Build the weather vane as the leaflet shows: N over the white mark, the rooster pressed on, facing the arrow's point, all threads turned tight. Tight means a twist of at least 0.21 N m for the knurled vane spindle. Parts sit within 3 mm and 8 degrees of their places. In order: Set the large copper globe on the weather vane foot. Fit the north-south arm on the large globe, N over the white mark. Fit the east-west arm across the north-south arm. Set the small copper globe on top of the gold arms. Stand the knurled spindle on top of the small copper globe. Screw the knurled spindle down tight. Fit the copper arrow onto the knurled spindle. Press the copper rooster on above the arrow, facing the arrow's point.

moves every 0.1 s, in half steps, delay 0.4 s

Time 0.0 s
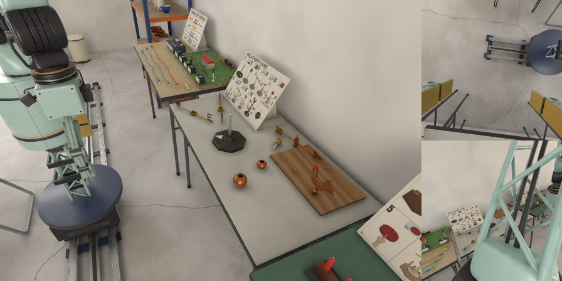C539 R409621383500600500462500593176e368436429

hold
B500498500
B500491500
B500481500
B500472500
B500463500
B500456500
B500449500
B500443500
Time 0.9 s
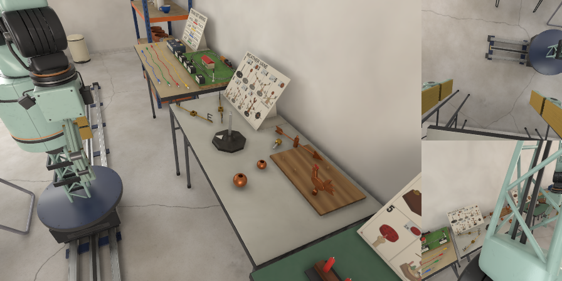C539 R410621378500600500462500593176e369436426

B501439500
B501436499
B500434499
B500433500
B500434500
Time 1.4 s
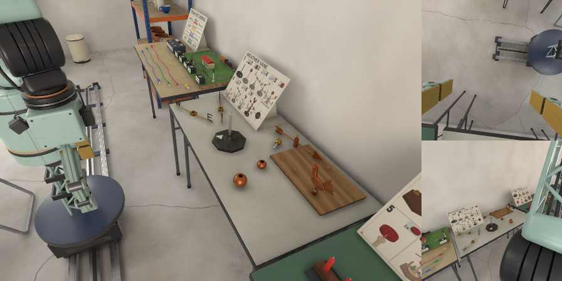C539 R420621354500600500462500593176e378436404

B500436500
B500440500
B500444500
B501450500
B501456499
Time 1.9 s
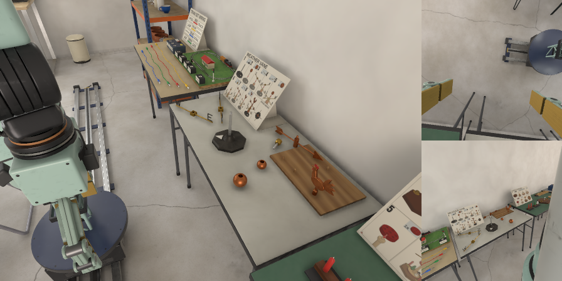C539 R434621322500600500462500593176e391436371

B500464500
B500473500
B500482500
B500491500
hold
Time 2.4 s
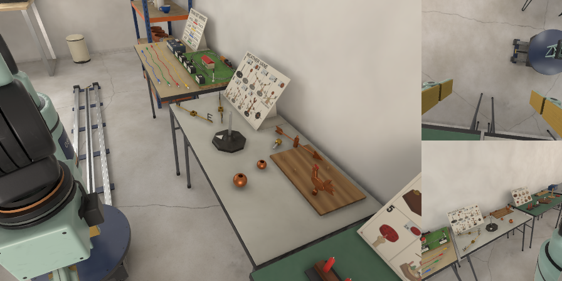C539 R444621296500600500462499593176e402436345

hold
hold
hold
hold
hold
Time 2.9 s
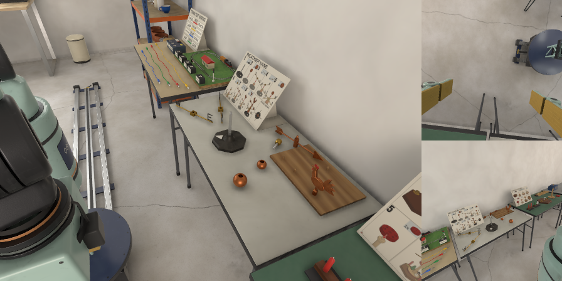C539 R446621290500600500462499593176e406436336

R505492509500502500460
R513486523500504500460
R531490547500508500460
R548500572500512500460
R560510593500514500460
R566516604500516500460
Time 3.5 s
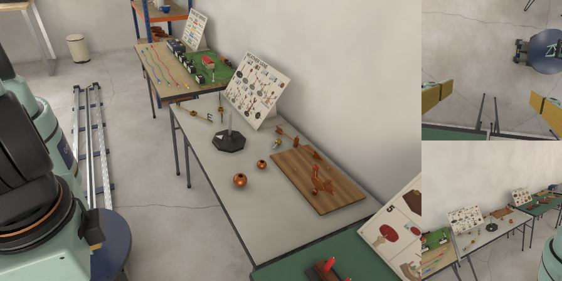C539 R447620292500600500464500593170e405435337

R567524605502516499466
R568528607503516497500
R565530607503516497500
R567530605503516497500
R567532605503516497500
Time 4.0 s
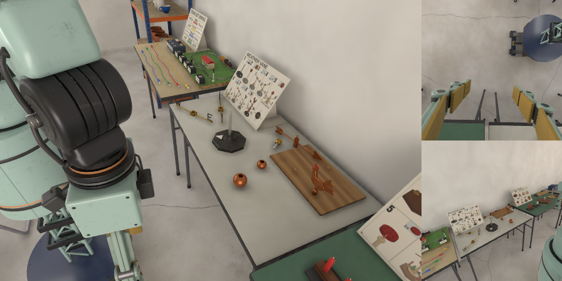C539 R461622314499600499475501597098e415434349

R566534604504518499500
R567536605505518496500
R566538604505518496500
R564538605505518496500
R567538605503516497500
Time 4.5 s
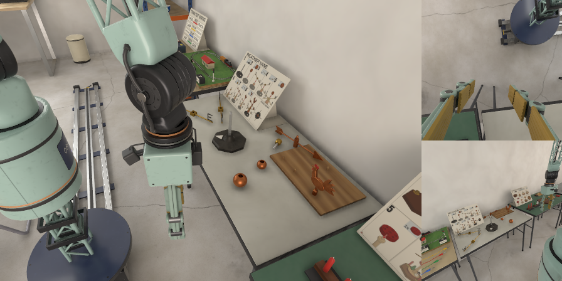C539 R478630341499600498491502600086e431438365

R566540604503516497500
R565540602505516496500
R566542604505516496500
R566544604503516497500
R565546602503516497500
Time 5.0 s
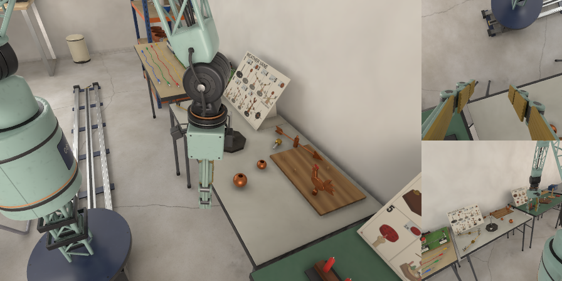C539 R496640369498600498507502600086e448447382

R565548599505514496500
R564550598503512495500
R559552592503510495500
R549550576505508496500
R538544557
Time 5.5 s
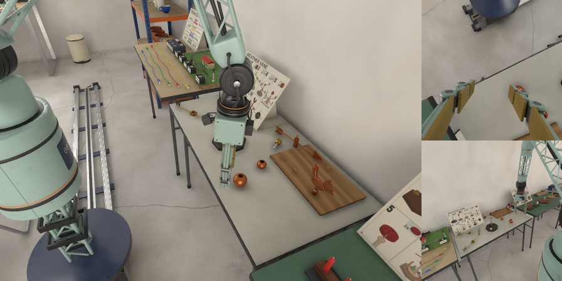C539 R513651396498600498523502597086e462458400

R523534535
R512524518502500496500
R504514505
hold
hold
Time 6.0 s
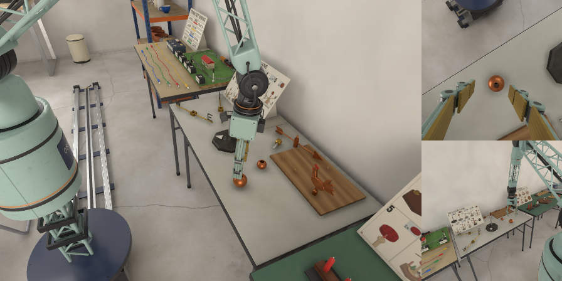C539 R525663416498600499529501596086e473472415

hold
R503516500
R503534500
R503556503
R503566503
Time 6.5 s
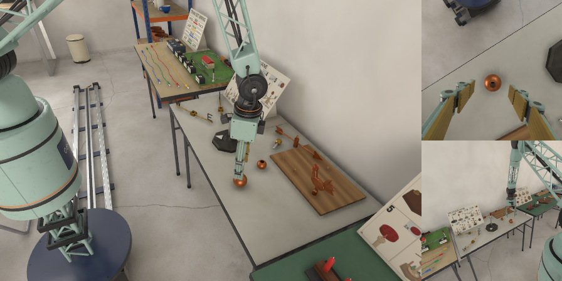C539 R526666417500600500530500596086e475475417

R501564502
R502552499
R500530500
R500520500
hold
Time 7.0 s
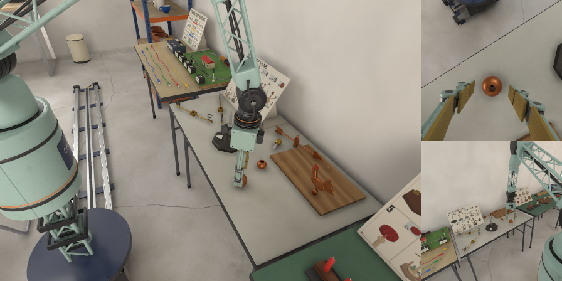C539 R527678418499600500530501596086e480483417

R500502500
hold
R500500500500500500460
R500500500500500500460
R500500500500500500460
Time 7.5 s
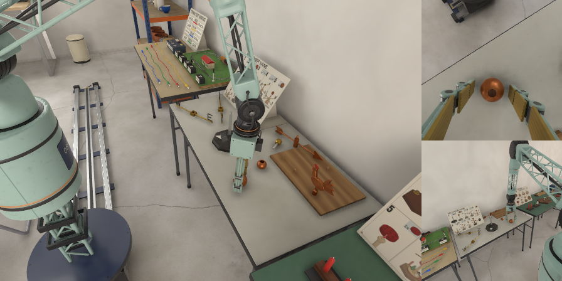C539 R527685418500600500530500596086e484490417

R500500500500500500460
R500500500500500500472
hold
hold
hold
R498484501
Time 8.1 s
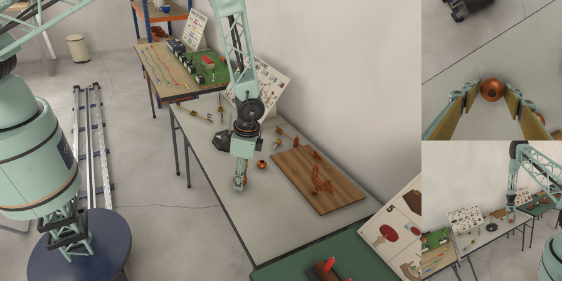C539 R527685418500600500530500596056e484490417

R499466508500504500500
R495440529500512500500
R494426553500518500500
R495416576500524500500
R492416589500528503500
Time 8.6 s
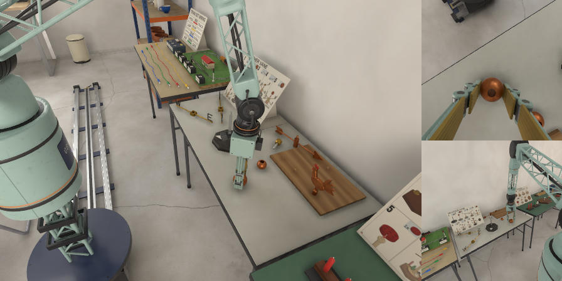C539 R527683418500600500530500595054e483489417

R491422597501528504500
R491424600503528503500
R490426603503530500500
R492430604504530502500
R491434607503530503500
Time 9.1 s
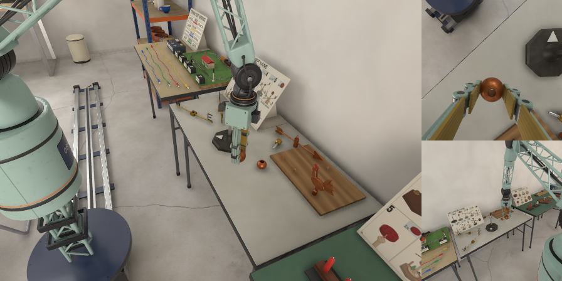C539 R525663435501600499549500587054e474473428

R491438607503528503500
R489446607501524502500
R491454600503522500500
R492474586503516500500
R494490566504510502500
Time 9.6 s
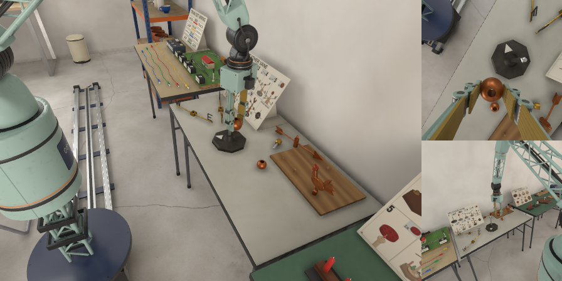C539 R522644463500600499571500571054e461461445

R497506541
R498516517
R501514504
hold
hold
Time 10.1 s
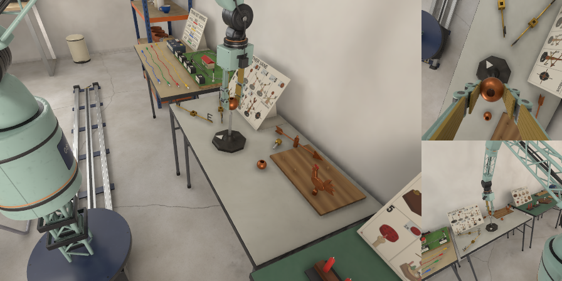C539 R520636485500600499581501559053e453457459

hold
R500500500495500507500
R502500499490500513500
R503502500490500516500
R503502500493500513500
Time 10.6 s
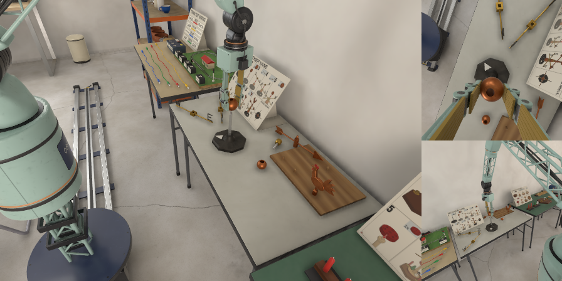C539 R520638486500600500581500559053e454459460

R503502500495500507500
hold
hold
hold
hold
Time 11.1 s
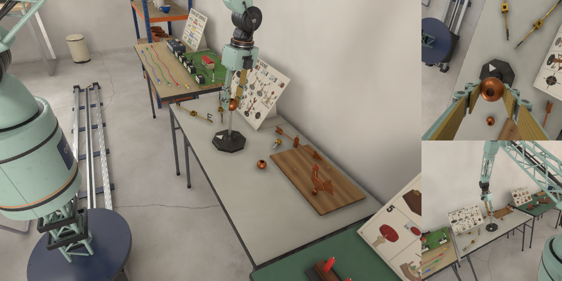C539 R520638486489599494580512559053e458464462

R500504500
R500508500
R500512500
R500512500
R500512500
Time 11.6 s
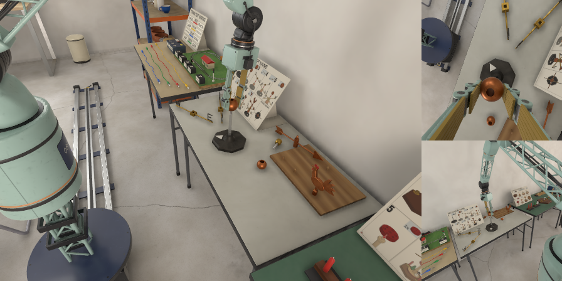C539 R520638486489599493580512559053e458464463

R500512500
R499510498
R500510500
R500510500
R500512500
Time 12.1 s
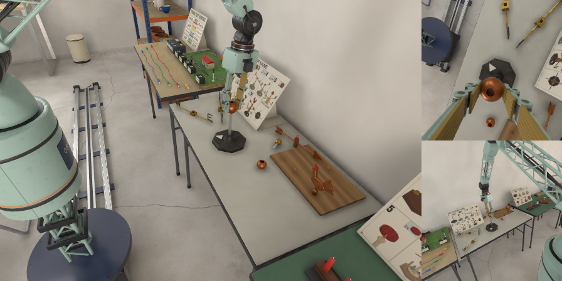C539 R520641486489599493580513559053e460466463

R500512500
R500510500
hold
hold
hold
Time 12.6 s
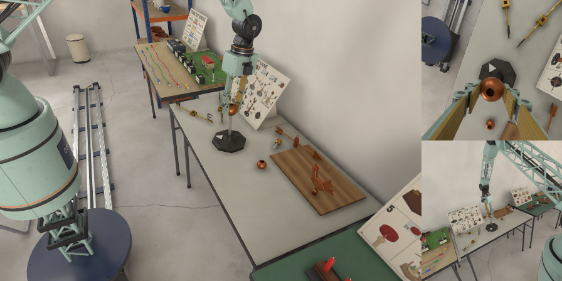C539 R520644486489599493580512559053e461468464

R500512500
R500526500
R500544500
R500552500
R500558500
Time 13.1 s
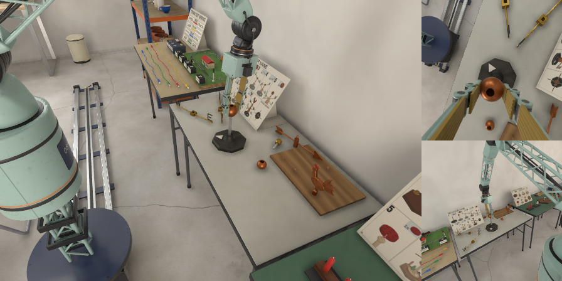C539 R520646486490599493580512559053e461469464

R499560498
R499558498
R499556498
R499552498
R499546498
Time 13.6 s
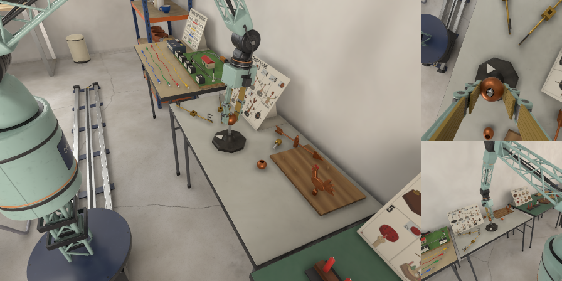C539 R520659486489599493580513559053e466477466

R499530498
R499518498
R499508498
hold
hold
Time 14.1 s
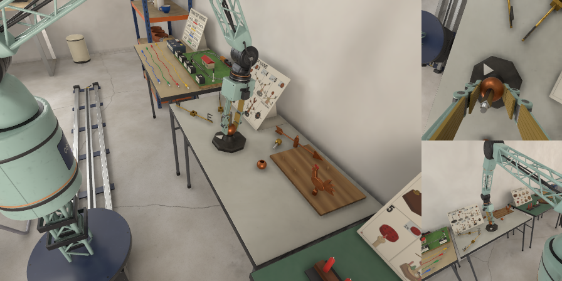C539 R520672486489599493580513559053e472487468

R500500500
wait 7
R500500500500500500518
hold
hold
hold
hold
hold
R500496500
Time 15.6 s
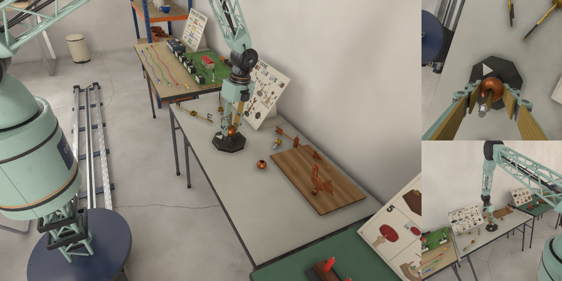C539 R520674486489599493580513559054e473489468

R500480500
R498460501
R498436501
R499420498
R499410498
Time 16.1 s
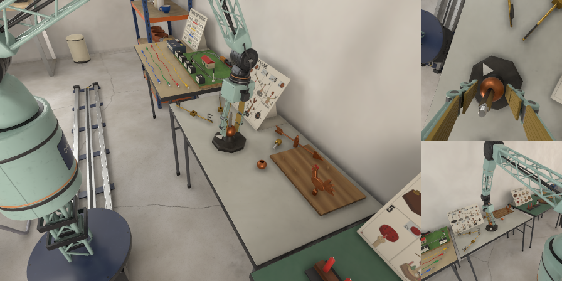C539 R520673486489599493580513559071e472489468

R500410500
R501416502
R499428506500502503483
R498452523500506503500
R495476548500512500500
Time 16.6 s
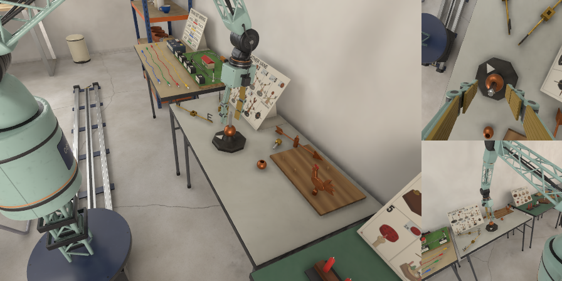C539 R520654486490599494580512559071e465476466

R491502582502520499500
R487520608502526496500
R484536621502528496500
R484542623503530495500
R484550621504530492500
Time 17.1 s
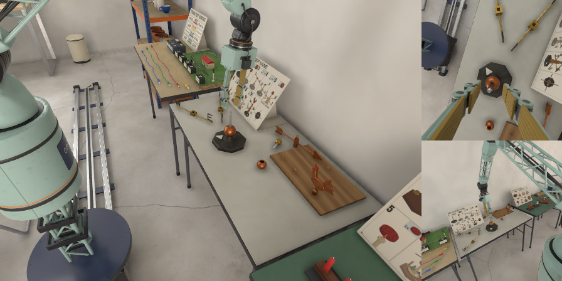C539 R520640493490599495584511553054e458466465

R486554619504530492500
R486558617504530492500
R488562613505530491500
R487566608507526492500
R488566600505522493500
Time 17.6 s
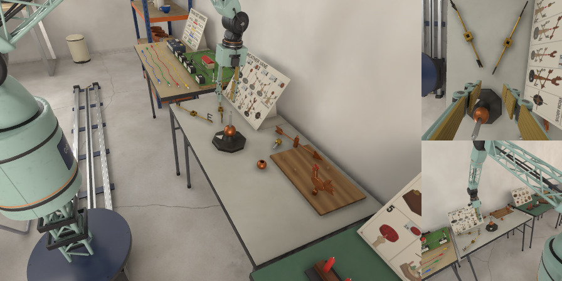C539 R515650524494600497595507529054e456475484

R491564582505516493500
R492556558505510493500
R497540531
R500528516
R501512504504500499500
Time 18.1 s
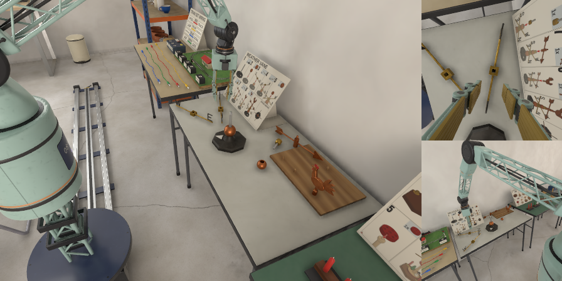C539 R512667552498600498600502505054e453492504

R500504500
hold
hold
R503518500
R503534500
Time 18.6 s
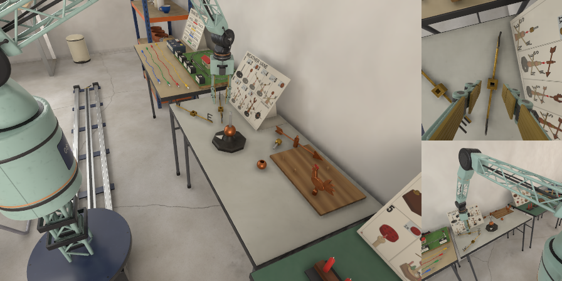C539 R511675559500600499600500502054e453500510

R503550500
R500548500
R500538500
R500524500
R500508500
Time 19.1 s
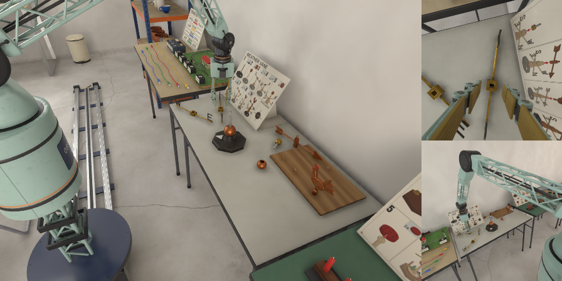C539 R512680559500600500600500502054e454503510

hold
R500500500
R500500500500500500462
hold
hold
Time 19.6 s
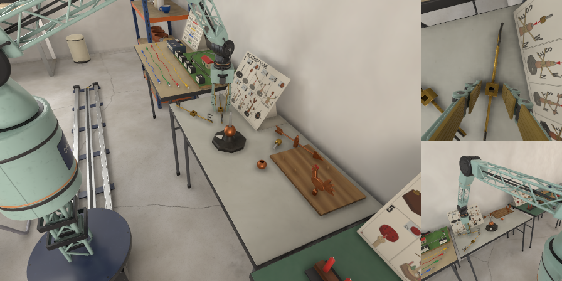C539 R512687559500600500600500502054e456509512

hold
hold
hold
hold
hold
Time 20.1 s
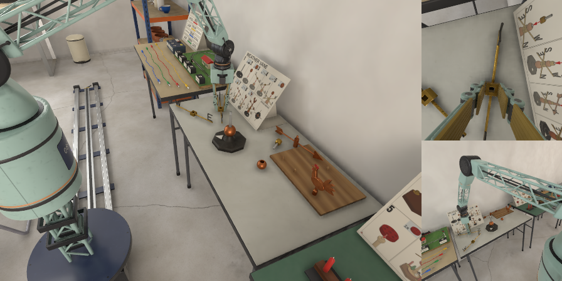C539 R512687559500600500600500502030e456509512

R500482500500498500500
R501462494500492500500
R502428477500478500500
R505406455500466500500
R509396431498454501500
R509402413497448503500
R510418402495446504500
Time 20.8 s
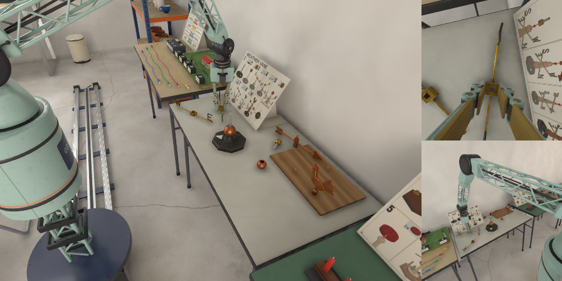C539 R512683558500600500600500505029e455506511

R511422396495446504500
R513428392497444503500
R514434386497442503500
R514438383497444503500
R514444383494446502500
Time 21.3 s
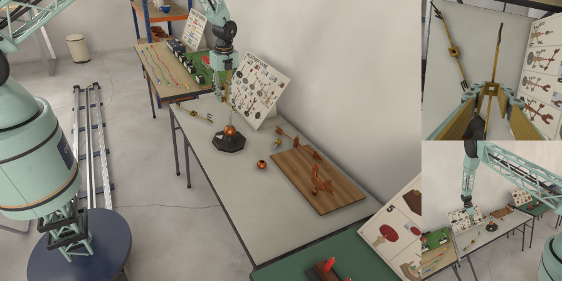C539 R514659540502600501589498546029e453482496

R513452382494450502500
R512464385496454501500
R512480397497466503500
R510496420497478503500
R508510452
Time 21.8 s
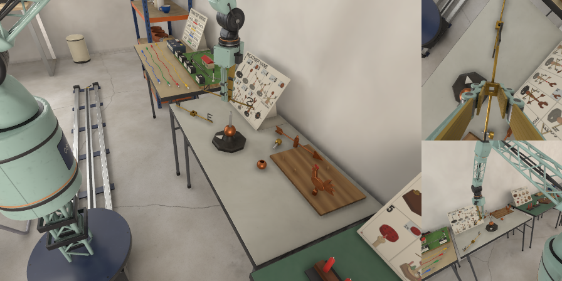C539 R517642510501600502554498584029e452464475

R502518477
R501514494
hold
hold
hold
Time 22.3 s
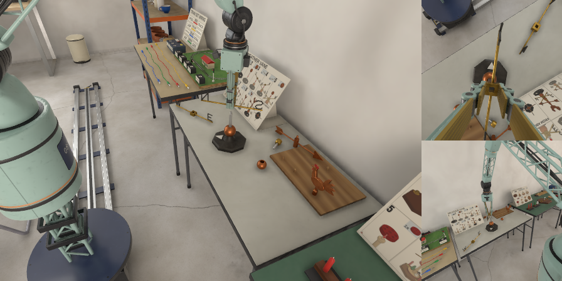C539 R520638487499600502529499596029e455459460

R502504499
R502508499
R502510499
R500510500
R500510500
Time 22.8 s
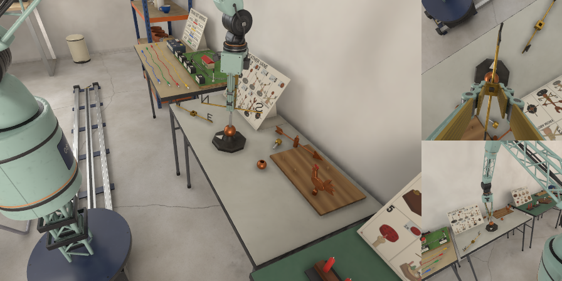C539 R520640487500600500530500595029e455460460

R500510500
R500508500
R500510500
R500510500
R500510500
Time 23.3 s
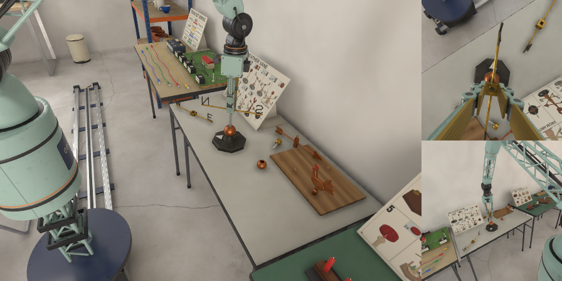C539 R520643486500600500530500595029e457462461

R500508500
R500508500
hold
R500500500
hold
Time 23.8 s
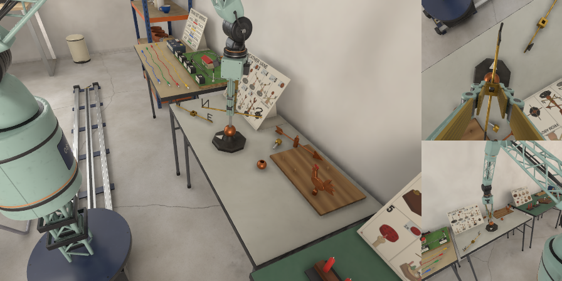C539 R520646486499600500530500595029e458464461

hold
R499508498
R500518500
R500530500
R500538500
R500542500
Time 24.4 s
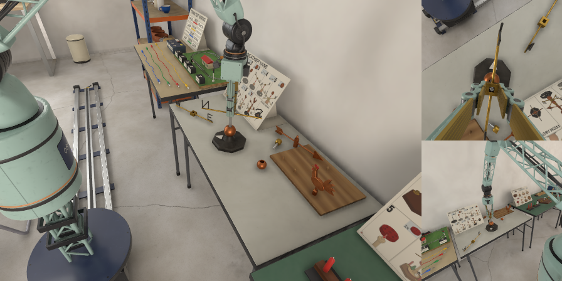C539 R520647486500600500530500595029e459465462

R500540500
R500536500
R500532500
R500520500
R499512498
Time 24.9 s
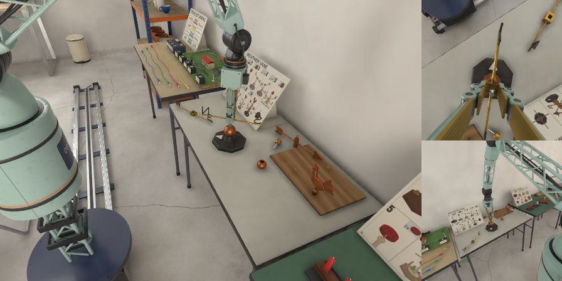C539 R520657486499600500530500595029e463470463

R499504498
hold
R500500500
hold
R500502500500500500516
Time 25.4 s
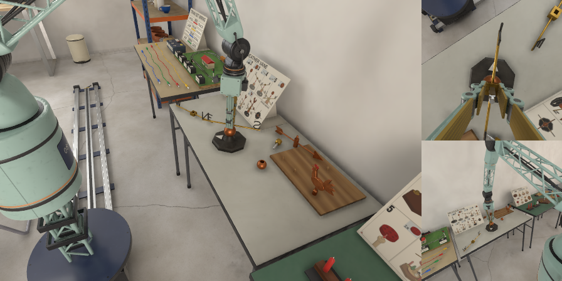C539 R520663486500600500530500595029e466476464

hold
hold
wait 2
R500498500
R500496500
R500480500
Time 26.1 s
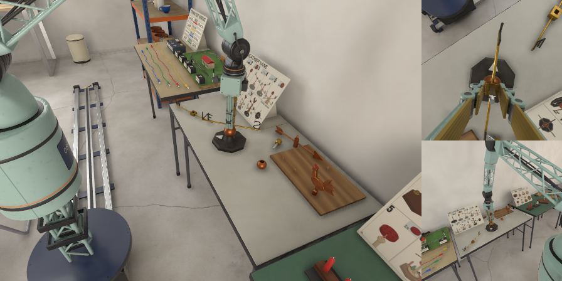C539 R520663486500600500530500595040e466476465

R500460500
R500434500
R498418501500500500500
R497410503
R493412508498504501508
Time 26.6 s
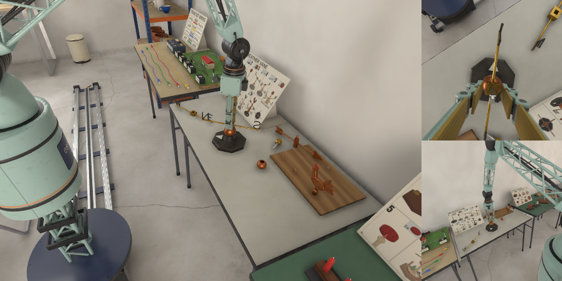C539 R520662486500600500530500595046e465475464

R480434526498508501500
R461458550500510503500
R441490576500512503500
R429516593498516501500
R422536601498518501500
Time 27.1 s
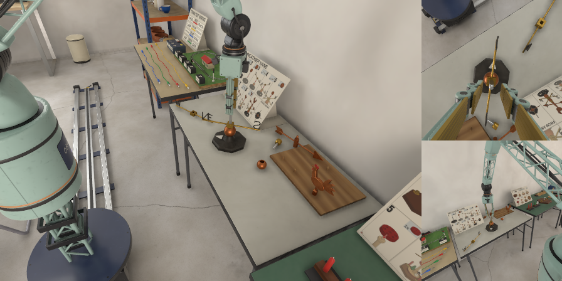C539 R519641487501600500531499595046e455460461

R424548600501518502500
R426556596501518502500
R426562593501518502500
R428566592504516502500
R431570589504516502500
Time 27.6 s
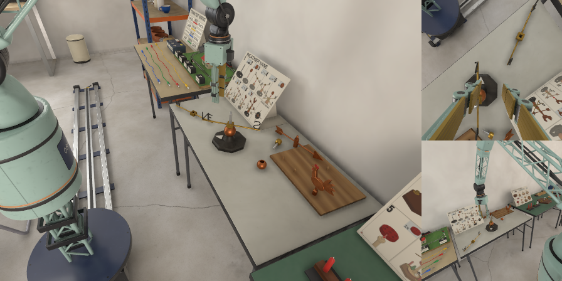C539 R504639507501600499543500590054e446457475

R434574584504516502500
R439576577503514500500
R451572563504508499500
R465562549506504501500
R479546528504502502500
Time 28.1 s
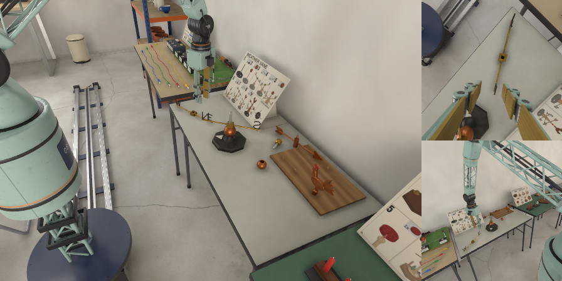C539 R485656532500600498557501582054e440468497

R492532512
R498514504
R500504500
hold
hold
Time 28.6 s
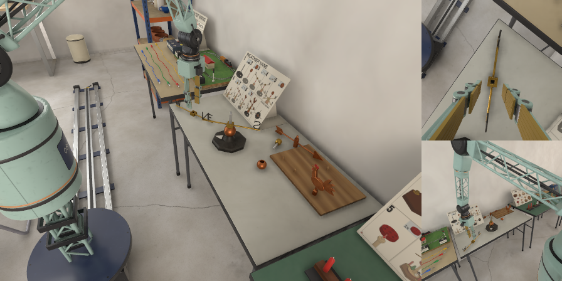C539 R473673547500600498563501577054e438481513

R500518500
R502536499
R502550499
R500548500
R500536500
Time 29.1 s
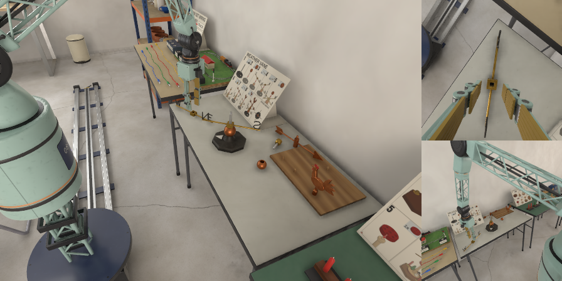C539 R473675547500600500563500577054e439482513

R501524502
R500508500
R500504500
hold
R500500500502500499462
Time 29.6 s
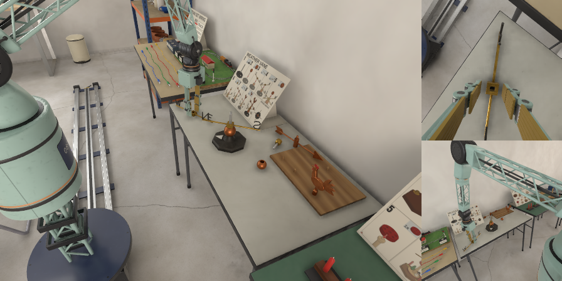C539 R473686547499600499563501577054e442491516

hold
hold
hold
hold
hold
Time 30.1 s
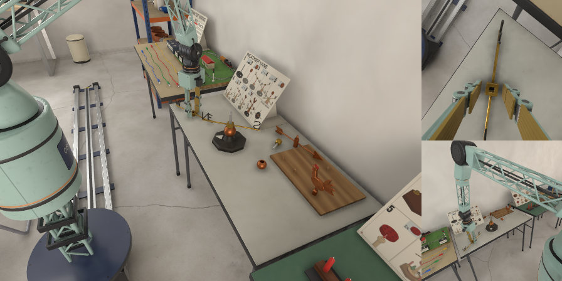C539 R473687547500600500563500577054e442492517

hold
hold
R500482500500496500500
R502462496500488500500
R513432482500470500500
R526412466498452501500
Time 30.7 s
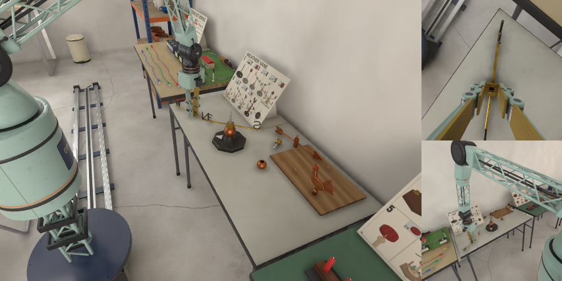C539 R473687547500600500563500577029e442492517

R536408453498440501500
R543420445498438501500
R546434439498438501500
R548438438497436500500
R549442437497436500500
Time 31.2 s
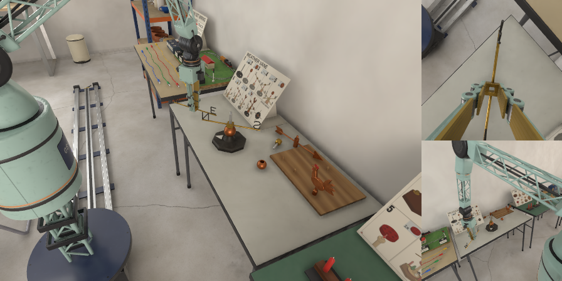C539 R475675543501600501545499589029e441482510

R549448437497438500500
R552452437497438500500
R551454436497438500500
R552456434497440500500
R553458432499440498500
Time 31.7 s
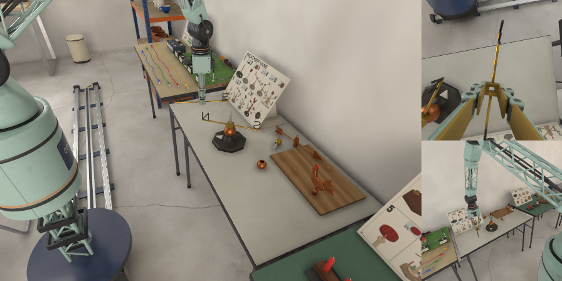C539 R487656528500600501487499599029e443467493

R554462430499438498500
R556464426499440498500
R559468424497442497500
R559474424497446497500
R553488432497460500500
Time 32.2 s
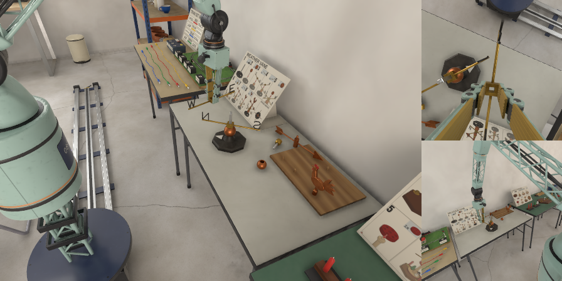C539 R501645511499600501435499576029e447460478

R544500444497474500500
R528512465
R510516484497496497500
R503512497
hold
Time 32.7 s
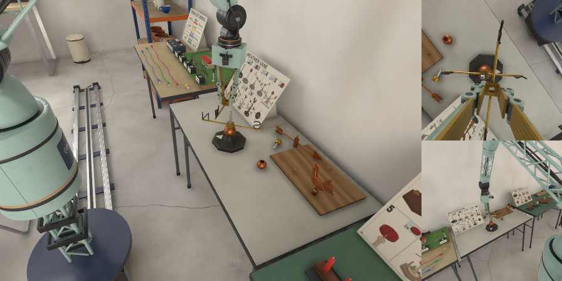C539 R516637491499600501406499535029e452458463

hold
hold
R498502501
R497506500
R500508500
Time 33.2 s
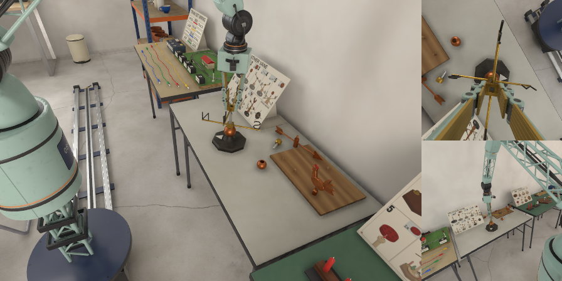C539 R520640486500600500404500529029e455460461

R500510500
R500510500
R500510500
R500510500
R500510500
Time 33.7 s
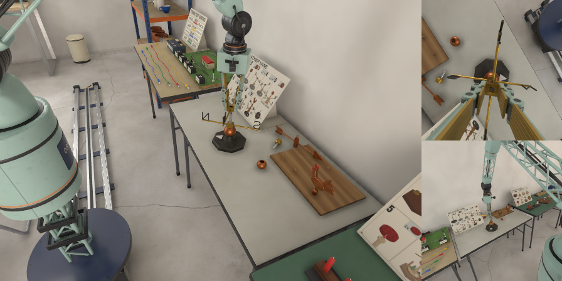C539 R520641486500600500404500529029e456461461

R500510500
R500510500
R500510500
R500510500
R499506498
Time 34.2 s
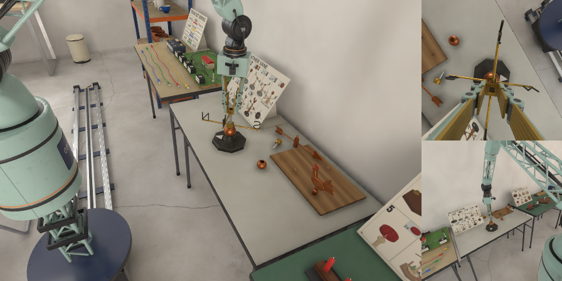C539 R520645486500600500404500529029e457463461

hold
hold
R498498501
hold
R498502501
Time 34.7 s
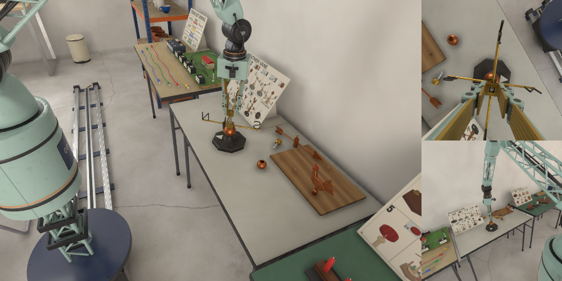C539 R520647486500600500404500529029e459465462

R500510500
R500524500
R500534500
R498538501
R498534501
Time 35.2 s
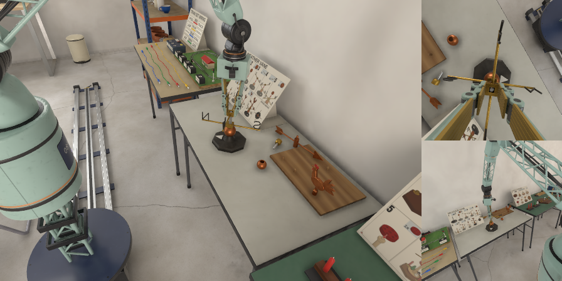C539 R520648486500600500404500530029e459465462

R497526500
R499518498
R499508498
hold
R498498501
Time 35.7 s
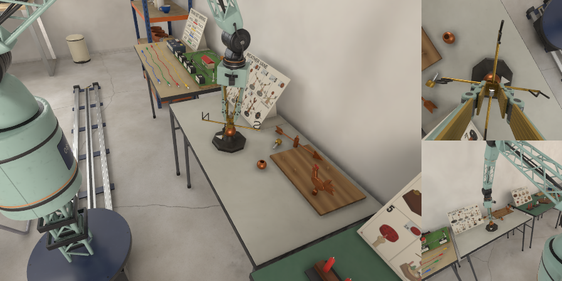C539 R520656487500600500404500530029e463471464

hold
hold
R498500501500500500516
hold
hold
hold
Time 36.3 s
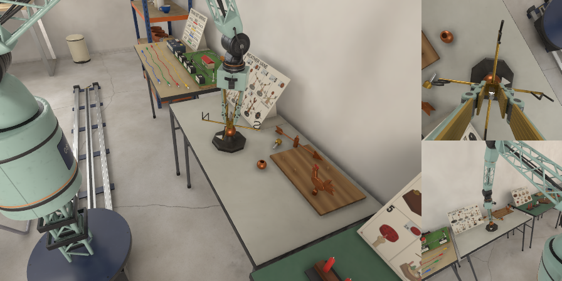C539 R520659486500600500404500530029e464472464

hold
hold
R502490499
R502474499
R500452500
R498430501
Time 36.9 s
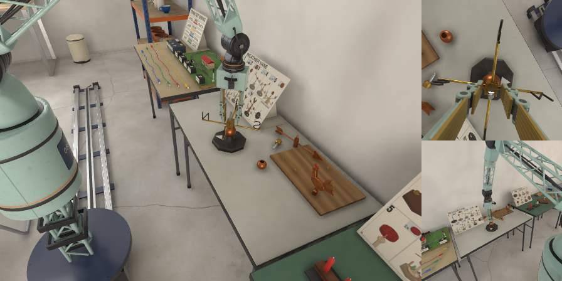C539 R520659487500600500404500530046e464472464

R500420497
R505418491
R518436478500500503520
R531462459
R547498437
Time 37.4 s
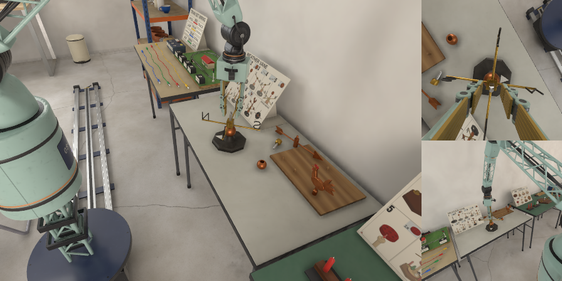C539 R520647487501600500404501530046e459466462

R561528420
R565552412
R566564413
R561572417
R558580422
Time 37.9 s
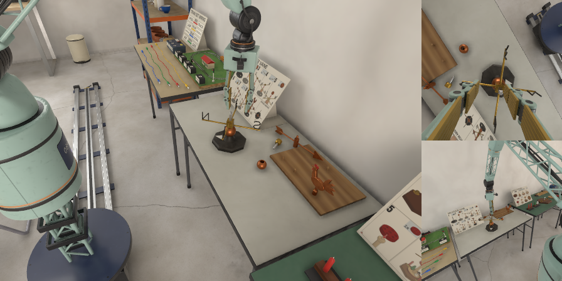C539 R527637476500600500404500529066e456459454

R553584426
R550586431
R543580442
R532572456
R520554474
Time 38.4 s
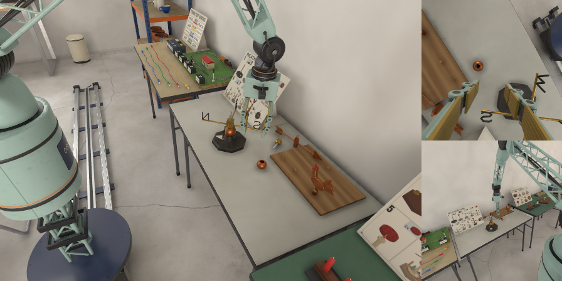C539 R544655455498600501404498529066e473475441

R511538486
R503522495
R500508500499500496500
hold
hold
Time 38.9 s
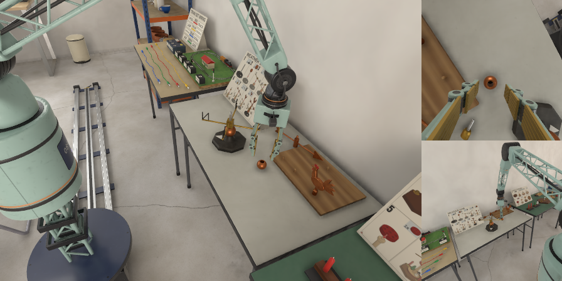C539 R552673443498600501404498530066e484492433

hold
R500518500
R500534500
R503550500
R500548500
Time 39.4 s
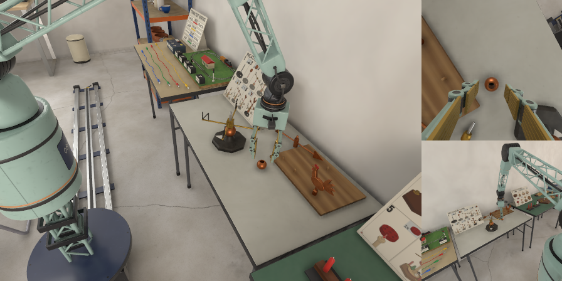C539 R552675442500600500404500530066e484494433

R500538500
R500522500
R500508500
hold
hold
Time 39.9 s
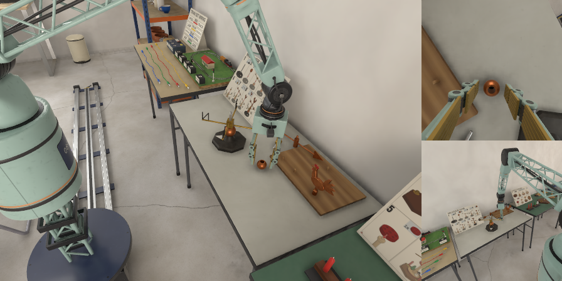C539 R553685442499600500404499530066e487501433

R500498500500500500462
R500500500
hold
hold
hold
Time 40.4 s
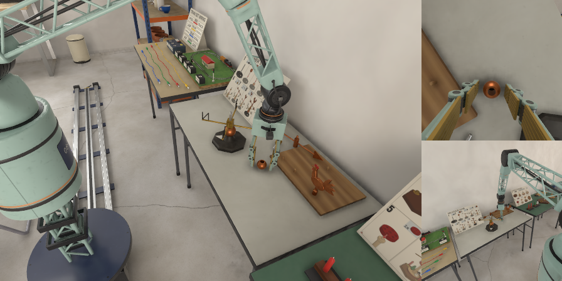C539 R553686442500600500404500530066e488503434

hold
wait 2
R500482500
R498460504
R487426516500496500500
R475406530500492500500
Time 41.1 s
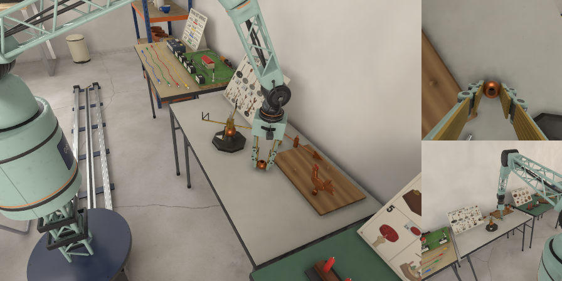C539 R553686442500600500404500530040e488503434

R464392547498490501500
R457396561498490504500
R448406573499490506500
R442412578499490506500
R439420583501490504500
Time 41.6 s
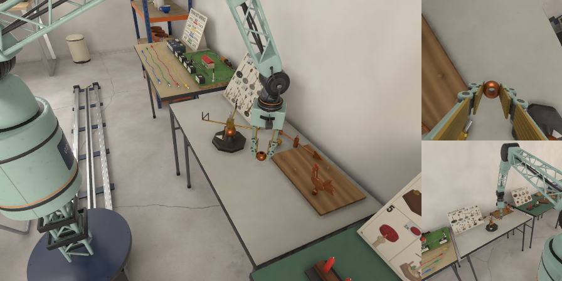C539 R550673446502600501404501527040e483491435

R437426587501488504500
R434436587501490504500
R434448584501492504500
R444472574501494504500
R457492561501494504500
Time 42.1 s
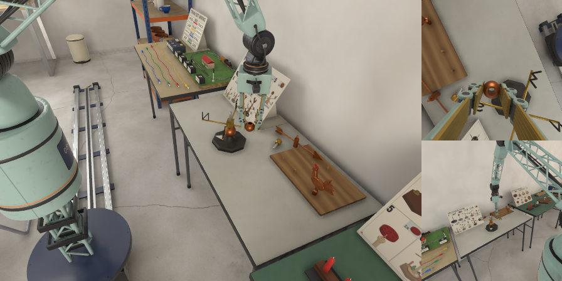C539 R536648464502600500402502518040e467468447

R475510536
R487518516
R495516504
hold
hold
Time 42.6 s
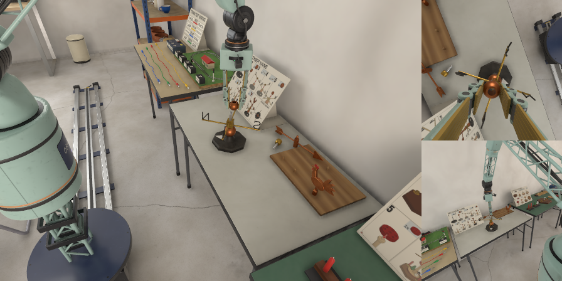C539 R521637484502600499401502511040e454458459

hold
hold
R501504502
R501508502
R500512500
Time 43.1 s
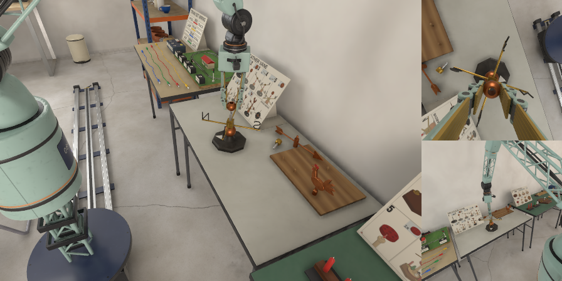C539 R520640486500600500401500511040e455459460

R500510500
R500510500
R500512500
R500512500
R500512500
R500510500
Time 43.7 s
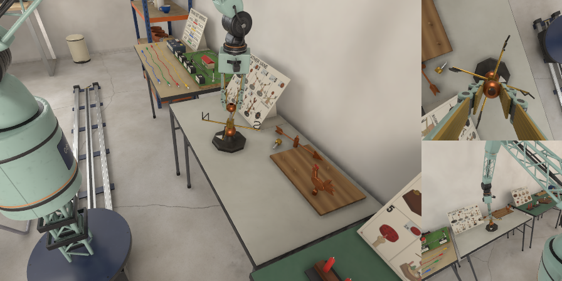C539 R520642487500600500401500511040e456461461

R500510500
R500510500
R500510500
R500510500
R500510500
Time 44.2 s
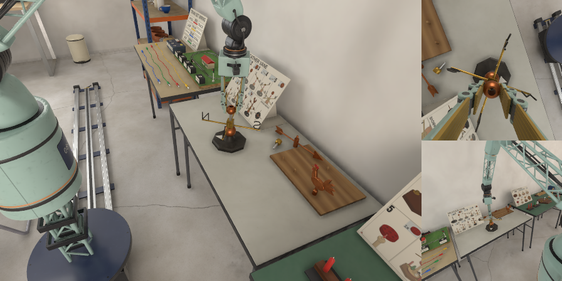C539 R520645487500600500401500511040e457463461

R500512500
R500512500
R500510500
R500510500
R500510500
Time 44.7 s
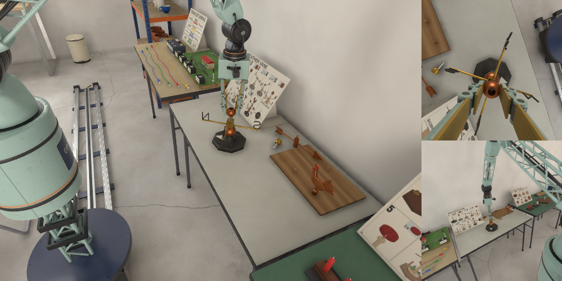C539 R520647487500600500401500511040e459465462

R500512500
R500510500
R500510500
R500510500
R500510500
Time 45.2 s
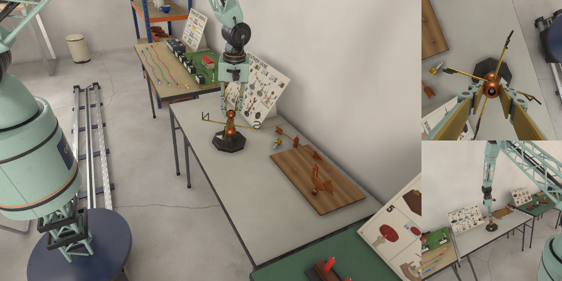C539 R520650487500600500401500511040e460467462

R500506500
hold
hold
R500500500500500500517
hold
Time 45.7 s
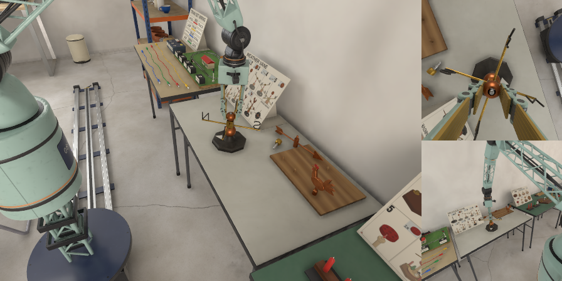C539 R520653487500600500401500511040e461469463

hold
hold
hold
hold
R500492500
R500476500
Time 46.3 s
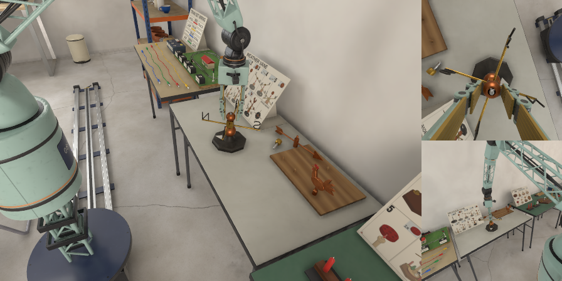C539 R520654487500600500401500511056e462469463

R500454500
R500432500500502500500
R516426500503506500497
R540434501506510501500
R572456501510516500500
R601476501513522500500
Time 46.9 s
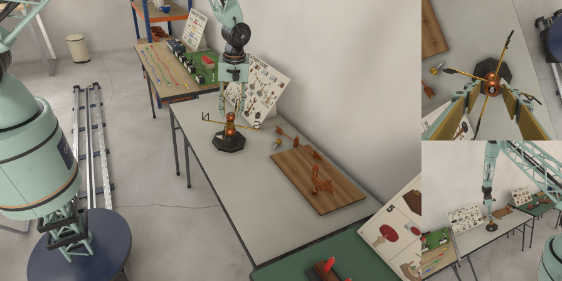C539 R520649487501600500401501511057e459465462

R619496494516526497500
R625518492517526496500
R620534486519528492500
R615550479520530489500
R604568473518530488500
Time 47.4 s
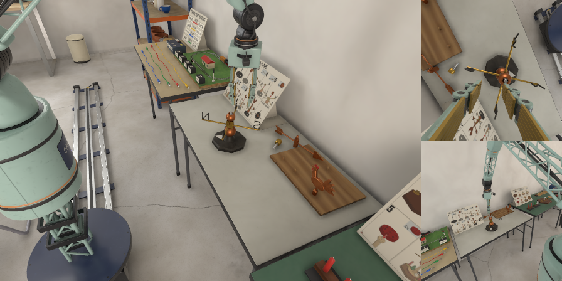C539 R533634487502600506403500522054e458461456

R589586467517528486500
R566598467516526485500
R545604469515526483500
R528598477511520486500
R516588487507512489500
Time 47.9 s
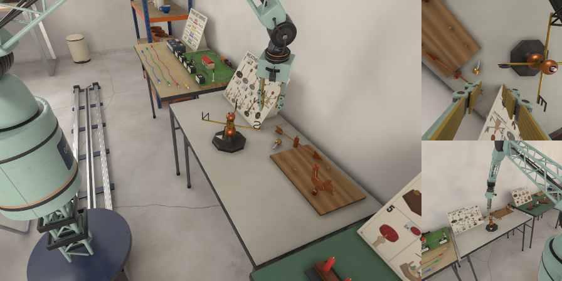C539 R563643483507598519411498546054e474479447

R509566498504506492500
R504542502
R504522502
hold
R500504500
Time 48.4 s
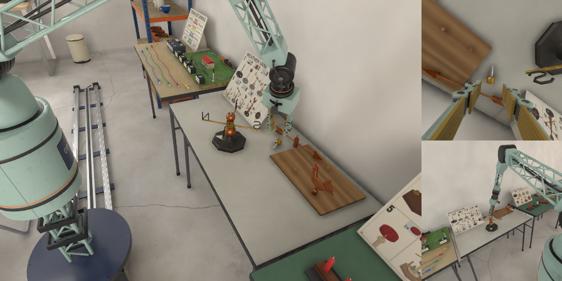C539 R575668476519595526421499562054e485497440

hold
hold
R503512503
R505522506500498500500
R509536511500496500500
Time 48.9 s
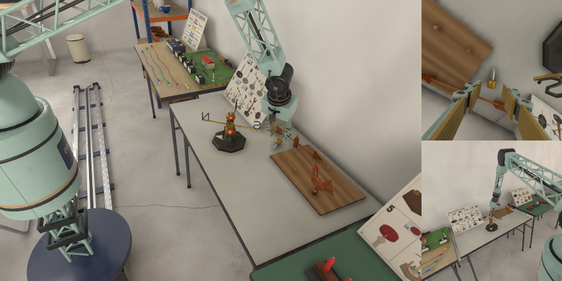C539 R575674477521594527422500562054e486501441

R510540512500496500500
R509540511
R508534509
R505520506
R504512505
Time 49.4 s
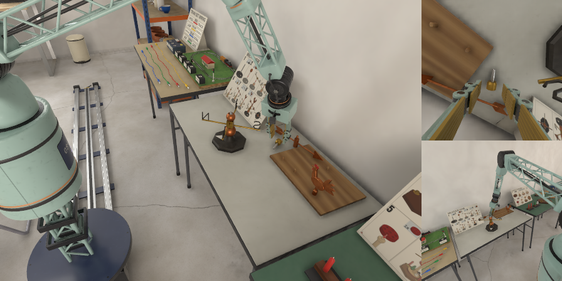C539 R576678478521594527421500561054e488505442

hold
hold
hold
R500500500500500500462
hold
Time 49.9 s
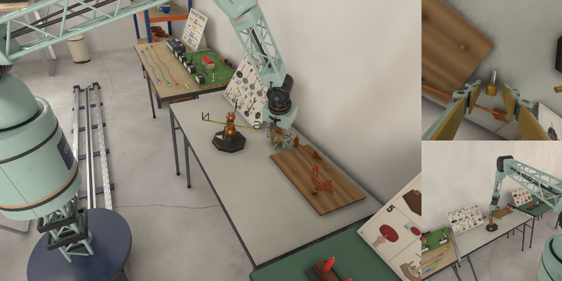C539 R578686480520594527420500561054e490513443

hold
hold
hold
hold
hold
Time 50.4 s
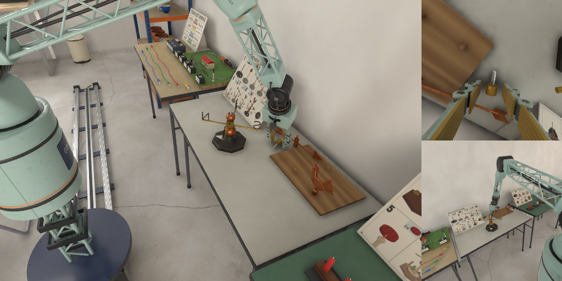C539 R578686480521594527421500561051e490513443

hold
R500486500498498501500
R498472501497496503500
R498456501491492508500
R496448501483488511500
R493436501477482516500
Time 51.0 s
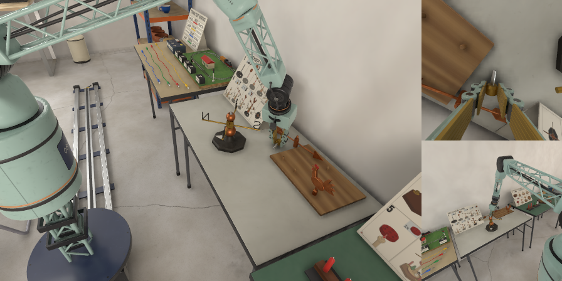C539 R578686480521594527421500561029e490513443

R490426500471480515500
R483420501462474520500
R473412504452468523500
R464406503442464521500
R457412504437462517500
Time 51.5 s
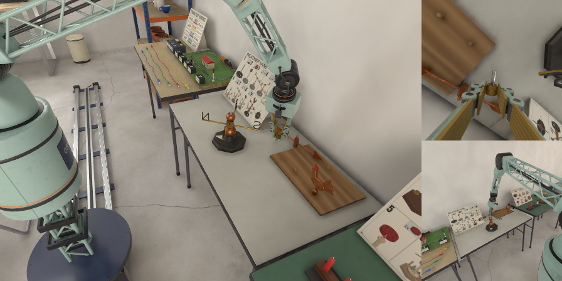C539 R577674481512597520415500553029e487507446

R448424506434462514500
R441434509433462513500
R432442511432462508500
R429450514433462503500
R424462515432462498500
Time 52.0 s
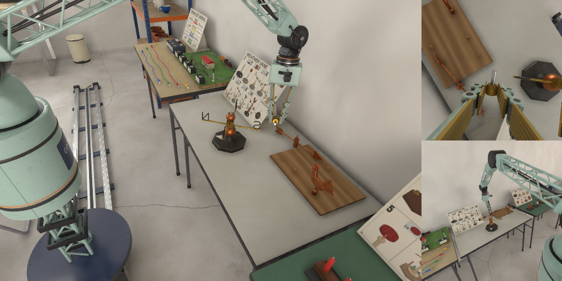C539 R569652481495598481403500525029e481503464

R419470514432462493500
R414480518434462489500
R410488519435462486500
R408502520438464483500
R407516519442466480500
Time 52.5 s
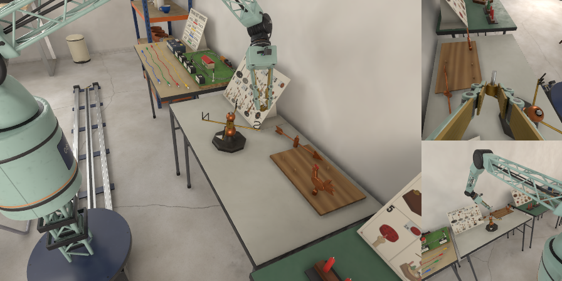C539 R552637483507574433400501490029e467501492

R416526517452472479500
R432536514466480484500
R454538509481492492500
R475532504492500496500
R491522502
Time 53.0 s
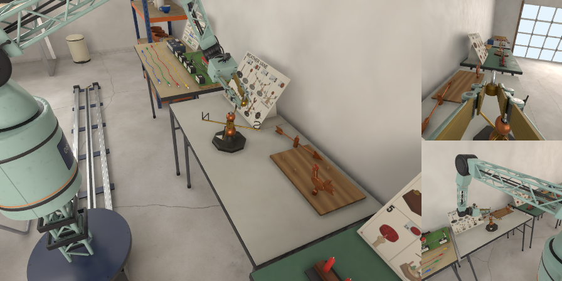C539 R528636488543528414411501455029e449509520

hold
hold
hold
hold
R500504500
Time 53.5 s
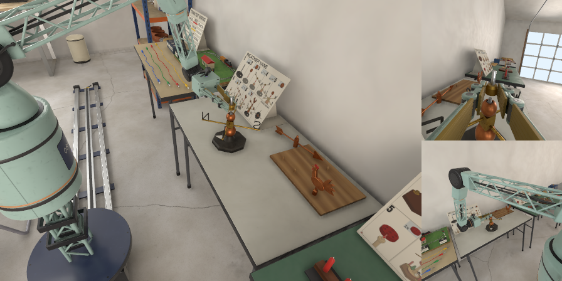C539 R518644490553510416415500447029e445525530

R502510499
R500512497
R499512498
R500510500
R500510500
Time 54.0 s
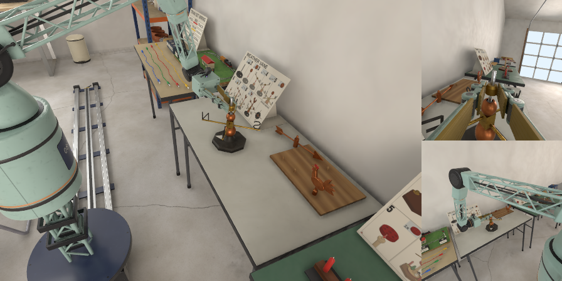C539 R518644490553510416415500447029e445525530

R500510500
R498510501
R499508498
hold
hold
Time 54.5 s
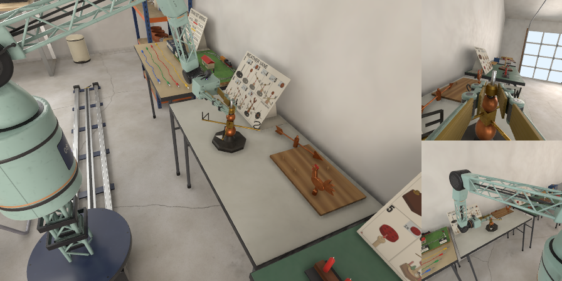C539 R518647490553510416415500447029e445528531

R500500500
hold
hold
hold
hold
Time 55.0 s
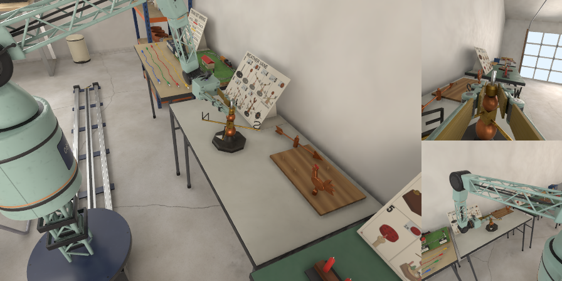C539 R518648490553510416415500447029e446529531

hold
R499500498501500502521
hold
hold
R500500500
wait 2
R500500500504502502500
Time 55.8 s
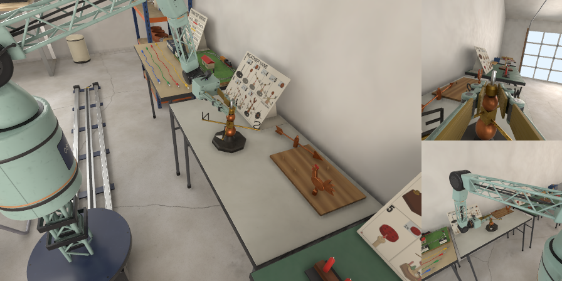C539 R518648490553510416416500446034e445528531

R500500500511502507500
R502498499524504514500
R503496497538506521500
R503494497548508528500
R502494499554508531500
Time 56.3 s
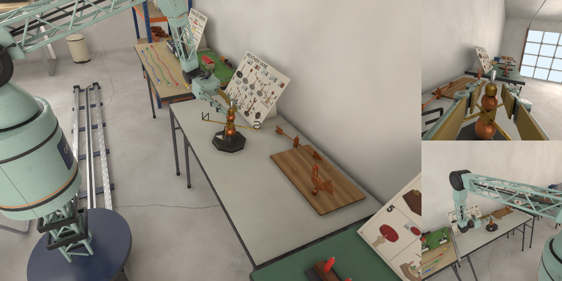C539 R518648490553511416415500447050e445527531

R503494497556508532500
R502492496560510533500
R503492495565510535500
R503492495566510534500
R503492495566510531500
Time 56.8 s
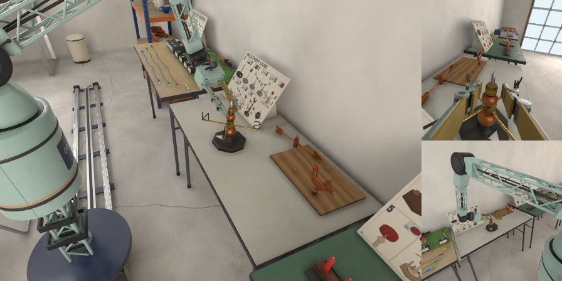C539 R518647489544546423413500451050e446502519

R506492495561508528500
R506494495553508524500
R506496495546506522500
R503496495541506519500
R502498493535506515500
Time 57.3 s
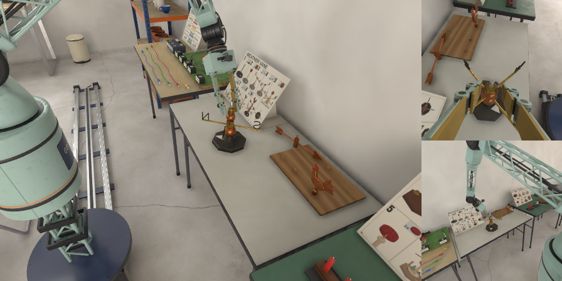C539 R518646488521587455409500458050e449472490

R502500496527504511500
R503498497520502509500
R502498499515502506500
R502500499
R499502498504500502500
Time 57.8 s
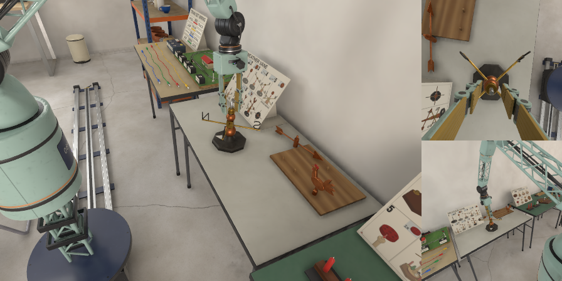C539 R519645487505599489407500463050e455463468

R500502500
hold
hold
hold
R500500500500500500466
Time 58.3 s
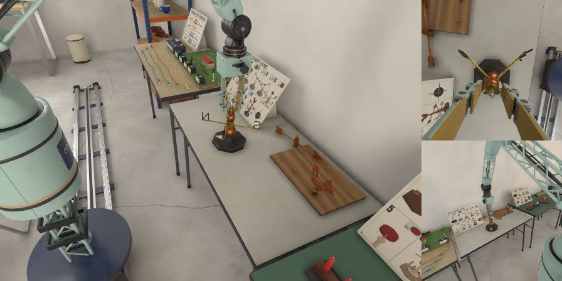C539 R520644487500600499407500464050e457463462

hold
hold
hold
hold
hold
hold
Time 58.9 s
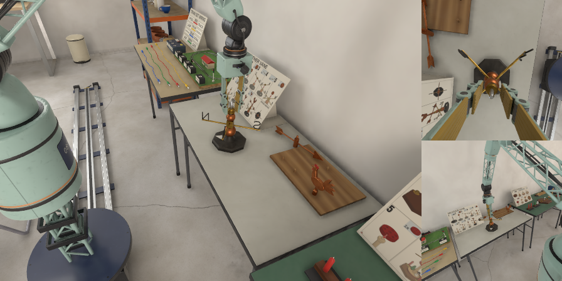C539 R520645486500600500407500464038e457463461

R499498498500524500500
R499500498500558500500
R499500498500578500500
R500500500500582500500
R500500500500582500500
R499500498502582499500
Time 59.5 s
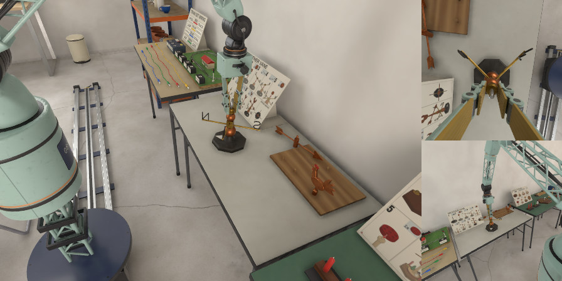C539 R520645486500600500405500470029e457463461

R499500498502580499500
R499500498500582500500
R500500500498582501500
R500500500498580501500
R500500500502582499500
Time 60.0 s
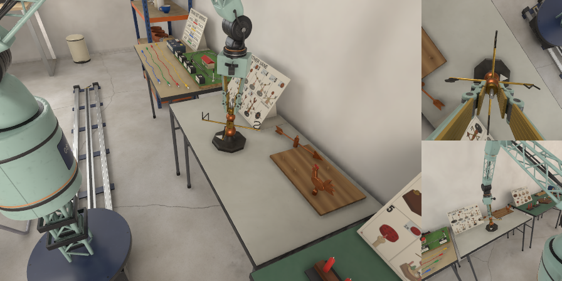C539 R520645486500600500409500542029e457463461

R499500498502582499500
R499500498501582502500
R500500500500580503500
R500500500501580502500
R499500498502582499500
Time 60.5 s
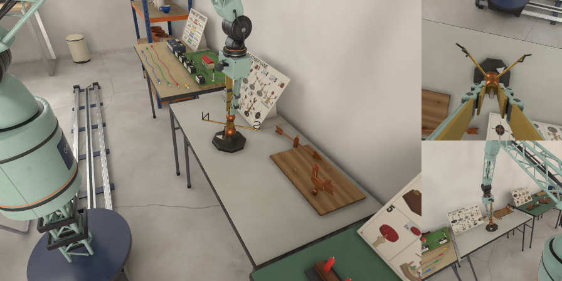C539 R520645486500600500463500593029e457463461

R499500498500582500500
R500500500501580502500
R500500500500580500500
R500500500500582500500
R500498500500582500500
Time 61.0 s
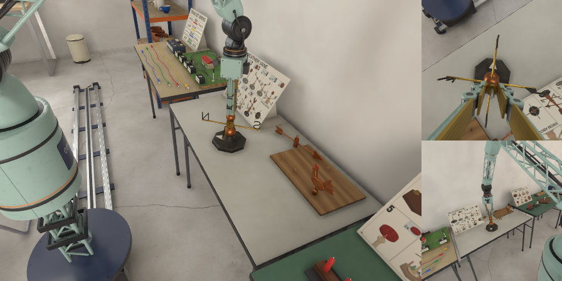C539 R520645486501600500537500593028e457463461

R500498500501580502500
R500498500500580500500
R499500498500582500500
R499500498500580500500
R500500500500582500500
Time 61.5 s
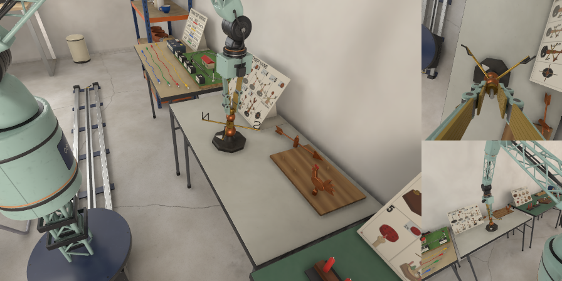C539 R520645486500600500591500541028e458463461

R500500500500582500500
R500500500500582500500
R499498498500580500500
R500498500500574500500
R500498500500548500500
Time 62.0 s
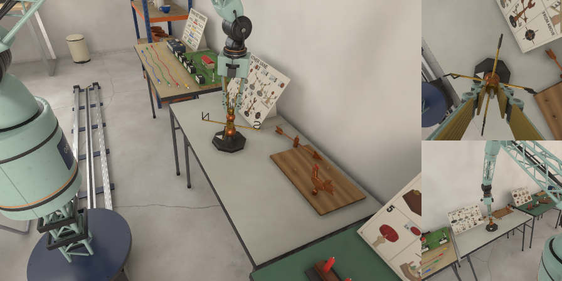C539 R520645486500600500595500468028e458463461

hold
hold
hold
hold
hold
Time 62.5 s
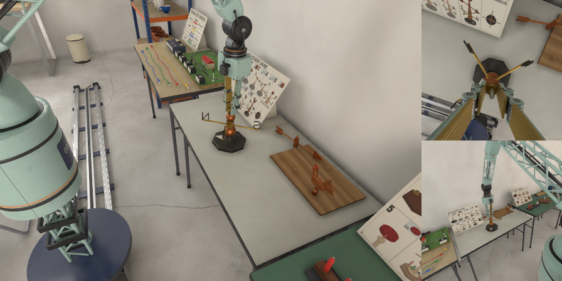C539 R520645486500600500555500417028e458463461

hold
hold
R499496498500500500510
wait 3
R500502500500482500500
R500502500500450500500
R500500500500426500500
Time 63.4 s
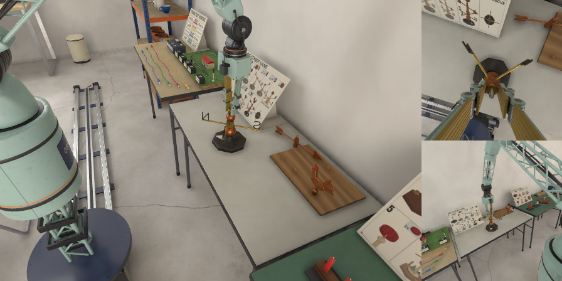C539 R520644486500600500554500416038e457463461

R500500500500418500500
R498500501500418500500
R500500500500420500500
R500500500500420500500
R500500500500418500500
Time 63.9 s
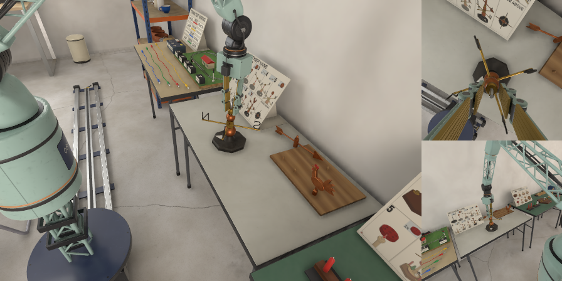C539 R520645486500600500578500437039e457463461

R500500500500418500500
R500500500500420500500
R500500500500420500500
R500500500500420500500
R500500500500420500500
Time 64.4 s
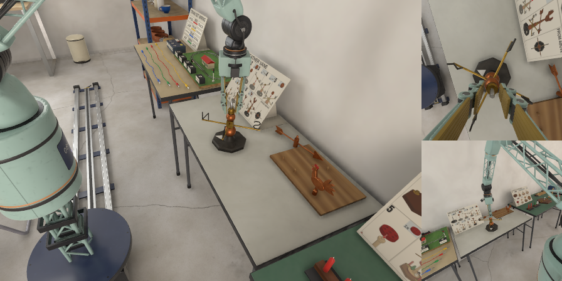C539 R520644486500600500600500509039e457463461

R500500500500418500500
R500500500500418500500
R500500500500420500500
R500500500499420498500
R500500500499418498500
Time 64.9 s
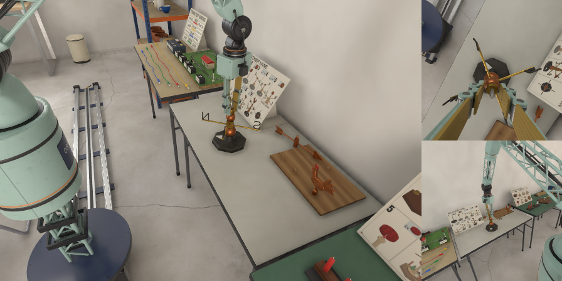C539 R520644486500600500567500575039e457463461

R500500500500420500500
R500500500500420500500
R500500500500420500500
R500500500500420500500
R500500500500418500500
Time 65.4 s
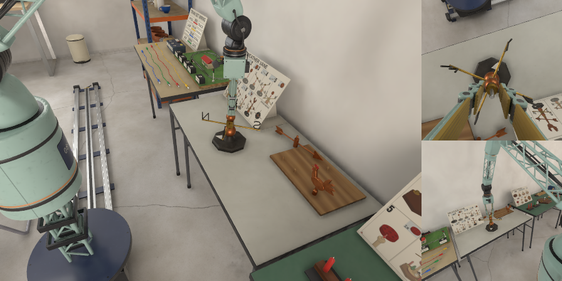C539 R520645486500600500497500600039e457463461

R500502500500418500500
R500500500500420500500
R500500500499418498500
R500500500499418498500
R500500500500420500500
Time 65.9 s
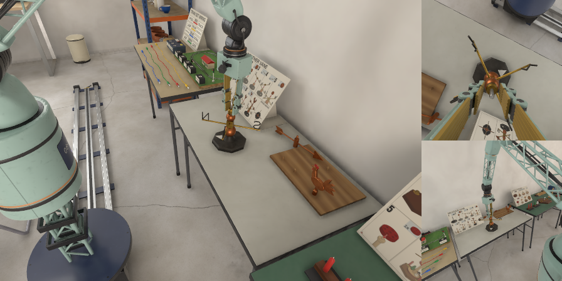C539 R520644486500600500429500570039e457463461

R500500500500420500500
R500500500500418500500
R500500500500418500500
R500500500500420500500
R500500500500420500500
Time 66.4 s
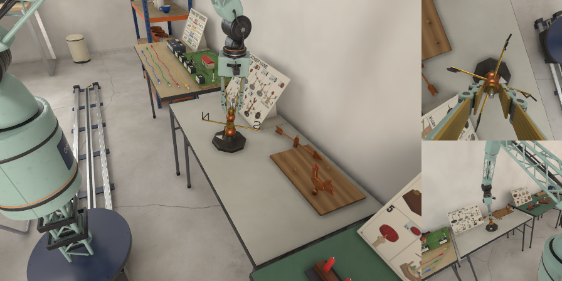C539 R520645486500600500400500502039e457463461

R500500500499418498500
R500500500499420498500
R500500500500420500500
R500500500500418500500
R500500500500420500500
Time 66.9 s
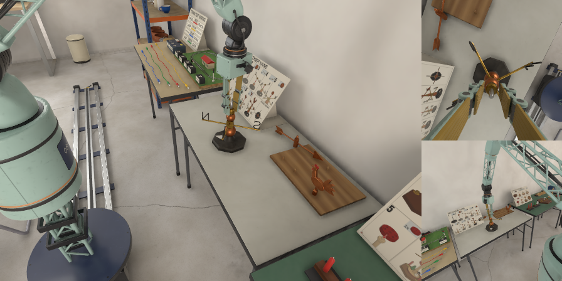C539 R520645486500600500426500433039e458463461

R498500501500420500500
R500500500500436500500
R500500500500468500500
hold
hold
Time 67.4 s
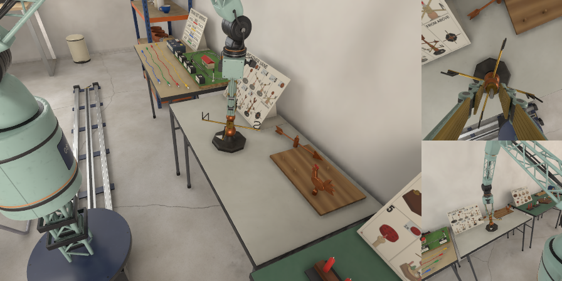C539 R520645486500600500492500400039e457463461

hold
hold
hold
R500502500
hold
hold
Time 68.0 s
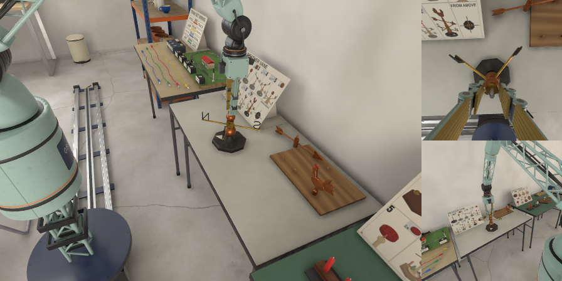C539 R520644486500600500521500402039e457463461

hold
R500500500500500500477
hold
hold
hold
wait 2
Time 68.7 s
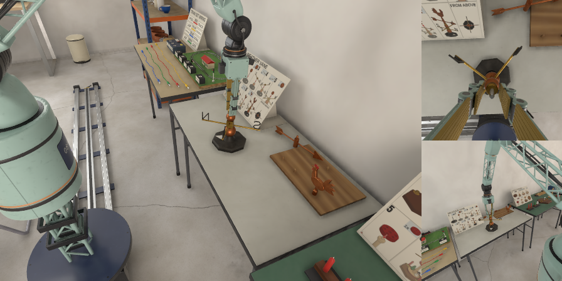C539 R520645486500600500521500402037e457463461

R500500500500506500500
R500500500500534500500
R500500500500564500500
R500500500500580500500
R500500500500582500500
R500500500500582500500
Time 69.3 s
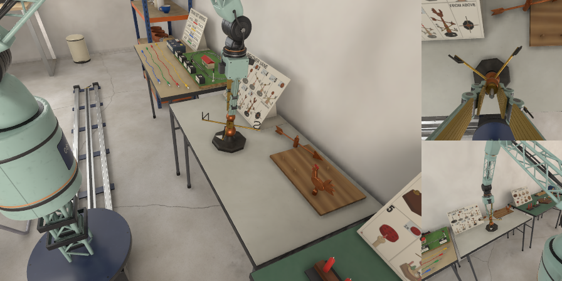C539 R520645486500600500520500402029e457463461

R500500500500582500500
R500500500500582500500
R500500500500580500500
R499500498500580500500
R499500498501582502500
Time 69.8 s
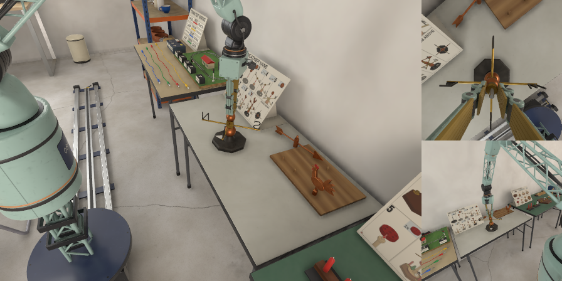C539 R520645486500600500453500412029e457463461

R499500498501582502500
R499500498500582500500
R499500498500580500500
R499500498500582500500
R499500498500582500500
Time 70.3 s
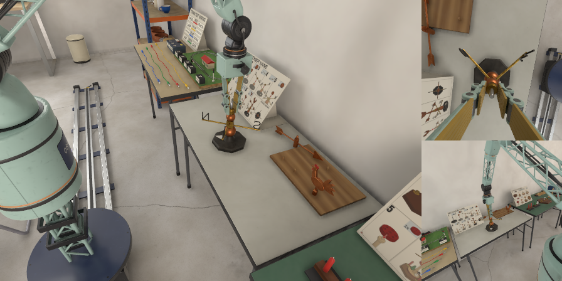C539 R520645487500600500405500468029e458463461

R499500498498580501500
R499500498500580500500
R499500498500582500500
R499500498501582502500
R499500498500580503500
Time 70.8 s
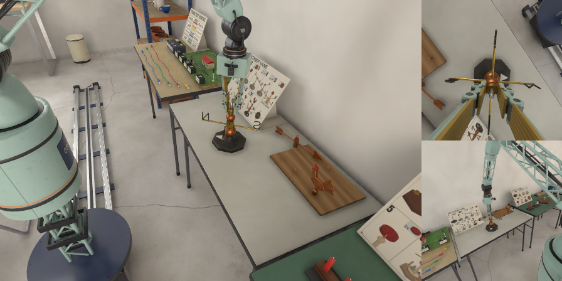C539 R520645487501600500410500543029e458463461

R499500498501580502500
R497500500500582500500
R497500500500582500500
R497500500501580502500
R499500498501580502500
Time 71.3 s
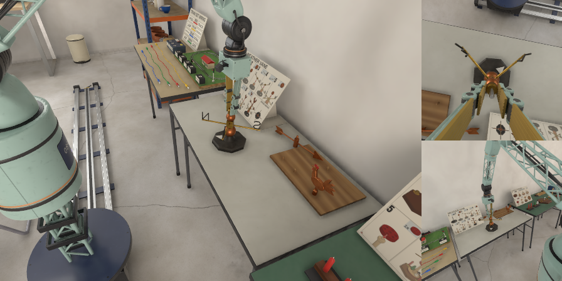C539 R520645486500600500464500593029e458463461

R499500498500582500500
R497500500500582500500
R497500500500582500500
R497500500501582502500
R498500501501582502500
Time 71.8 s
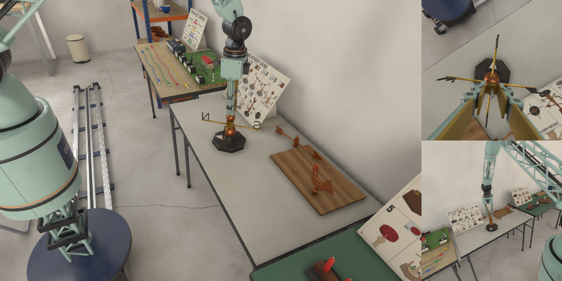C539 R520645486500600500538500593029e458463461

R498500501502580499500
R498500501500580500500
R500500500500582500500
R500500500501582502500
R500500500503582500500
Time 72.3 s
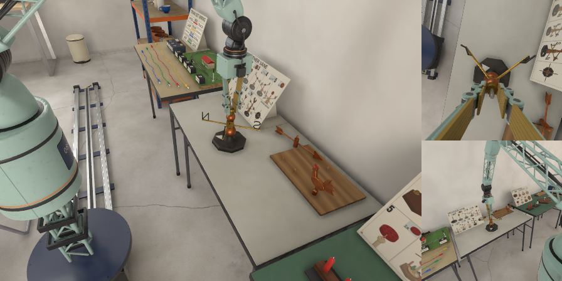C539 R520645486500600500591500540029e458463461

R500500500502582499500
R498500501500582500500
R500500500498580501500
R500500500500576500500
R500500500502548499500
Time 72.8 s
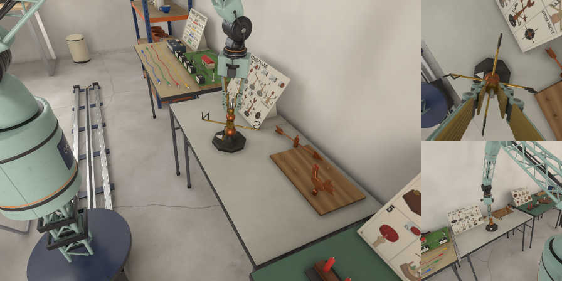C539 R520645486500600500594500467028e458463461

hold
hold
hold
R500500500500500500510
hold
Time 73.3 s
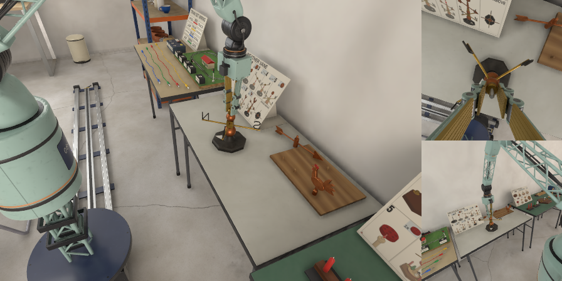C539 R520645486501600500554500416028e458463461

hold
hold
hold
hold
R500500500500482500500
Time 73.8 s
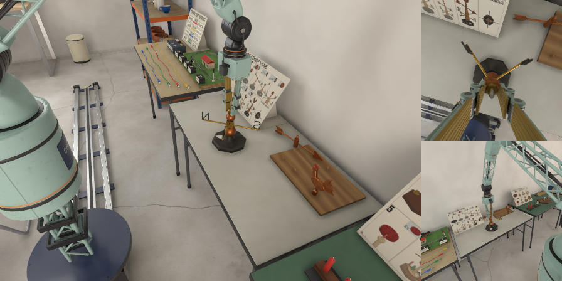C539 R520645486500600500553500415038e458463461

R500500500500450500500
R500500500500426500500
R500500500500420500500
R500500500500420500500
R500500500500418500500
R500500500500418500500
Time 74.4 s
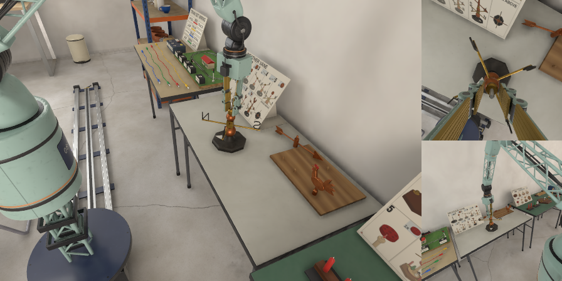C539 R520645486500600500572500430039e458463461

R500500500500420500500
R500500500500420500500
R500500500500418500500
R500500500499418498500
R500500500499418498500
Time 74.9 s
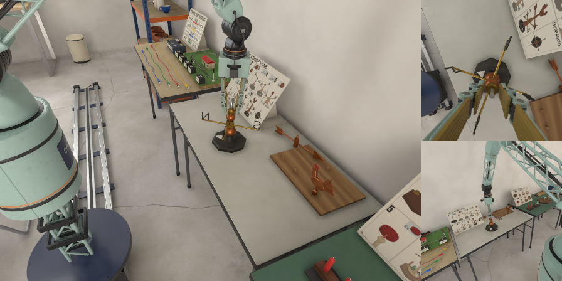C539 R520645486500600500600500499039e458463461

R500500500500420500500
R500500500498420501500
R500500500500418500500
R498500501500418500500
R500500500500420500500
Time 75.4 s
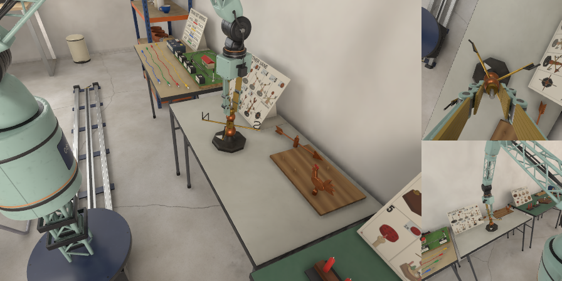C539 R520645486501600500573499568039e458463461

R500500500500420500500
R500500500500420500500
R500500500500418500500
R500500500500420500500
R500500500499420498500
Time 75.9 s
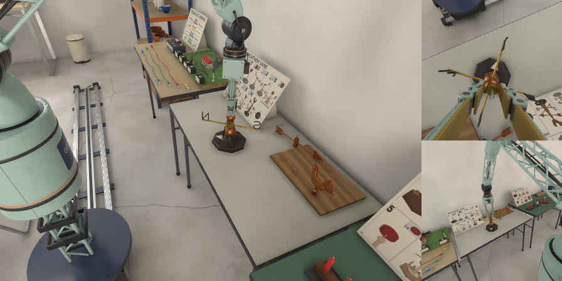C539 R520645487500600500506500600039e458463461

R500500500499418498500
R500500500500420500500
R500500500500418500500
R500500500500420500500
R500500500500418500500
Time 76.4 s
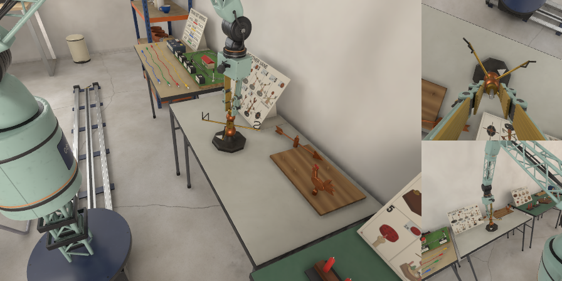C539 R520645486500600500436500577039e458463461

R502500499500418500500
R500500500500420500500
R500500500500420500500
R500500500500418500500
R500500500500420500500
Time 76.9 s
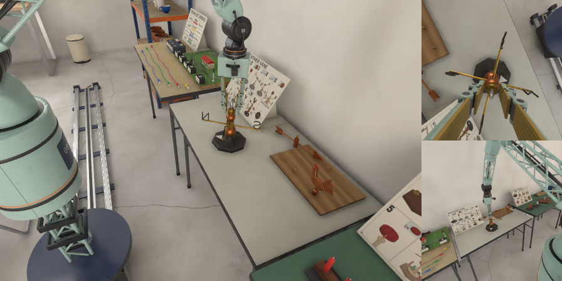C539 R520645486500600500401500511039e458463461

R500500500499420498500
R500500500499418498500
R500498500500420500500
R500500500500418500500
R500500500500420500500
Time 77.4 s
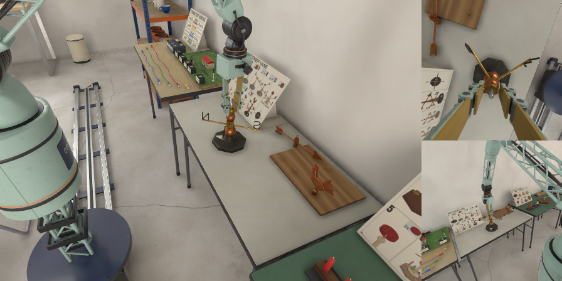C539 R520645486500600500420500440039e458463461

R500500500500420500500
R500500500500420500500
R500500500500436500500
R500500500500468500500
hold
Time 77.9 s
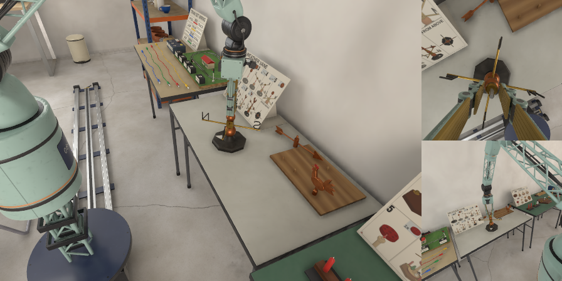C539 R520645486500600500483500401039e458463461

hold
R500500500500502500477
hold
hold
hold
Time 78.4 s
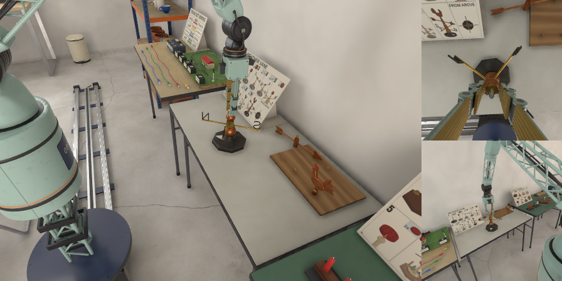C539 R520645486500600500520500402039e458463461

R500500500500506500500
R500500500500534500500
R500500500500564500500
R500500500500578500500
R500500500500582500500
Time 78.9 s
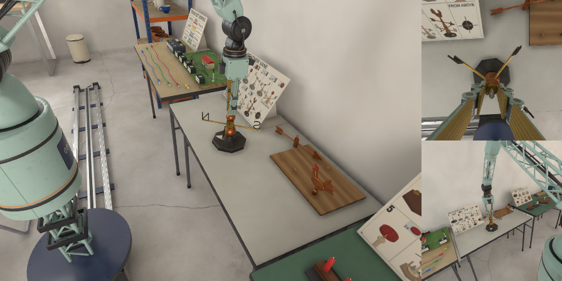C539 R520645486500600500519500402029e458463461

R500500500500582500500
R500500500500582500500
R500500500500580500500
R499500498500580500500
R499500498500582500500
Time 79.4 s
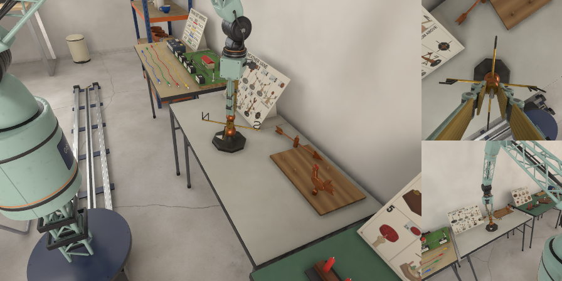C539 R520645486500600500458500409029e458463461

R499500498500582500500
R499500498500582500500
R499500498500580500500
R499500498500580500500
R499500498500582500500
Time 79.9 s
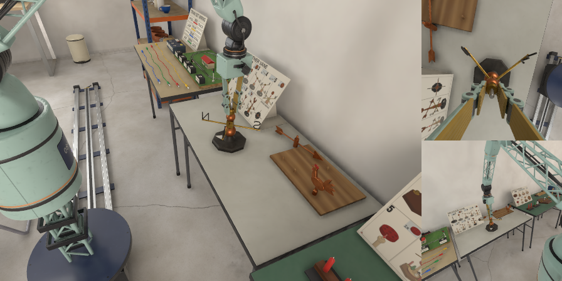C539 R520645486500600500407500463029e458463462

R499500498502582499500
R499500498502582499500
R499500498500582500500
R499500498498580501500
R499500498498580501500
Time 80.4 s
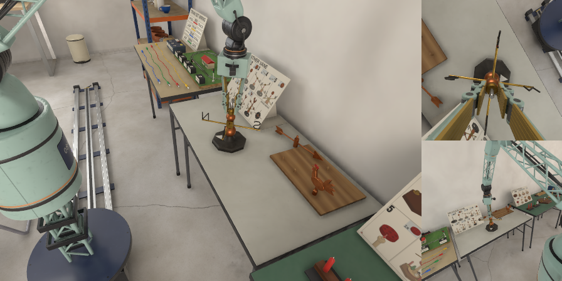C539 R520645486500600500407500537029e458463462

R499500498501582502500
R499500498500582500500
R499500498500580500500
R499500498500580500500
R499500498501582502500
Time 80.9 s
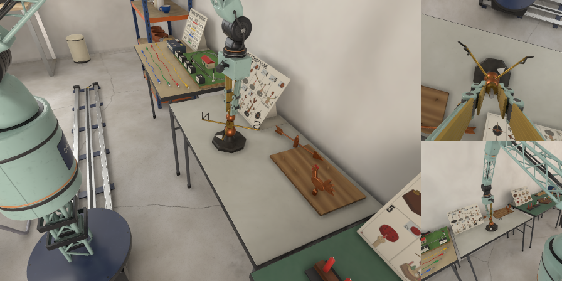C539 R520645486500600500458500591029e458463462

R499500498500582500500
R499500498500582500500
R499500498500580500500
R499500498501580502500
R499500498502582499500
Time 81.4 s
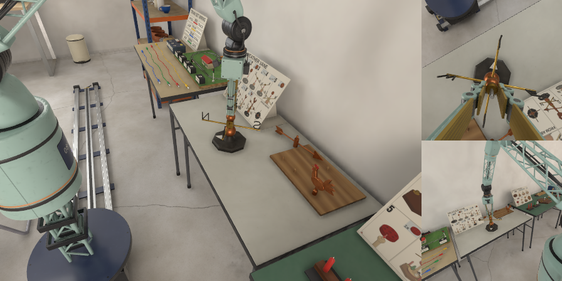C539 R520645486500600500532500595029e458463461

R499500498500582500500
R500500500500582500500
R500500500501582502500
R500500500500580500500
R500500500500580500500
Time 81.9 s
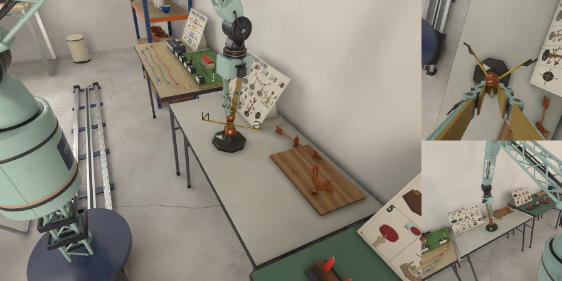C539 R520645486500600500588500547029e458463461

R500500500500582500500
R500500500502582499500
R500500500502582499500
R500500500500580500500
R500500500500574500500
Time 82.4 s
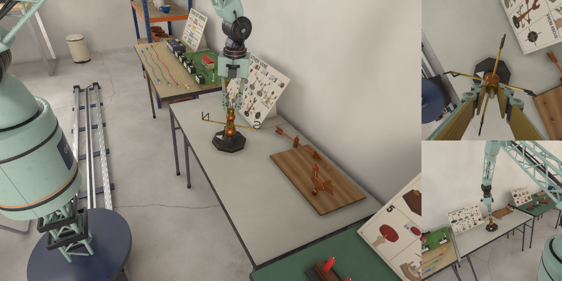C539 R520645486500600500596500473029e458463462

R500500500500548500500
hold
hold
hold
R500500500500500500510
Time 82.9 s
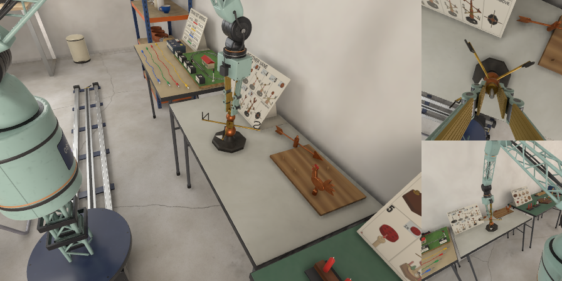C539 R520645486500600500555500416029e458463462

hold
hold
hold
hold
hold
R500500500500482500500
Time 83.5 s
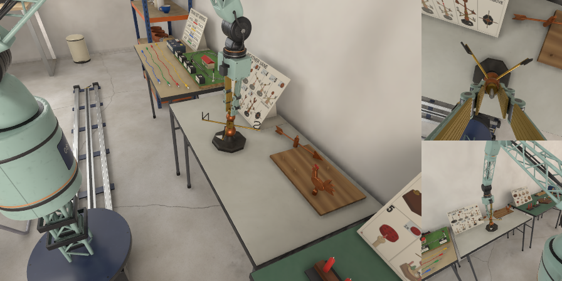C539 R520645486500600500552500415038e458463461

R500500500500450500500
R500500500500426500500
R500500500500418500500
R500500500500418500500
R500500500500418500500
R500500500500420500500
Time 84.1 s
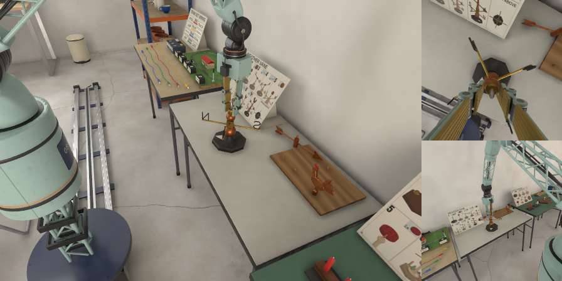C539 R520645486500600500571500430039e458463461

R500500500500420500500
R500500500500418500500
R500500500500418500500
R500500500500420500500
R500500500499420498500
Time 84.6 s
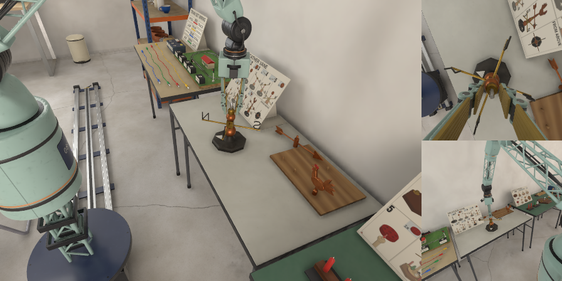C539 R520645486500600500600500498039e458463461

R500500500499420498500
R500500500500418500500
R500500500498418501500
R499500498498418501500
R498500501500420500500
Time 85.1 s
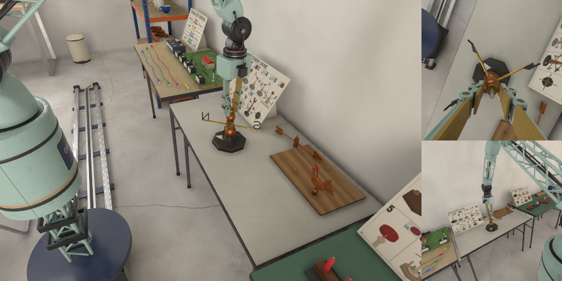C539 R520645486501600500574499568039e458463461

R500500500500420500500
R500500500500420500500
R500500500500420500500
R500500500500420500500
R500500500500420500500
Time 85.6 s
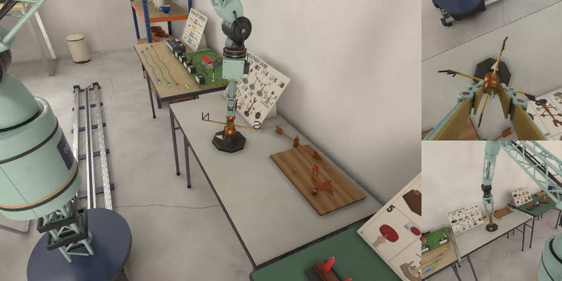C539 R520645486500600500507500600039e458463461

R500500500500418500500
R500500500500418500500
R500500500500418500500
R500500500500418500500
R500500500500420500500
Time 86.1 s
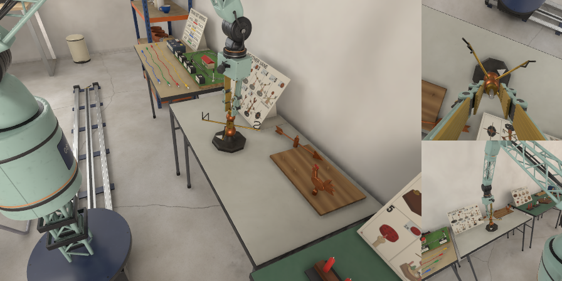C539 R520645486500600500437500577039e458463461

R500500500500420500500
R500500500500420500500
R500500500500418500500
R500500500500418500500
R500500500500420500500
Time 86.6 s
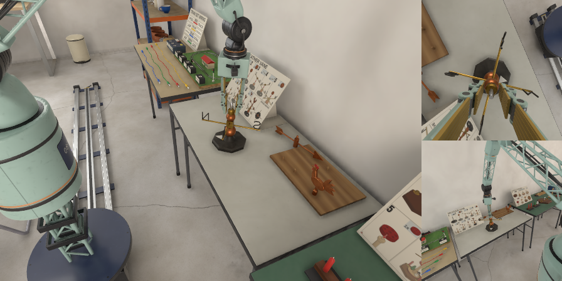C539 R520645486500600500401500512039e458463461

R500500500502420499500
R500500500502418499500
R500500500500420500500
R500500500500420500500
R500500500500420500500
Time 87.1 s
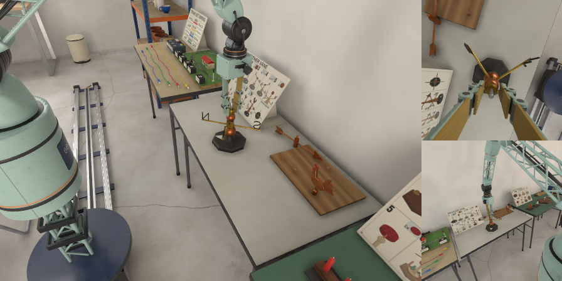C539 R520645486500600500420500440039e458464461

R500500500499418498500
R500500500499418498500
R500500500500438500500
R502500499500470500500
R500500500
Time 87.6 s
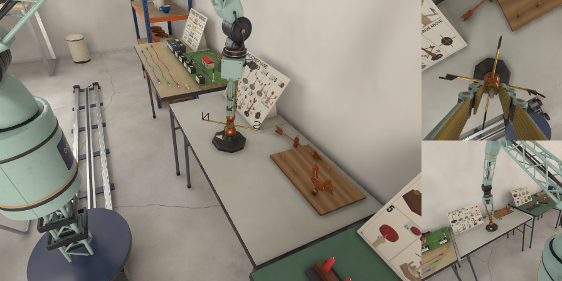C539 R520645486500600500483500402039e458463461

hold
hold
R500500500500500500477
hold
hold
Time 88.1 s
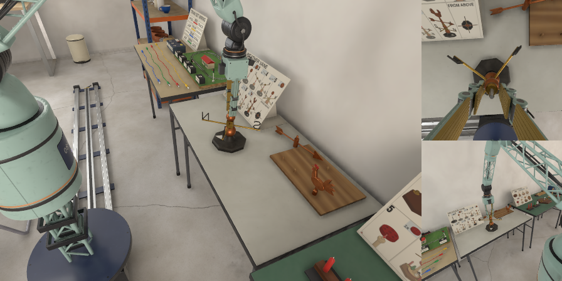C539 R520645486500600500519500402039e458463461

hold
R500500500500518500500
R500500500500550500500
R500500500501574502500
R500500500501582502500
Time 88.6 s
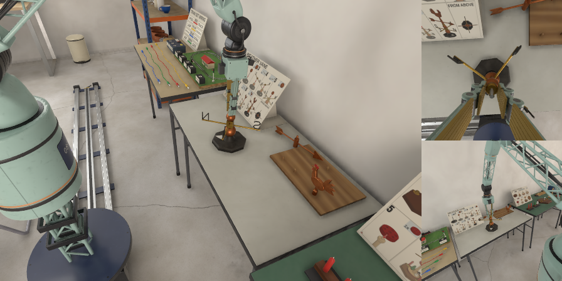C539 R520645486500600500519500402028e458463461

R500500500500582500500
R500500500500582500500
R500500500500580500500
R500500500500580500500
R499500498500580500500
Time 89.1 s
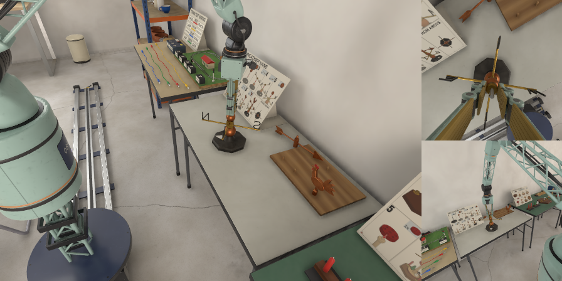C539 R520645486500600500465500406028e458463461

R499500498500580500500
R499500498500582500500
R499500498500582500500
R499500498500580500500
R499500498500580500500
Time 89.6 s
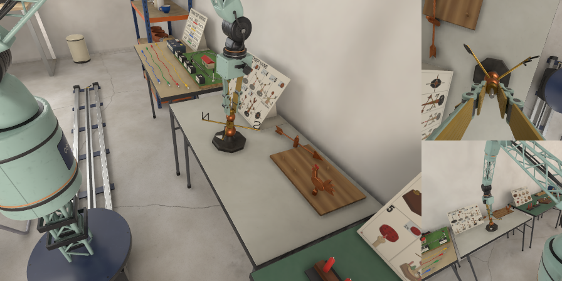C539 R520645487500600500410500456028e458463462

R499500498500580500500
R499500498500580500500
R499500498500582500500
R499500498500582500500
R499500498500580500500
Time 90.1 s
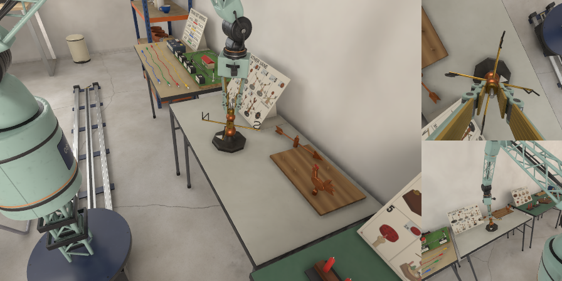C539 R520646487500600500404500529028e458464462

R499500498500580500500
R499500498500580500500
R497500500500582500500
R497500500500582500500
R497500500500582500500
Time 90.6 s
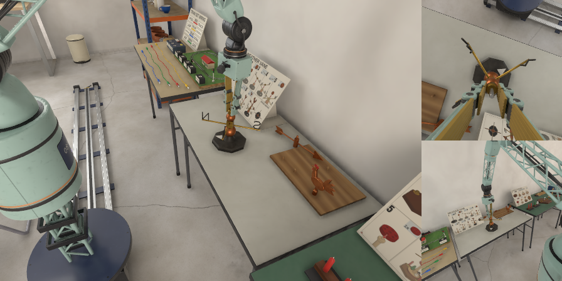C539 R520646487500600500451500587028e458464462

R497500500500580500500
R497500500500580500500
R497500500500580500500
R497500500503580500500
R497500500502580499500
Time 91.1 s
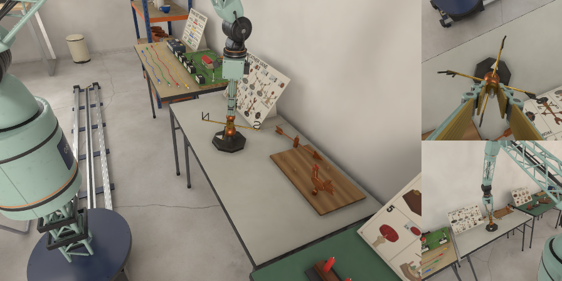C539 R520646486500600500525500597028e458464462

R497500500500582500500
R498500501500582500500
R498500501501580502500
R498500501503580500500
R498500501500582500500
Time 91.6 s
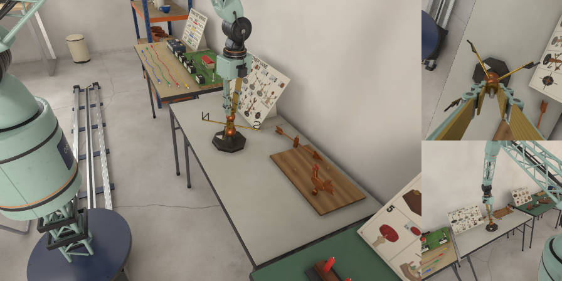C539 R520646486500600500584500554028e458463461

R498500501500580500500
R498500501500580500500
R500500500502580499500
R500500500502582499500
R500500500500580500500
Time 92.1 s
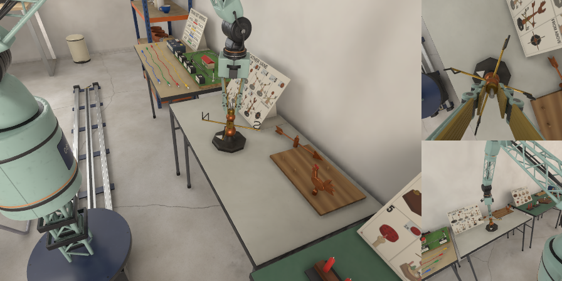C539 R520646486500600499598500481028e458464462

R500500500500562500500
R500500500500530500500
hold
hold
R500500500500500500511
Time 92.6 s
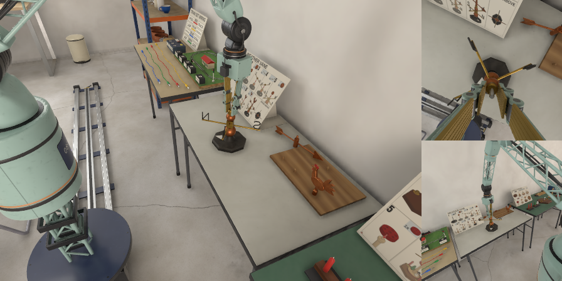C539 R520646486500600500560500420028e458464462

hold
hold
hold
R500500500500494500500
R500500500500466500500
R500500500500434500500
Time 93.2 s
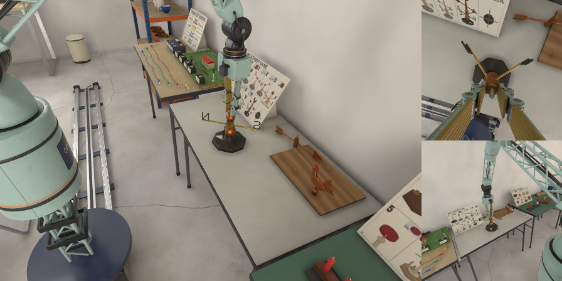C539 R520646486500600500554500416035e458464462

R500500500500418500500
R500500500500416500500
R500500500500416500500
R500500500500416500500
R500500500500418500500
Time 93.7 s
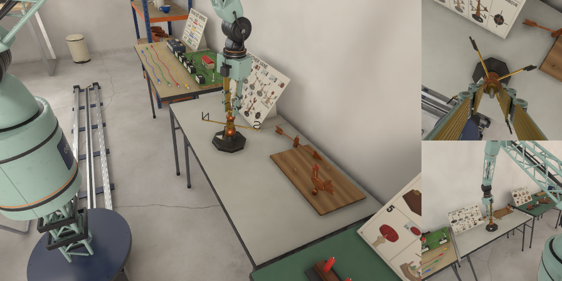C539 R520646486500600500573500431039e458464462

R500500500500418500500
R500500500500418500500
R500500500500418500500
R500500500500418500500
R500500500500416500500
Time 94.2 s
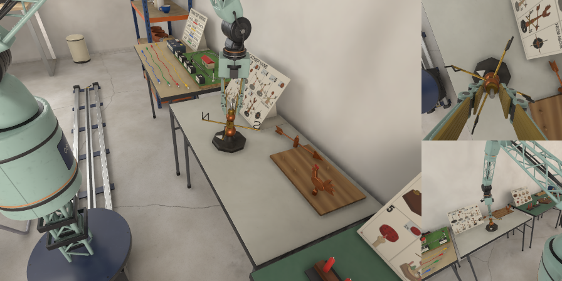C539 R520646486500600500600500502039e458463462

R500500500500416500500
R500500500498416501500
R500500500498418501500
R500500500500418500500
R500500500500418500500
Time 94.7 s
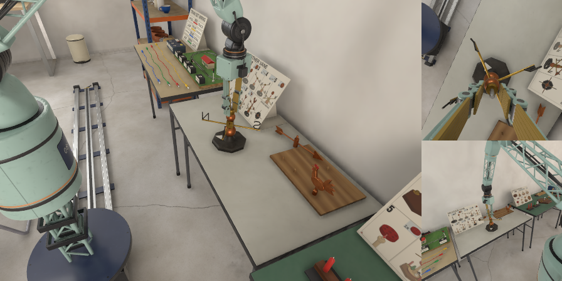C539 R520646486500600500570499572039e458463461

R500500500500418500500
R501502502500416500500
R500500500500416500500
R500500500500418500500
R500500500500418500500
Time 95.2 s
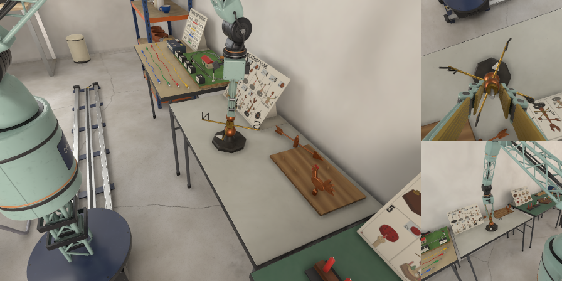C539 R520646486500600500499500600039e458464461

R500500500500418500500
R500500500500416500500
R500500500500416500500
R500500500502416499500
R500500500502418499500
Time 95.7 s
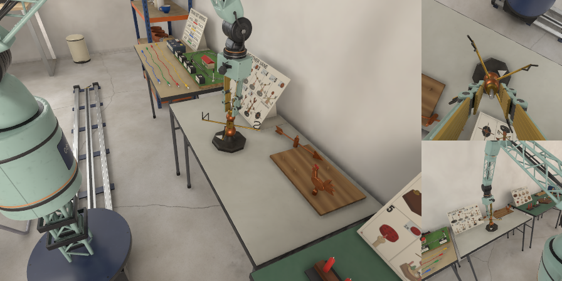C539 R520646486500600500429500571039e458464461

R500498500500418500500
R500500500499432498500
R500500500500464500500
hold
hold
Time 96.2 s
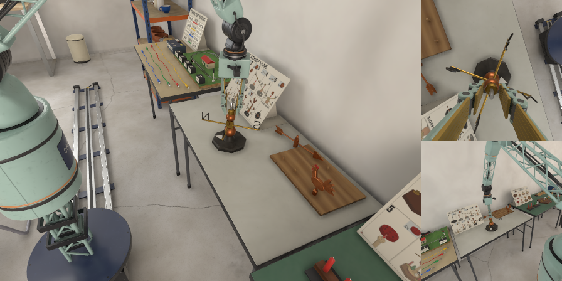C539 R520646486500600501400500501039e458464461

hold
R500500500500500500471
hold
hold
hold
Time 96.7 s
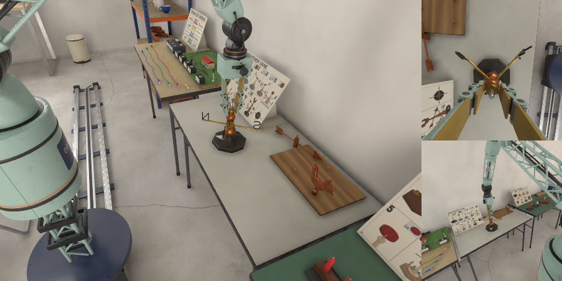C539 R520646486500600500405500470039e458464461

hold
hold
R500500500500516500500
R500500500500548500500
R500500500500572500500
R500500500500580500500
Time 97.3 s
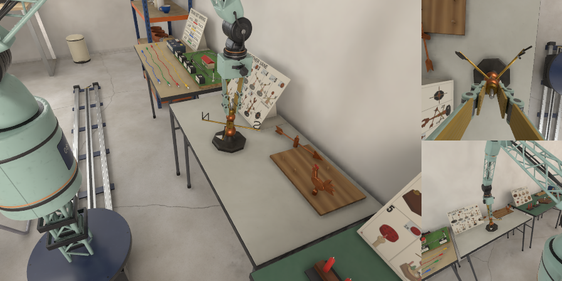C539 R520646486500600500405500470029e458464461

R500500500500582500500
R500500500500582500500
R500500500500582500500
R500500500500580500500
R500500500500582500500
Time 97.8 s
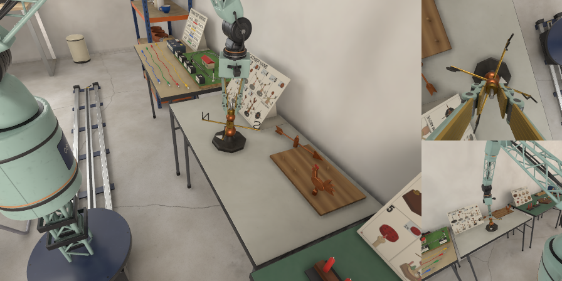C539 R520646486500600500401500515029e458464461

R500500500500582500500
R500500500500582500500
R500500500500582500500
R500500500500580500500
R500500500500580500500
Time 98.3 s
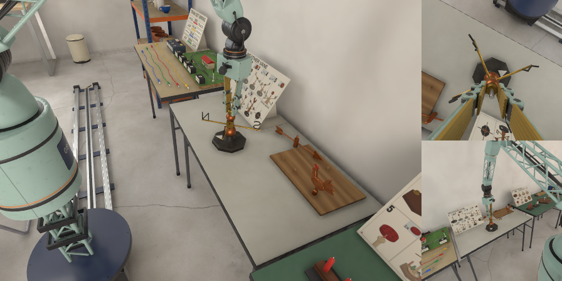C539 R520646486500600500439500579029e458464461

R500500500500582500500
R500500500500582500500
R499500498500582500500
R499500498500582500500
R499500498500582500500
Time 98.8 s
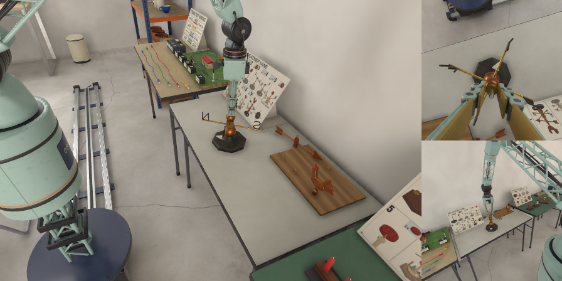C539 R520646486500600500511500599029e458464462

R500500500502580499500
R499500498502580499500
R499500498502582499500
R499500498500584500500
R500500500500580500500
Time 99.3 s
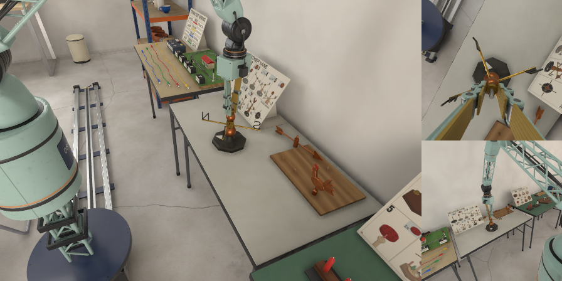C539 R520646486500600499577500564029e458464462

R500502500500560500500
R500500500502540499500
R500500500498494501500
hold
R500500500500488500500
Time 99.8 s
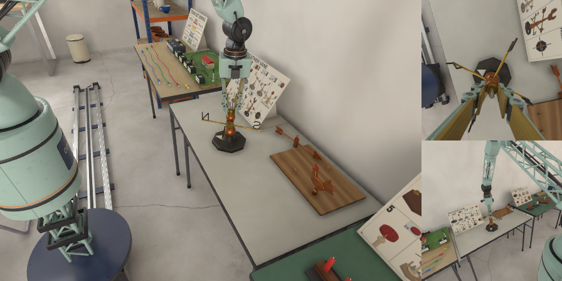C539 R520646486499600499600501495029e458464462

hold
hold
R500500500498526501500
R500500500500554500500
R500500500500568500500
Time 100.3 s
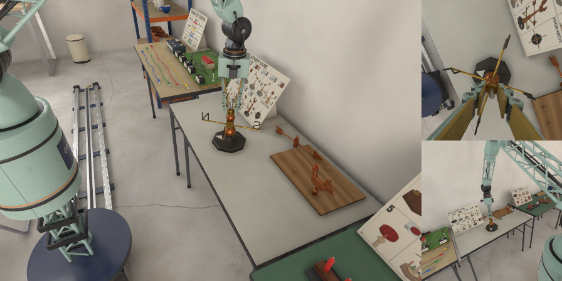C539 R520646486500600499599500488028e458464462

R500500500500566500500
R500500500500542500500
hold
hold
R500500500500502500500
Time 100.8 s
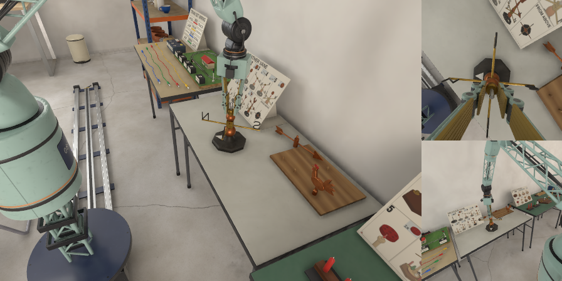C539 R520646486500600499591500459029e458464462

R500500500500502500517
hold
hold
hold
hold
hold
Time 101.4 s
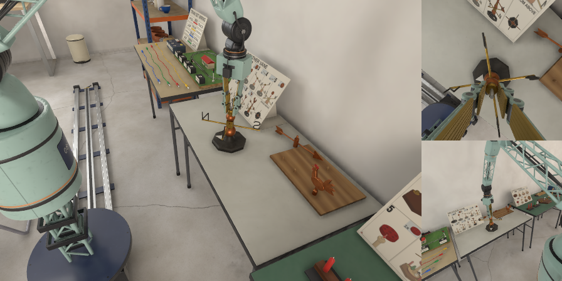C539 R520646486500600500582500443029e458464462

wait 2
R500480500
R500458500
R500432500
R503420500500498500500
R514418499498490501500
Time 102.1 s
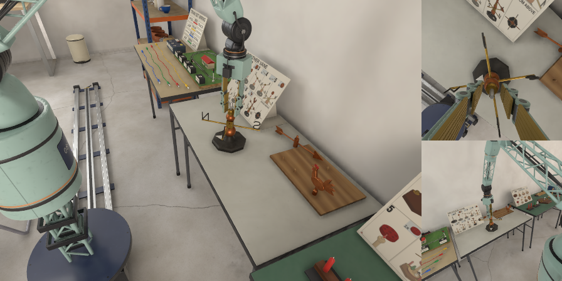C539 R520646486500600500582500443046e458464462

R532432498500480503500
R567466494500470503500
R595496490500462503500
R616524488498456501500
R625544486500452500500
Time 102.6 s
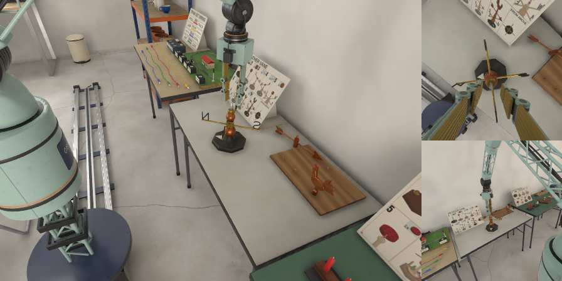C539 R521629486501600500584499445046e450453458

R624558488500450497500
R621564487502448496500
R618570487503448495500
R617574485502450493500
R612578486502452493500
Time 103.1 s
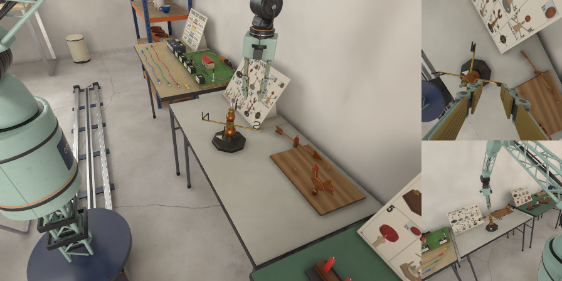C539 R545628484498600499598502478046e462466456

R606578491502456493500
R598580490502460493500
R589580490502464493500
R575572491501474492500
R559566493501484492500
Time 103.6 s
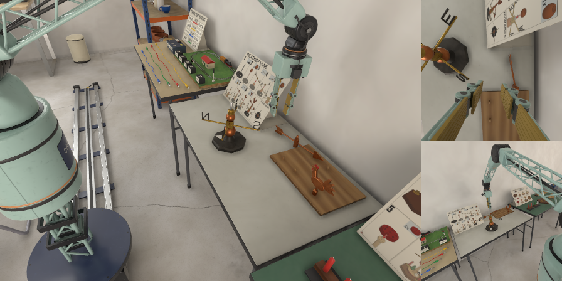C539 R575645481497600500597503524046e482498454

R539554497499492493500
R522540498501496494500
R511524501
R504510499
hold
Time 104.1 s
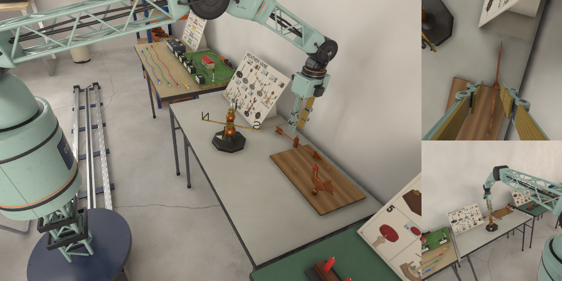C539 R596663479497600500587503550046e493532452

hold
R502512499
R502528499
R502546499500502500500
R502550499500502497500
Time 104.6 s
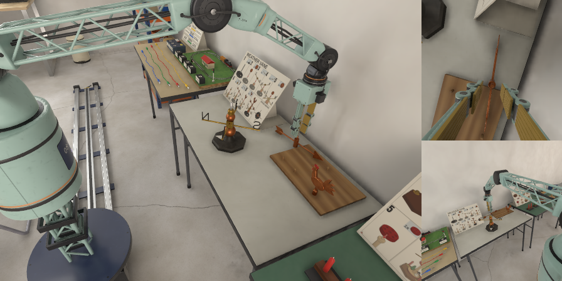C539 R599669478499600500586501551046e494538452

R502550499
R502540499
R502526499
R500516500
R500506500
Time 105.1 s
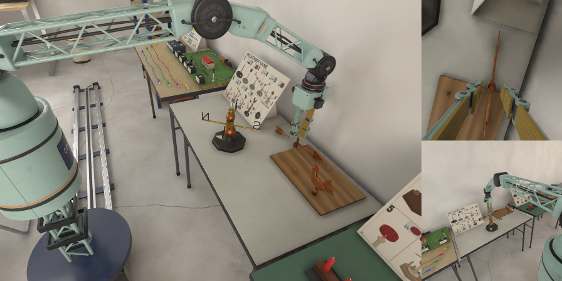C539 R599677478500600500586501551046e495544452

R500502500500500500500
hold
R500498500500500500463
hold
hold
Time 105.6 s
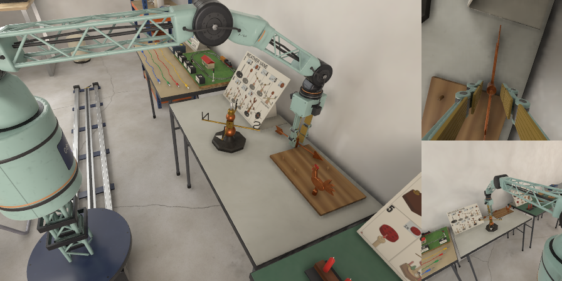C539 R600683478500600500586500551046e496548452

hold
hold
hold
hold
hold
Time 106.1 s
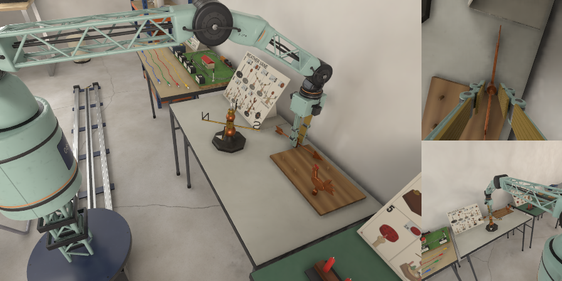C539 R600683478500600500586500551028e496548452

R500484500
R497460500
R493424501
R487398503500496500500
R478390502500480503500
R470396504498462504500
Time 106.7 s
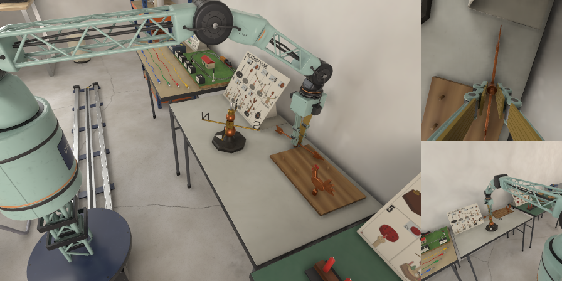C539 R600681478500600500586500551021e496547452

R467414504499446506500
R465426505499434506500
R464440503501430504500
R461448506498430504500
R461450506498430504500
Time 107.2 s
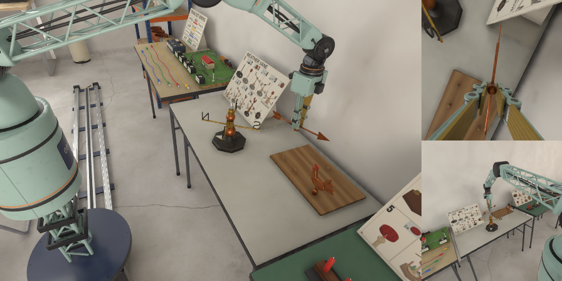C539 R594656478502600500575498566021e491522452

R461454506498430504500
R460458504499430506500
R460462504500432503500
R460464504500430503500
R458466506498430504500
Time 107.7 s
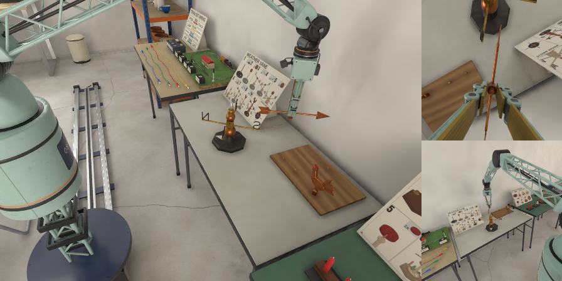C539 R585641480501600500520500598021e484502452

R458468506498432504500
R455472505498432504500
R455472505498430504500
R455474505498430504500
R455476505498430504500
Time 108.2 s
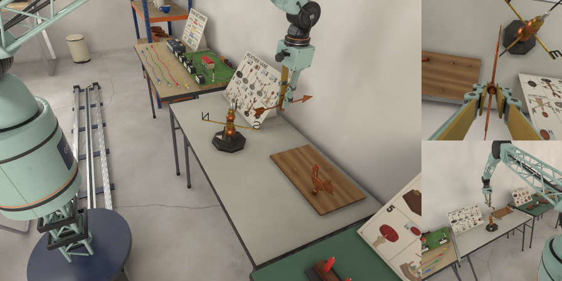C539 R574632481500600499456500590021e477488453

R454478504497432503500
R454480504498432501500
R453480505498432501500
R451482506497430503500
R449482507497430503500
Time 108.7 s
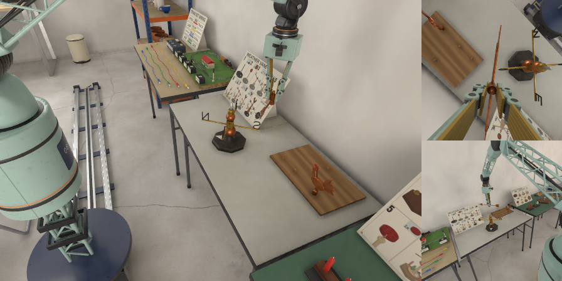C539 R562626482500600498410501545021e470476454

R451484506497432503500
R450486505498432504500
R448488506500430503500
R445492506498432501500
R441492507498432501500
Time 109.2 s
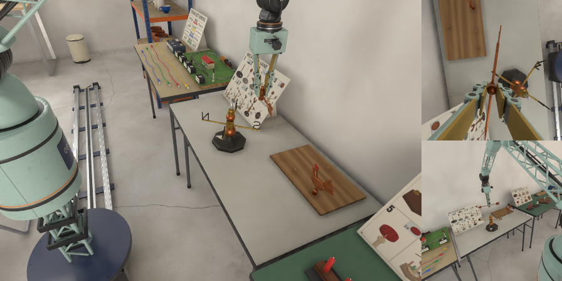C539 R549621483502600496402501481021e461464456

R441494507498432501500
R441498507498434504500
R443504505500438503500
R444514507500454503500
R448520506500472503500
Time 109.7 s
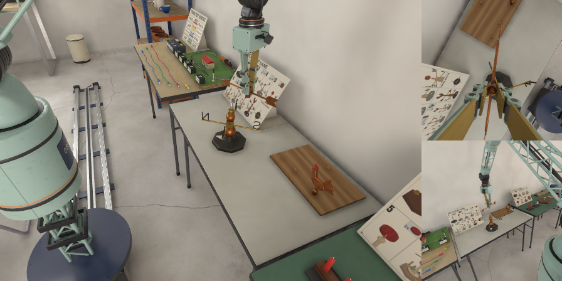C539 R534619485505600497433501426021e451454456

R467520504
R484520500
hold
R500504500500500500500
hold
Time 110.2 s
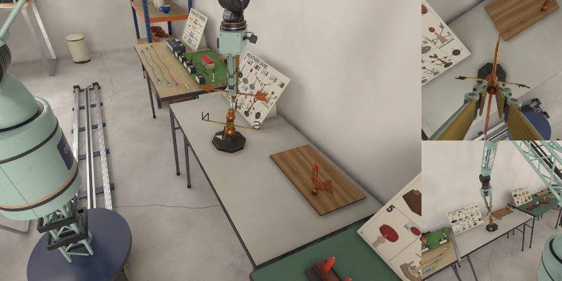C539 R520622487506600498470500405021e445448458

hold
hold
R500502500
R500508500
R501512502
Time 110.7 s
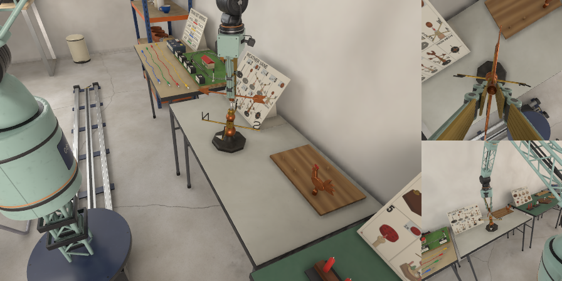C539 R519624486505600498470500405021e445449459

R500510500
R500510500
R500510500
R500512500
R500510500
R500510500
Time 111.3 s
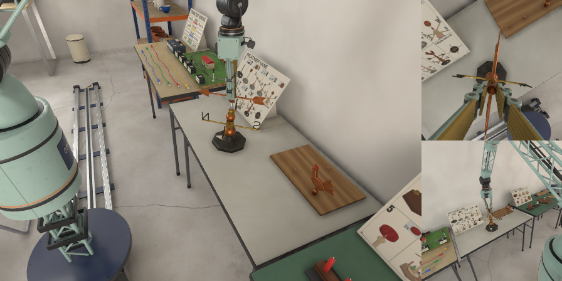C539 R519627487505600498470500405021e446450459

R500510500
R500510500
R500508500
R500508500
R500510500
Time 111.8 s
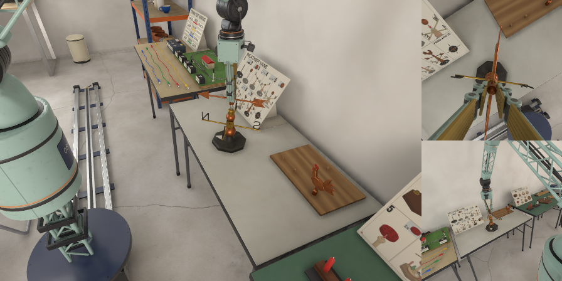C539 R519630487505600498470500405021e448452460

R500512500
R500510500
R500510500
R500510500
R500512500
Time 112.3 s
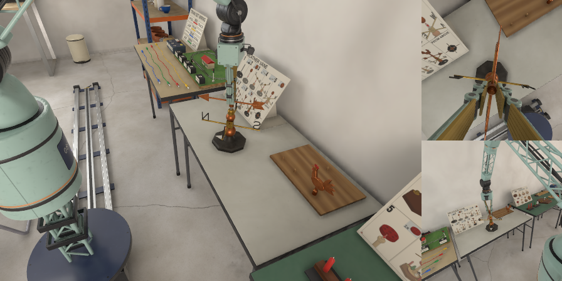C539 R519632487505600498470500405021e449454460

R500508500
R500504500
hold
hold
R500500500500500500517
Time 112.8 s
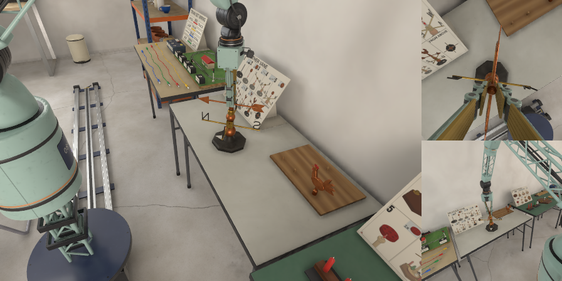C539 R519636487505600498470500405021e451455461

hold
hold
hold
R500498500
R500484500
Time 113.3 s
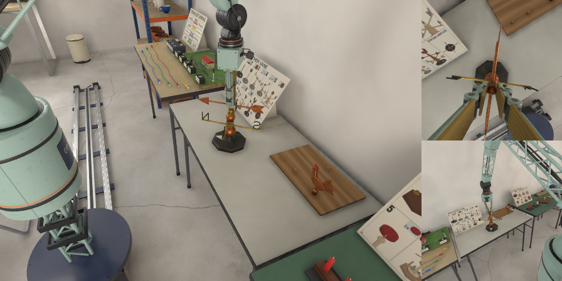C539 R519636487505600498470500405028e451456461

R500464500
R499438498
R502424496501502502500
R516426485501508502500
R532442466500514503500
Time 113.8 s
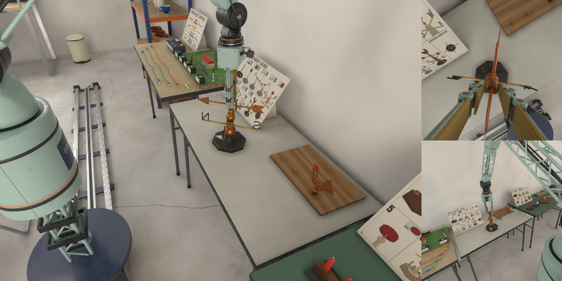C539 R519634487505600498470500405038e451455461

R556466442500520503500
R574484423500524503500
R585502411500528503500
R587514407500530503500
R588520406500530500500
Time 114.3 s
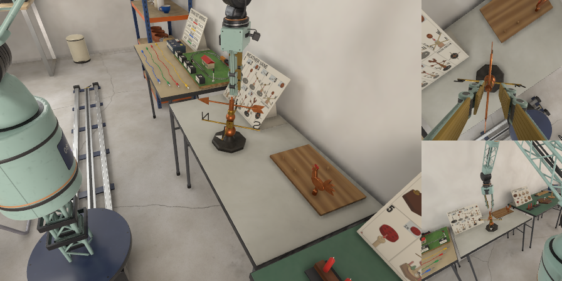C539 R524617482505600498463500407038e444446455

R587526407499530498500
R586530410500530497500
R585534411500528497500
R585538408500528497500
R585542411499530498500
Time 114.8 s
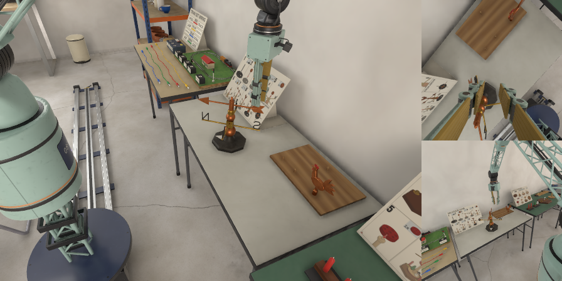C539 R546618458501600499441500420038e456455441

R583544412497530497500
R583548412499528496500
R582550413499526496500
R582552413499526496500
R578556419499524496500
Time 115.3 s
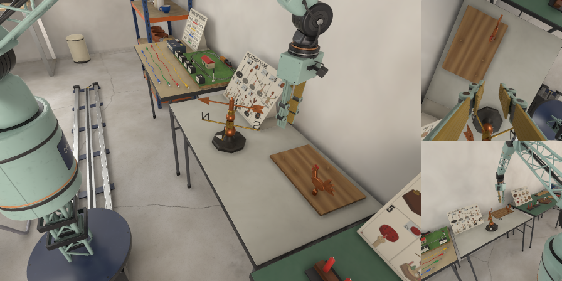C539 R568627435499600499421499438038e472471428

R572558424501520494500
R561556438501514494500
R546552452498508494500
R529540472
R516528487
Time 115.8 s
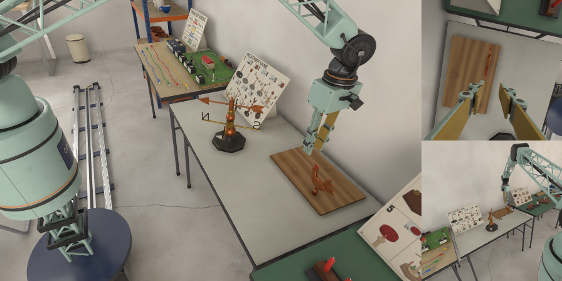C539 R589640413498600500409498458038e486495414

R505514496
hold
hold
R501500502
R501504502
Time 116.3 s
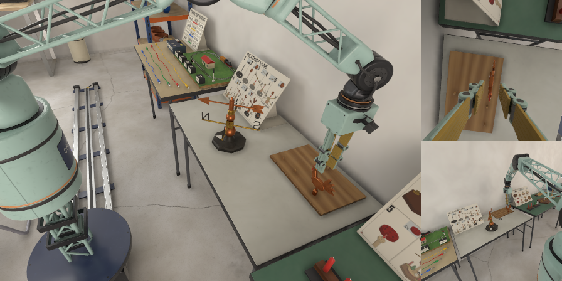C539 R597650404499600500407499463038e493512407

R500518500
R500536500
R501558502
R501572502500502500500
R500578500
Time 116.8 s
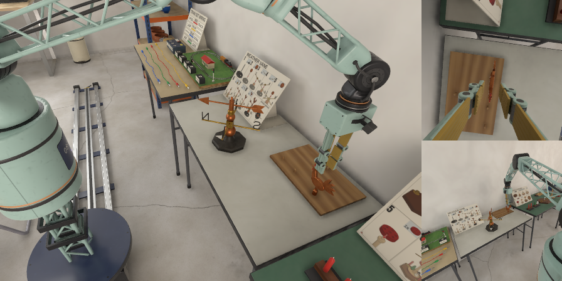C539 R598651404500600500407500463038e493511408

R500578500
R500564500
R502550499
R500534500
R500520500
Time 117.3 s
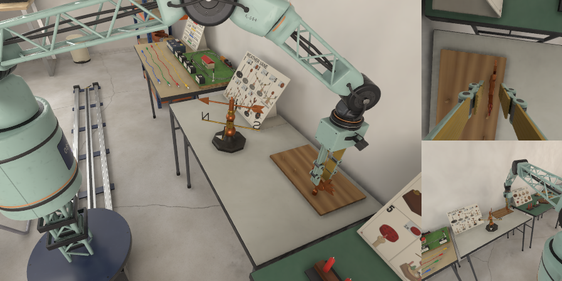C539 R597668404499600500407499464038e496522408

R500510500
R500504500
hold
R500498500502500499461
hold
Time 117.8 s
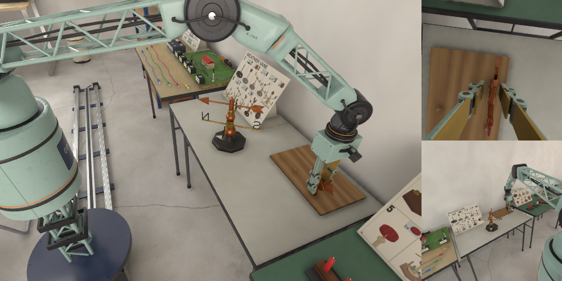C539 R598678404500600500407500464038e498531408

R500500500500500500500
R500500500
hold
hold
hold
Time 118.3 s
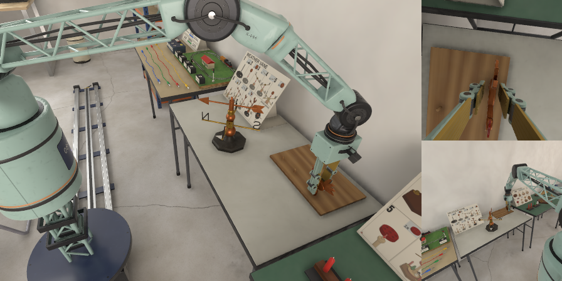C539 R598679404500600500407500464029e498531407

hold
R500482500
R498460501500498500500
R489428512500492500500
R476410527500486500500
R456402548500480503500
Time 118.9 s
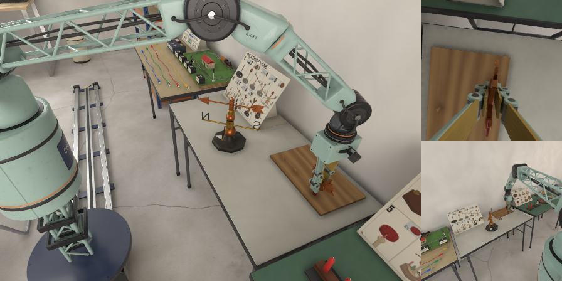C539 R598678404500600500407500464012e498531407

R441404563498476504500
R429414575499474506500
R425422579499472506500
R423428583499470506500
R420432585501470507500
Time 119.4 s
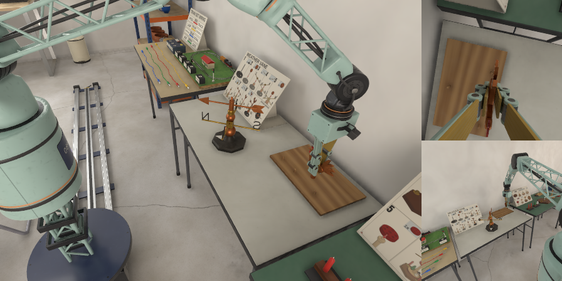C539 R591658411502600500412502453012e492511410

R420436585501472507500
R420440588501470507500
R418442589502470506500
R415444589501470504500
R415448589501472504500
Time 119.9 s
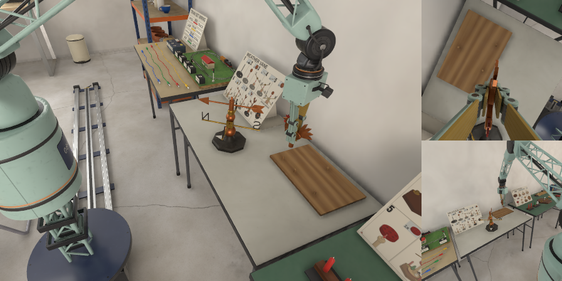C539 R571639432503600499427502432012e479481424

R415450592501472507500
R415454592501472507500
R415458592499474506500
R415462592501476504500
R416468591501478504500
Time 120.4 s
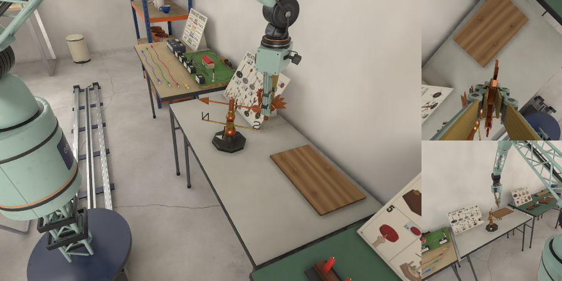C539 R548624455503600500448501415012e463461437

R428482579502484506500
R442494562502490506500
R465510539
R482516519
R496512508
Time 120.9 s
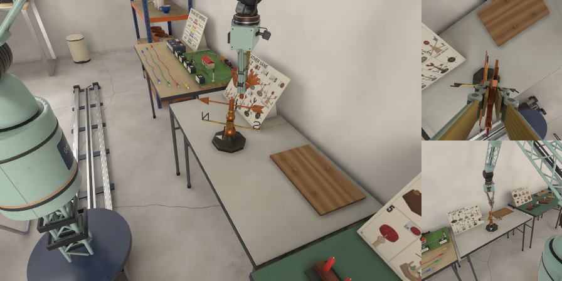C539 R526614479502600499468500405012e447447450

hold
hold
hold
R498502501
R498504501
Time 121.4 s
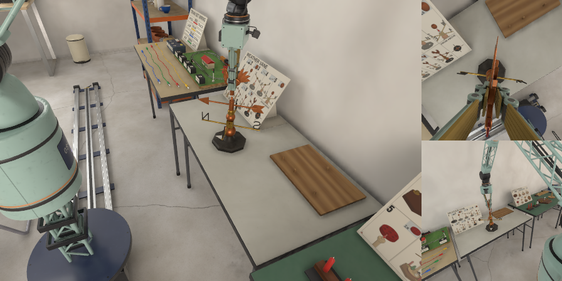C539 R520616486500600500470500404012e443446456

R498508501499502498500
R500510500
R500512500
R500510500
R500510500
R500510500
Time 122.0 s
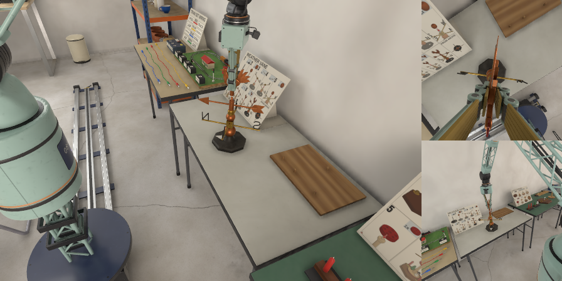C539 R519617486500600500470500405012e444447456

R500510500
R500510500
R500508500
R500506500
hold
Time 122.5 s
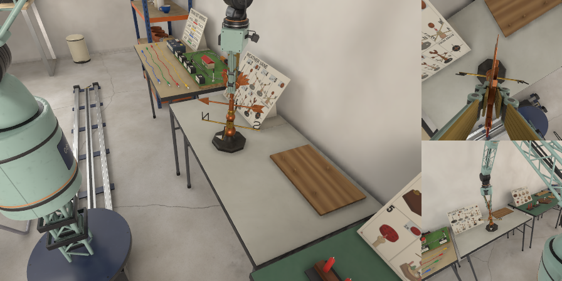C539 R519620486500600500470500405012e445448457

hold
hold
hold
R500502500
R500506500
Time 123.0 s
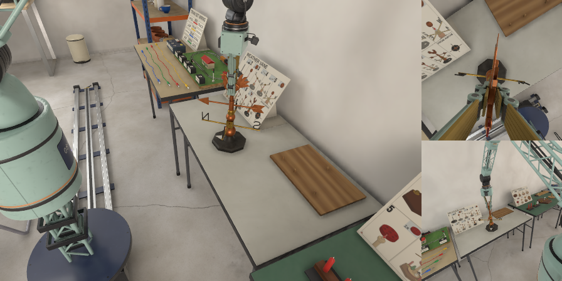C539 R519622486500600500470500405012e446449457

R500510500
R500510500
R499508498
R500512500
R500516500
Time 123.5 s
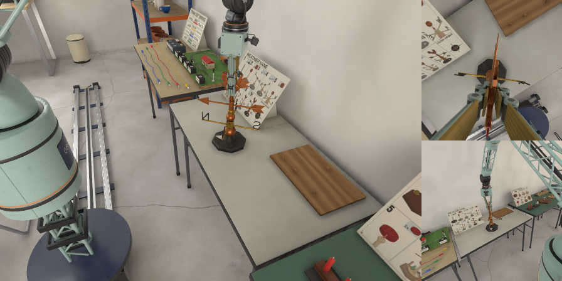C539 R519623486500600500470500405012e446449457

R500520500
R497524500
R500500500
hold
hold
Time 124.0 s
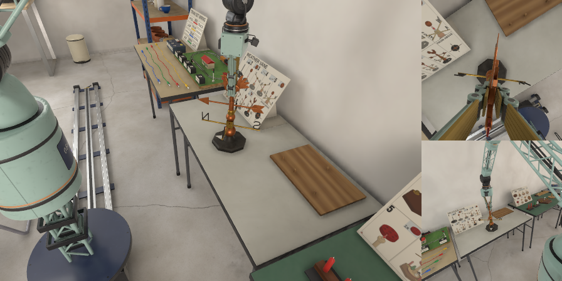C539 R520623486500600500469500405012e447450457

hold
hold
hold
R500500500500500500517
R497500500
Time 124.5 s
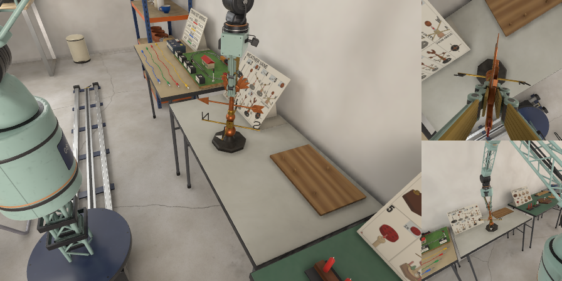C539 R520623486500600500470500405012e447450457

hold
R500500500
hold
R500484500
R500460500
R500428500
R500404500
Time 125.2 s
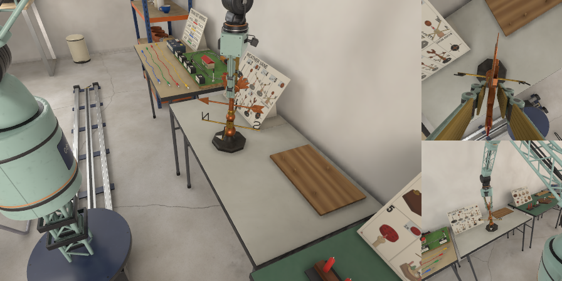C539 R519623486500600500470500405030e447450457

R497390500
R500388500
R500394500
R500398500500500503500
R500416500
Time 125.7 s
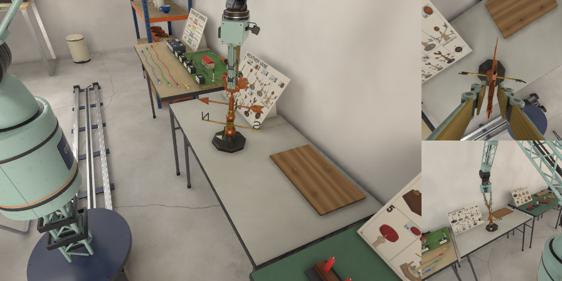C539 R519610486501600500470500405030e440443455

R503444500
R501474502
hold
R500500500
hold
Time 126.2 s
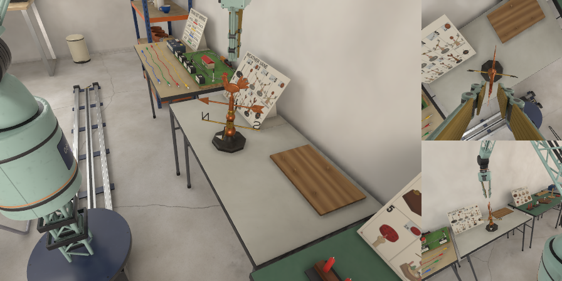C539 R519582486501600500470501405030e427431449

hold
hold
hold
hold
hold
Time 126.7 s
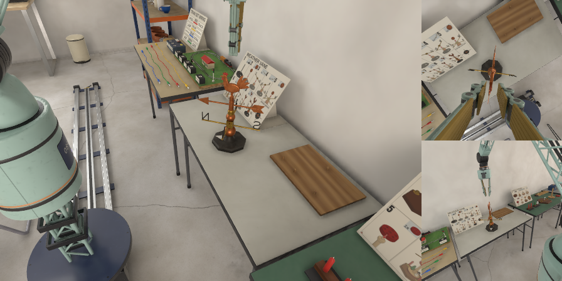C539 R519579486500600500470500405030e427431449

hold
hold
hold
hold
hold
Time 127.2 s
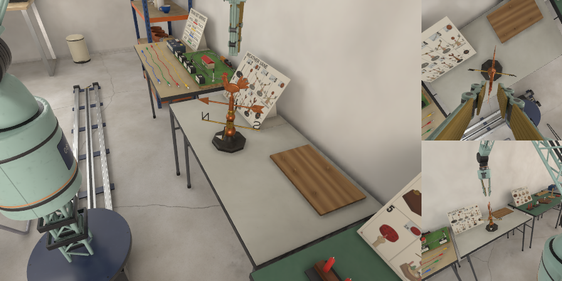C539 R519579486500600500470500405030e427431449

hold
hold
hold
hold
hold
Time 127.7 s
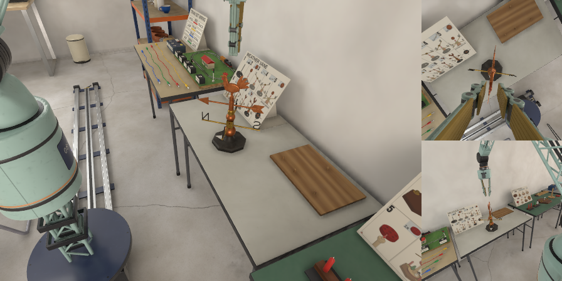C539 R519579486500600500470500405030e427431449

done
